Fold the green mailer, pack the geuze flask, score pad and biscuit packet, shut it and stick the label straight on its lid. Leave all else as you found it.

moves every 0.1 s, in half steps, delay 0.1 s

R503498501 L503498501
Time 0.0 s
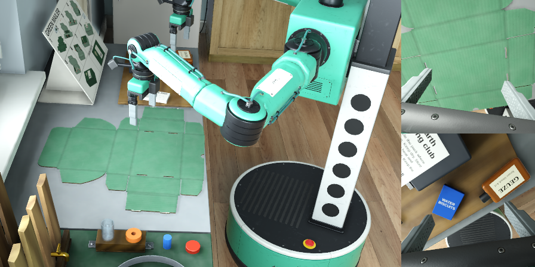C534 R497726723500600500538500592110e560680793 L473720592500600500538500592110e539679528

R503494501 L503494501
R503486501e499488498 L503484501e496488501
R503472501e499474498 L503472501e496474501
R503460501e499464498 L503460501e496462501
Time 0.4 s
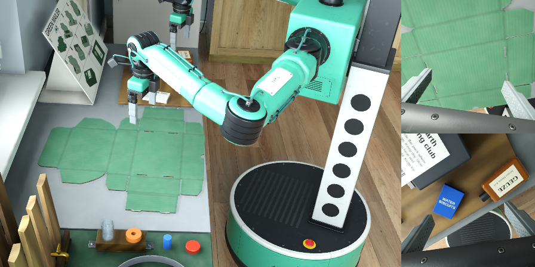C534 R497723723501600500538500592110e560677793 L473717592500600500538500592110e539676528

R503452501e499458498 L503450501e496458501
R503446501e497452497 L503442501e494454502
R503448501e497454497 L503446501e496456501
R503452501e499456496 L502452499e496456501
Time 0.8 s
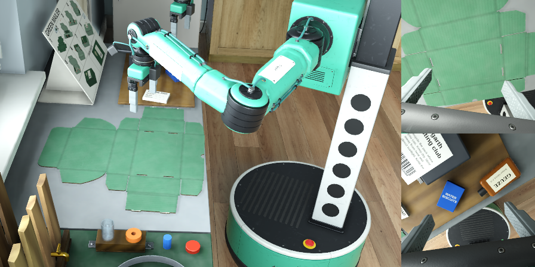C534 R497712723500600500538500592110e560668793 L473706592500600500538500592110e539667528

R503454501e499456498 L503454501e496456501
R503454501e499456498 L503454501e496454501
R503452501e499456498 L503452501e496454501
R503454501e499456496 L503452501e496456501
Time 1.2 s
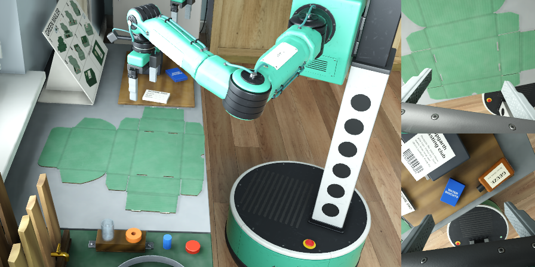C534 R497703723501600500538500592110e560658793 L473697592500600500538500592110e539657528

R503452501e499456496 L503452501e496456501
R503454501e499458496 L503454501e496456501
R503454501e499456498 L503454501e496454501
R503454501e499456498 L503454501e496454501
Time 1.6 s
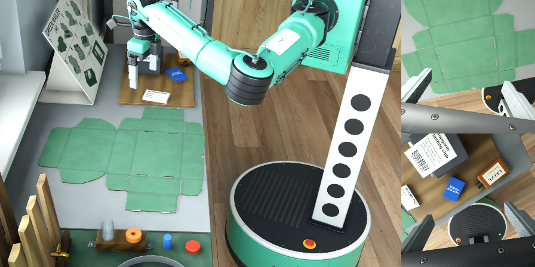C534 R497693723501600500538500592110e560648793 L473687592500600500538500592110e539647528

R503456501e499456498 L503456501e496454501
R503466501e499462498 L503464501e498456501
R503480501e499476498 L503478501e498472501
L503490501
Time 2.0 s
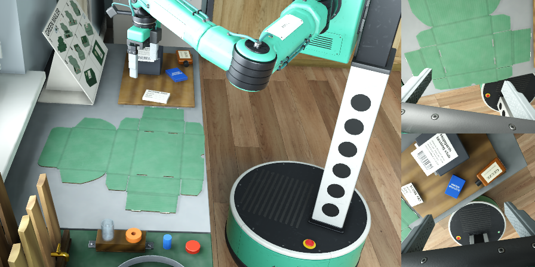C534 R497686723500600500538500592110e560640793 L473680592500600500538500592110e539639528

hold
hold
hold
hold
B500501501
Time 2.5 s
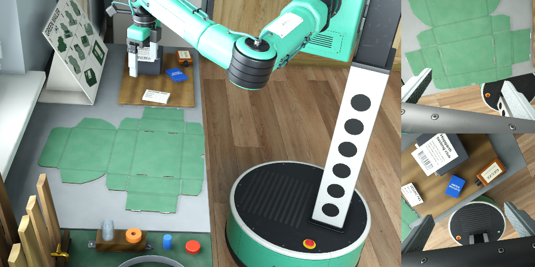C534 R497686723501600500538500592110e560640793 L473680592500600500538500592110e539639528

R503496501 B500508507
B500519516
B500531527
B500542536
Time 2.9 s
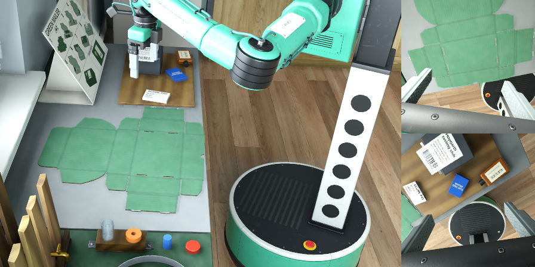C534 R494686715500600499536501593110e551640783 L474679583500600500536500593110e543639517

B500552544
B500558549
B499562554
B498563556
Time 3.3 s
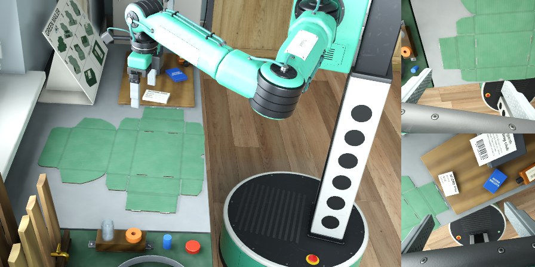C534 R480686674501600500523500597110e527640748 L478680541500600500523500597110e556639484

B498562555
B499561553
B500555547
B500547541
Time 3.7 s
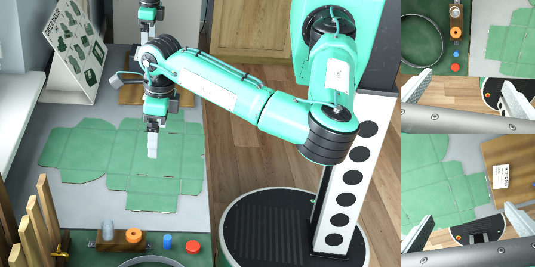C534 R472686625501600500507500600110e507640707 L491680493500600500507500600110e577639451

B500537532
L504492509 B500527524
B500515513
hold
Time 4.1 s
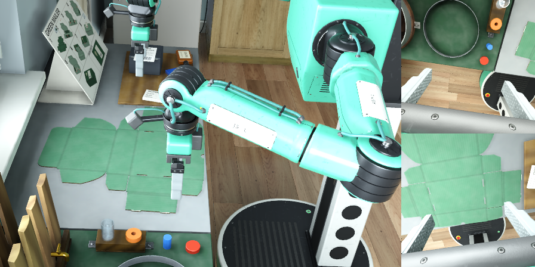C534 R470686598501600500498500600110e499640687 L501680468500600500498500600110e588639436

hold
hold
hold
hold
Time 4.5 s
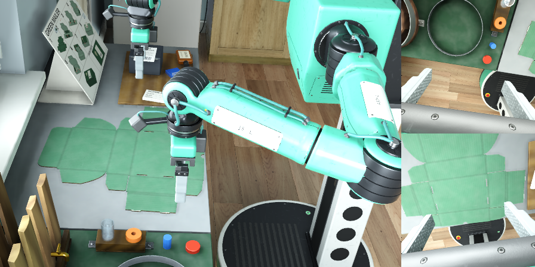C534 R470686599501600500498500600110e499640687 L501680469500600500498500600110e588639437

hold
hold
hold
hold
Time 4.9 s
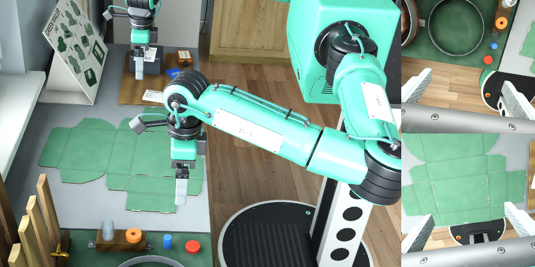C534 R470686598501600500498500600110e499640687 L502680468500600500498500600110e588639436

hold
hold
R504498500
R509500494495504498500
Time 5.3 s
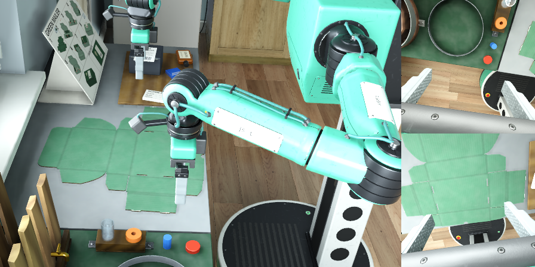C534 R470686598501600500498500600110e499640687 L501680468500600500498500600110e588639436

R514502488489508494500e500506500
R522504480485512491500e501506502
R529504471480516489500e501506504
R537502464476520484500e503508507 Le494506500
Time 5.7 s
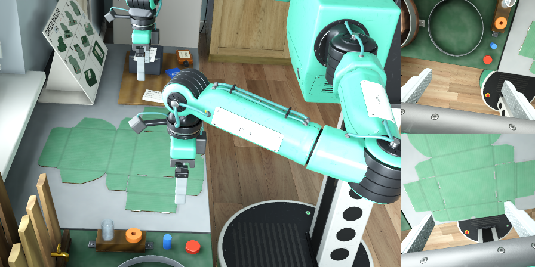C534 R474687593506599490507510599110e500641688 L501680468500600500498500600110e588638436

R541498458471526477500e503506514
R547492451469532471500e503512514 Le494506500
R551482445467536466500e505516513
R556472441465542460500e506516515
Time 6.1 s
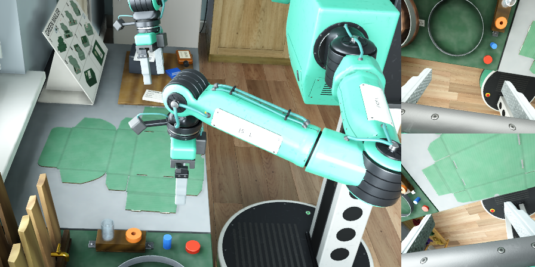C534 R484685582521592466532527591110e501643691 L501680468500600500498500600110e588638436

R556466441463548450500e507520519
R553454440464552441500e508520520
R546440443465554434500e510516524
R539430446466558425500e510516526
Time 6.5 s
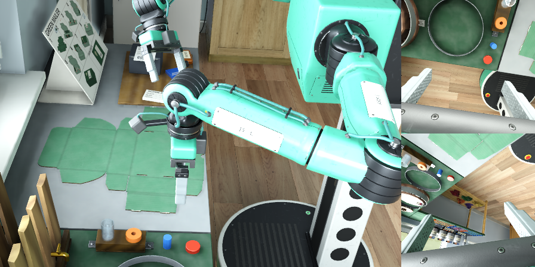C534 R495676569535567434573524564110e502646696 L501680468500600500498500600110e588639436

R524420452468560416500e512524523
R507416463468562405500e514528524
R489416472472562397500e515524526
R470424484473562390500e515524526
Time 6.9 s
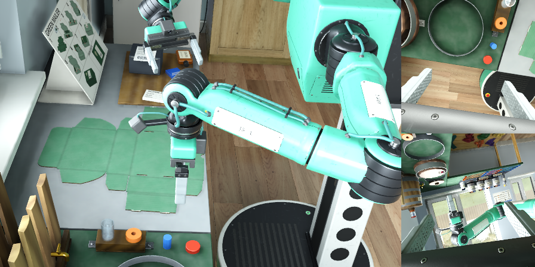C534 R496659561530526408594473523110e505650702 L502680468500600500498500600110e588638436

R452434498475560385500e516522528
R434450512477558378500e518526527
R422472525475558374500e518524529
R418500537477558373500
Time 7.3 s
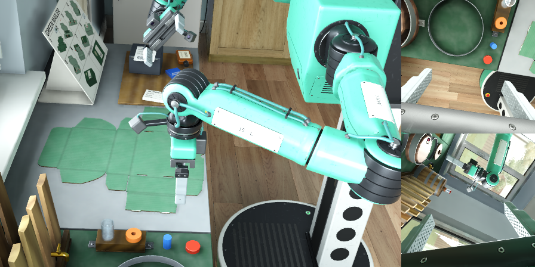C534 R483649562496497400542409501110e509653708 L502680468500600500498500600110e588639436

R419528550479556373500e520524529
R423550561477558373500e520526524
R436576571479560377500e520522524
R454598579480560381500e520516524
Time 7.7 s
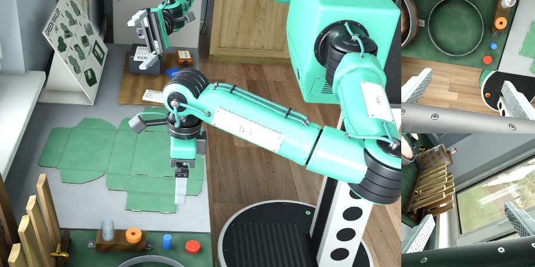C534 R466659574454507411455412517110e513658714 L501680468500600500498500600110e588639436

R474614586484562386500e520514522
R497622590488564390500e519510525
R521624591493564397500e517510521
R542620593497564406500e518506523
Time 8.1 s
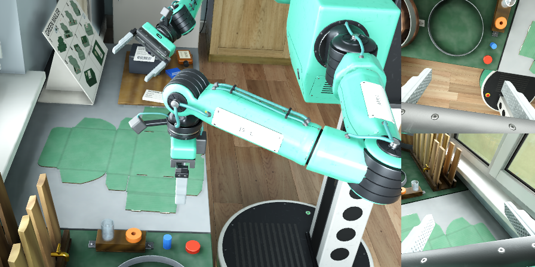C534 R465685592439546435421471554110e518661720 L502680468500600500498500600110e588639436

R561614592502562413500e517506521
R574602593507560420500e517510517
R585586589512556428500e515508516
R591574586517552435500e513506512
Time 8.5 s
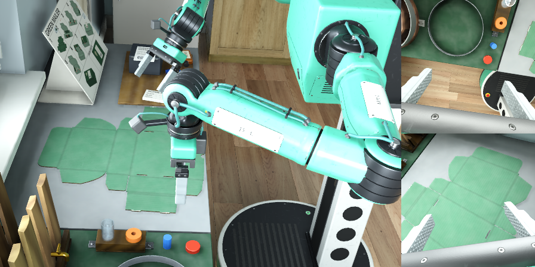C534 R479708611455581462448510585110e522663724 L502680468500600500498500600110e588639436

R590558580518548443500e512502513
R588544574521544451500
R583532568522538459500
R573520559521530466500
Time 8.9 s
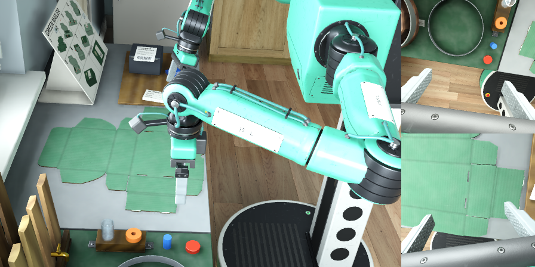C534 R498718627480597487483510598110e525664727 L502680468500600500498500600110e588639436

R564514552519526471500
R552508544516522476500
R541504533514516481500
R531500524510510487500
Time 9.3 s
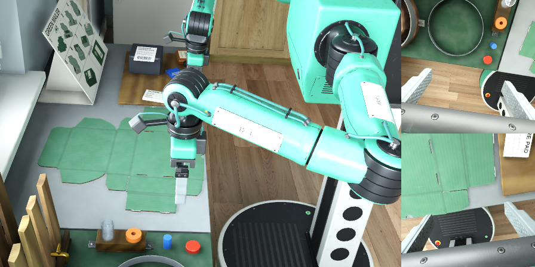C534 R509721637497600501500499600110e527664729 L502680468500600500498500600110e588639436

R519500514506506493500
R507500508
hold
R503498501
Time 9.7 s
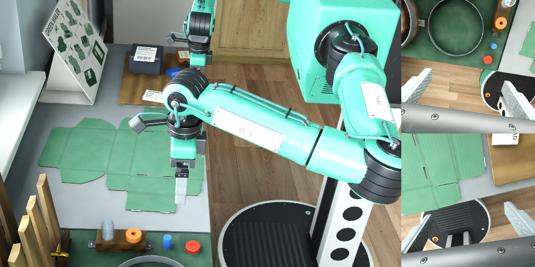C534 R512721639500600504502496600110e527664729 L502680468500600500498500600110e588639436

hold
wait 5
R501508504500500500460 L507526534500500500460
R503516503500500500460 L512556568498502501460
R503522503500500500460 L516570582498502501460
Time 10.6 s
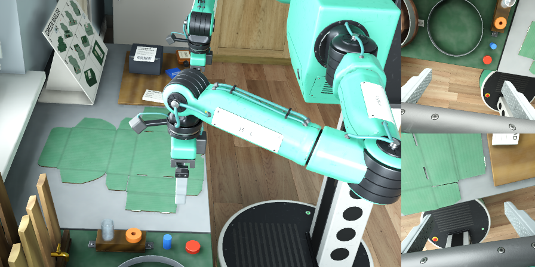C534 R512722639500600504502496600094e527665729 L502684472500600500498500600094e587640437

R501522502500500500460 L516568582498502501460
R503522501500500500460 L516570582500502500460
R501522502500500500460 L515568580500502500460
R501522502500500500476 L515568580497502499473
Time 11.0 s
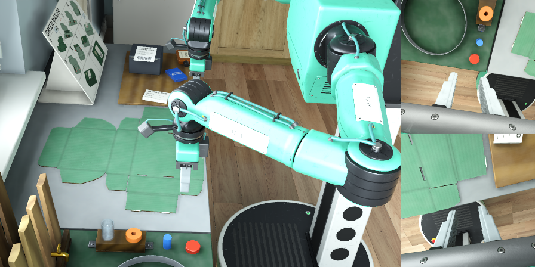C534 R512727639500600504502496600015e528667729 L505699489500600499499501600017e580643438

R503522501 L513568581
R503522501 L513568581498502501500e440526518
R503522501 L516568582e439526520
R503522501 L515566580500502500500
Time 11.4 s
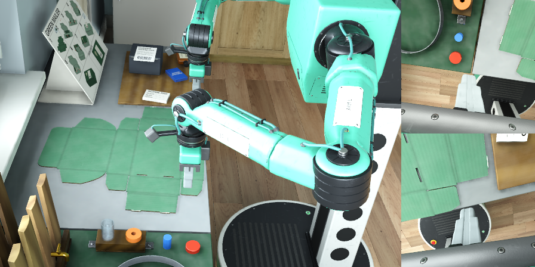C534 R512732639501600504502496600000e529669728 L507714506500600497501503600000e568649441

R501522502 L513568581500502500500
R501522502 L511570582
R501520502 L509570581500502500500
R503522501 L507568581
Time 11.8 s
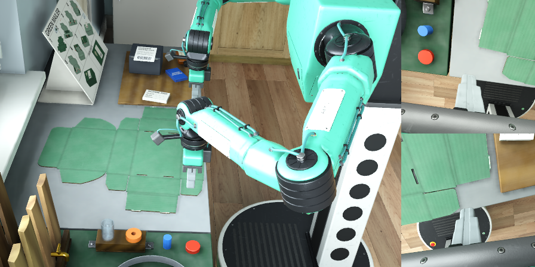C534 R512737639501600504502496600000e529672728 L509730523500600497502503600000e554659448

R503520501 L505562576
R503512501 L504540548
L502512516
hold
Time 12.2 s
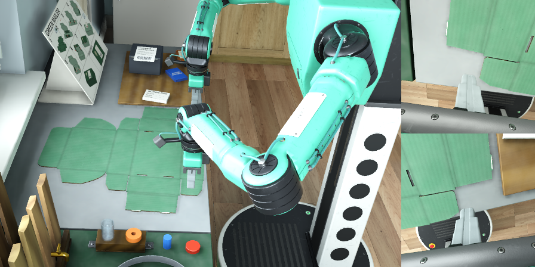C534 R512740639501600504502496600000e530673728 L510741536501600496502504600000e546666455

hold
hold
hold
hold
L503496501
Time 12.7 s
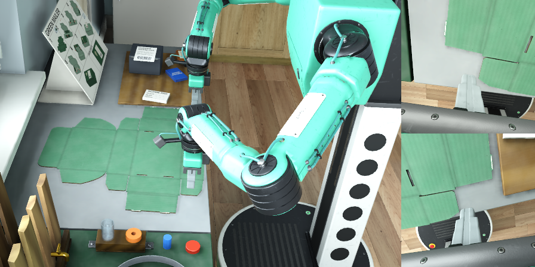C534 R512740639501600504502496600000e530673728 L510740536500600497502503600000e546666455

hold
hold
hold
R504542499498502501500 L500542506498500501500
R507578495 L502578510e487534520
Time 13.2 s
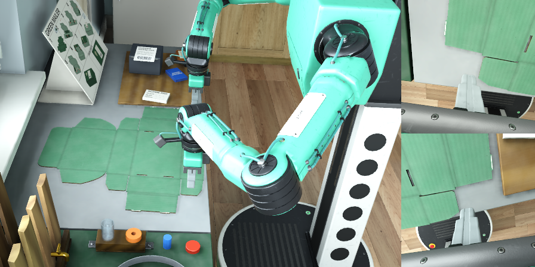C534 R512741639500600504503496600000e530675728 L510741536500600497502503600000e546668456

R507570497500502500500 L502570510e490528517
R504540499 L500538504501500502500e496516510
R502522499 L503522501e500510504
R504520499 L504520500
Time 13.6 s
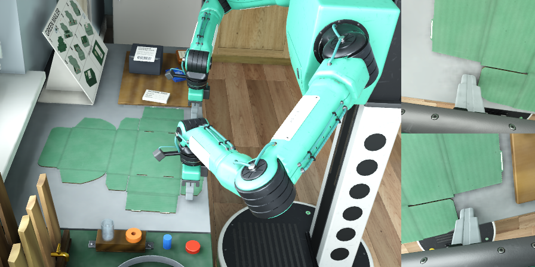C534 R513754638500600503504497600000e532680726 L510754538500600496502504600000e544672458

R500512500 L503516501
R500510500
R500510500500500500500
hold
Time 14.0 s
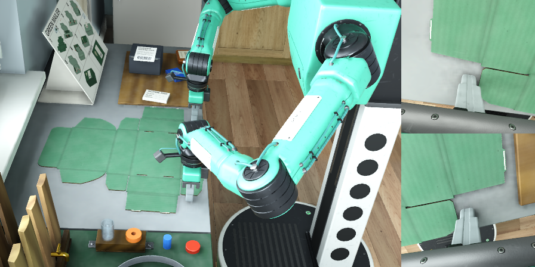C534 R513755638500600503504497600000e532680726 L510754538499600496502504600000e544672458

hold
R500508496 L504512505
R500508489 L504506511
R500506485 L505506517
R500504478 L504504522
R499488481 L503488518
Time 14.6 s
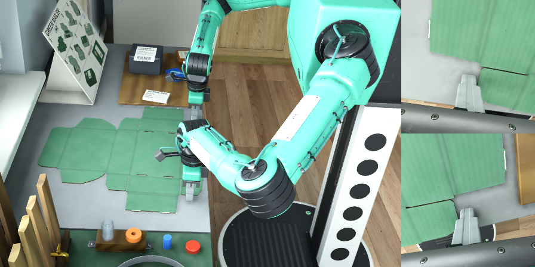C534 R513755637500600504504496600000e531681724 L510754539500600495502505600000e543673460

R501470487 L503470512
R501456487 L503454514
R503456480e482482492 L505454517
R498470473498498501500 L506470504503498501500
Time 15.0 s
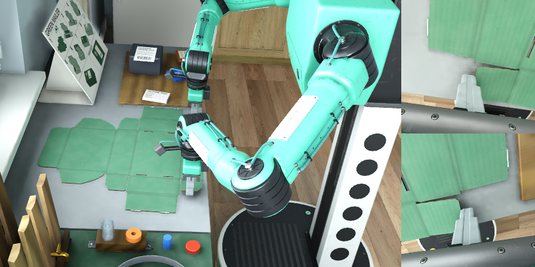C534 R513749635500600504504496600000e528678723 L510748541500600495502505600000e542671460

R492488469498496501500 L508490488502496499500
R490498465498494501500 L510500477502494499500
R491498467498494501500 L511498478503494501500
R496500478 L508498488
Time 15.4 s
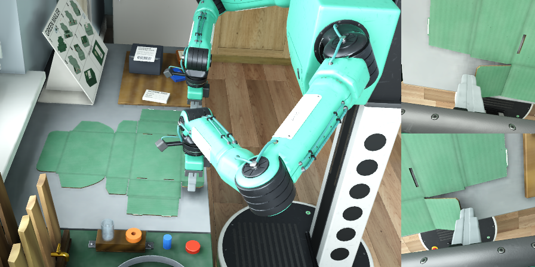C534 R511746629500600505501495600000e524679718 L511746537500600495498505600000e546669456

R500500489496498500500
hold
R500500496
R501502497 L503502501
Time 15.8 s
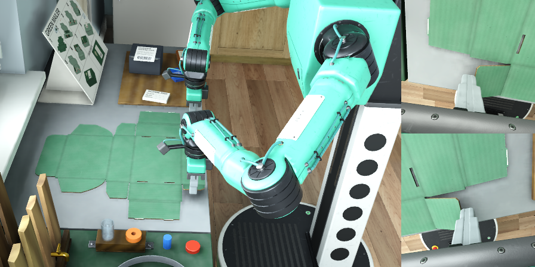C534 R510746628500600504500496600000e524679718 L512745536499600495497505600000e547669456

R500518506 L503518492504500499500
R500534517494498500500 L504534483506498500500
R500540517489498500500 L503540486511498500500
R501536513487500501500 L503534490512500502500e518500491
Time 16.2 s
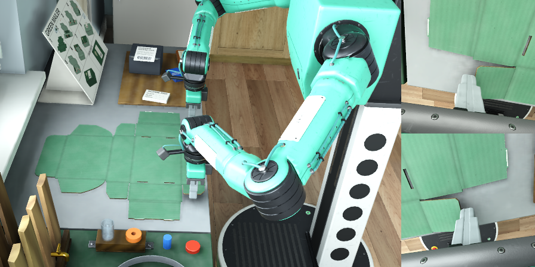C534 R510751630500600501499499600000e528681721 L512751534500600498497502600000e550670454

R500520506492500501500 L502520495507500501500
R501508502 L502506499
R501502493 L501500508
R501498487497500499500 L502498514502500499500
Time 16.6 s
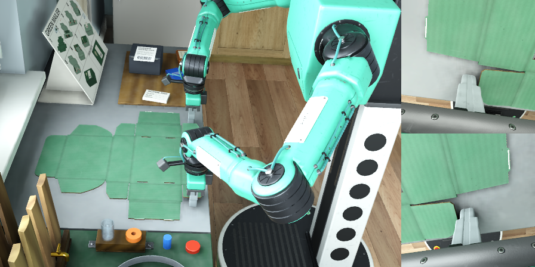C534 R510755631500600496499504600000e530681723 L512754533499600503497497600000e551669453

R501482480489500500500 L502482521511500500500
R501464480479500502500 L502464521522500500500
R503452471470500501500 L502452532529500501500
R503454460468500500500 L502452542531500503500
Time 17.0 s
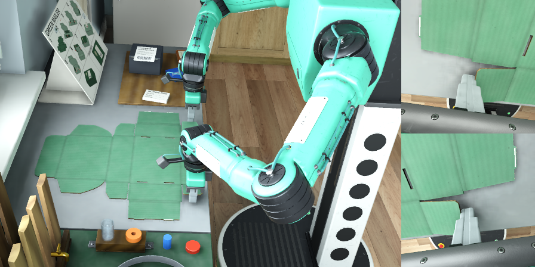C534 R510750628500599487499513599000e532680726 L512749536499599512497488599000e554667451

R503460449472500500500e501498502 L502460553529500501500
R502470441480500499500e485504484 L500470560522500500500
R502486435489500500500e474516463 L498486565513500499500
R501504433496500500500e470528447 L499504567
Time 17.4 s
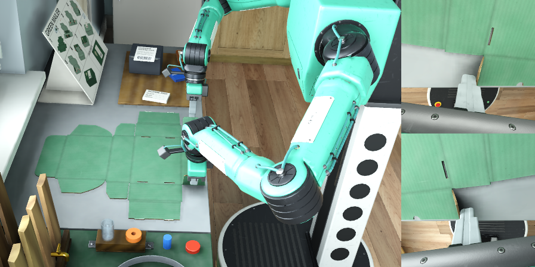C534 R510743617500595470499530595000e530681723 L512742547499595530497470595000e553668452

R502520435e471532443 L501522566
R502532441e476532445 L501532562
R503542454e486530454 L500540549
R502542467 L501540534
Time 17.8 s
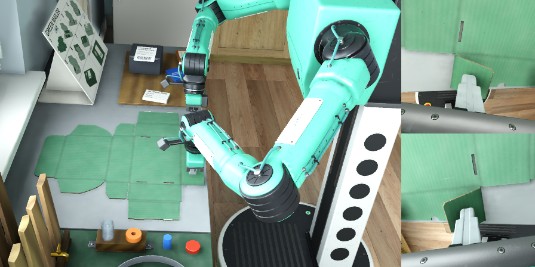C534 R510748603501595469499531595000e525688711 L511747561499595530497469595000e544676461

R501526482 L503528518
R501508493 L503510507
hold
R501502497498500501500
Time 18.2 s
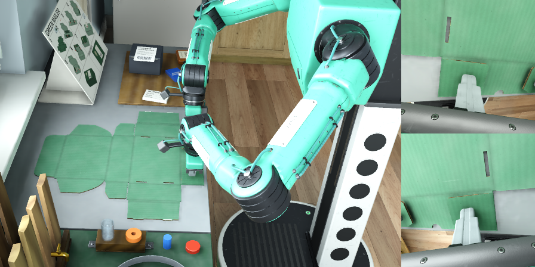C534 R510752600500595470499530595000e524690709 L511752564499595530497470595000e543679463

hold
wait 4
R502464516506500500500 L502464484494500500500
R500428539515500500500 L502428462485500500500e493452481
R498416565524500501500 L500416435477500501500
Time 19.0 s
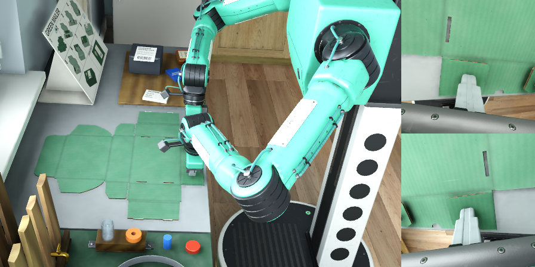C534 R510748602500596473499527596000e523686710 L511747561499596527497473596000e542674461

R493432580528500500500 L495432422471502499500
R464460572523500499500 L465460428476500499500
R430484561517500500500e488458513 L431484441482500499500
R408502545513500499500 L410500454487500499500
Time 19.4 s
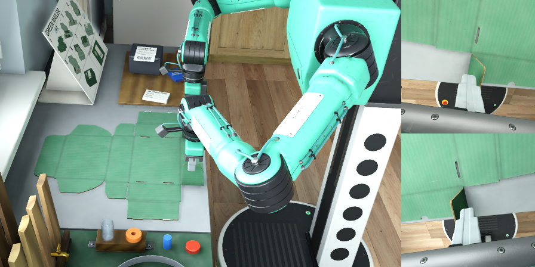C534 R505736617500599489499511599000e520676715 L506735547499599510497490599000e542666458

R403506537509500501500 L405506463489500500500
R403508532507500501500 L404508465492500501500e468492523
R405508532507500501500 L405508467492500501500e466492527
R405508532509500501500 L404508465492500501500e464496529
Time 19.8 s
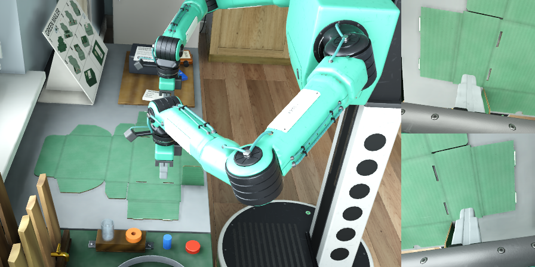C534 R484738624500600496499504600000e517672713 L486737538500600503497497600000e536664462

R405510532509500501500 L405508467492500501500e463498532
R403510532507500501500 L402508466492500501500
R409508530507500501500 L410506469492500501500
R444504521 L445504481
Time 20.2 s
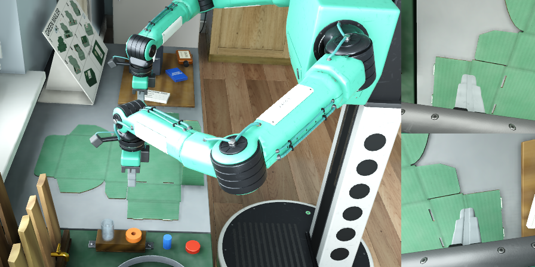C534 R463740631500600502499498600000e513670707 L465739531500600497497503600000e528664469

R481500507 L483500494
hold
hold
hold
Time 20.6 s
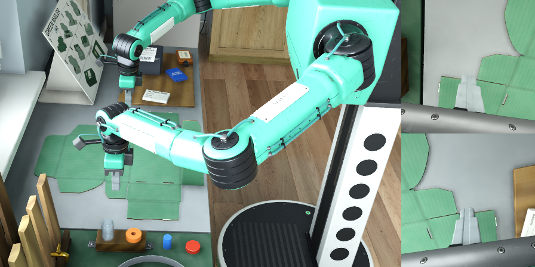C534 R458741633500600503499497600000e512670706 L460740529500600496497504600000e527664470

hold
R502500499
L503500501
hold
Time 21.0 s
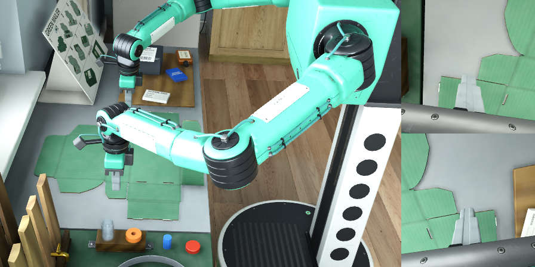C534 R458741632500600503499497600000e512670706 L460740529500600496497504600000e527664470

R502498499
hold
hold
R496540495 L498540505
R492576490e495532467 L494576507
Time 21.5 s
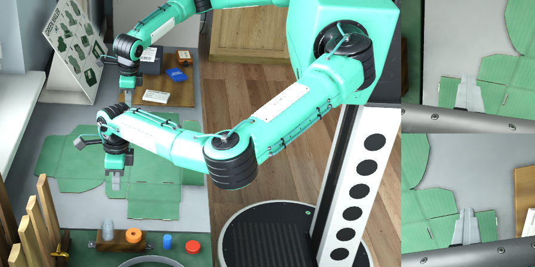C534 R458742632500600503499497600000e512672705 L460741529500600496497504600000e527666471

R495572493 L495570504
R499538496501500502500 L499538503
R504522500 L503520501
R503518501 L505518502
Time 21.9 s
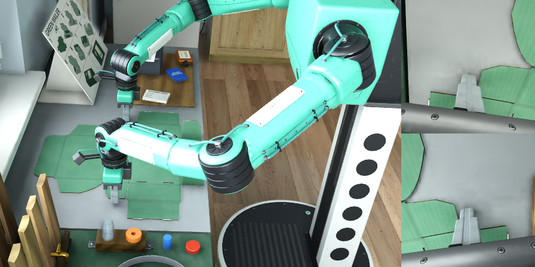C534 R457755630500600503499497600000e512676701 L459754530500600496497504600000e526671474

R503514501 L503512501
L503514501
hold
hold
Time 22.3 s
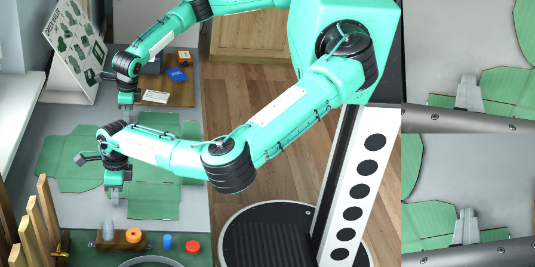C534 R457755630499600503499497600000e512676701 L459754530500600496497504600000e526671475

R503510497 L502510506
R503508490 L503506512
R503506486 L502506516
R503504480 L503504523
R503488481 L502488521e490492508
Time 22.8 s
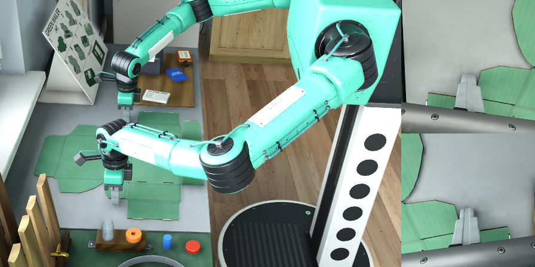C534 R457755630500600504499496600000e512676700 L459754531500600495496505600000e525671476

R503470486 L502470514
R501454487 L502454514
R505452481 L504452520
R504470483 L502468516
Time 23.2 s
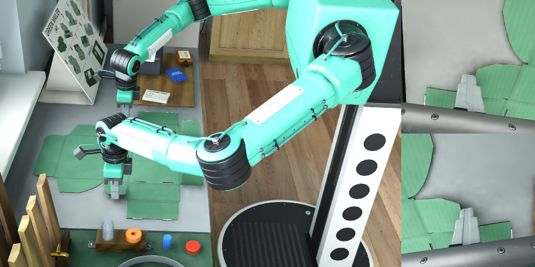C534 R456749628500600505499495600000e510674700 L459748533500600495497505600000e524668475

R503488490
hold
hold
L503498507
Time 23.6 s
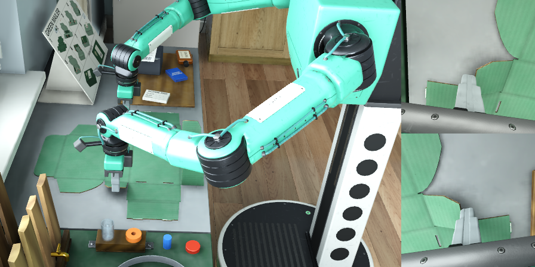C534 R457746626500600504499496600000e510673700 L459746534500600495497505600000e524667475

R501502497 L502502506
R503516507496500500500 L502516495504502500500
R503532518494500500500 L502534484506502500500
R503540518489500500500e512516513 L502540484511500500500
R501536513489500500500 L501534491513500501500
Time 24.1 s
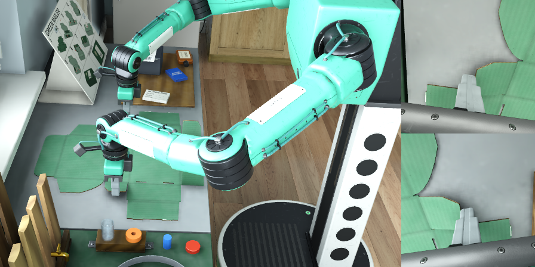C534 R457751629500600501499499600000e512676702 L459751532500600498498502600000e526670474

R500520506492500501500 L500520496
R502506499 L502506499
R501502493 L502502506
R503498486497500499500 L502498514502500499500
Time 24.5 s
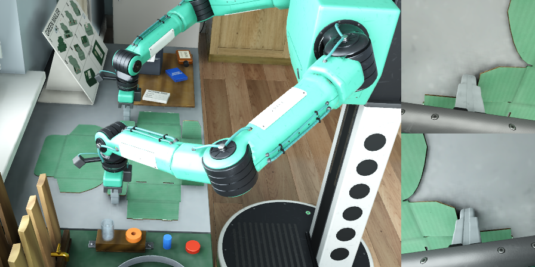C534 R457755630499600497499503600000e513677703 L459754531499600503497497600000e527672473

R503482480489500500500 L502482521511500500500
R503464480478500500500 L502464521522500500500
R503452471472498500500 L502452532529500501500e512490482
R505452459470500499500 L502452542530500501500
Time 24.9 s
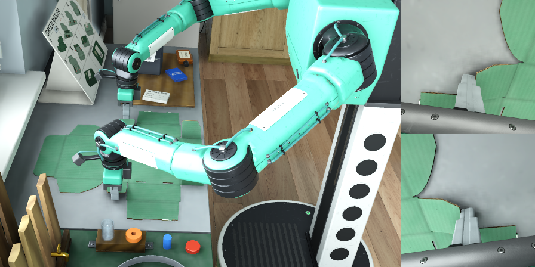C534 R457750626500599487499513599000e515677706 L459749534500599513497487599000e529671471

R504460447472500500500 L501460556528500500500
R503470438478500500500 L502470564522500500500
R500486435487500501500 L501486566512500502500
R501504433 L501504566
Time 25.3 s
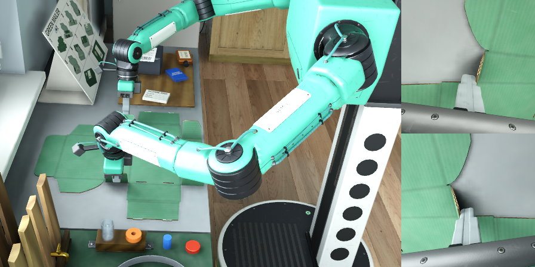C534 R457743615500595470499530595000e515678704 L459742546499595530497470595000e529672472

R502522436e480512445 L501520566
R502532441 L499530561
R502540452500500500500 L500540549
R503542464 L502542536
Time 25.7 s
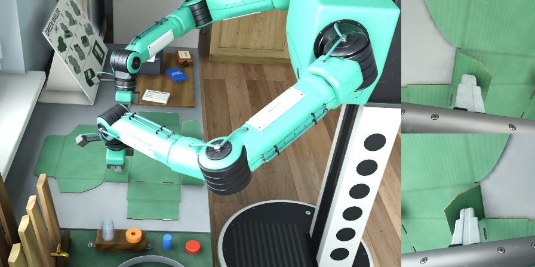C534 R457748602500595469499531595000e512682693 L458747559499595530498469595000e524676480

R501526482 L504526520
R502508495 L503508507
hold
hold
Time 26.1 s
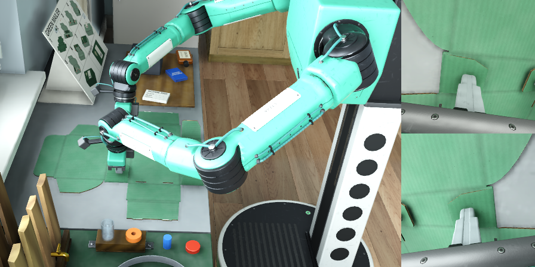C534 R457752599500595470499530595000e511683691 L458752562499595530497470595000e523678483

hold
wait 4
R502464516506500500500 L502464484494500500500e492472490
R503426540517500500500 L502426462485500500500
R502414568524500501500 L502412435476500499500
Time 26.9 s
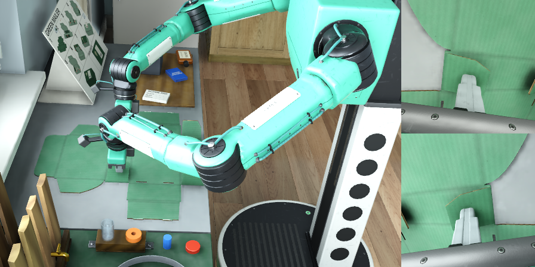C534 R457746602500597475499525597000e510679693 L458745558499597525497475597000e523673480

R509430587526500500500e493444542 L511430416471500499500
R525462595523500499500e506458553 L528462409476500499500
R544488594519500499500e522476565 L548488410482500499500
R559504593515500500500 L560504409487500499500
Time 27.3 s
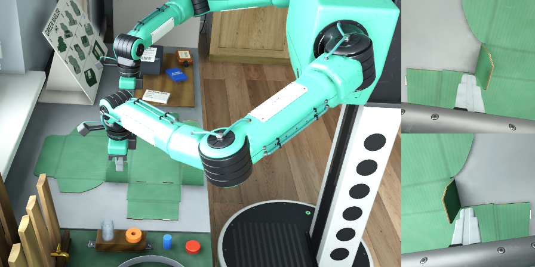C534 R462737621500600491499509600000e512670705 L464736540500600508497492600000e527664470

R564508589511500500500 L564510414489500500500
R564512589510500498500 L565512416491500499500
R563514587510500498500 L565512416491500499500e559484448
R563514587511500500500 L565514416491500499500e559480453
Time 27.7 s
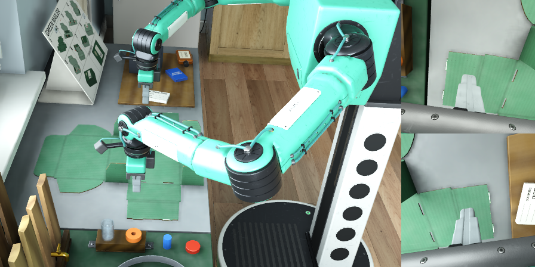C534 R475739640500600499499501600000e522669721 L477738522499600501497499600000e541662457

R561512581509500501500 L561514422491500499500
R538508552 L539508452
L515502483497500499500
R500500500 L500498500
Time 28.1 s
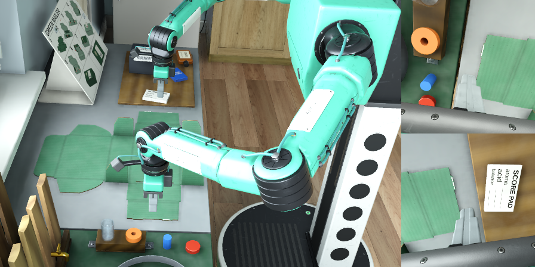C534 R483741651499600503499497600000e529668730 L486740511500600497497503600000e550659451

hold
hold
hold
R503496501 L503496501
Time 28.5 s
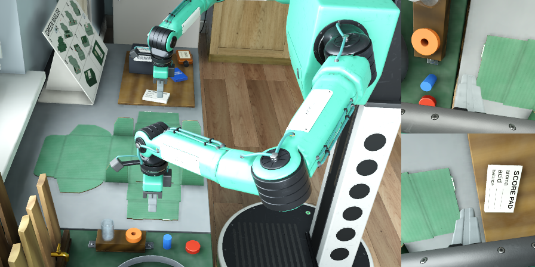C534 R483741651499600503499497600000e529668729 L486740511500600497497503600000e550659451

R503496501 L503496501
hold
hold
R499540498502500499500 L501540502
R497578497502498499500e491532478 L500578504498502501500
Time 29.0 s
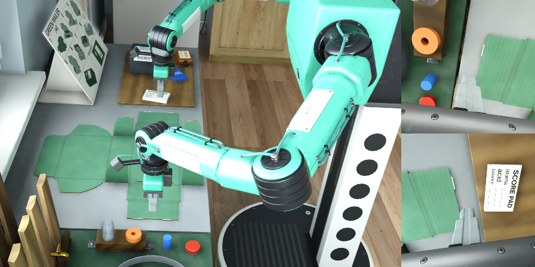C534 R483741651499600503499497600000e529669729 L485740511500600497497503600000e549660451

R497578497e494530479 L500578506
R499548498e497520486 L500548506
R502520495 L503518507
R505506491 L504504509
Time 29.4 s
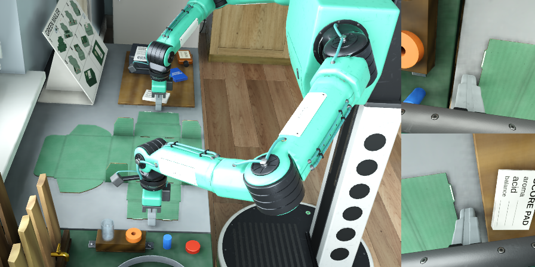C534 R482755650500600504498496600000e528673726 L485754512500600496498504600000e547665454

R505506485 L502506514
R505502481501500497500 L501500519500500500500
R503476480513500499500 L502476521489500500500
R501448480526500500500 L501446519474500500500
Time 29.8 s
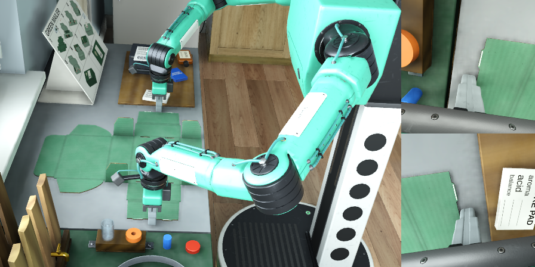C534 R482755648500600507498493600000e525673723 L485754514500600494498506600000e545666456

R503428469531500503500 L501428534468500500500
R504434455530500501500 L501432545468500500500e434482546
R503460464518500501500 L502458536481500501500e454490536
R501486480
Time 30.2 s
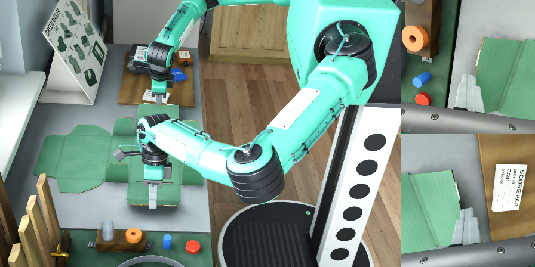C534 R482742643500595530498470595000e515669712 L485741519500595470497530595000e535662463

L503500507
R502500495497498499500
L503502507502502499500
L502502506
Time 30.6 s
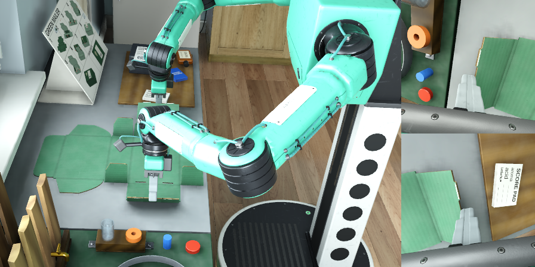C534 R482741642500595531498469595000e515669711 L485740520500595470497530595000e534662463

hold
R504502499494500500500 L503504503506500500500
R501514513481500501500 L504516488519500499500
R500530528468500500500 L505530470532500500500
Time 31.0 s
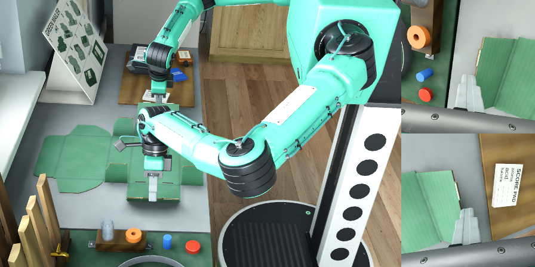C534 R482741643500596529498471596000e517670714 L485741519500596472498528596000e537663461

R500544532461500499500 L504544466539498501500
R500548528463500500500e554512558 L502548473538500502500
R502546521472500500500 L501546482529500501500
R503538512481500501500 L503538490520500501500
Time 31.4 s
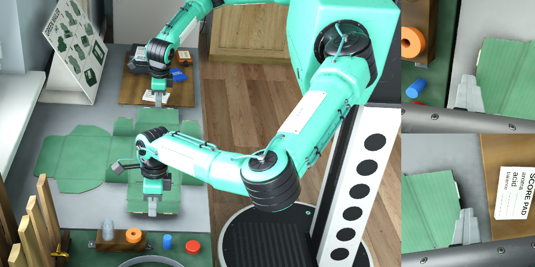C534 R482751649500600503498497600000e528673726 L485750513500600497498503600000e548665453

R501522504489500500500 L501520497
L502506499
R501500493 L500500506
R500496485498500501500 L502496514502500499500
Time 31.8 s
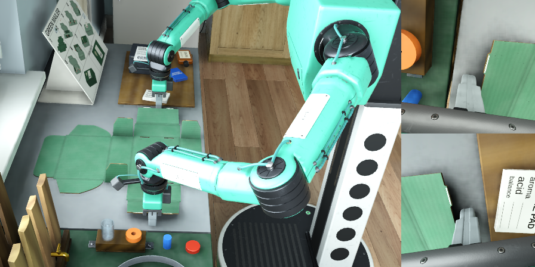C534 R482755650500600497498503600000e530674728 L485754512500600503497497600000e550666453

R501476476487500499500 L501476523515500500500
R502452473474500500500 L500452528526500500500e514480486
R505432464468500500500 L502432538533500502500
R505424453468500500500 L501422551533500502500
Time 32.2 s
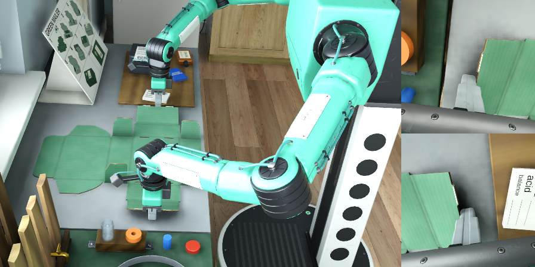C534 R482748645500599485498515599000e532672731 L485748517499599516497484599000e552662450

R502426441472500500500 L500426560528500500500
R501434433478500500500e481492486 L500432569522500500500
R501444422e463494467 L499444578
R501456422496500500500e456500455 L500456580
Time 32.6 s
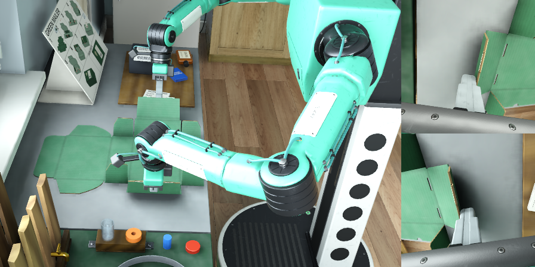C534 R482734632501594467498533594000e529670728 L485732530499594533497467594000e551661451

R503476447e469502467 L500476554
hold
R504500499
hold
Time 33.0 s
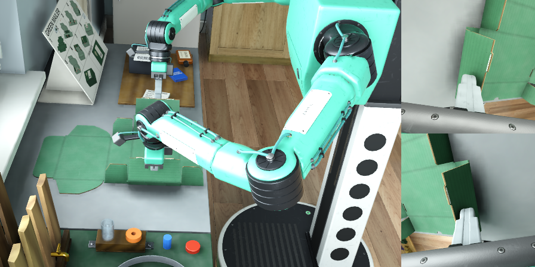C534 R482729623501594466498534594000e525670724 L485728539499594534497466594000e547661453

hold
hold
R502512542511500500500 L503510460489500500500
R500520586522500500500 L503518417478500500500
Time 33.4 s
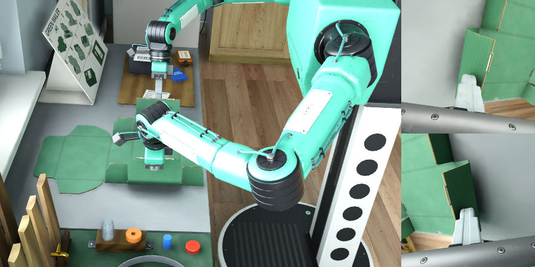C534 R482730626501595469498531595000e526670726 L485729536499595531498469595000e548661452

R499508604527500502500 L504510397474500500500
R502490596529498501540 L507492405472500500530
R518466551527492502540 L524468454472498505500
R533454495523484504540e472470485 L542452513477498512500e497476497
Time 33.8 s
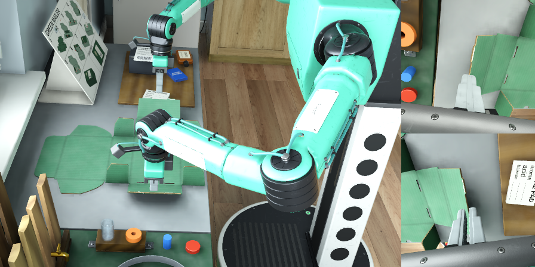C534 R483729643500599488495512599027e530665731 L487728519498599512497488599018e554657448

R529464469516474507526 L543468547483500522500
R513484469512466508500 L535494555489500532500
R505496470507462508500 L530510559493498535500
R502500473507462508500 L528512560495498536500
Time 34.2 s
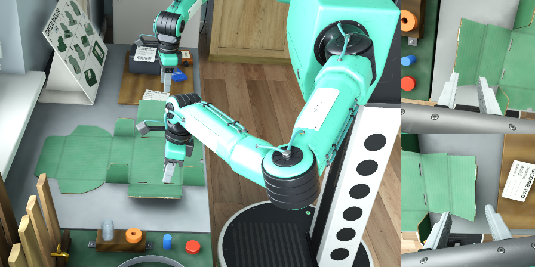C534 R487724637496600497473502596053e523662726 L495725529477597502497497600030e552657449

R502504473506462509500 L528512558495500536500
R502504473505462507500 L529510555495500536500
R503502471505462507500 L527514552496500538500
R501502471506462509500 L524516549498500538500
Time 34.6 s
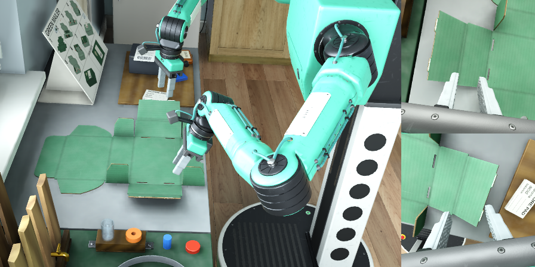C534 R487725631492600499447496585053e519662721 L500728541452588499497500600030e549666453

R501502471506460509500 L522518545498500538500
R502502473505464507500e482492477 L521518541499500539500e487558533
R502500484504478505500 L520518539499500539500
R502500495501492502500 L521518537499502535500
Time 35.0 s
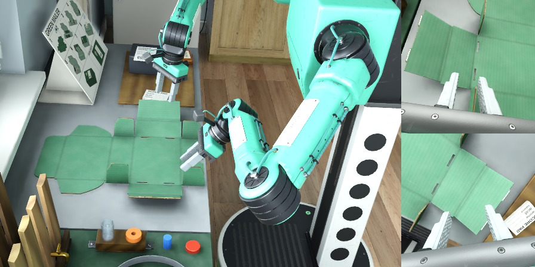C534 R487726626486599500428490569053e516661716 L504732550430571497497500600030e547679460

R503500501 L514510524500502522500
hold
hold
hold
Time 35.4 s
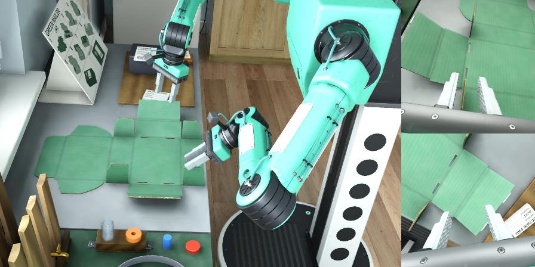C534 R487726626487599500428490569053e516661717 L506734553424565498497500600030e547684463

hold
hold
R501500502 L500500500
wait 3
R500498489503486503500 L523540499501498502494
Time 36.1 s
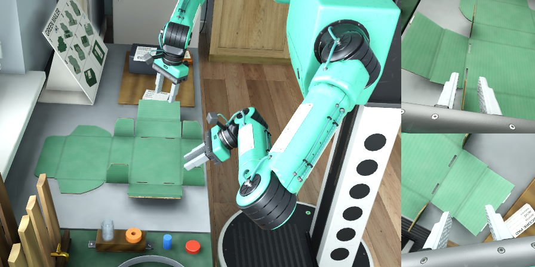C534 R487726626487599500428490569053e516661717 L506734553424565498498500600030e547684463

R496498480507472506500 L540574497e521536509
R496500474507466508500 L532558498
R496500474507466508500 L511518500500500500476
R497500475507464508500 L503502501
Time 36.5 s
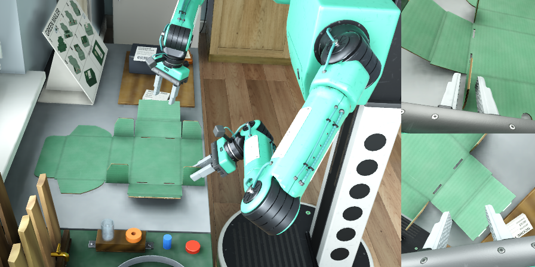C534 R486726622482598501417484553053e512660712 L511744552423564497497500600014e550689464

R497498475507464506500 L501498502499500498500
R497498475507466506500 L496498500500500485500
R497500475507466508500 L488496498501500470500
R496500474507466508500e484486476 L487496499501500461500
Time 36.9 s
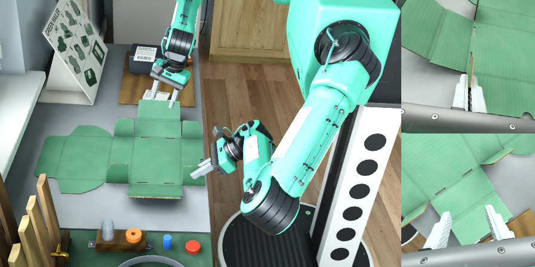C534 R485726616477597501407478529053e509659707 L510744552428569498497500600002e548686463

R494500474507466508500 L487496499501500459500
R494500474507466506500 L487498499501500459500
R495500476507468506500 L486498497501498459500e468464502
R498498486504480505500 L486500497500498457500
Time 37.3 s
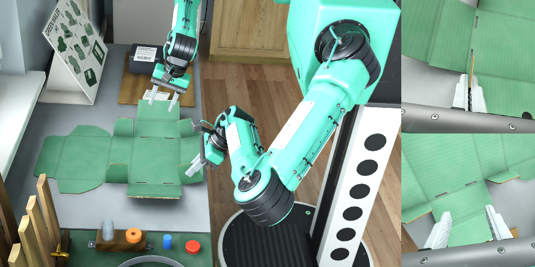C534 R484727611472596500404472503053e506657702 L507742552450587499497500600002e543678463

L487502499500500457500
L487502499501500459500
L487504499501498459500
L487506499499498460500
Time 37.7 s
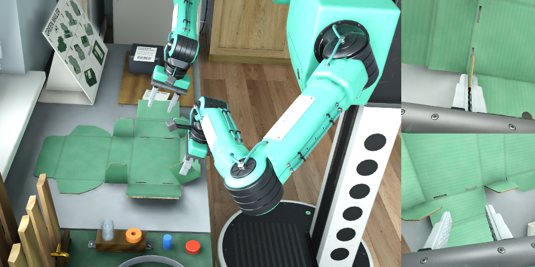C534 R484727609470595500405470497053e506656701 L503742552478597500497499600002e537673464

L487506499499500460500
L485508500501500459500
L485510500501500459500
L487510499499500460500e468502534
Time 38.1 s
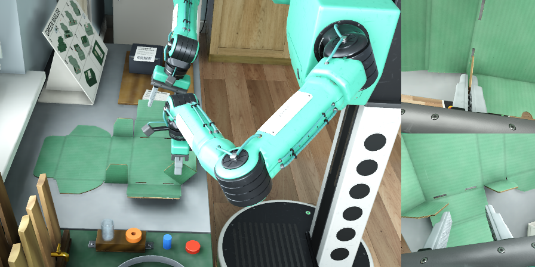C534 R484727609470596500405470497053e506656702 L500742552507600501497499600002e532673469

L487512499500500461500e469504536
L487512499500498461500
L487514499500498461500
L488514498500500461500
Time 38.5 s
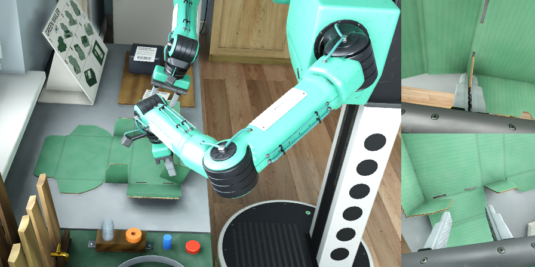C534 R484727609470596500405470498053e506656702 L497744552537593502496499600002e526674477

L488516498500500463500
L489516500498500464500
L490514502499500466500
L496510500501500480500
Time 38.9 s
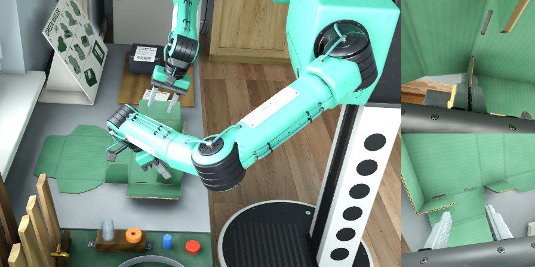C534 R484726609470596500405470498053e506656702 L494746552562578503496500600002e520678487

L500506500
R502498499
hold
hold
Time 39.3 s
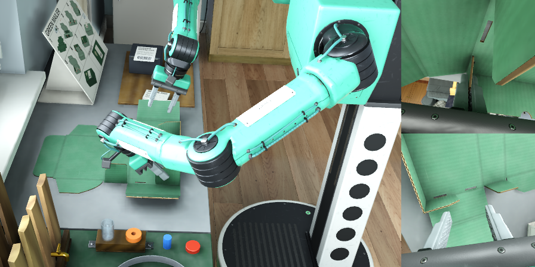C534 R484726609470596500405470498053e506656701 L493746552567574503496499600002e520679488

hold
R499528498 L504504499498500501500
R497556497499500498500
R499560498
R500544500
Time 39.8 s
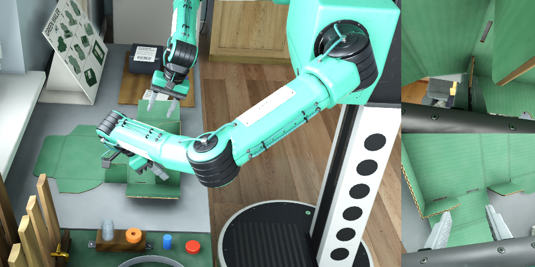C534 R483734609471596499404471498053e507662700 L493746552567574503496500600002e520679488

R502522499
R500518500 L503504501500502500528
hold
hold
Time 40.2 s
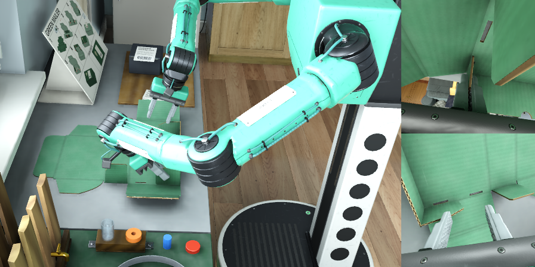C534 R483737609472596499404472497052e507662700 L493747552567574503496499600012e520679489

hold
L495494498499500503500
L467480498499500509500
L433466499500502515500
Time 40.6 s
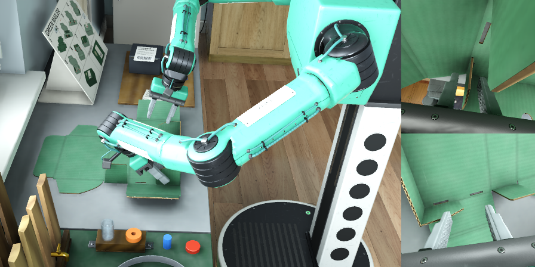C534 R483737609473596499404473497052e507662700 L492746552566575502497500600030e519678489

L412470501499502518500e466466533
L403484500499500518500
L398496498500500515500
L400502499501500513500
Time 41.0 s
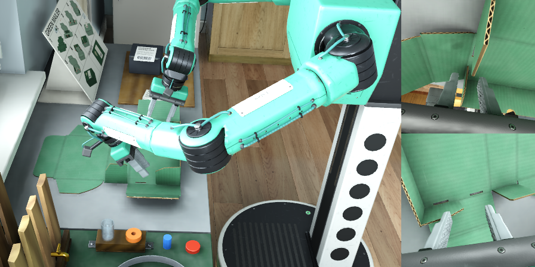C534 R483737609473596499404473497052e507662700 L473742552556583502497500600030e512673497

L405514499
L413524498
L445518498499502503500
hold
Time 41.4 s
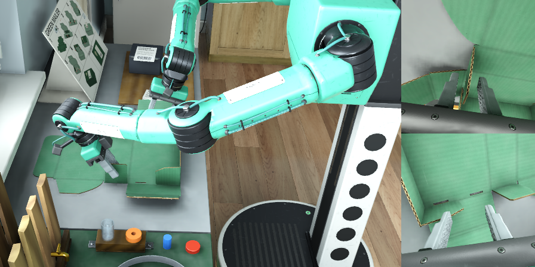C534 R483737609473596499404473497053e507662700 L454745551553585502497499600030e506672515

hold
hold
hold
hold
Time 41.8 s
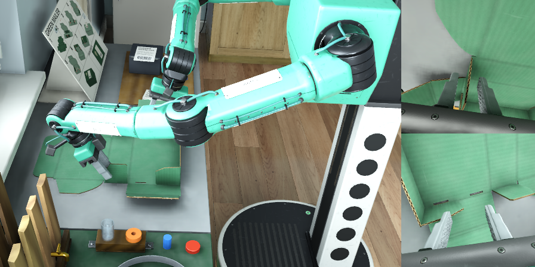C534 R483737609473596499404473497052e507662700 L453746551552585501498500600030e506672515

hold
L502502499
hold
hold
hold
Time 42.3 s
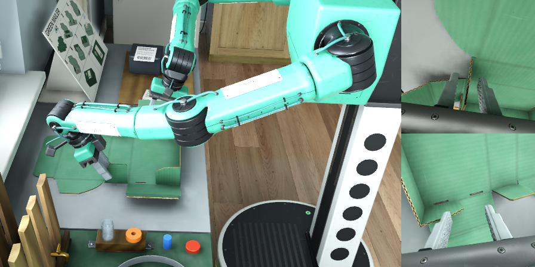C534 R483737609473596499404473497052e507662700 L453746551552585501498500600030e506672515

L507508501499500498494
L514516503
L512512502
hold
L502500499
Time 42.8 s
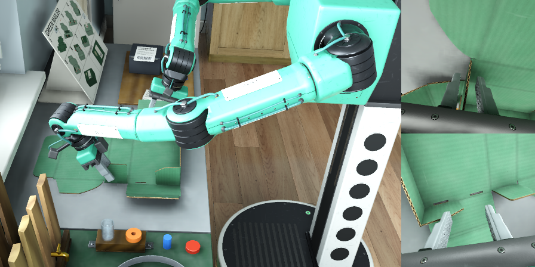C534 R483737609473596499404473497052e507662700 L455748551553585501498500600024e507674515

L502500499500500500476
hold
hold
hold
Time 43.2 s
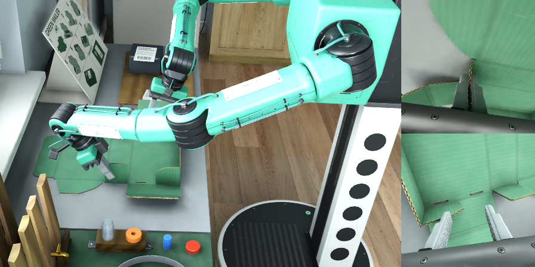C534 R483737609473596499404473497052e507662700 L455748551553585501498500600002e507674515

L504496500499500509500
L508494499499500524500e511486437
L511492500499500535500
L513492499500500539500
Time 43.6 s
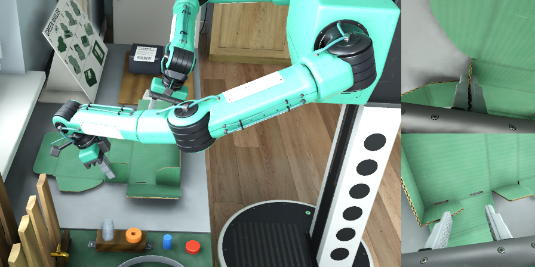C534 R483737609473596499404473497052e507662700 L456747551543590501497501600002e509671504

L513492501499502541500
L515494500499502541500
L515496500500502539500
L517496500500502539500
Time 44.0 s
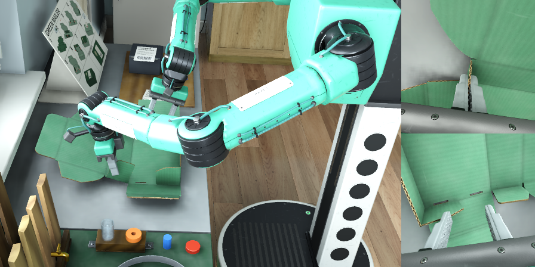C534 R483737609472596499404472497052e507662700 L458744551515599500497501600002e516669488

L518498501499502541500
L518498501499502541500e527494455
L518500501500502539500
L518502501500502539500
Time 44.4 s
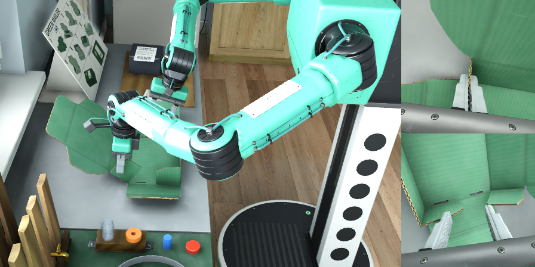C534 R483737609472596499404472497052e507662700 L461742551485599499497500600002e522667478

L520504501498502538500
L520506501498502538500
L520506501500502537500
L520508503500502537500
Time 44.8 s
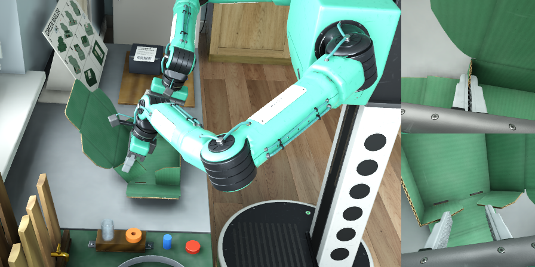C534 R483737609472596499404472497052e507662700 L464741551457590498497500600002e529670471

L520510503499502535500
L520510503499502535500e524528490
L520512503499502535500e524530495
L520514503499502535500e525536498
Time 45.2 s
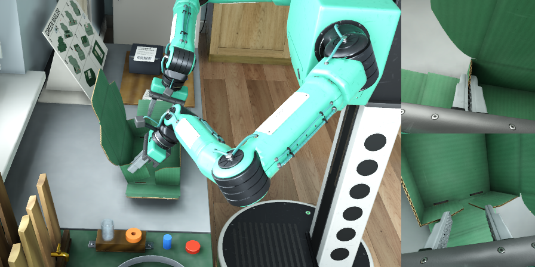C534 R483737609472596499404472497052e507662700 L468741551432574498497500600002e535676468

R500518500499502498500 L519514503499502535500e526540500
R500522500499502487500 L519514503499502535500e523540504
R500526500500502478500 L517512504497502525500
R500530500499500477500e497508488 L510510504497500510500
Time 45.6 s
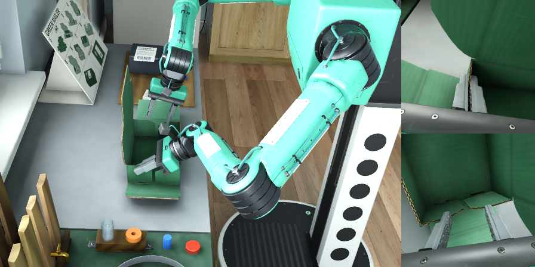C534 R483737609480598499402480498052e506662699 L472742551414551498497500600002e540684468

R500530500499500477500
R500532500499502477500 L504506505499502498500
R500530500500502483500
hold
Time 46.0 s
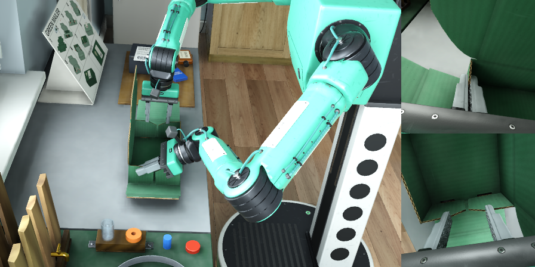C534 R483739609500600499400500497053e506662697 L472742551413549497497500600002e540685469

R500526500500502500500
hold
hold
L504506505499502496523
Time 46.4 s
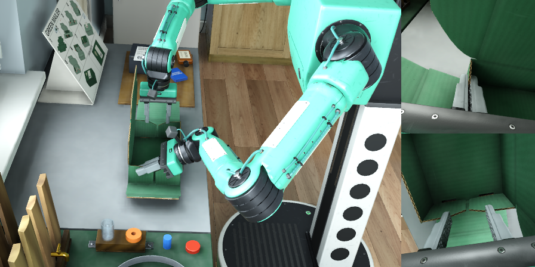C534 R483739609500600500400500497053e506662697 L472742551413549497497500600002e540685469

hold
hold
hold
L516488498501500497500
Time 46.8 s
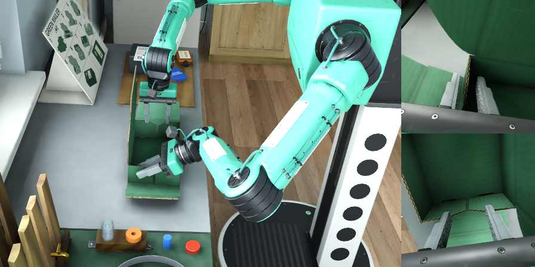C534 R483739608500600500400500497053e506663697 L473743552414550497497501600025e540685469

L549466498501500493500
R503526501 L560454489502502484500
L543460478502502473500e511452463
L522468470504502466500e508440462
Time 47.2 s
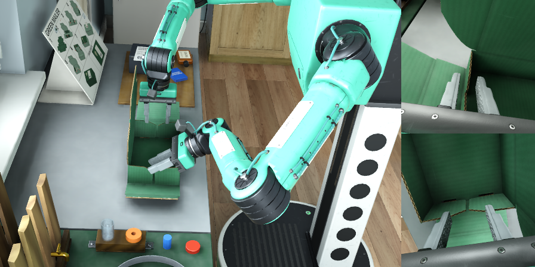C534 R483739608500600500400500498053e506663697 L483735549420560499498499600025e543679462

L511474470505502464500e509440464
L508476467505502464500e513442467
L508478467505502464500e513444469
L507478465507502465500e518444469
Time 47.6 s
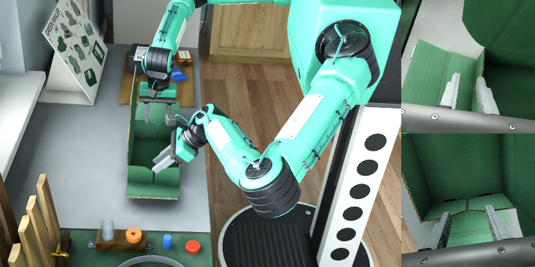C534 R483739608500600500400500498053e506663697 L485730543438578503499496600025e546667455

L507482463507502465500
L505488459507504465475
L504496457510504466500
L501502454512504465500
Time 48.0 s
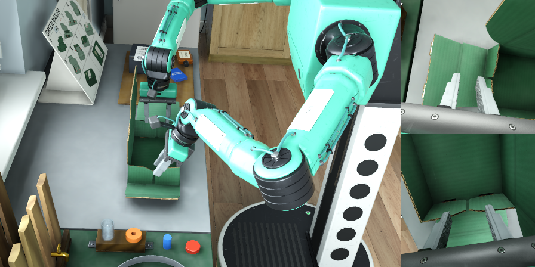C534 R483739608500600500400500498053e506663697 L486727534460591510500489599005e551657449

L500508451514504466500
L499514449515504468500
L498518447515504468500
L495518446515504468500
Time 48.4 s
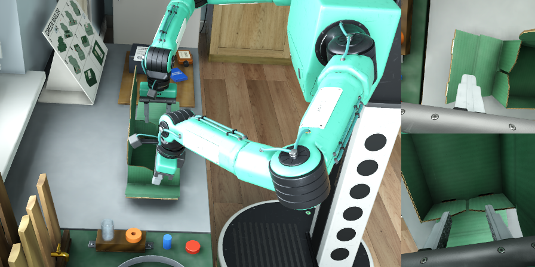C534 R483739608500600500400500498053e506663697 L486730523483596521500478598000e556654446

L495518446517504467500
L499514460514504475500
L501506482
L501500497
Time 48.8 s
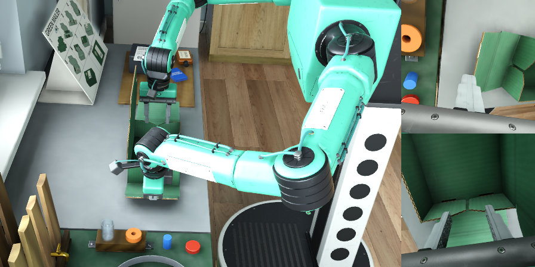C534 R483739608500600500400500498053e506663697 L486733514499595531498469595000e558654446

L501498502500500500500
hold
hold
L494544511502500499500
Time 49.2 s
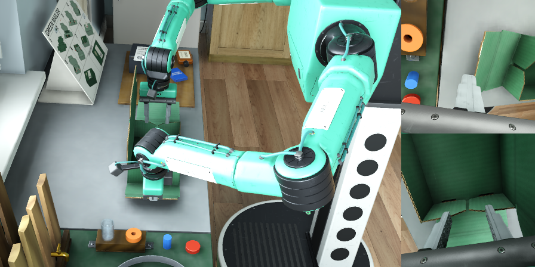C534 R483739608500600500400500498053e506663697 L486733514499595531498469595000e558654446

L490582523506502500500e470532521
L491570547513502499500e465534525
L492526570518502501540e473524519
L495478584524500501540
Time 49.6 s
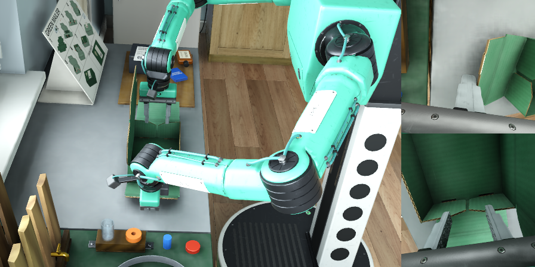C534 R483739608500600500400500498053e506663697 L484745523500592539499461592000e552660450

L500448591524500501540
L500454601517500500537
L499480606506500500514
L500500597e448514538
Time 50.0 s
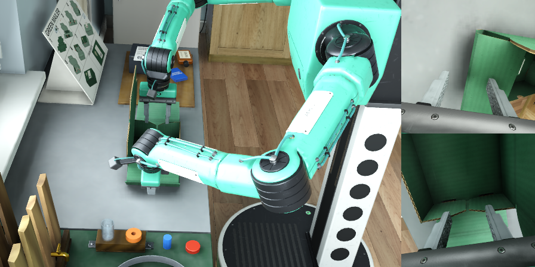C534 R483739608500600500400500498053e506663697 L483737543500587550499450587057e546662454

L500512580498500501493e452512536
L500518560490500502500
L500522543482500503500
L499522524472498505500
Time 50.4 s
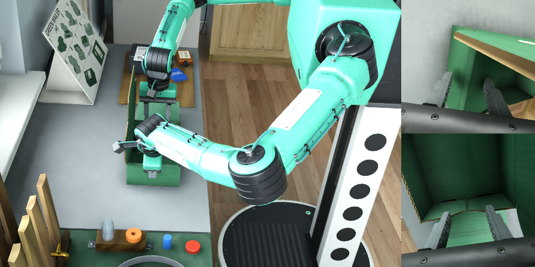C534 R483739608499600500400499498054e506663697 L483740556498590544499456590049e537664461

L500524511464498508493
L500528506464498512500
L499530507467498515494
L496532506469498519500
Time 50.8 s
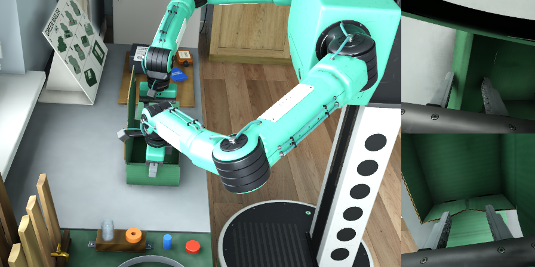C534 R483739608500600500400500498054e506663697 L483743556490598519500481598039e529662468

L495532504472498522493
L496528500478496526500
L496522495484496530493e494514513
L493512492492498533500e506514500
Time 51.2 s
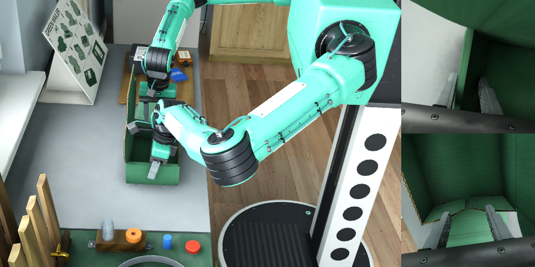C534 R482739608500600499400500498054e506663697 L482747555472596500499500600028e525664473

L490508491498500538494e518518486
L492504486500500539500e525522481
L493502488500500537493
L494500490494500524500
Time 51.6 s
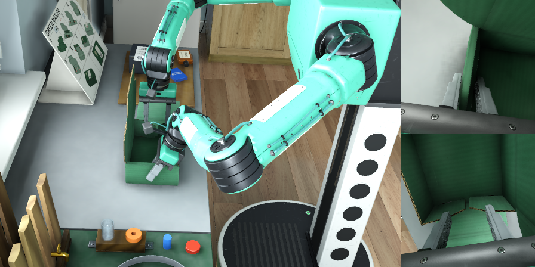C534 R482739608500600499400500498054e506663697 L480748553448585499499500600015e529669470

L497504493491500510496
L498504494492500501500
L499504496
hold
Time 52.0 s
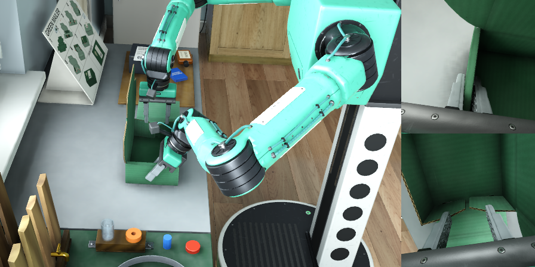C534 R482739608500600499400500498054e506663697 L480748553444583496500505600012e529669471

hold
L499512496
R506520504 L499522496
R505484507499502498500 L499528496
R505448513499508498493 L501528497
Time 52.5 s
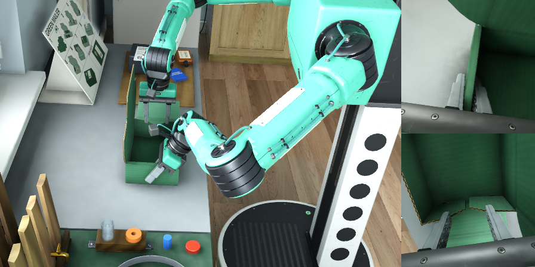C534 R483738609500600499400500499053e506662698 L479750552444583496499504600013e529671471

R504440520497520499500 L503532497
R505460528495532498500 L503536497
R505482533492536497493e519494542 L503536497
R503492535491538495500e522496543
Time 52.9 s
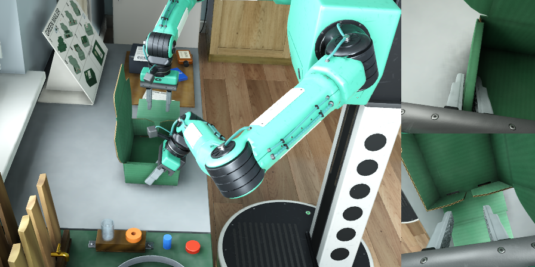C534 R484729614501600496402502519040e508659705 L480751553447584496499504600014e529671471

R505494535493538494493
R505494535494538496500
R503494533494538496493
R503494533492538497500
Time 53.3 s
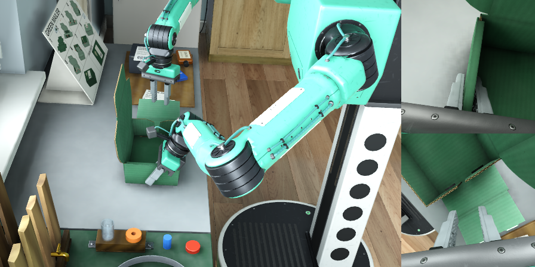C534 R484727622502599490411507545026e514659715 L480752553447585496499504600013e529671471

R502496532492538497493
R502498532494536496500
R500502532493536494493
R499502530493538494500
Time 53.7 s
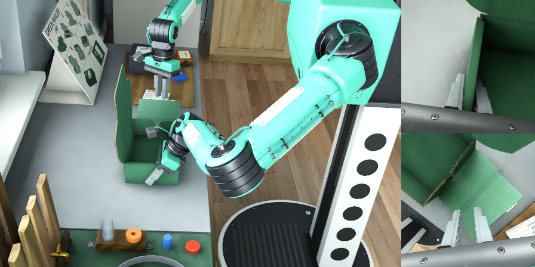C534 R485727629502599484427512567012e520660723 L480752553447585496499504600013e529671471

R500504528493538494496
R500506528493536494500
R499508529494536491497e526502528
R496510527494536491500e522500523
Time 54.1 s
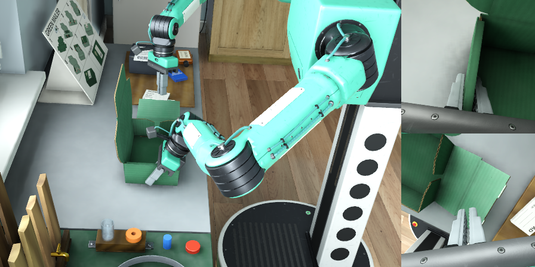C534 R485728635502598479449519584000e526661729 L480752553447585496500504600013e529671471

R495514526493538492500e524504523
R495516526492538490500
R495514526494536490500
R495514526494536491500
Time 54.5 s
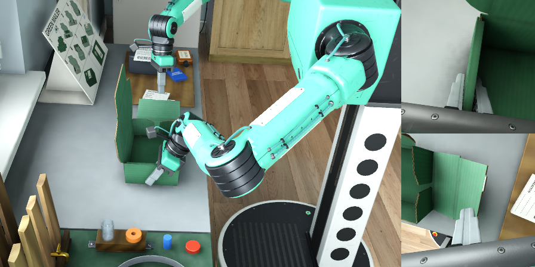C534 R484731641502596473475526593000e531662734 L480752553448585496500504600013e529671471

R494516524493536492500
R494514524493534492500
R497510514496522495500
hold
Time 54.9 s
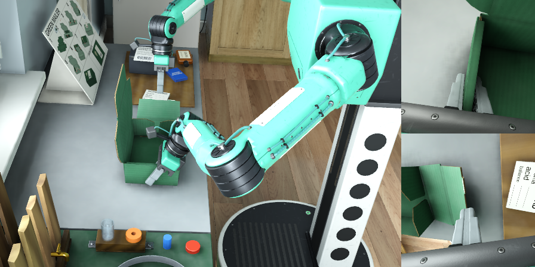C534 R482734646500595469499531595000e536664737 L480752553448585496500504600013e529671471

hold
hold
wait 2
R497500497
hold
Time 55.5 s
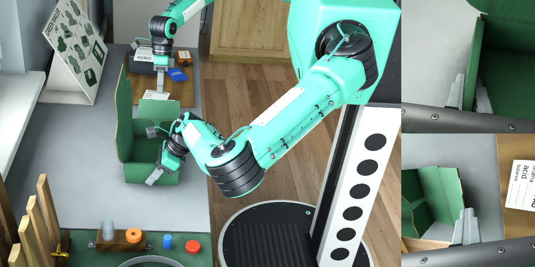C534 R482734645500595469499531595000e536664737 L480752553448585496500504600013e529671471

hold
hold
R501544497497502499500
R502580488493502499500
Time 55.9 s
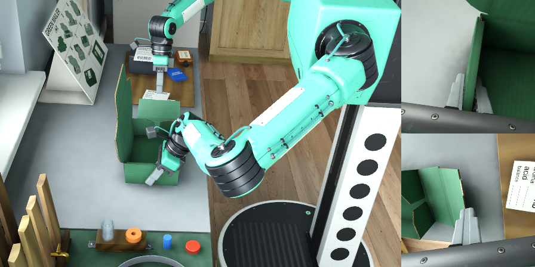C534 R482737645500595468499532595000e536665737 L480752553448585496500504600013e529671471

R500566463487502499500e492536480
R497520434480502499540e484524476
R499472418477502501540e483514479
R499446412477500501540e480510478
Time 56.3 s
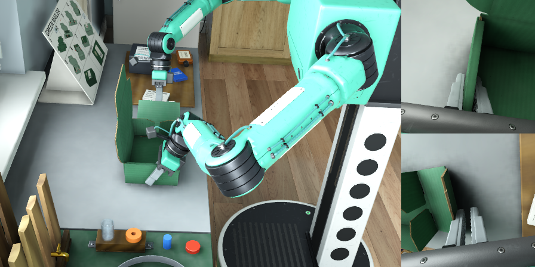C534 R482743634500590456501544590031e534671733 L480752553448585496500504600013e529671471

R499456401485500500529e463510461 L499528496
R499480395494500500504
R499502406
R499514423503500501495
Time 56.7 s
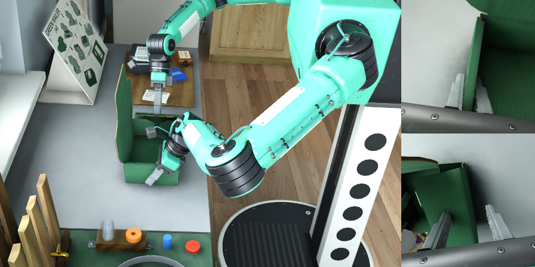C534 R482738614500587450501550586054e525674723 L480752553448585496500504600013e529671471

R499520444510500503500
R500522461520500503500
R498524479529502503500
R498524490535502506493
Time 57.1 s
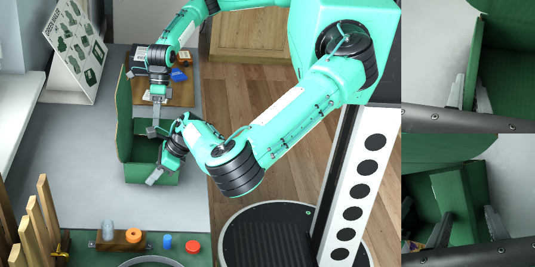C534 R482742605498592461501539592050e518676712 L480752553448585496500504600013e529671471

R497524497535502512500e465486450
R496528495533502517494e466488449 L499528496497500510500
R495530498532504520500
R495532498528504521493
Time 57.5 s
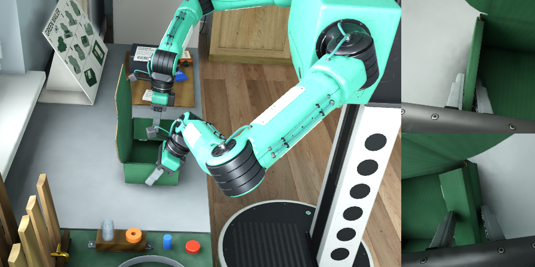C534 R482745606487598487500513599039e511672702 L480752553448585496499505600013e529671472

R494528500523502525500
R492526501516502530493
R491518506508502536500
R490514508500500539493
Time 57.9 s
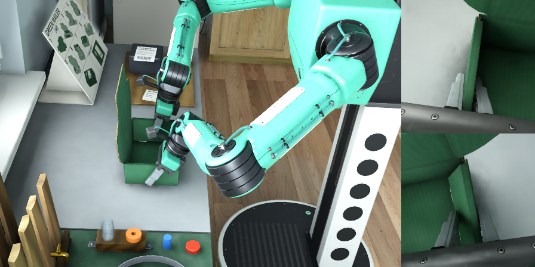C534 R480747607466594501501499600029e509673696 L480752552448585496499505600014e529671472

R492510512498500538500
R494508513499500535493e510514509
R494510513505500524500
R494514513513502510493
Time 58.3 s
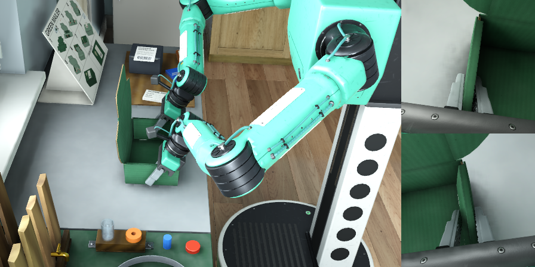C534 R479747608445584500499500600021e510675698 L480752552448585496499505600013e529671472

hold
R496516510
R496524510
R496534510507504501493
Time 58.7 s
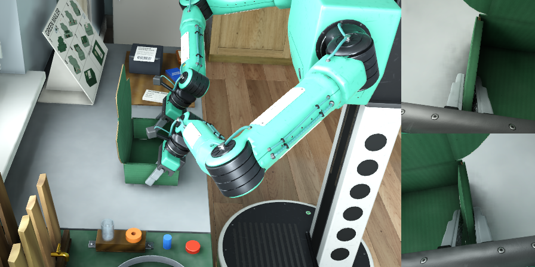C534 R479747608445583501499498600018e510675697 L480752552448585496499505600013e529671472

R496542510
R495552509
R497560510
R497556508
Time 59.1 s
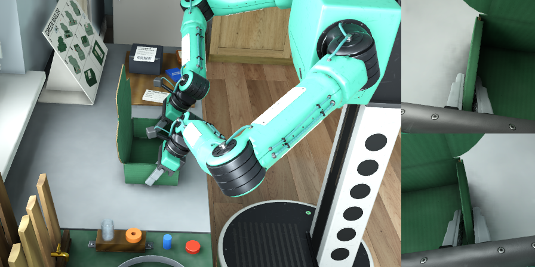C534 R479750609444583501499498600016e511677697 L480752552448585496499505600013e529671472

R497546508
hold
hold
R496520506504502499500e497502493 L499528498497500510496
R496504506502502499504
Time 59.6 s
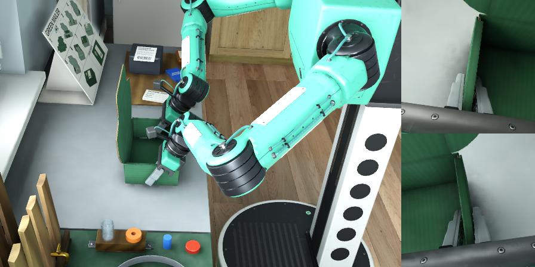C534 R479751609444583501499498600015e511677697 L480752552448585496499505600013e529671472

R496500506
hold
R500500504504502499504
hold
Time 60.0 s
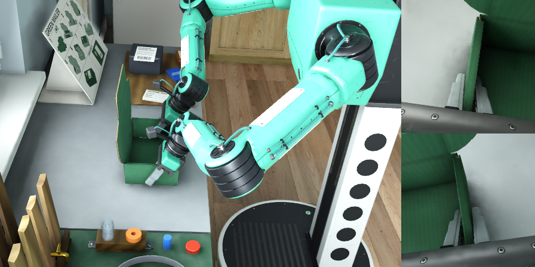C534 R479751609444583501500499600013e511677698 L480752552448585495498505600013e529671472

R499500503
hold
hold
R498510501504500500500
R499520503
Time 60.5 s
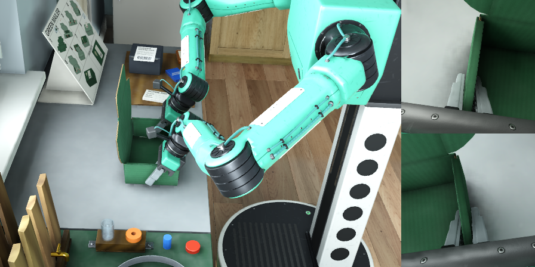C534 R479751609444583502501498600011e511677697 L480752552448585495498505600013e529671472

R499528503506500500500
R499536503508500499500
R499538503
hold
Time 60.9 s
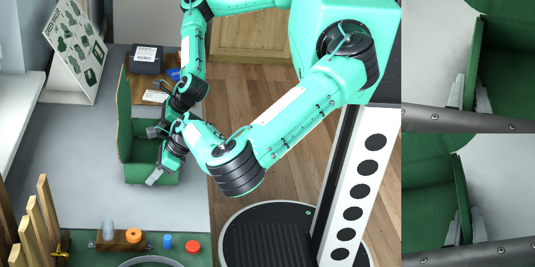C534 R479751609445583502499497600012e511677697 L480752552448585495498505600013e529671472

hold
R498528505507502501490
R498520505
R498512505e495500487
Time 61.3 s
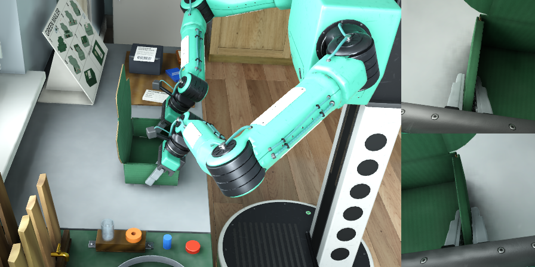C534 R479751609445584502499497600010e511677697 L480752552448585495498505600013e529671472

R498504505510502503495
R498502505510502503495
R497504503510502503495
R497512503
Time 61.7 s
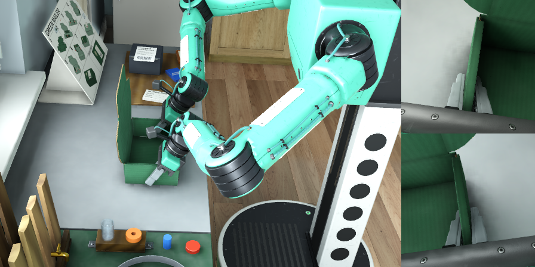C534 R479751609445584502499497600010e511676697 L480752552448585495498505600013e529671472

R497520503
R497528503507504501500
R497534503507504501508
R497538503
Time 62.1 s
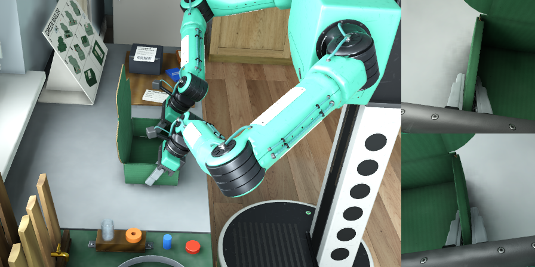C534 R479752610446584503500496600012e511677697 L480752552448585495498505600013e529671472

R497534503503502503500
R497534503
hold
hold
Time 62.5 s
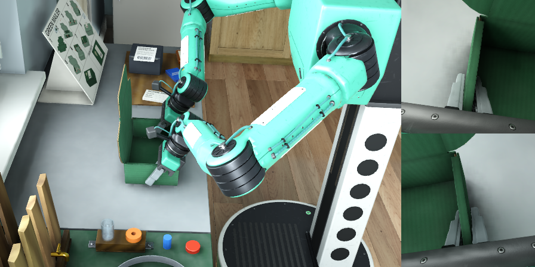C534 R479752609446584502499497600011e511677697 L480752552448585495498505600012e529671472

R495534504504502505517 L499528498499502509516
hold
hold
hold
R499508503503502501500 L501504497498500501500e497498503
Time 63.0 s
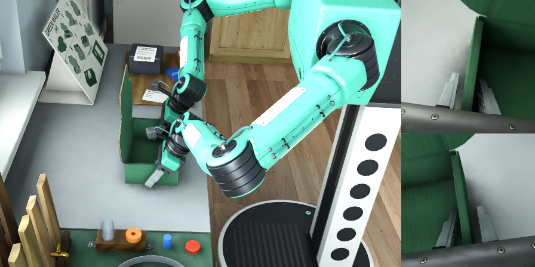C534 R479752609448585502499497600028e511677697 L480752553448585496499504600028e529671471

R504466500499504487500 L504464500501500487500e491466495
R508422499497504477500 L504420505504502479500e488438487
R519394499496502474500 L511390506506502472500
R527400513494502470500e495442530 L517396493504504468506
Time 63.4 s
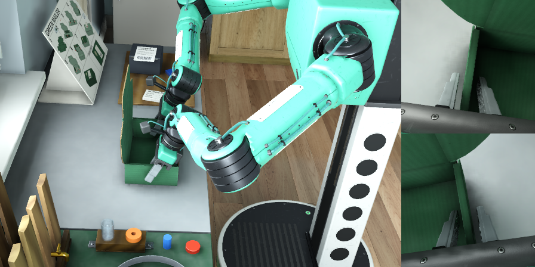C534 R480742609460592502500498600028e509669700 L480742553460592498501502600028e527660469

R528414538495504467500e505444545 L517414474502508467500
R524442566497512471500 L515438462504516473500
R521474589496522484500 L506460467508526482500
R520492604497532493500 L500472474510534487500
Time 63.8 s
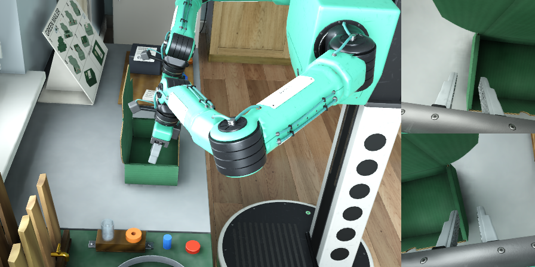C534 R485727619480598501506500600028e513661713 L483725547480598504510498600034e532650462

R521500610496536495500e561490588 L499478477511536491500
R517502607496534495540 L497480477510536494500
R517502605496534495540 L496482478510536494500
R517502605498534494540 L493482481511536496500
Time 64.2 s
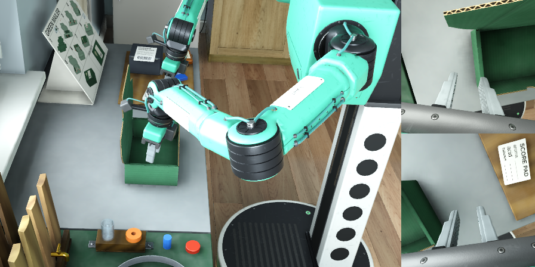C534 R489726642484599502531503595044e527659731 L483720542489598516535489593034e538647457

R517502605499536496521 L489480483510536498500
R517500605497536497500e577478562 L485480484511536500500
R519500607497536497500 L484480487512538502500
R518500605497534497500 L481480490510536504500
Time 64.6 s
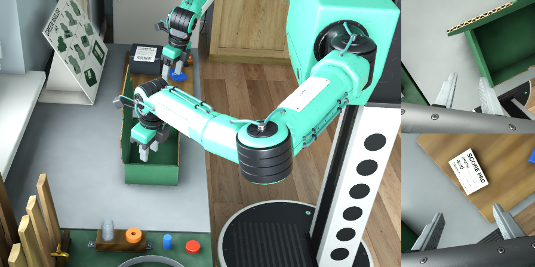C534 R492726664488599504555504583076e545655745 L480716539496596526558481579034e541647454

R518502605498534494500 L477482492510536504500
R517500605498534494500 L475480493511536506500
R516500604496534495500 L474480493510536509500
R516500604497534497500 L473480496511536511500e487498510
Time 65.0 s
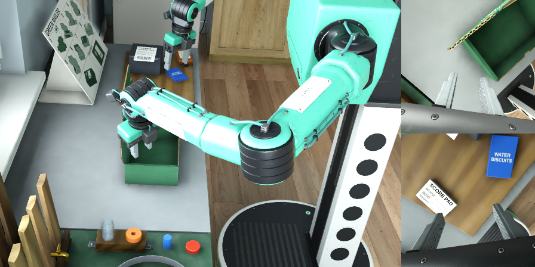C534 R495727687492600504575503567076e562650755 L474712537500594534578478559034e541647455

R518500603499534496500 L470480499511536511500
R518500603497536497500 L470480499511534511500
R518498603497536497500 L469480497511534511500
R517498605496534495500 L469480497512536513500
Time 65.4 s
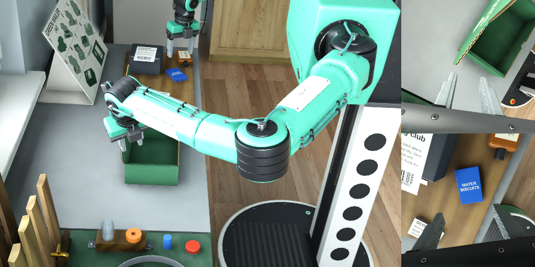C534 R498727710496600503589503545076e577645759 L468708537503591541592481535034e538647457

R517500605498534494500 L470480499513536512500
R518500603499534496500 L471480499513534510500
R518498603497534497500 L471480497511534511500
R514498578497526497500 L480484497508526510500
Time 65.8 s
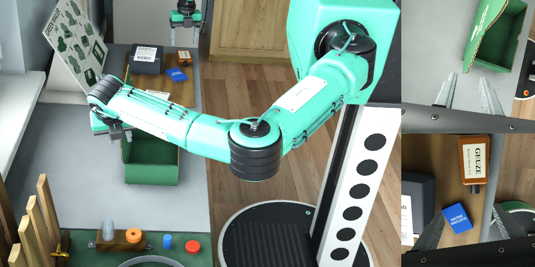C534 R501727732500600501598500521076e587641761 L461703536507587548599487508034e534649460

R507498538499514498500 L490492497504514505500
R503498507
R501498497
hold
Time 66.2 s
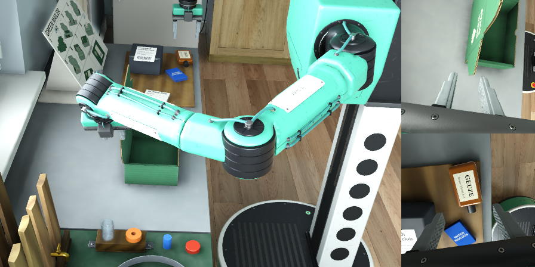C534 R502727740501600500599499512076e589641761 L459702536509586550599490498034e533650461

hold
hold
R503498497 L503498497
hold
hold
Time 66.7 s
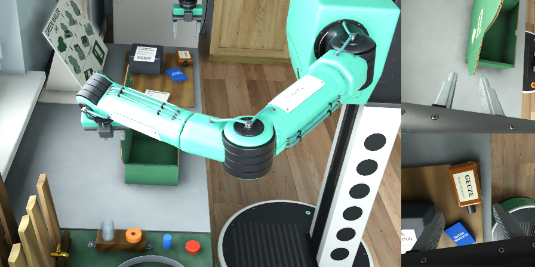C534 R502727740501600500599499512076e589641761 L459702536509586550600490499034e533650461

L502498499
R502498499
R501504504
R499534520501498502500
R496568534501494502500
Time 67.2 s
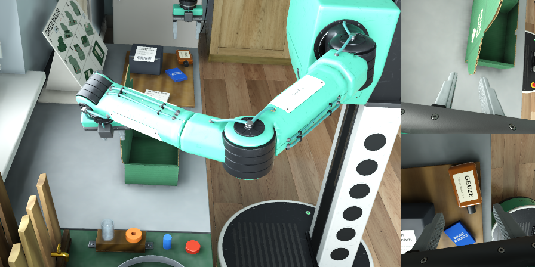C534 R502730742500600500599500512076e588641761 L459702536509586550600490499034e533650461

R498592527
R500596511
R503576501
R502548499e473514496
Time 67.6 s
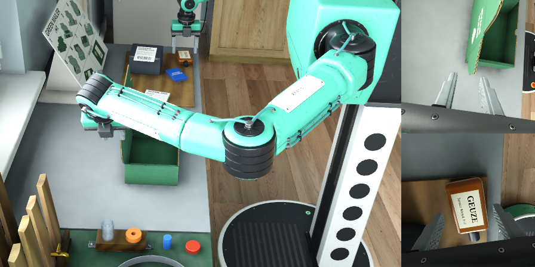C534 R502749745500600500599500514076e582646760 L459702536509586550599490499034e533650461

R502520499e484502498
hold
hold
hold
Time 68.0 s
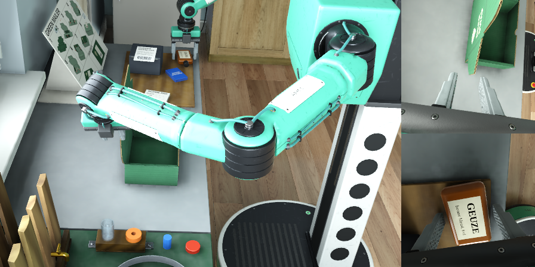C534 R502752745500600500599500514076e580646760 L459702536509586550600490499034e533650461

R501498497500500500460
R501498497500500500460
R502498499500500500460
R502498499500500500490
R502498499500500500490
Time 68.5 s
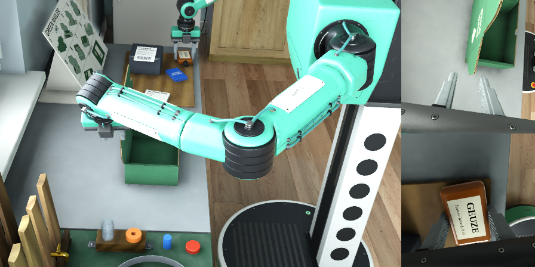C534 R502752745500600500599500515058e580646760 L459702536509586550600490499034e533650461

R502498499500500500490
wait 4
R502452499500498500500
R501408497500494500500
R501388493501492502500
R501394482500490500500
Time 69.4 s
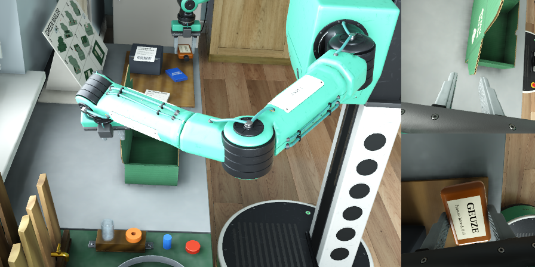C534 R502740745500600500599500517058e586642761 L459702536509586550599490499034e533650461

R492428449500482500500
R485464415500476500500
R482488397499472498500
R483496393499472498500
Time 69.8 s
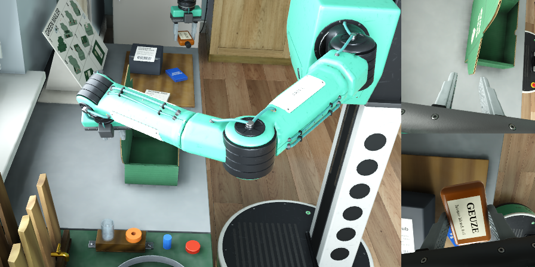C534 R500727733499600500595500531058e584643760 L459702536509586550600490499034e533650461

R485498392500472500500
R485498394500474500500
R485498392500474500500e428520482
R483498393500472500500e422516477
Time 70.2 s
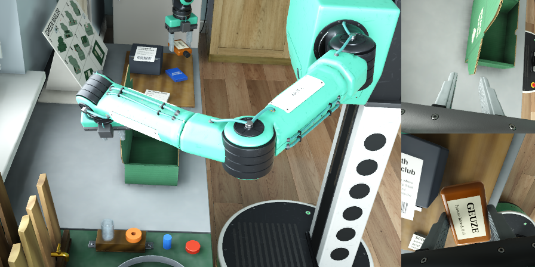C534 R496727710500600500587500549058e571647758 L459702536509586550600490499034e533650461

R482498391500472500500
R483498393500472500500
R485498392498472501500
R485498394498474501500
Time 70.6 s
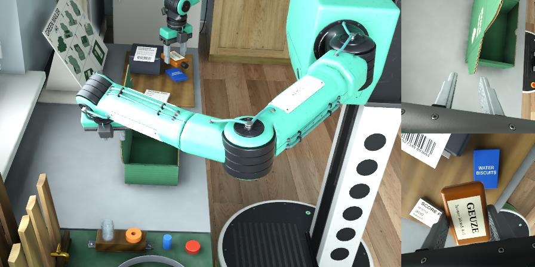C534 R492727687500600501575499567058e554652751 L459702536509586550599490499034e533650461

R483498395500474500500e413518451
R483498395500472500500
R483498393500472500500
R483498393498472501500
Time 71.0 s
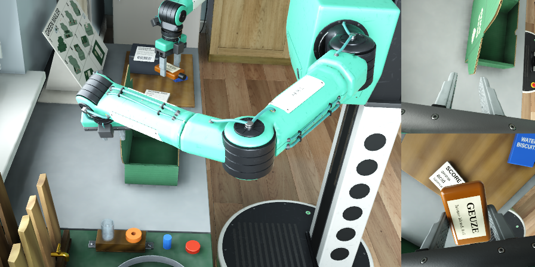C534 R489727664500600501560499580058e536656740 L459702536509586550600490499034e533650461

R483498395498472501500
R483498395500472500500e424514423
R483498393501472502500e425510416 Le497494503
R483498395501472502500e433510413
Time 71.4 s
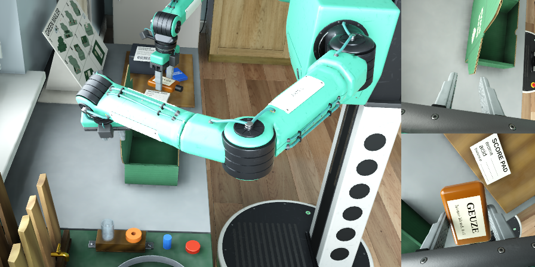C534 R485727641500600500542500591058e520660723 L459702536509586550600490499034e533649461

R484498396498472501500e438508411
R483498395498472501500
R482498395500472500500
R483500395500472500500
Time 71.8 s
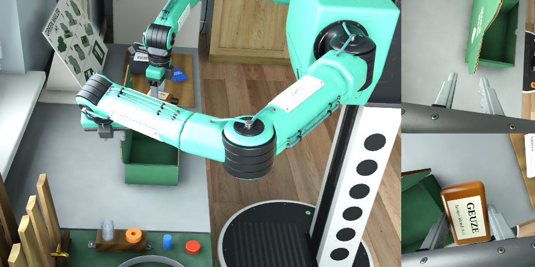C534 R481727618500600500522500598058e508661704 L459702536509586550600490499034e533649461

R484504396498472501500
R484514401498472501500e469510402
R489546429498480501500e483524421
R494580459499488503500e496536448
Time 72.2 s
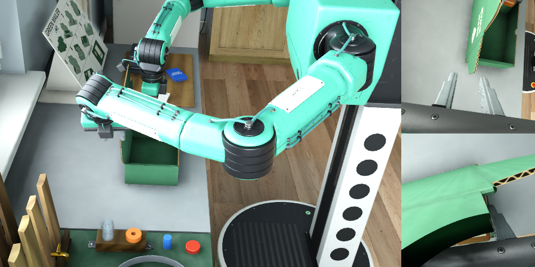C534 R477730596500600500502500600058e502664684 L459702535509586550600490499034e533649461

R499602487
R500600500
R501572504500500500500
R503538503
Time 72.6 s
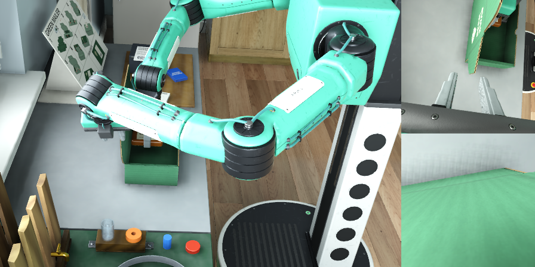C534 R477750593500600500498500600058e504674680 L459702536509586550600490499034e533649461

R503514501
hold
hold
hold
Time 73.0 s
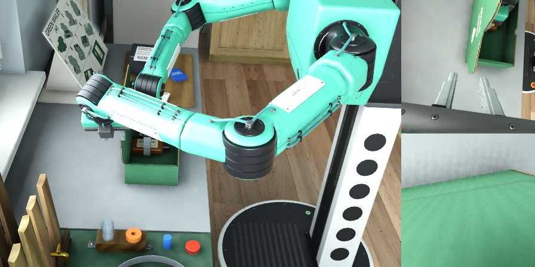C534 R477753592500600500498500600058e504675680 L459702535509586550600490499034e533649461

R501504504500500500512
hold
hold
R503496501
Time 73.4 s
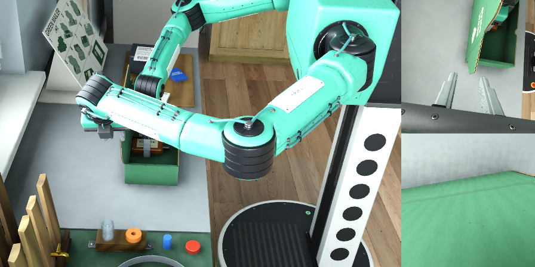C534 R477754593500600500498500600070e505675680 L459702535509586550599490499034e533649461

R503474501
R503434501
R501404502e485450510
R502396506
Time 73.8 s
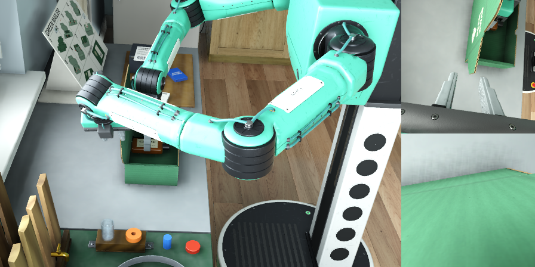C534 R477742593500600500498500600070e503670681 L459702535509586550600490499034e533649461

R505408524500502500500
R511434554500506500500
R516460582500508500500
R518482598502508499500e527482588
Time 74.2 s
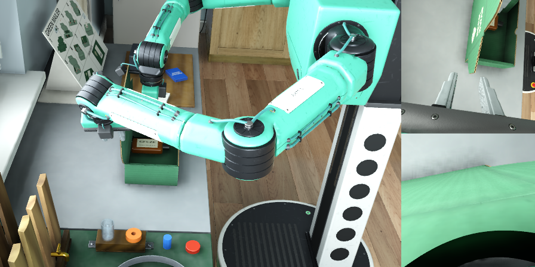C534 R478727603499600500502500600070e504662693 L459702535509586550599490499034e533649461

R519496600502508499500
R519498600500508500500
R519498600499508498500
R517500601499508498500
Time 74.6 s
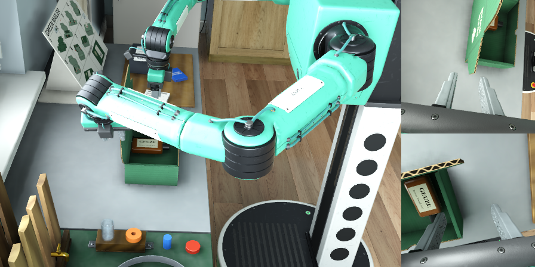C534 R482727624500600500507500600070e513660712 L459702535509586550600490499034e533649461

R512500601500508500506e550484575
R509498602500508500500
R505498604500508500500
R502500602502510499500
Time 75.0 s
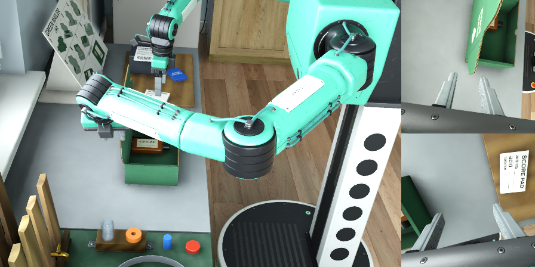C534 R483727646500600500513500599076e525657729 L459702536509586550600490499034e533649461

R499498600502510499500
R496498598500508500500
R497498579500506500500
R500498539
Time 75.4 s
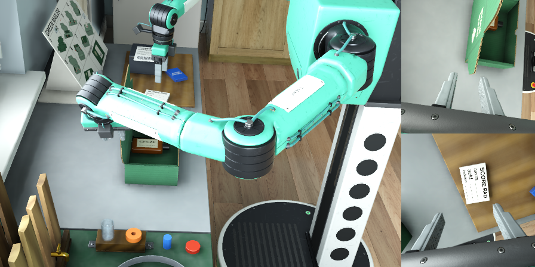C534 R482727666500600500519500598076e537655740 L459702536509586550600490499034e533649461

R501498508
hold
hold
R487536505e487508488
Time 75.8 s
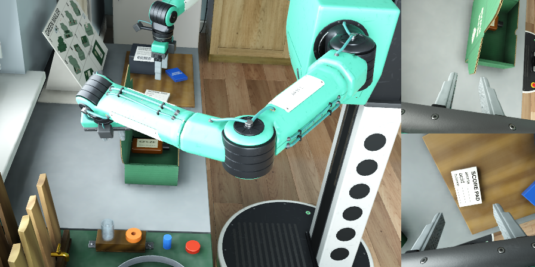C534 R482727667500600500520500598076e538655741 L459702536509586550599490499034e533649461

R475576508500498500500
R479598506
R494596500
R503574501
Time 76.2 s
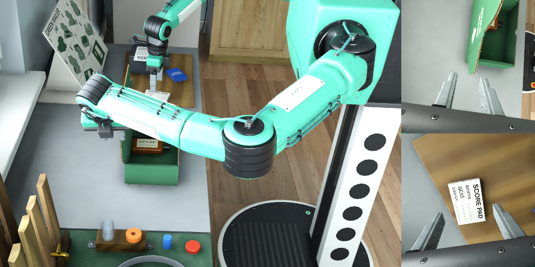C534 R478746668501600500519500598076e535661737 L459702536509586550599490499034e533649461

R503548501
R502520499
R502506499
hold
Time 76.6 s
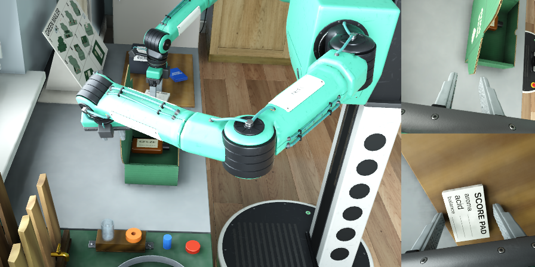C534 R478752668500600500519500598076e535665736 L459702536509586550600490499034e533649461

hold
R502496499500500500493
hold
R500498500501500502493
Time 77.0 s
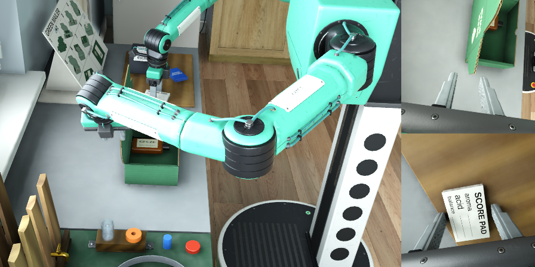C534 R478752668500600500519500598069e535665736 L459702536509586550600490499034e533649461

hold
R503498501500500500493
hold
R502498499500500500493
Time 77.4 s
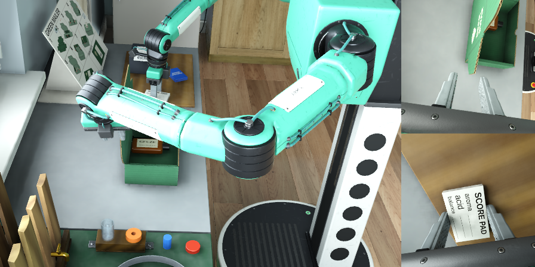C534 R478752668500600500519500598057e535665736 L459702536509586550600490499034e533649461

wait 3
R503498501500500500493
R503498501500500500504
R501498504
hold
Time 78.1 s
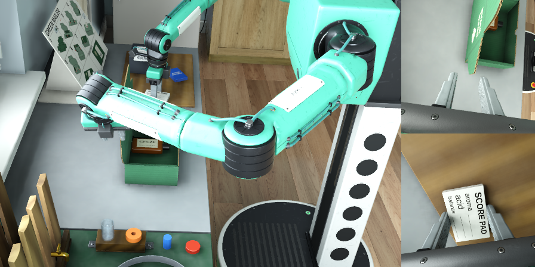C534 R478752668500600501519499598056e535665736 L459702536509586550600490499034e533649461

hold
hold
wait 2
R502454499500496500500e499476507
R502410499500492500500e501460513
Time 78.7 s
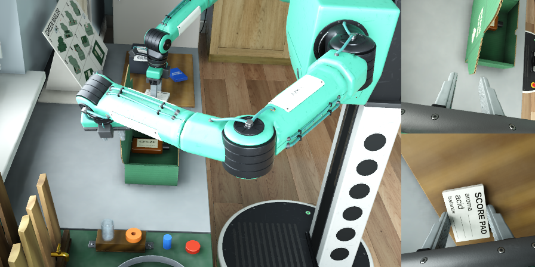C534 R479749668500600500518500598056e535663737 L459702536509586550599490499034e533649461

R501390497500490500500e504456516
R504400490500488500500e499462509
R507426465500478500500e481474490
R511458437500470500500e463488472
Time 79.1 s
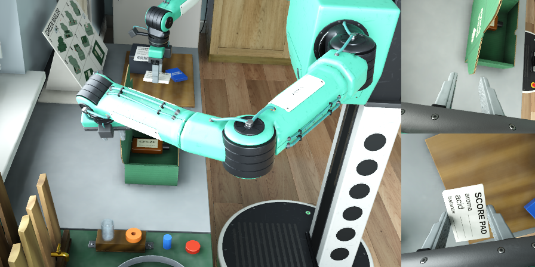C534 R479729665500600500507500600056e535655739 L459702536509586550600490499034e533649461

R514482423500464500500
R515494419500462500500
R513498419500462500500
R512500422500464500500
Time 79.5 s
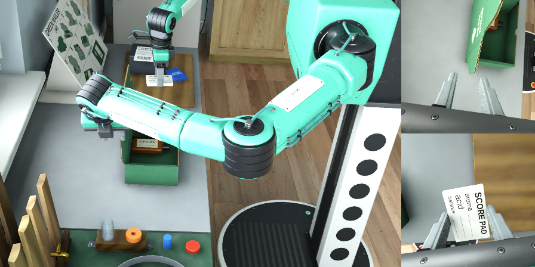C534 R482727648500600501479499598056e525655730 L459702536509586550599490499034e533649461

R510500423499464498500
R508500423499464498500
R505498427500464500500e455500443
R505498427499462503500
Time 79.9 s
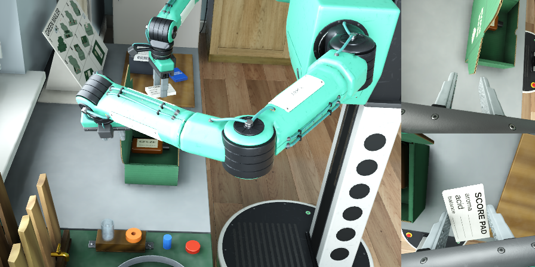C534 R483727632500600501454500589056e516657718 L459702536509586550600490499034e533649461

R501498428498462501500
R501498428500462500500
R500498429500464500500
R498498430500464500500
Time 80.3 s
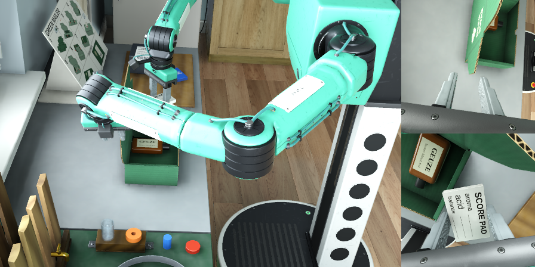C534 R483727616500600501431500573056e508658705 L459702535509586550600490499034e533649461

R500498429500462500500
R500498429498462501500e472500431
R500500431498464501500e476496434
R500498431500464500500
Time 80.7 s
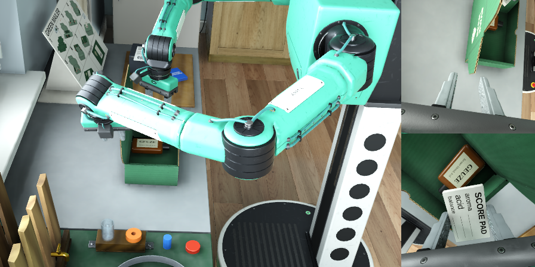C534 R483727600500600500414500551056e503658691 L459702535509586550600490499034e533649461

R500498431500464500500
R500498431500462500500
R498498432498462501500
R498500432498464501500
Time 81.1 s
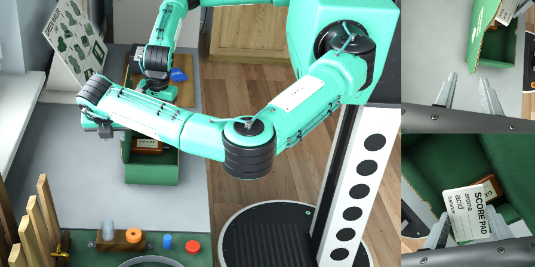C534 R483727585500600500403500525056e499658677 L459702535509586550600490499034e533649461

R501506433498464501500
R502520435501464502500
R500552452501474502500e501524439
R500582472500486500500e508536460
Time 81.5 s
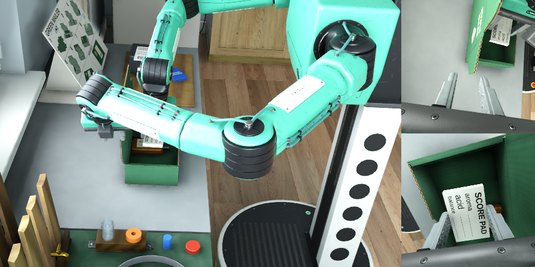C534 R483733572500600501400500501056e498661663 L459702535509586550600490499034e533649461

R501598491498494501500
R500594500
R501568504
R503538503
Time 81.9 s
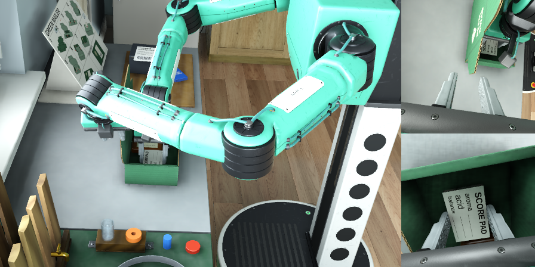C534 R482752570500600500400500498056e501671659 L459702536509586550600490499034e533649461

R503514501
hold
hold
hold
R501504504500500500515
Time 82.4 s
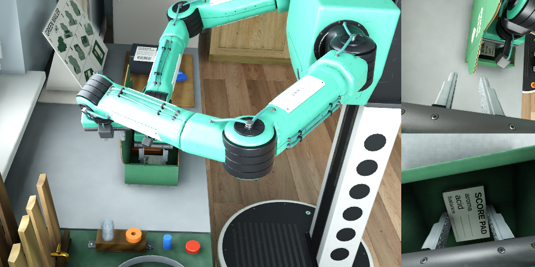C534 R483753570499600500400499498056e501672658 L459702535509586550600490499034e533649461

hold
hold
hold
R501474502
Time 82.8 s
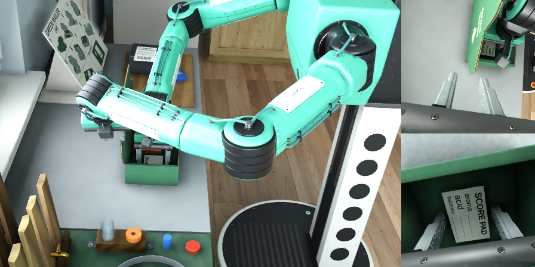C534 R483754570500600500400500498071e501672659 L459702535509586550599490499034e533649461

R501430502
R501396504500500500500e484444513
R503388507e483436517
R506406530500498500500
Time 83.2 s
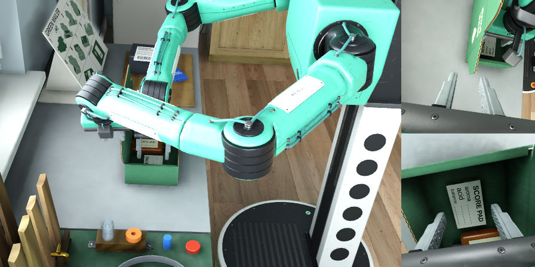C534 R483739571500600500400500498071e499662662 L459702535509586550600490499034e533649461

R510438567500494500500
R510466595500490500500
R511486608499488498500
R512496611501488497500e519488600
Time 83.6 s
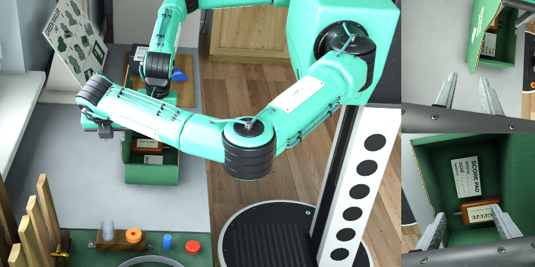C534 R484727585499600500400499493071e499657680 L459702536509586550600490499034e533649461

R512498610502488499500e524488598
R511498608500488500500e531488598
R512500610500488500500e537490597
R512500611502488499500e542490593
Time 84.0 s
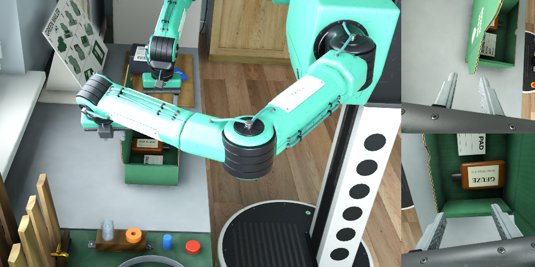C534 R486727609500600500401500484071e506654702 L459702535509586550600490499034e533649461

R514500609502490499500e547490591
R512498610500490500506e554486592
R512498610500488500500e559488588
R512498610500488500500e563488582
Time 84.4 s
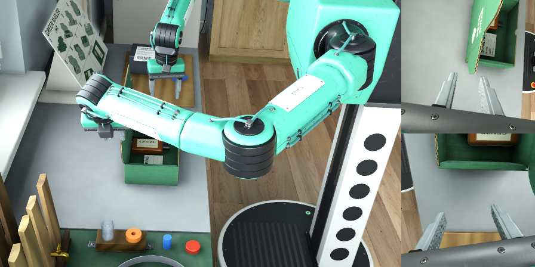C534 R488727632499600500403499476077e517651722 L459702535509586550600490499034e533649461

R512498610500488500500e568486578
R512498610502488499500e570486573
R514498609502488499500e572484566
R511498608499490498500
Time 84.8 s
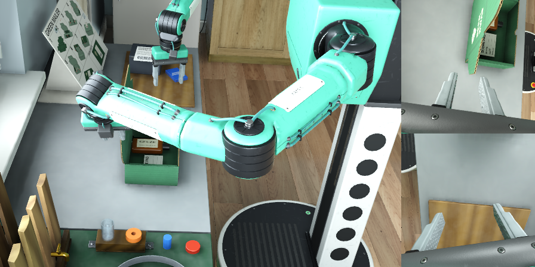C534 R490727656499600500406500467077e533648738 L459702536509586550600490499034e533649461

R511498608499490498500
R513500607500488500500
R511498608501488502500
R511498608502488499500
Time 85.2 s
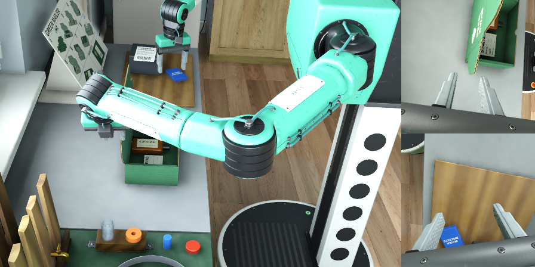C534 R491727679500600500409500459077e551645750 L459702536509586550600490499034e533649461

R512498610502488499500
R511498608500488500500
R511498608500490500500
R509498582500492500500
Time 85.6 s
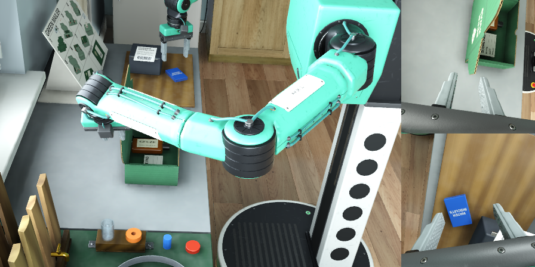C534 R493727702500600500413500451077e567644757 L459702536509586550600490499034e533649461

R506498541
hold
R501498497
hold
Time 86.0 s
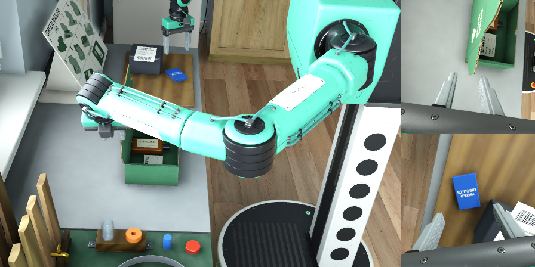C534 R494727710500600500414500449077e570643758 L459702536509586550600490499034e533649461

hold
hold
R501498497
hold
hold
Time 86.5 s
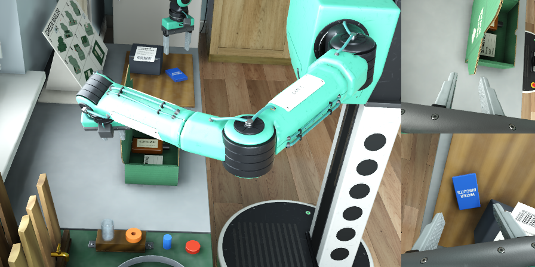C534 R494727710500600500414500449077e570643758 L459702536509586550600490499034e533649461

hold
R507504497501500502497
R510510494
R507508495500498500500
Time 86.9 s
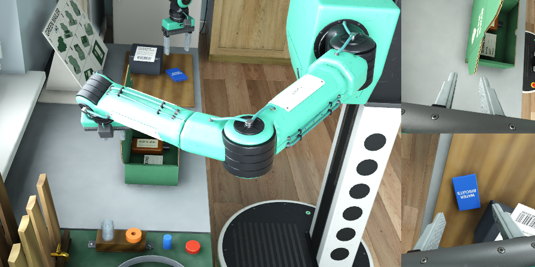C534 R495728709500600500414500449074e571643758 L459702536509586550600490499034e533649461

R502508499
R502536499e481502495
R502572499
R500588500
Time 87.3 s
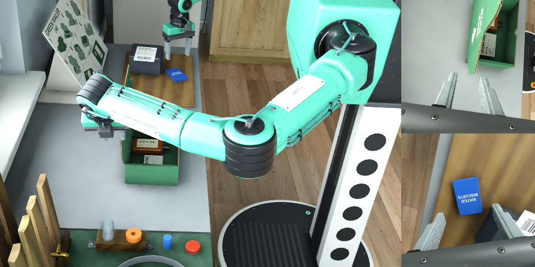C534 R495736709500600500414500448074e568644757 L459702536509586550600490499034e533649461

R503588501
R503566501
R502540499
R502516499
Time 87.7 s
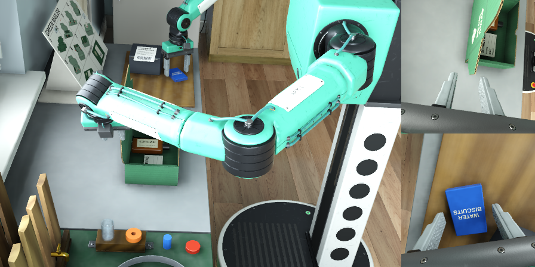C534 R495751709500600500414500448074e563649755 L459702536509586550600490499034e533649461

hold
hold
R502498499500500500497
hold
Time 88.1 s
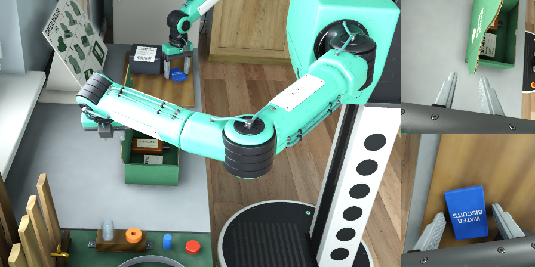C534 R495752710500600500414500448071e563649755 L459702536509586550600490499034e533649461

R500498500500500500497
hold
R502498499501500502497
hold
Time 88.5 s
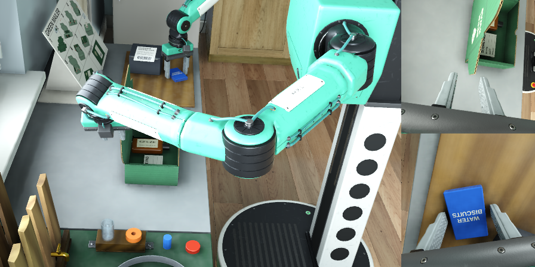C534 R495752710500600500414500448065e563649755 L459702536509586550600490499034e533649461

R502498499500500500497
hold
R502498499500500500497
R502498499
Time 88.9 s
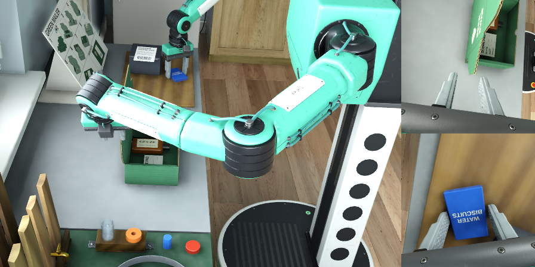C534 R495752710500600500414500448059e563649755 L459702536509586550600490499034e533649461

R502498499500500500497
hold
R502498499500500500497
hold
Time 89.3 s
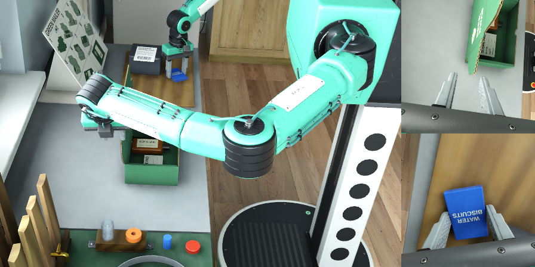C534 R495752710500600500414500448053e563649755 L459702536509586550600490499034e533649461

R502498499500500500497
hold
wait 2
R502454499500500500497
R502410499
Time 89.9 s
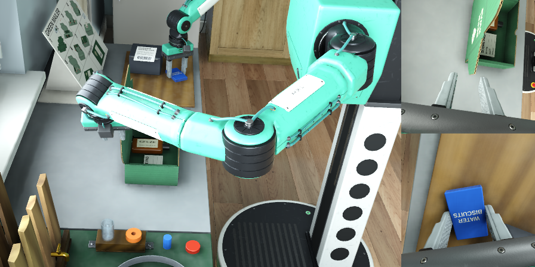C534 R495749710500600500414500448051e564648755 L459702536509586550599490499034e533649461

R501388497
R503396492
R498422464500504500500e490484497
R496454431502508499500e459490489
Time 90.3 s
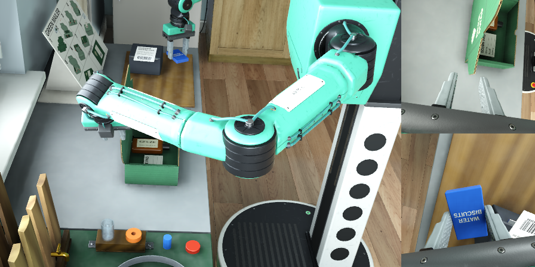C534 R495728707500600500414500449050e569643757 L459702536509586550600490499034e533649461

R492480406502510499500e433502477
R491496396500510500500e424508472
R492500393498512501500e419510466
R492500395500512500500e418510462
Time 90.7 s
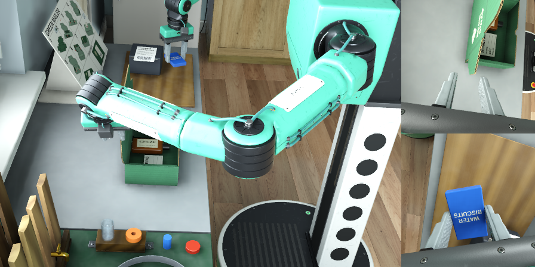C534 R493726685500600500410500457050e554644752 L459702536509586550599490499034e533649461

R492500395500510500500e414514453
R492500393500510500500e414514448
R492502393500512500500e413514440
R492502393500512500500e416514435
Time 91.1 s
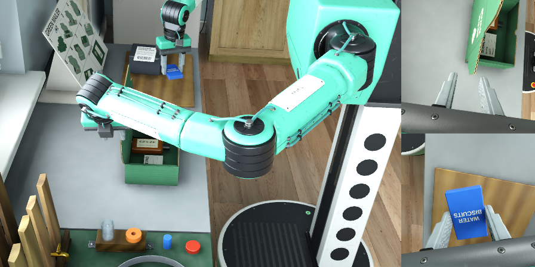C534 R491727663500600501407500464050e536647741 L459702536509586550600490499034e533649461

R492500395498510501500e422518430
R492500395498510501500e424514425
R492500395500512500500
R492500393500512500500
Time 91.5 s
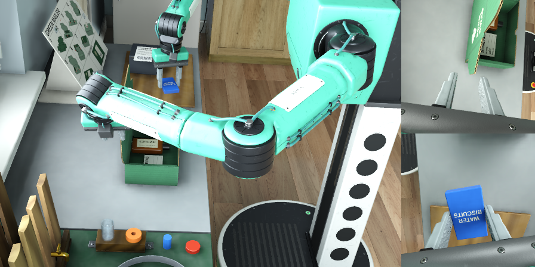C534 R489727640500600501404500472050e520650725 L459702536509586550600490499034e533649461

R492500393498512501500
R491498396499510503500
R491498396499510503500
R492498395500512500500e453510405
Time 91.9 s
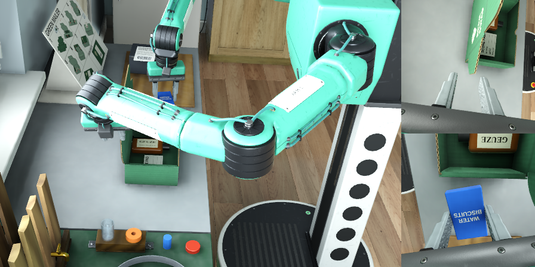C534 R487727617500600501402500480050e508654707 L459702536509586550600490499034e533649461

R492500395500512500500e458510401
R491498396500510500500e465510402
R491500398498510501500e472510403
R491498396499512503500
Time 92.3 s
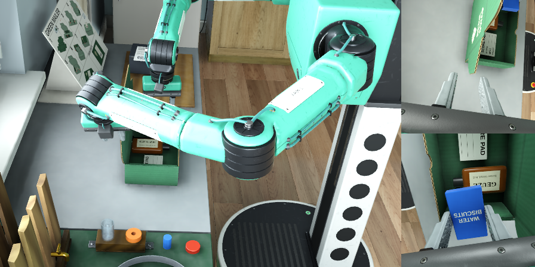C534 R485728594500600501401500488050e500655685 L459702535509586550600490499034e533649461

R492500395499512503500
R492506400498510501500
R494536421498508501500
R496570448500506500500
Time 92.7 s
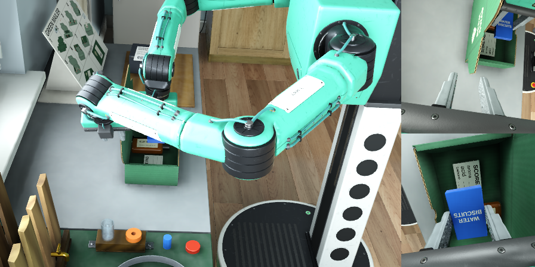C534 R484731573500600501400500496050e498660665 L459702535509586550600490499034e533649461

R499590477e511548459
R500592496e513546478
R501572504
R501540504
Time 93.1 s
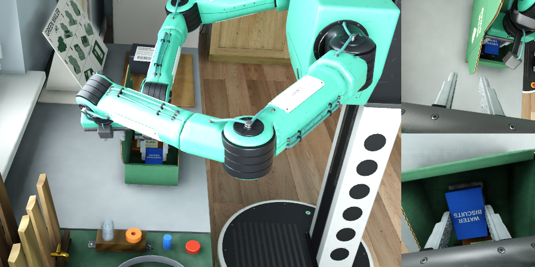C534 R483749570500600501400501498050e501669658 L459702535509586550599490499034e533649461

R500514504
R501504504
hold
hold
R501504504500500500518
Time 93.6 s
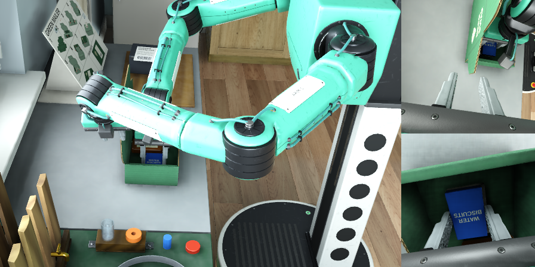C534 R483750570500600501400500497050e501670658 L459702535509586550600490499034e533649461

hold
hold
hold
R503490501
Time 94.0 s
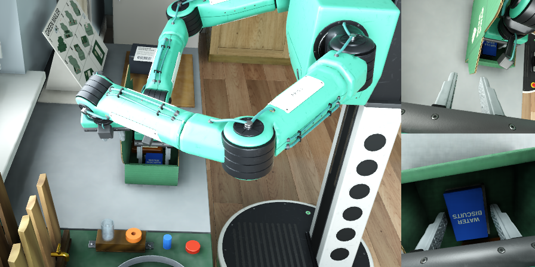C534 R483751570500600501400500497068e501670658 L459702535509586550599490499034e533649461

R503454501
R501416502
R499398509e485446517
R500398517500500500468e486442525
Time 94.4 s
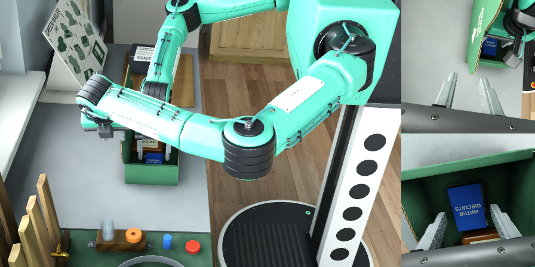C534 R483740570500600501400500497068e499663661 L459702535509586550600490499034e533649461

R497412540
R494428565
R492442583499500498500
R491448590
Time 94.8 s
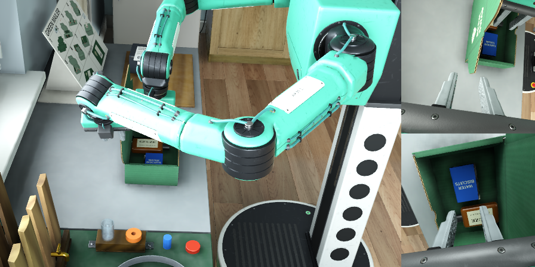C534 R482722580500600501400500497036e498654674 L459702535509586550600490499034e533649461

R490452592501500497500
R489452591501500497500e515470576
R491452590500500496500e519466579
R487452591
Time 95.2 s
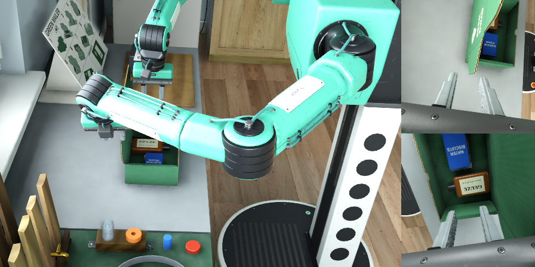C534 R479712599502600500400502497036e501647692 L459702535509586550600490499034e533649461

R474458586
R455460576
R433476553
R418490531
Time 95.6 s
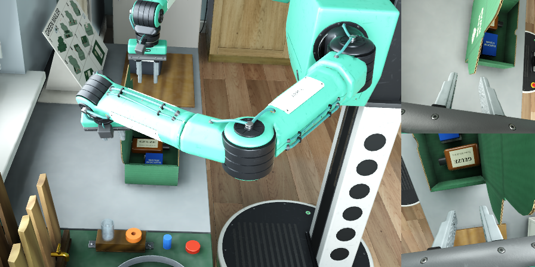C534 R471704616503600500400503497036e505643703 L459702536509586550600490499034e533649460

R444498512
R480500504500500500500
hold
hold
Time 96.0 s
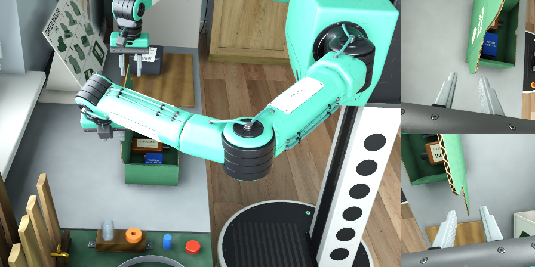C534 R461703618503600500400503497036e504644701 L459702535509586550599490499034e533649460

R503498501
hold
hold
R501498502
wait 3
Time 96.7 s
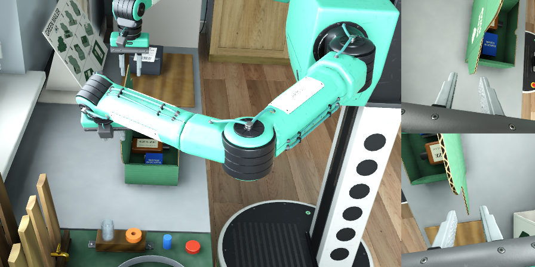C534 R461703619503600500400503497036e504644701 L459702535509586550600490499034e533649460

R503538507500498500497 L517520515501500508500
R503572512500494500500 L528544527501498513500
R504558509 L524558533500498511500
R501518504 L512552534
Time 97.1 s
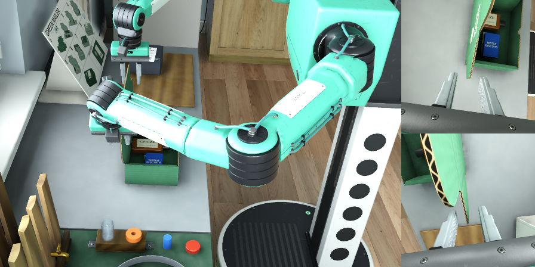C534 R461713620503600501400503495033e505649702 L462710540503587550600497500034e536653459

L505534524
hold
hold
R503498503500500500467
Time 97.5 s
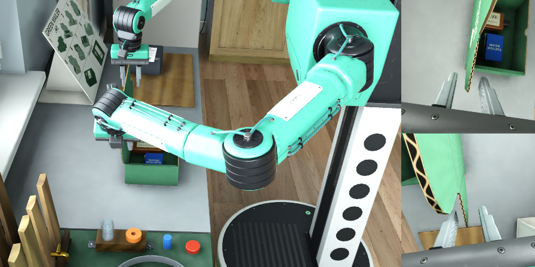C534 R461714620503600501400503495033e505649702 L463714543503587550600497499034e535655460

hold
hold
hold
R503498501498502501500 L503498501500500500466
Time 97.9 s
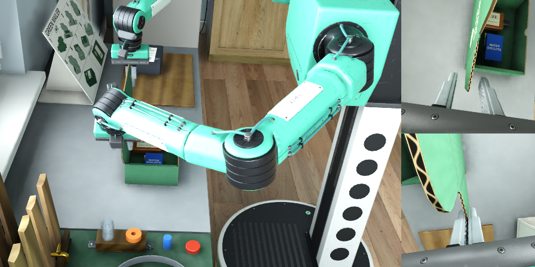C534 R461714620503600501400503495002e505649702 L463714543503587550600497499034e535655460

R511500500499514503500
R521502498499528507500 L504498500500498500500
R525504498499536509500 L512500502500486504500
R527504498497538510500e505500513 L521502504500472506500e526492479
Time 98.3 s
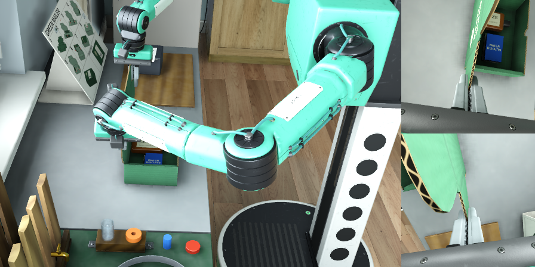C534 R464714620500600500401500512002e506650704 L463714543499587550600499504002e536655459

R526506496497538510500 L526504505500464506500
R524508495497536510500 L524504506500464506500
R523508493496536510500 L523506508500464504500
R523508493495538509500 L523506508501464504500
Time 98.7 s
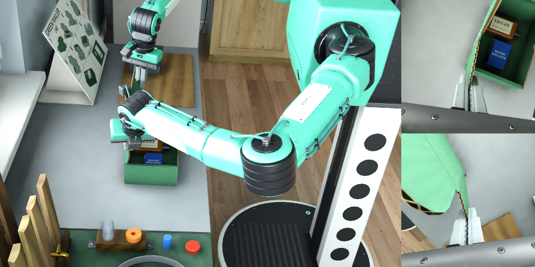C534 R470714619493600501408493538002e507649706 L468715543480585548595506530002e544653453

R522510491495538509500 L523508510501464504500
R522510491495536509500 L523508510501464504500
R522510489493536509500 L524508512501464504500
R522510489493536509500 L522508513503466503500
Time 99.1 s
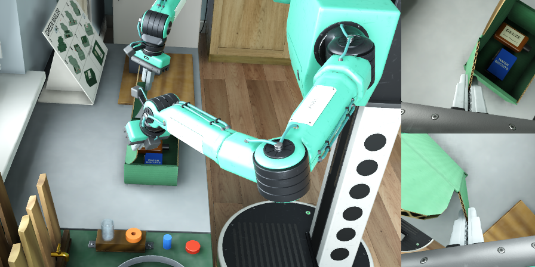C534 R474715617487599500422490562002e508652707 L473715544462582542583510555002e550654450

R519510488493536509500e499508498 L521508515503466503500
R518510486493538509500e498510494 L519510516503464503500e494516507
R518510486493536509500 L519510516505464502500
R518510486491536510500 L518510519505466502500
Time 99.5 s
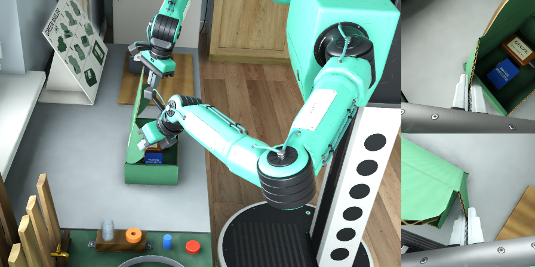C534 R478716615481598500442489581002e508654706 L476716547447578533565512575002e551657450

R517512484491536510500 L518510519505466502500
R515510483490534508500 L516510519505466502500
R514510481490534508500 L516510519508466503500
R512510482490534508500 L515510520508466503500
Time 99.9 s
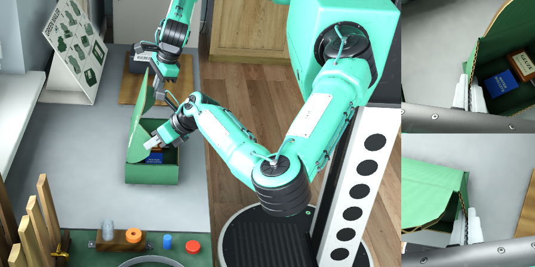C534 R481718612475597499466492594002e508658705 L479718549435573522542511590002e549666453

R512510482490534508500 L513510521510468503500e473538530
R512510482490534508500e496520484 L511510522510468503500e470538533
R512514482490532513500e497522482 L512508523510468503500
R513518484490528519500e498522486 L512508523510468504500
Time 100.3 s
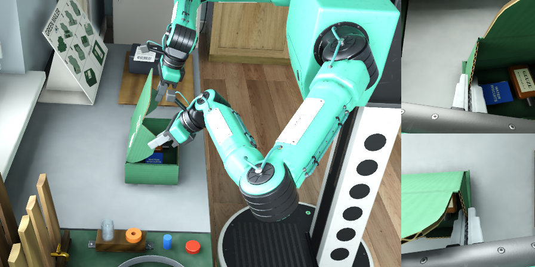C534 R483719608468595499492498600002e507662702 L481719552426567508517506598002e545675459

R517526489493518526500e502528488 L512512523511472506500
R521534494497508536500 L515516520511476511500
R521538498500502537500 L517520517507486519500
R521540498502500536500 L520524511504494526500
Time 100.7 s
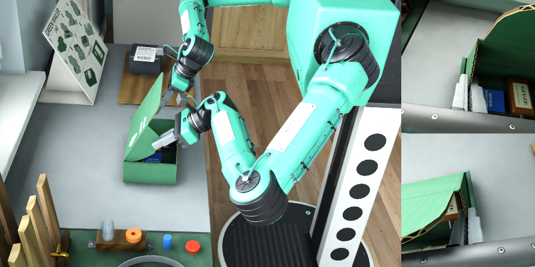C534 R486724607446584499502502600003e508668701 L484722555417555497497500600003e544686466

R518542497501498534500 L520528507503500529500
R516540498503498533500e504536479 L519530505501502530500e524532506
R510528498503500518500 L517530506499504529500e518528508
R504516499501500504500 L514528507499504529500e517528510
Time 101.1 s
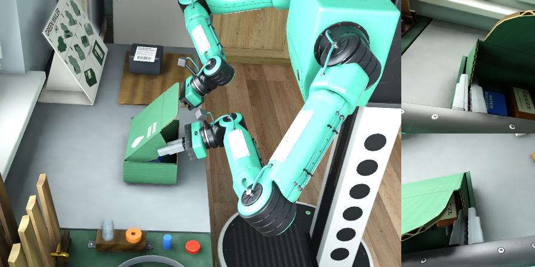C534 R489730607427569499501502600002e510675698 L487729555406534497496497600003e550694467

L509514507498504522500
hold
L503500507
hold
R503500497502498495516
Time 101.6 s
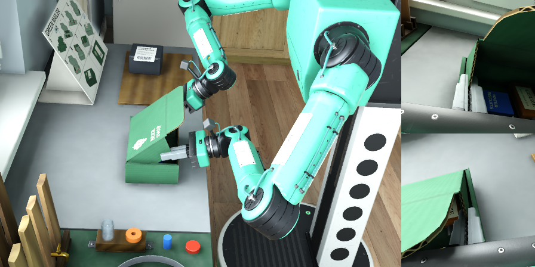C534 R489731607427568499501503600002e510676698 L488731555404527497496497600002e551696468

hold
hold
R502498499502500495500
R507494501
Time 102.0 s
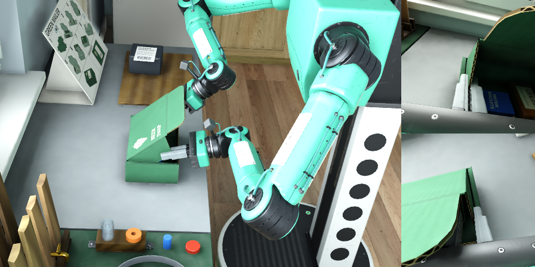C534 R489731607428570499500502600019e510675697 L488731556403526498497498600002e551696468

R527466504501498497500
R545440510504494494500e493472509
R534446525510484492500e497454531
R507466540514474492500e508444557
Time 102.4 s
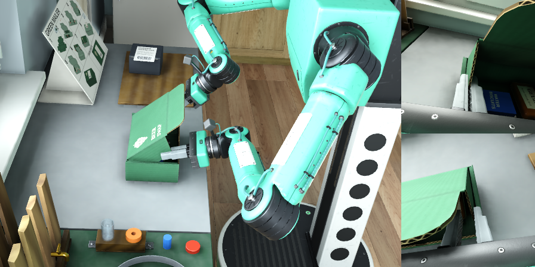C534 R495723608431572498497500600019e509670700 L488731556403526499498498600002e551696468

R494482550516470491500e517442569
R492484551518470491500e519438570
R493482546518468491500 L502498499498502501500
R494480539516468491540 L501498497494504502500
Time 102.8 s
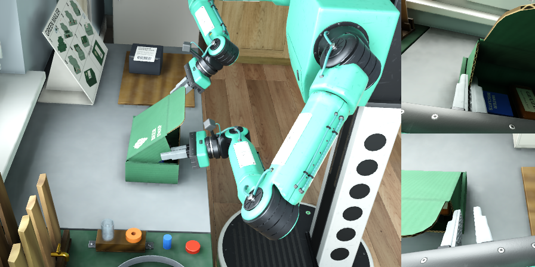C534 R493719618436577493475488596018e513658714 L488731556403526498498498600002e551696468

R492476529518470491540 L502500495494504502500
R492474518519470493540 L500500496494504502500
R493470505518468491526
R496466495518468491500
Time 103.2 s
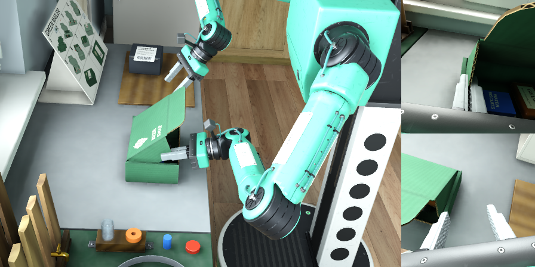C534 R491714624443581489453478585074e516647721 L488731556403525501501502600002e552695466

R494462490518470491500e490444491
R494462485518470491500e487444484 Le498500501
R495462483518470491500e487446479
R497464482518470491500
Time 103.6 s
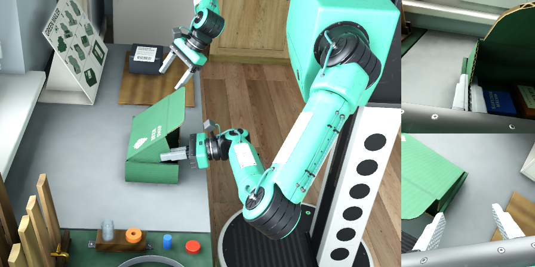C534 R490706621452587488433472569074e514635718 L488731556403525501501502600002e551695466

R494466479518470491500
R494468474518468491500
R490472465518468491500
R488478455516470491500
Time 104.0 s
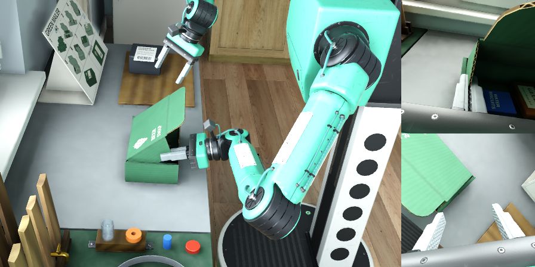C534 R488700616461591490417470547074e511627712 L488731555403525500501502600002e551695466

R487488441518470491500
R485494431518470491500e463480414
R484496422518470491500e464482411
R484496422516470491500e469490407
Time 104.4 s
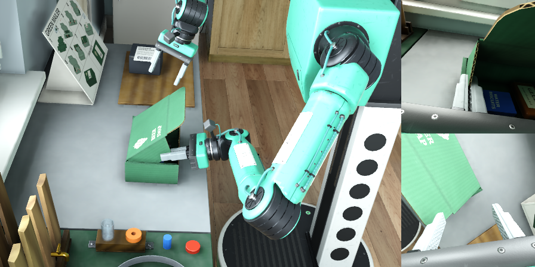C534 R485698603469595494407471524074e503622695 L488731555403525500501502600002e551695466

R484496422516468491500
R485498431516470491500
R492498458511482496500
R498498486 L503498501
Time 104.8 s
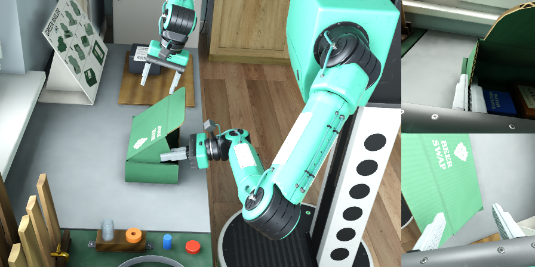C534 R482697587476597500403476500074e499622678 L488731555403525500501502600002e551695466

hold
hold
hold
hold
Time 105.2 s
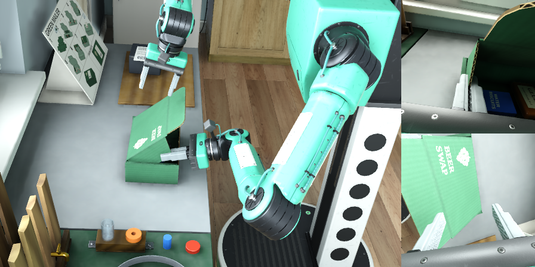C534 R482697586476597500403476499074e499622678 L488731555403525500501502600002e552695466

hold
R501498504 L501498502
hold
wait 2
R520510503500500504500
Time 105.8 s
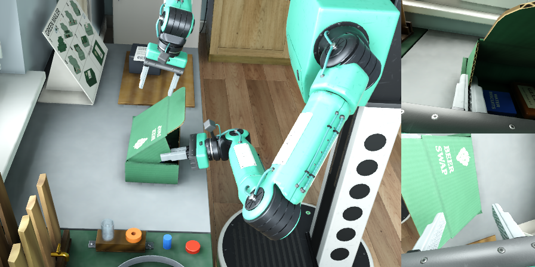C534 R482697587476597500403476499074e499622678 L488731555403525500501502600002e551695466

R539522506499500509500
R548528507498500512500
R543528506500502511500e497504488
R538534504e496510484
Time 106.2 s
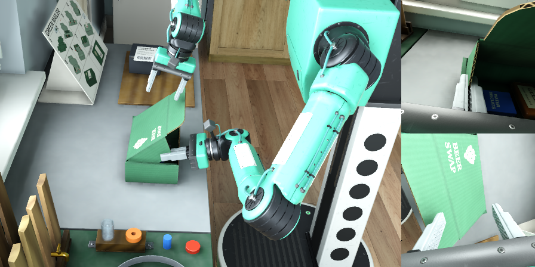C534 R489702587470595499405470499074e499623677 L488731555403525500501502600002e551695466

R533542502499500498500e496522489 L501498502500500500500
R522552502501500491500
R510556503500500485500
R497558503501500480500
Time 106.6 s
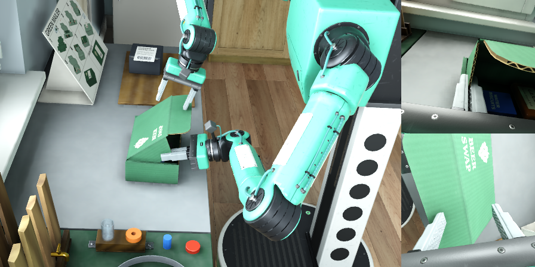C534 R494711587471596500404471500073e498628675 L488731556403523502502502600002e552695466

R489554504500498478500
R480550504499498477500
R472548505500500474500
R465542503500500474500
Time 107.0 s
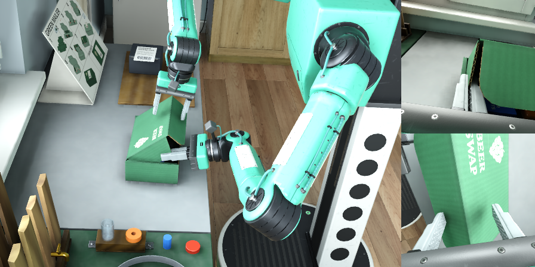C534 R490721588488599500401488499074e497637677 L488731556403523502502502600002e552695466

R464536502499500477500
R474530504498500486500
hold
hold
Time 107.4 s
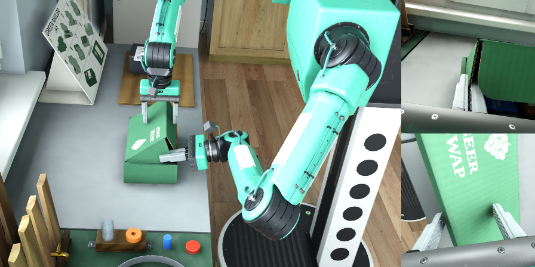C534 R486724587506600499400506499075e497642677 L487732555403523498499503600002e551696467

R493516505
hold
R495516504
hold
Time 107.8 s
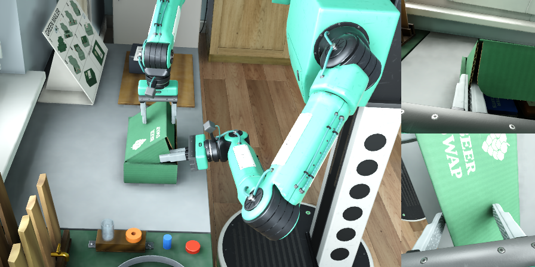C534 R485725587505600499400505499075e497642677 L487732555403523498499503600002e551696467

hold
R494516502503500503500 L507492506502506495514
R492520501504498499500 L513490506
R491522499500498496500 L546478507500502496500
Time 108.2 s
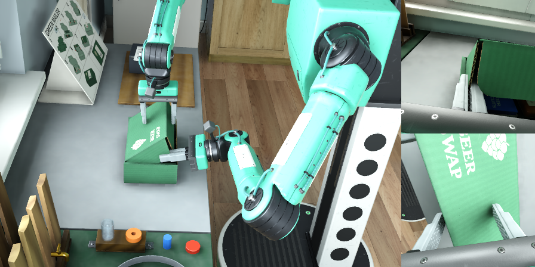C534 R485725588505600501400506498076e497643676 L488732555403524499500503600015e552695466

R492524497499498492500 L577462504500500496500e518500491
R489528500500502494500 L571448482496508491500e524464458
R492530501500504496500 L540446454488518486484e533420426
R500530500499506509500e500506494 L510460451484524481500
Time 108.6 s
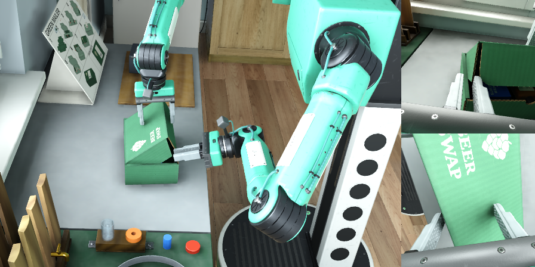C534 R483726587509600501401509493075e497645674 L499725552404529501503507600016e557688458

R507522501497504525500e500490500 L493478462483526479500
R517526504497502531500e500490504 L487486473481526480500
R522532506498502527500e499498498 L485490480481524480500
R525518503500502504500 L481492486481524480500
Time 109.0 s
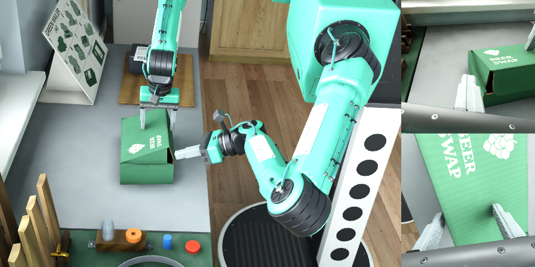C534 R485732587491600500401491495076e497642674 L498721544411544513523518596000e562671448

R525502503501500480500 L478492489481524480500
R520504503501500470500 L481500490481524480500
R514508503499500470500 L481498490482524481500
R510516503499500477500 L482498492481526480500
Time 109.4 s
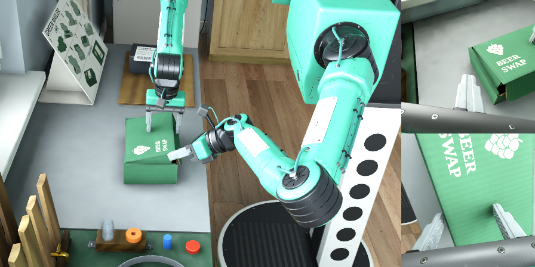C534 R489733587501600500400501495075e497645675 L493720541422559521543526587000e562660445

R505524502501500482500 L482498492481526480500
R503528501500500485500 L482498499481524480500
R503528501499500487500 L482500503481524480500
R503530503500500489500 L481504506481524480500
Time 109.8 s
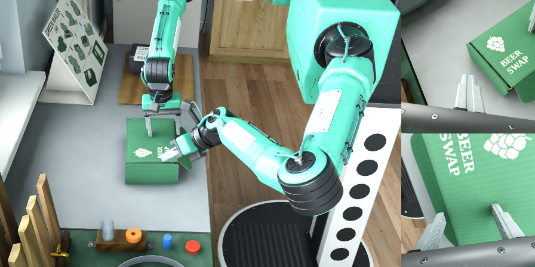C534 R489735587511599500401511495073e497649674 L489719540436573525562529573000e558653445

L480506508481524480500
L480506515480524478500
L480506519480524478500
L480506521481524480500e440472533
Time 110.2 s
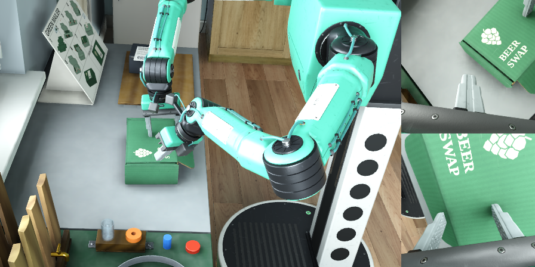C534 R489735587511599501401511495072e497649674 L485721542453585524578527556000e548648450

L481506523481524480500e438472538
L482506525481524480500e436478545
L482506525481524480500e439478546
L481506523481524480500
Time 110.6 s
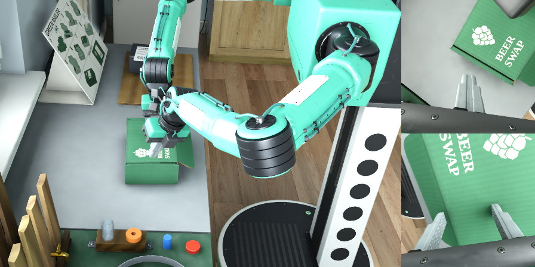C534 R489735587511599501401511495072e497649674 L481722547471594519590521538000e534642459

L481506523481524480500
L481506523481524480500
L480504521481524480500
L480504521481524480500
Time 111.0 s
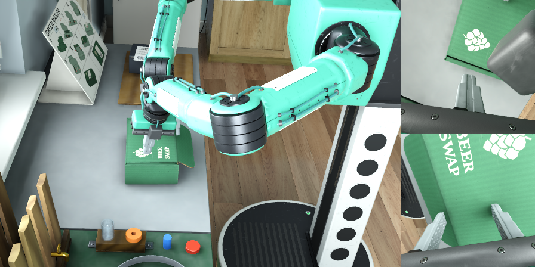C534 R489735587511599501401511495072e497649674 L478724552488599509598510518000e523640470

L482504520482522481500
L488502513488514487500
L496500506496506495500
hold
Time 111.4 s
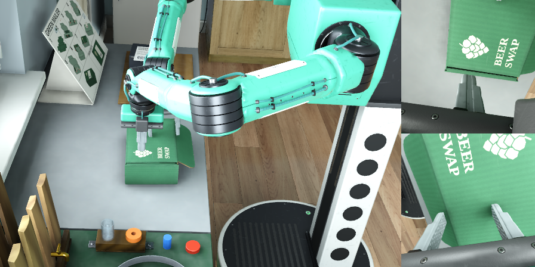C534 R489735587511599500401511495072e497649674 L474725555500600500600500505000e516639479

L499500498
L499502498502500499540
L509510496511498500540
L520518490518496501540
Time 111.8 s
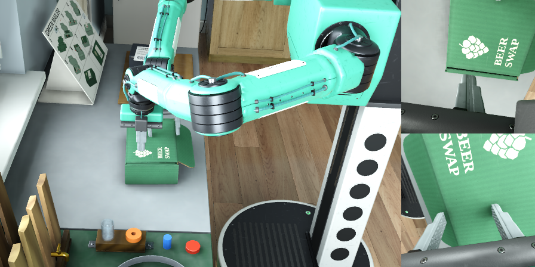C534 R489735587511599500401511495072e497649674 L475725555500600501600500504018e518640477

L527522487522496502540
L527524487524496501540
L525522488524496501522
R505522502501500491518 L523524488522498502500e537518464
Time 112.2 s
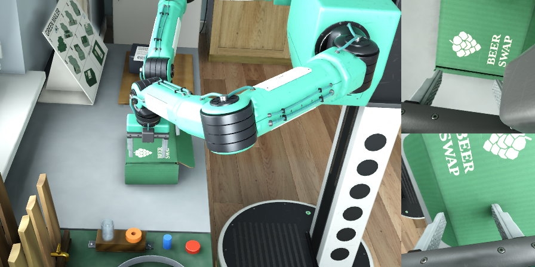C534 R489735587511599500401511495072e497649674 L480730552498598518600500508090e527645466

R506492500499498498500 L515526494515498500500
R509458496501496508526e497464499 L506530500
R514426492498496516500 L501532504
R523416493498496522500 L505528502
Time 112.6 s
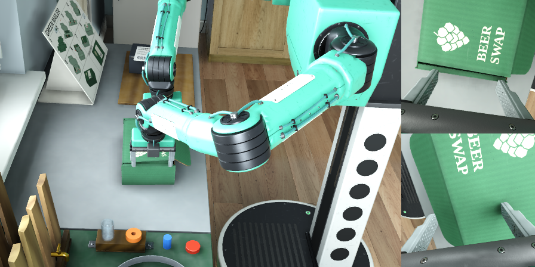C534 R490730586506600501400506494110e497642674 L482736551498596526600500509090e529649464

R532430498498496527500 L506520500
R534452499499498529500
R535464501497500531500
R534468504497500529500
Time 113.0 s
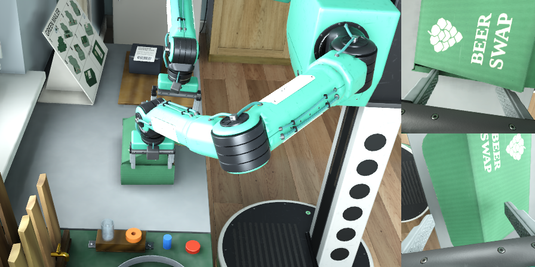C534 R497717585485599499401485492110e497631674 L482736551497596527600500509090e530649464

R523480504499500518500e501474493
Re500486496
R502500499500500500500
R500500500
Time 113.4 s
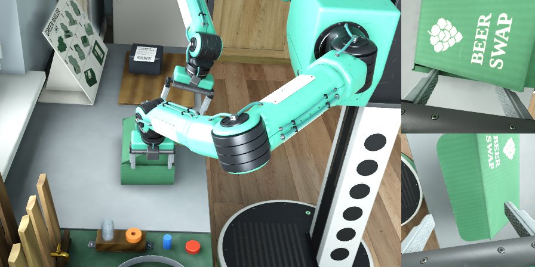C534 R501713586474597498404474492110e497627673 L482736551497596527600500509090e530649464

hold
hold
R487522501501500497500
R473546498500500494500
R469556497501498493500
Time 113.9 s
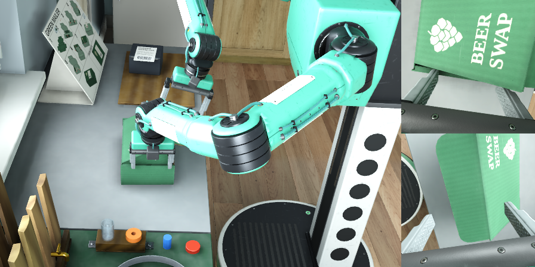C534 R499716586476597498403476492110e497631673 L482736551497596528600500509090e530649464

R469552497501498493500
R469536497499500492500
R466522496499500492500
R465518499500500496500
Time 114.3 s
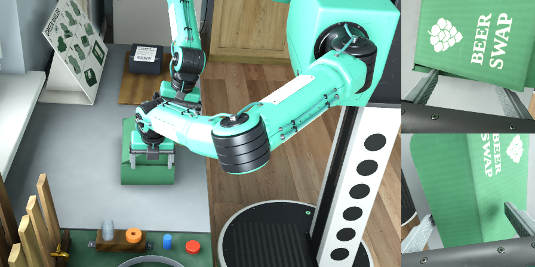C534 R492726585482598498402482492110e497637672 L482736551497596528600500509090e530649464

R467522498
R464524497e497514493
R465520499e499510492
R474518500499500498490 L506522500
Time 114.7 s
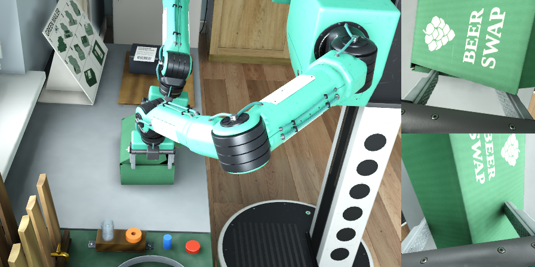C534 R485729584482598498402482491110e496639671 L482736551497596527600500509090e529649464

R487516501500502496490
R494514500500504496490
R503518501501504491490
R503516503500504489490
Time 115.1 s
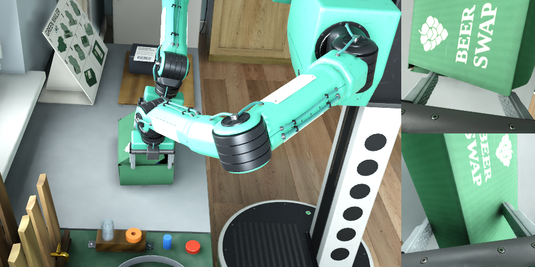C534 R482729584478597498403477490101e496638671 L482736551497596527600501510090e530649464

R508520503501504487490
R508520503501504487490
R510522503502502484490
R512522502501502482490
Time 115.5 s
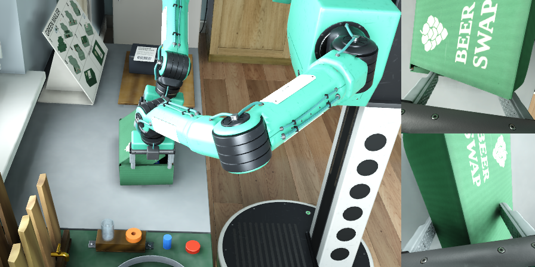C534 R481729584475597497404474490093e496638671 L482736551497596527600501510090e530649464

R512524504503502480490
R512524504503502480490
R514526503503502480490
R514526503503502480490
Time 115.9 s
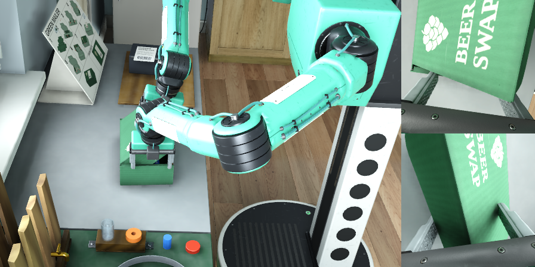C534 R481728584474596497404473490089e496638671 L482736551497596527600501510090e530649464

R514526503502502478490
R514526503502502478490
R517528504502502478490
hold
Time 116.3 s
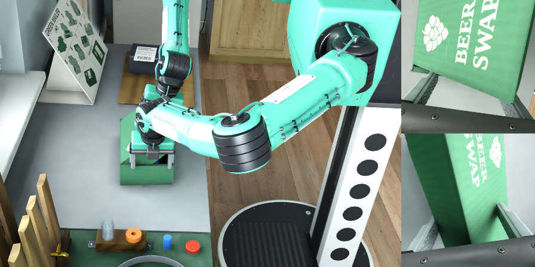C534 R480728583472596497404472490086e496637671 L482736551497596527600501510090e530649464

R519528503503502475500
R517526504502502473500
R510524503504498468500 L506524500
R505524502503496464500 L506526500
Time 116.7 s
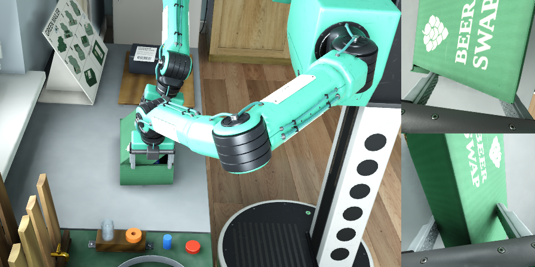C534 R480728583473596497404473490086e496637671 L482736551497596527600501510090e529649464

R501530502505494464500
R501536502503496464500
R507544501 L508528499
R512552502503500469500
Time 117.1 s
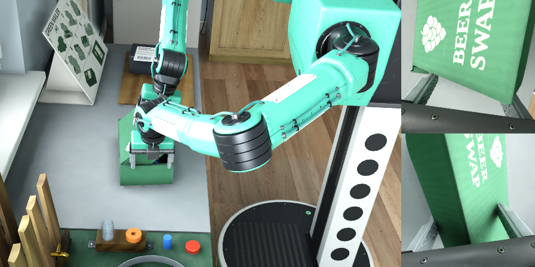C534 R479727584477597497404476488088e496638671 L482736551497596527599501511090e529649464

R516558502503500471500
R520560503
R525558503504500466500
R522552502503500464490
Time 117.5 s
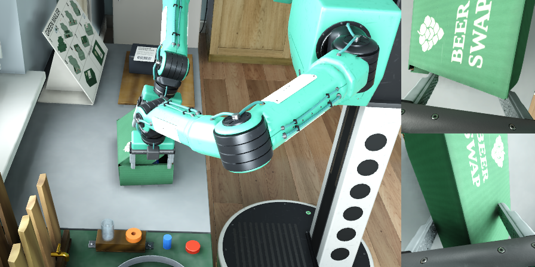C534 R479729584473596497405473488094e496639671 L482736551496596527599501511090e529649464

R518550501505500464490
R516548502505500464490
R516548502505500464490
hold
hold
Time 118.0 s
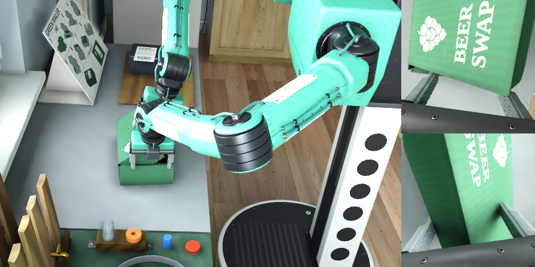C534 R480730584473596497405473488096e496639671 L482736551496596527599501511090e529650464

R512534502504500473514e500522500
R505520502503498480500
R491488499500498494500
R489476500499498498500
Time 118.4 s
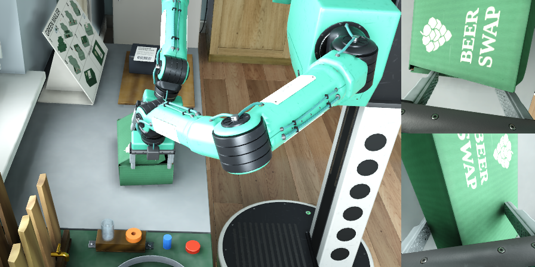C534 R480731583476597497404476487110e496639670 L482736551496596528599501511090e530649463

R482488499501498491500
R471512499502500478500
R467524498504500468500
R470524499506500465500
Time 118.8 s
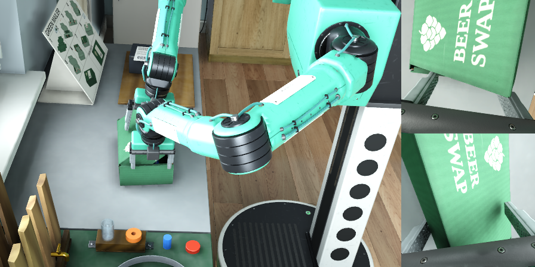C534 R475732583489599499402489486110e496642669 L482736551496596528599501511090e530649464

R482514499502498478500
R492506501
R499500503500500500500
hold
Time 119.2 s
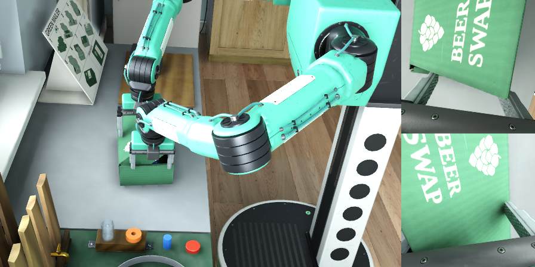C534 R472734582499600500401499486110e496645667 L482736551496596528599501511090e530649464

L506520500497504497460
L499490498497502499460
L490456496500500500460
L477422496501500502460
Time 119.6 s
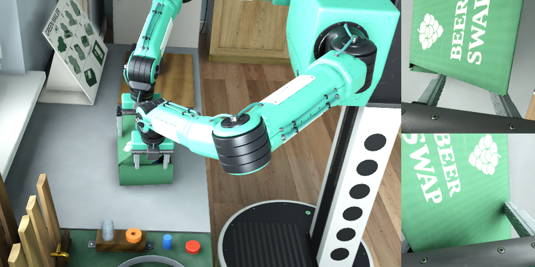C534 R472734582499600500401499486110e496645668 L481733550496596528599501511049e531648463

L473414496500500500460e497458499
Re499500492 L467420503499500498460
L463432515497500499471
L474468543497498499500
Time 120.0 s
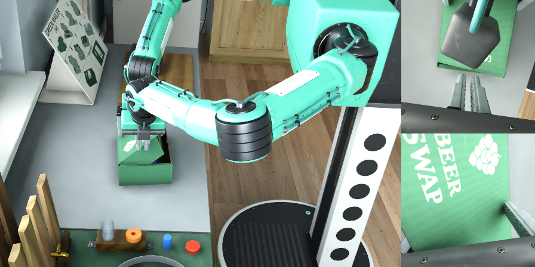C534 R472733583498600500401498486110e496644667 L473716551496596528599501511000e529639464

L494506565497496497500
L511524549497496499500
L519524520498498501500
R504498500499500507500 L523524504
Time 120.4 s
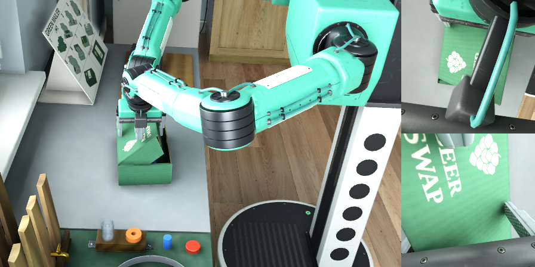C534 R472733583498600500401498486110e496644667 L474719560497597526599500513000e523641470

R504494500498502516500 L520524503
R507490501499502518500 L520528503
R510490503498500516500 L521532504
R514490503496500517500 L519534503
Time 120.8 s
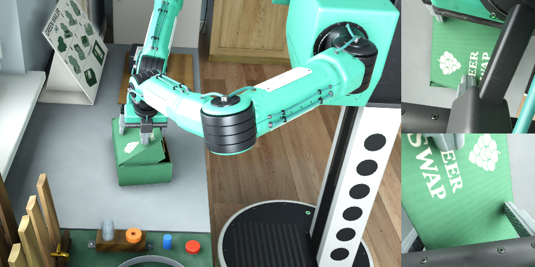C534 R473733583486599499402486486110e496641669 L477723560496597526599500513000e524643469

R518490501496500517500e500482506 L517536504
R520492501498502512500 L515534505
R516496502499502507500 L512534504
R510498504499500503500 L507518501
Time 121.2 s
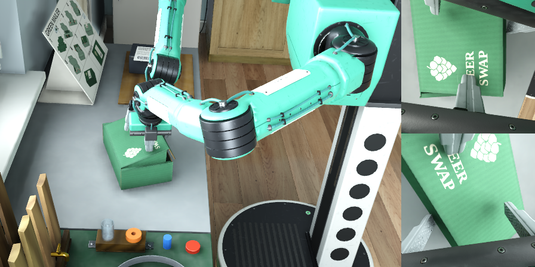C534 R477732583476597497404476487110e496638670 L480730561497597526599500513000e524646470

hold
hold
hold
hold
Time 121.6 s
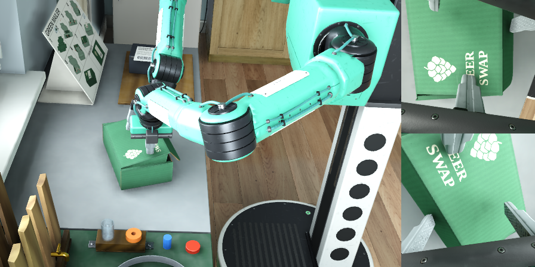C534 R477731583476597497404476487110e496638670 L480731561497597526599500513000e524647470

R523474508
R542448513500500500470 L500496500
R543430511500502500500 L496474500
R535430501500506496500e504458505 L491454495500496500500e501476497
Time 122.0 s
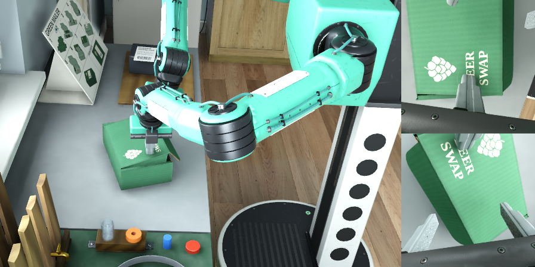C534 R483723585476597497404476487079e497633673 L480729560497597526599500513000e524646469

R540448488501514491500e501468487 L494464479500488500500e509478485
R549472478502520488500 L500492461500482500540
R538490482503514490500 L507526452500474500540
L510546455498470501540
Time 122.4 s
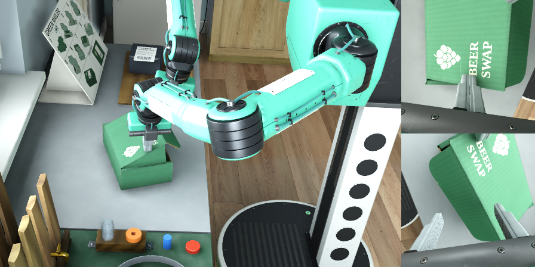C534 R491715582483598500402483497080e497628670 L479726553493596525597500526021e528644464

L510538472498480501540
L503512492500492500540
L503500503500498500530
hold
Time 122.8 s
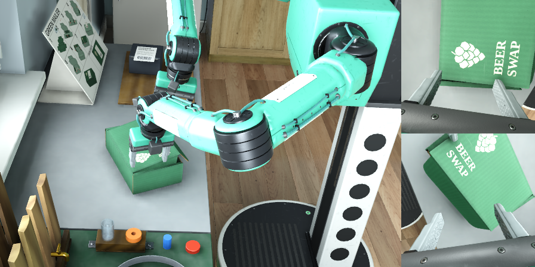C534 R492715582483599500401483498080e497628670 L480731549491597524594500535090e531646462

hold
L501498502
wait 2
R501492502 L488460496
R501484502 L478424487e507464491
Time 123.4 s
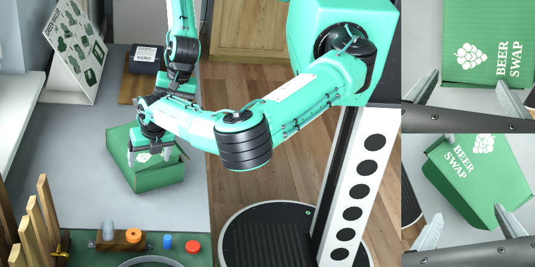C534 R491715582483599500401483497080e497628670 L479729549491597524594500535090e531645462

R503480501 L485416474500496500500e518460480
R504482500 L507438463500492500500
R503488501 L532480468500488500500
L555522482498486501500
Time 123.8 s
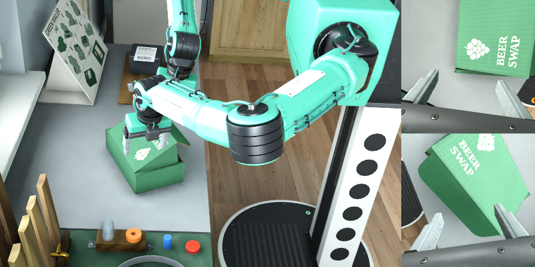C534 R492712582483599500401483497080e497626670 L480716542490597524592500540090e537639457

R501498502 L563554507498490501500
L555562525500494500500
L536542524
L513514512500498500500
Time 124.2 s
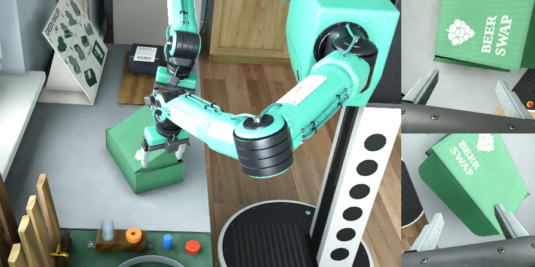C534 R491712582483599500401483498080e497626670 L490727545488597523589500545090e539644456

hold
hold
hold
hold
L498526512e484510513
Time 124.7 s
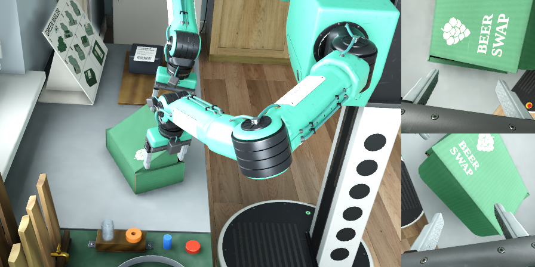C534 R491712582483599500401483497080e497626670 L490728545488597523589500545090e539644456

L493552520e471522525
L495554515e475524523
L498536505e487514512
L497518503500512500500e490506508
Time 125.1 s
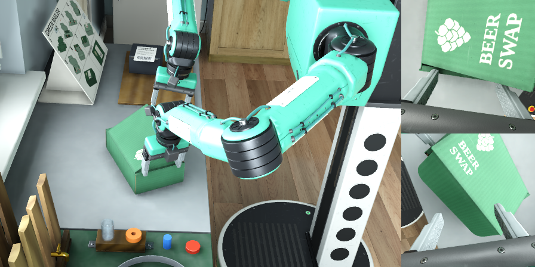C534 R491712582483599500401483498080e497626670 L489736548488597523589500545090e535648459

L493514505500524500500
L490514506498530501500
R501502502 L490514506497532499500
R510508504498500501500 L489516504497532499500
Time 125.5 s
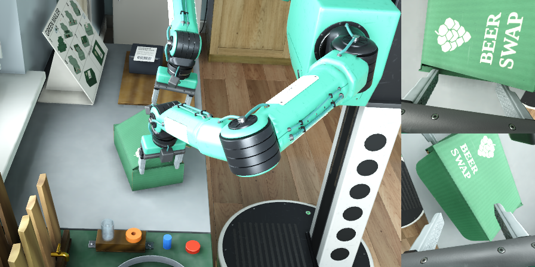C534 R492712582483599500401483498080e497626670 L487736549493596526596500526090e533647461

R521516504 L491516504497532499500
R526520507 L491516504497532499500
R524520506500502500500 L491516506497528499500
R515514505 L495516504497518499500
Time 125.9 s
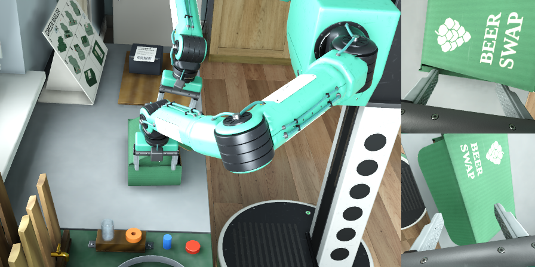C534 R496716583483598500402483498080e497629670 L484736550498596527600500505090e530648463

R506504504
hold
hold
R494518500498498501500
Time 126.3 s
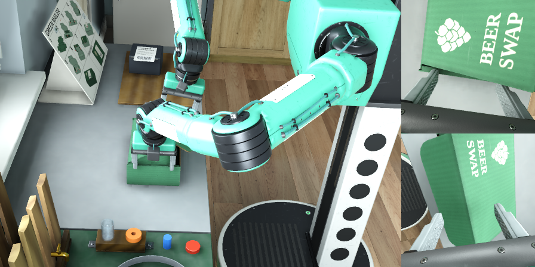C534 R497716583483599500402483498080e497629670 L484736550499596527600500502090e530648464

R487536501
R484534502500498500500
R483520500
R481512501
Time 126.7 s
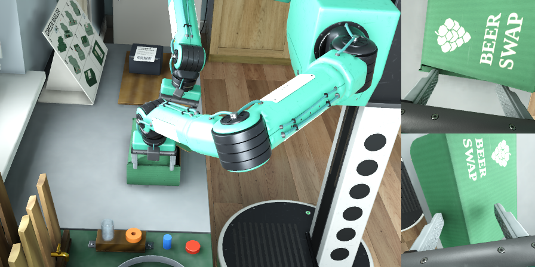C534 R494723583483598499402483497080e496633670 L484736550499596527600500502090e530648464

R479506502
R477502501
R477502501e500496500
R479504502
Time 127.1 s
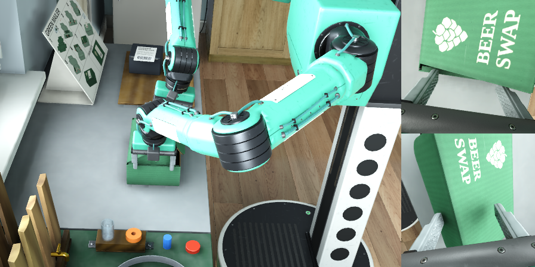C534 R490724583483599499401483497080e496634670 L484736550499596527600500502090e530648464

R483506500
R487504501
hold
hold
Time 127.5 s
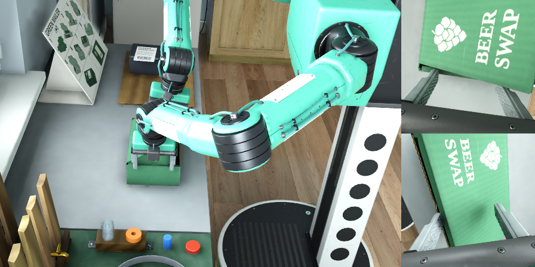C534 R487725583483599499401483497080e496634670 L484736550499596527600500502090e530648464

hold
R489500500
R483502500499498503500
R487510501
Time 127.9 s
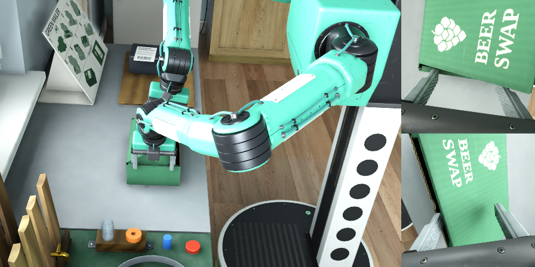C534 R486725583483599499402483496080e496635670 L484736550499596527600500502090e530648464

R498518501
R504524500
R504528500
R504530500499500498500
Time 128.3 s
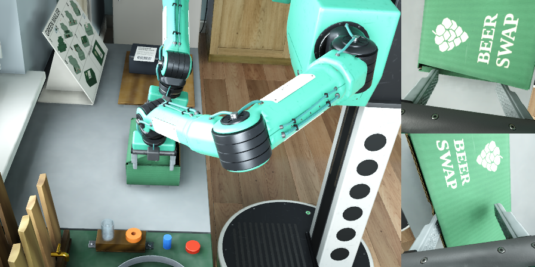C534 R487730583483598499402483496080e496638669 L483736550499596527600500502090e530648464

R506530500500500496500
R504520500
hold
R498500501
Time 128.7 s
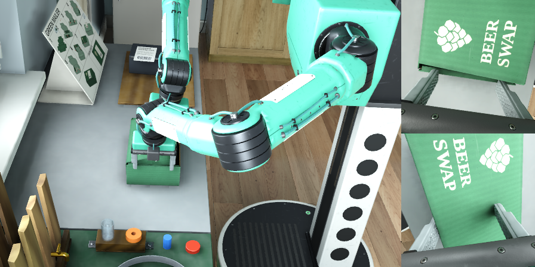C534 R488734583485599499401485496080e496641669 L483736550499596527600500502090e530648464

hold
R498500501500502500500
R507500501499502492500
R516500502500502483500
R520502503500500474500
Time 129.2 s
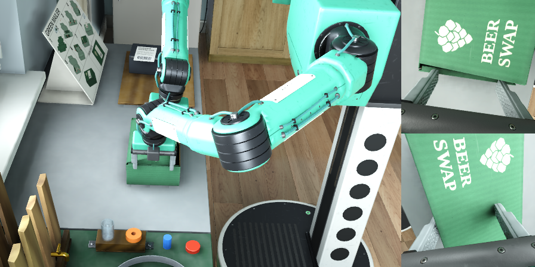C534 R489733583490600499401490496082e496641669 L483736550499596527600500502090e530648464

R520506503501500470500e501520502
R518516501501500471500
R516526502501500476500 L504512499496502500460
R514534503501500476500 L500486500494500500460
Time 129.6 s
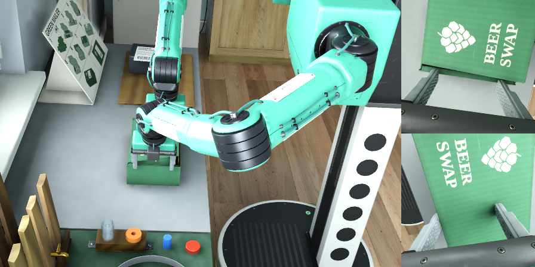C534 R491734583504600499400504496083e496644670 L484736550499596526600501502083e529648464

R512538502501500476507 L493456503489500500460e487470510
R512532504502498478500 L480446510480500499460e467458531
L474458515472498500460e451460550
L470468516470498499478
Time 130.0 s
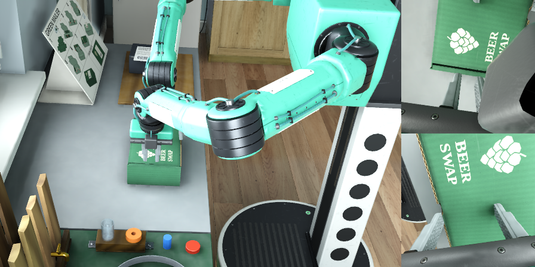C534 R491736583510599500401510497080e497647669 L480728552499599514600501502000e523641470

L470474512471498499500
L480482508480498499500
hold
hold
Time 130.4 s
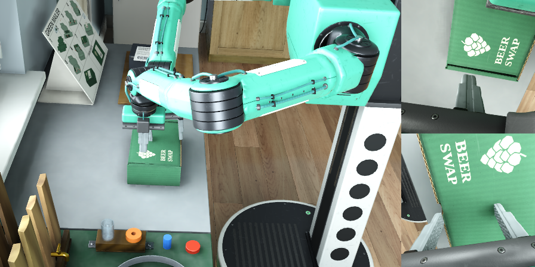C534 R491736583511599500401511497080e496647669 L476725554500600499600500504000e517637478

hold
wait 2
L501500502
L501502502
hold
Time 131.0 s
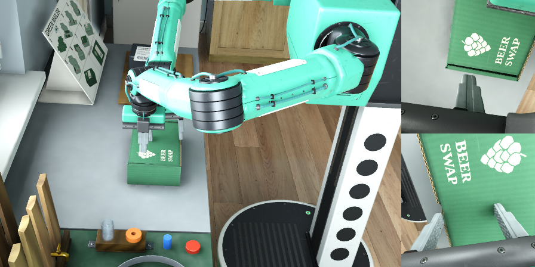C534 R491736583511599500401511497080e496647669 L476725554500600500600500503000e517637478

hold
hold
R509478505
R509440511501500493460e500468515
R502424538500500504460e503446544
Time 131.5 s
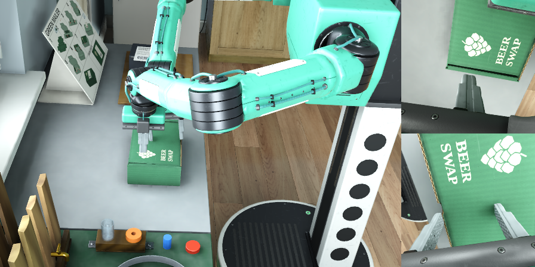C534 R491733583513599500401513496080e496644671 L476725554500600500600500504000e517637478

R500438569500500517460e511440569
R496458592500502526471
R495474601499502530500
R492482604500502532500
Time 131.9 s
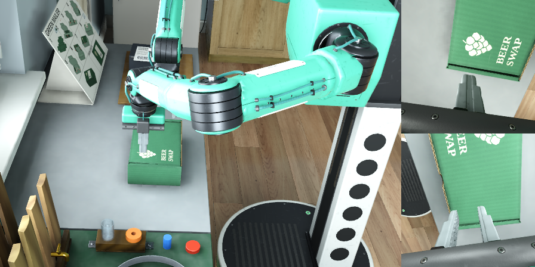C534 R490721598498600500400498497028e500632688 L476725554500600500600500503000e517637478

R492486604502502532500
R493488602501502530500e539476586
R493492602501502530500e543482586
R494496604499502530500e551494589
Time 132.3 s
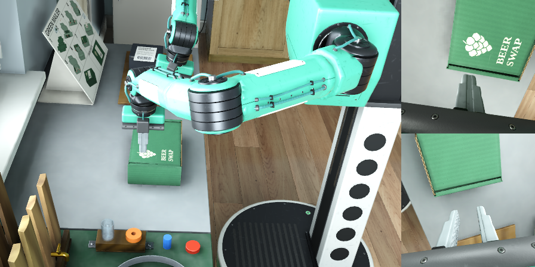C534 R488719620475597500403475499028e509627708 L476725554500600500600500504000e517637478

R494500604499502530500
R493500602501502530500
R493502602501502530500
R493504602501502530500e586544595
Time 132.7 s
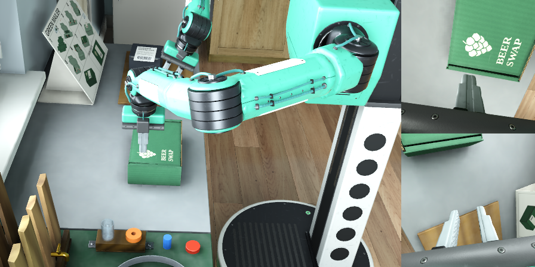C534 R486718642454589500411454500028e523630728 L476725554500600500600500503000e517637478

R493504602502502532500e599556596
R494502604502502532500e611558589
R494502604502502532500e618546580 Le497504503
R493500602499502530500e618532563
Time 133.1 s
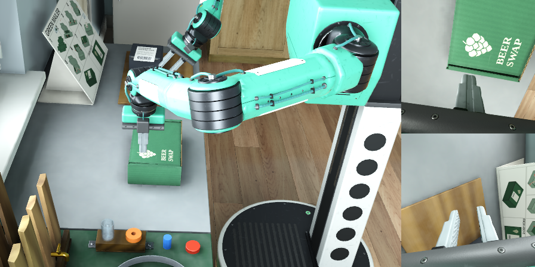C534 R484720665436577502423436501028e547641748 L476725554500600500600500504000e517637478

R493500600499502530500e621528555
R493500600501502530500
R494498604502502532500
R496498603500502532500
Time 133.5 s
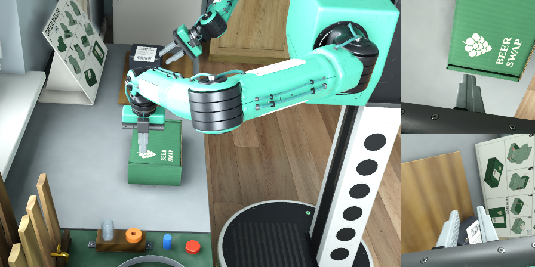C534 R482720687421561502439421502028e572645758 L476725554500600500600500504000e517637478

R498500596501502530500
R498500559501500519500
hold
hold
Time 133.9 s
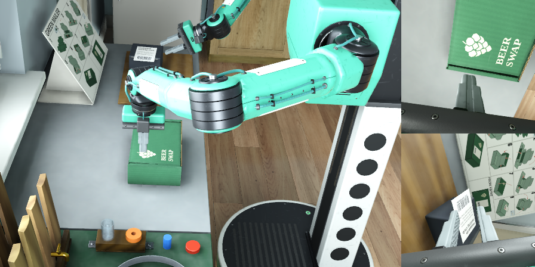C534 R482720703412547503454411502028e583645760 L476725554500600499600500504000e517637478

hold
hold
hold
R503496497
hold
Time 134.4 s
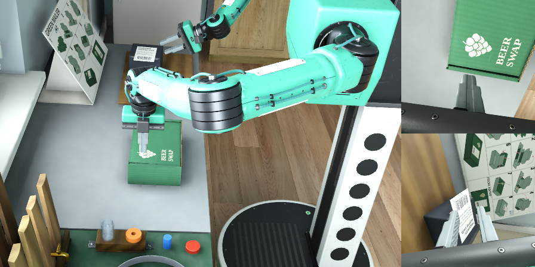C534 R481720703412547503454411502028e583645760 L476725554500600499600500503000e517637478

R501496497
hold
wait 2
R492526501502500514500
R481552501501498530500
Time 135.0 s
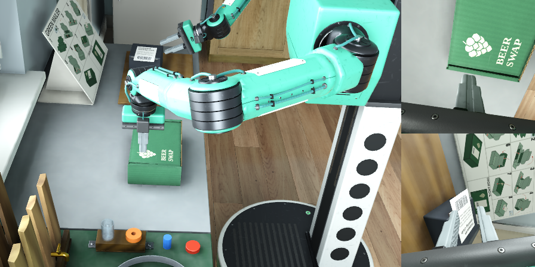C534 R481720703411545503455411502028e581646760 L476725554500600500600500503000e517637478

R474560500501496534500
R474548500502496532500
R473528498501498523500
R471510499500498517500
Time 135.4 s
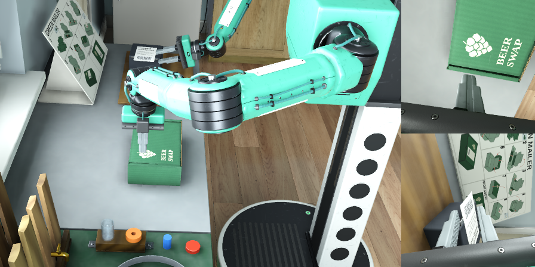C534 R476732703403524501476403500028e567654756 L476725554500600499600500503000e517637478

R470500499500500515500
R471498499501500513500
R480496499
hold
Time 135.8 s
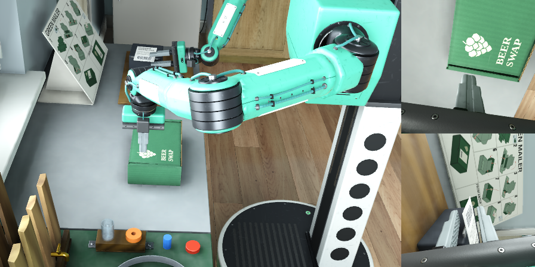C534 R469733702401514500486401500028e562657754 L476725554500600499600500503000e517637478

hold
R504498499500500500495
hold
R502498499500500500495
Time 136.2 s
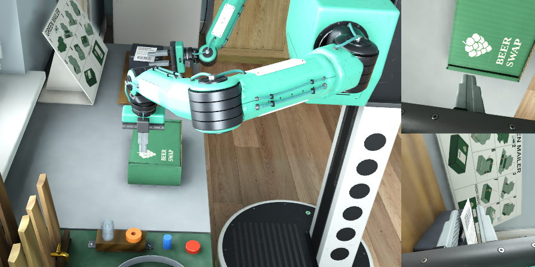C534 R469733703401514500486401500023e562657754 L476725554500600500600500504000e517637478

hold
R502498499500500500495
hold
R501498497500500500496
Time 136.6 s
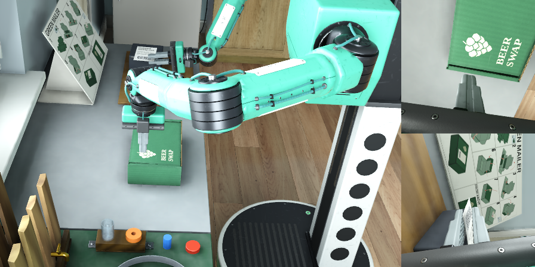C534 R469733703401514500486401501013e563657754 L476725554500600500600500504000e517637478

hold
R502496499500500500497
hold
hold
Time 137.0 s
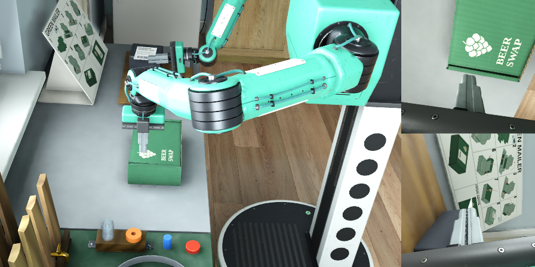C534 R469733703401514500486401501000e563657754 L476725554500600500600500504000e517637478

R502498499
hold
hold
hold
R502472499 L500490543
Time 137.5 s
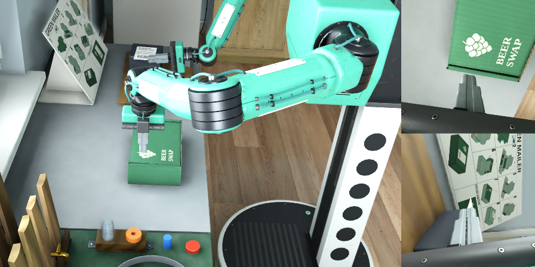C534 R469733703401514500486401501000e563657754 L476725554500600500600500504000e517637478

R502446499 L498482587500502500500e459496564
R502436499 L498478608e450494585
R503438497e530478511 L499478606501502502500e459494585
R504438479501494502500 L498478607503502501500e460494589
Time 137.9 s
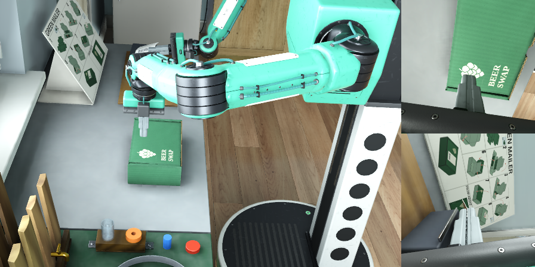C534 R469721703401514501486401501000e569651756 L475721574500600500600500502000e508636493

R510444460501486502500e525488509 L498482598
R511458435501474502500 L500484560
R513480415500466500500 L501494519
R517492403500462500500
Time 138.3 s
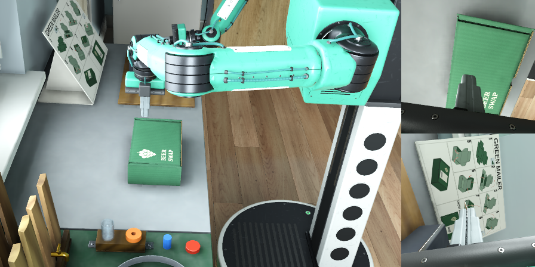C534 R471713690402514484486401498000e572650758 L475719588500600500600500502000e503635505

R519490402500462500500
R520492406500462500500
R520494406500462500500e468504489 L504498499500502500500
R520494404501462502500 Le500508500
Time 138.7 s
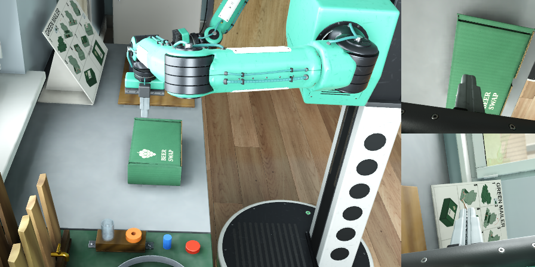C534 R475712670410514458487401494000e568651756 L475719588500600500600500501000e503635505

R520494406501462502500
R522496405500462500500e462510485
R523496407500462500500e454504482
R523498407500462500500e448506478
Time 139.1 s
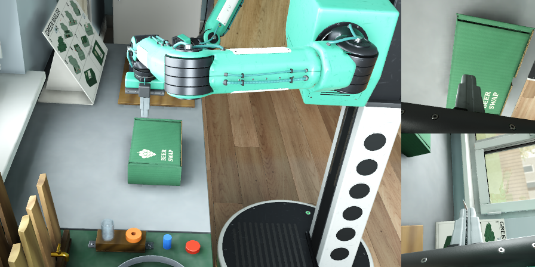C534 R479712650425514435490401491000e560653754 L475718588500600500600500501000e503635504

R523500407500460500500e446514474
R523502407498462501500e441512472
R524504409498462501500e434510464
R525506408497462499500e425502457
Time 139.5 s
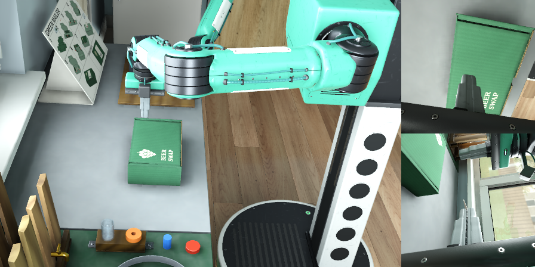C534 R484712631447513416493401489000e548655748 L475719588500600500600500501000e503635504

R526512410497462499500e419500449
R527516412496462500500e412498436
R525520412494464500500e408496427
R525526412494464500500
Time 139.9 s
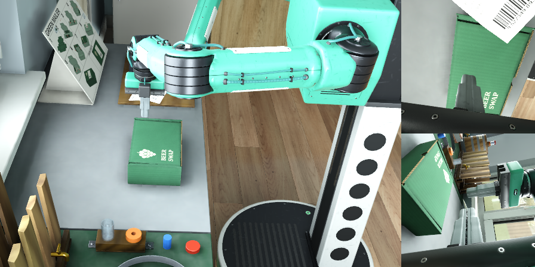C534 R489716612471510405495401491000e530655735 L475719588500600500600500501000e503635504

R526528414491462499500
R525528417491462499500
R524528421493466499500 L502498499
R517516450496480500500
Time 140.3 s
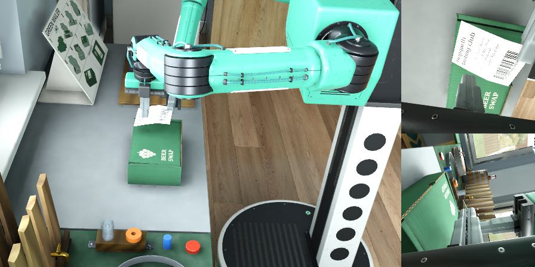C534 R494723594498504400496400496000e513656715 L474719588500600500600500501000e503635504

R508504482
hold
hold
hold
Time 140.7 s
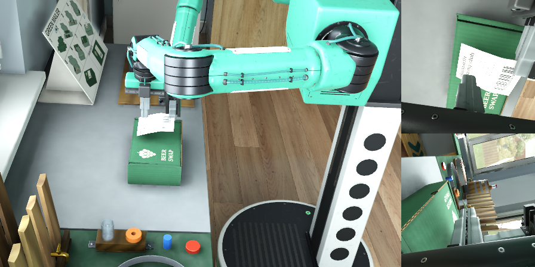C534 R495723592501503400496400497000e512657713 L475719588500600500600500501000e503635504

hold
L501498497
R500500500 L503496497
hold
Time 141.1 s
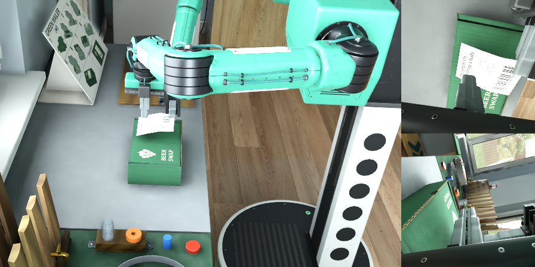C534 R494723592501503400496400497000e512657713 L475719588500600500600500501000e504635504

hold
hold
R506516498501496497500 L502512499
R507532495501492493500e492520480 L502524499
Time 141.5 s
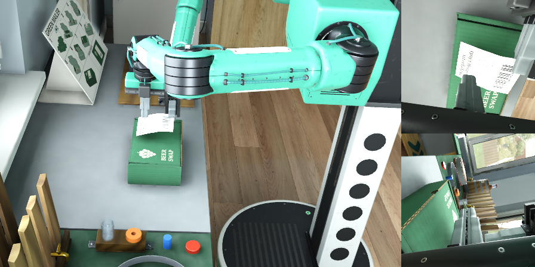C534 R495725592502503400496400497000e511657712 L475719588500600500600500501000e504635504

R507532495501494487500e499530487 L502532499
R504522499501498480500 L503530501
R504514500500500474500 L503530501
R506510500501500470500 L503530501
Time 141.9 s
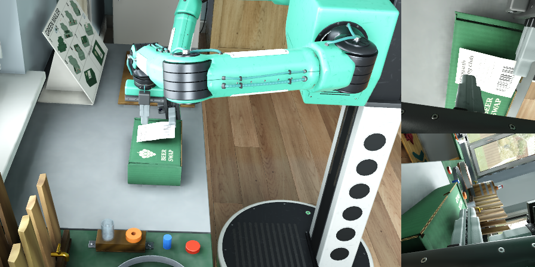C534 R495730591505503400482402496000e511661709 L475726588500600500600500501000e503639505

R504506499503500480500 L502528499
R502502499501500493500 L502526499
L502516499
hold
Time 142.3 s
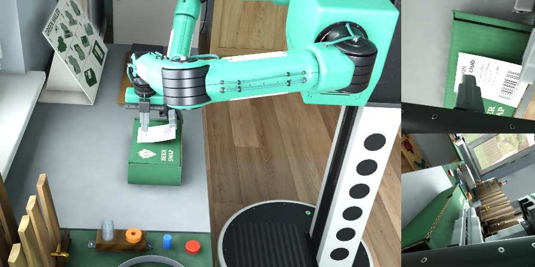C534 R496731591506503400473404495000e510661708 L475732588500600500600500501000e503643506

L502498499
hold
hold
hold
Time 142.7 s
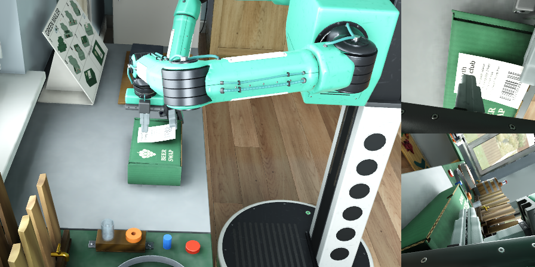C534 R496731591506503400473404495000e510661708 L475732588500600500600500501000e503643506

L503498501
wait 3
L504508499
L504520499
L502526499
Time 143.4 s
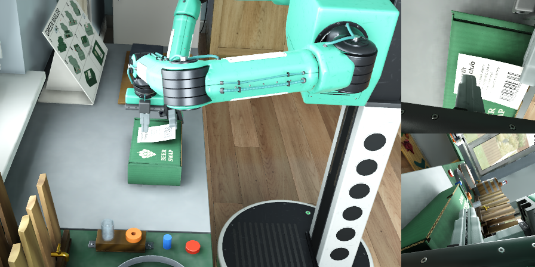C534 R496731591506503400473404495000e510661708 L475733588500600500600500501000e503644507

L502524499
L502514499
R502498499500500500514
R502492499
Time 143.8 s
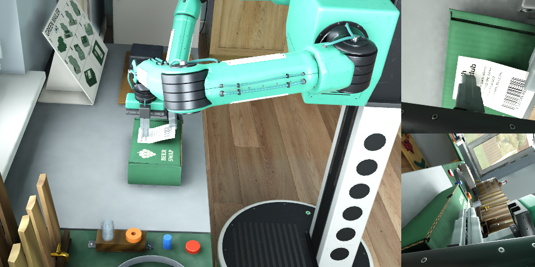C534 R496731591505503400473404495000e510661708 L475736588500600501600500501000e503646507

R501486502
R500484517
R500488532e512490525
R501488540e520496535
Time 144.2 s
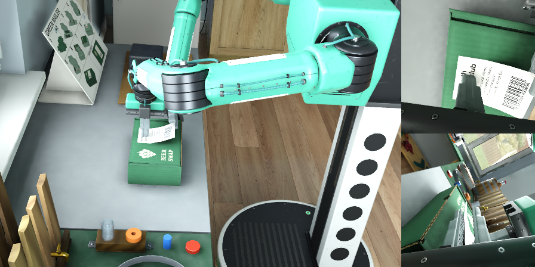C534 R495729594505503400473404495015e511659711 L475736588500600501600500501000e503646507

R503486544e525496540 L502506499
R502480558 L504494499
R500476565 L511482500
R503480544 L539478500
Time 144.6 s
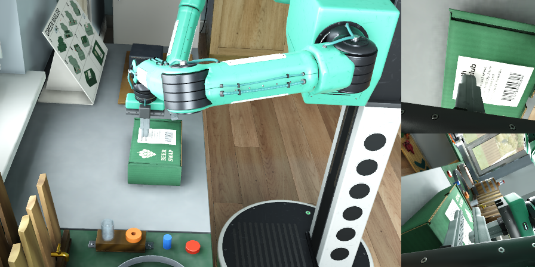C534 R495726605505503400473404495015e517655721 L475736588500600500600500501000e503645506

L562486499e503486490
L549502498
L519514499
L506522500
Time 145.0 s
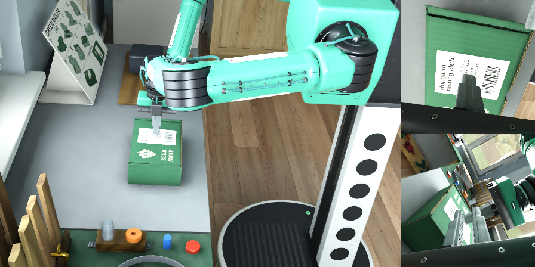C534 R496724609506503400473404495015e518653722 L484734588500600500600500501000e503644505

L504520499
L504510499
L504506499
L506494498
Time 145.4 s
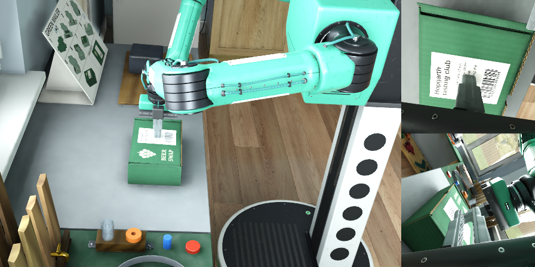C534 R496724609506503400473404495015e518653722 L484737588499600500600501501000e503645505

L512482497
L536478498
L560486500
L549502500
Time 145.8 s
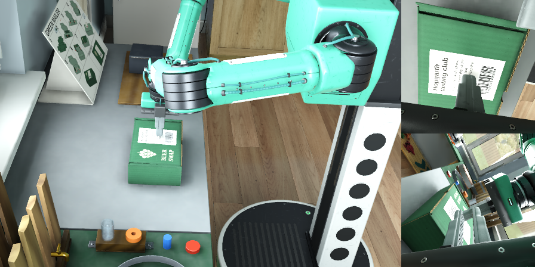C534 R495724609506503400473404495015e518653722 L489734588500600500600500501000e504644503

L522514500
L506522500
L504520499e497508510
L504510499
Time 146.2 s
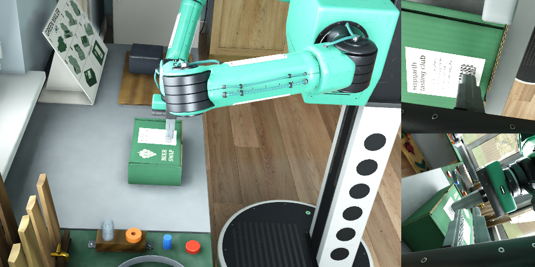C534 R495724609505503400473404495015e518653722 L494737588500600500600500501000e504645504

hold
hold
R501470523500500500540 L500470496502500499540
R502440547500500500540 L496434489504500499540
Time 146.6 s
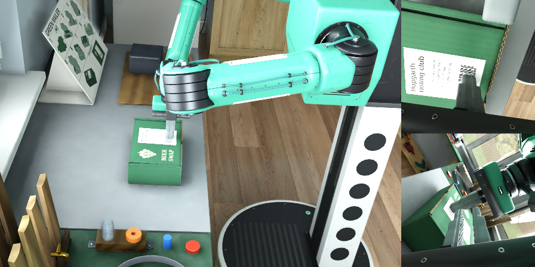C534 R496724609506503400473404495015e519652724 L494737588500600500600500501000e504644503

R503426557500498500540 L489412478509500501540
R504432552500498500540 L487416467513500501540
R502456532500500500540 L483420457517500500540e536464428
R501484508498500501535 L482422455519500499540
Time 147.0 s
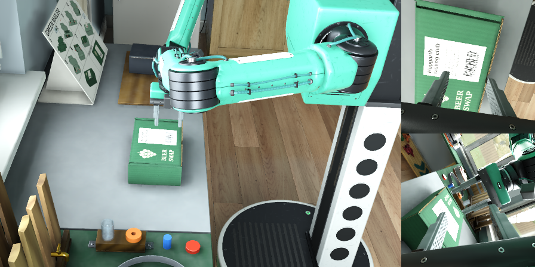C534 R495710621506504400473404495085e526640732 L491720583499600508600500501079e509635490

L480420456519500499522
L484428459517500500500
L492454475
hold
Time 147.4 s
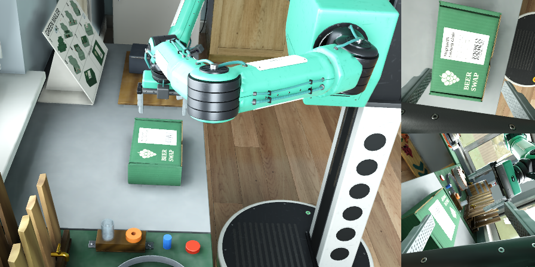C534 R495709621506503400473404496110e526640732 L487704574499598521600500501110e518632477

L503498501500500500500
hold
hold
hold
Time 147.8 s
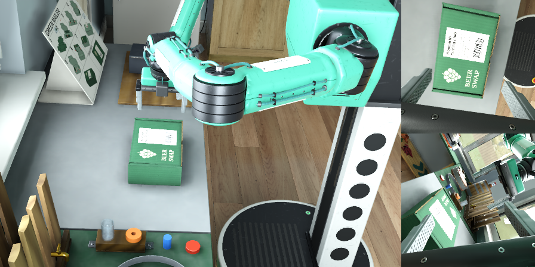C534 R495710621506503400473404496110e526640732 L487703574500598521600500501110e518632477

L502500499
hold
hold
hold
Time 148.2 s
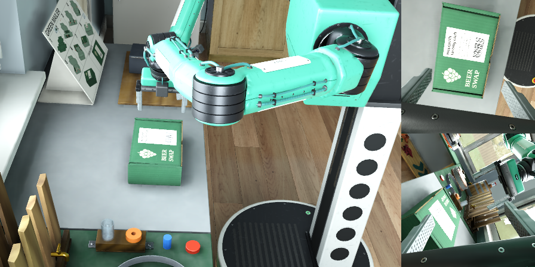C534 R495709621506503400473404496110e526640732 L487703574500598521600500501110e518632477

hold
hold
hold
hold
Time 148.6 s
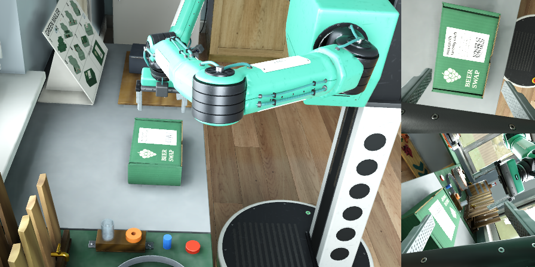C534 R495709621506503400473404496110e526640732 L487703574500598521600500501110e518632477

done
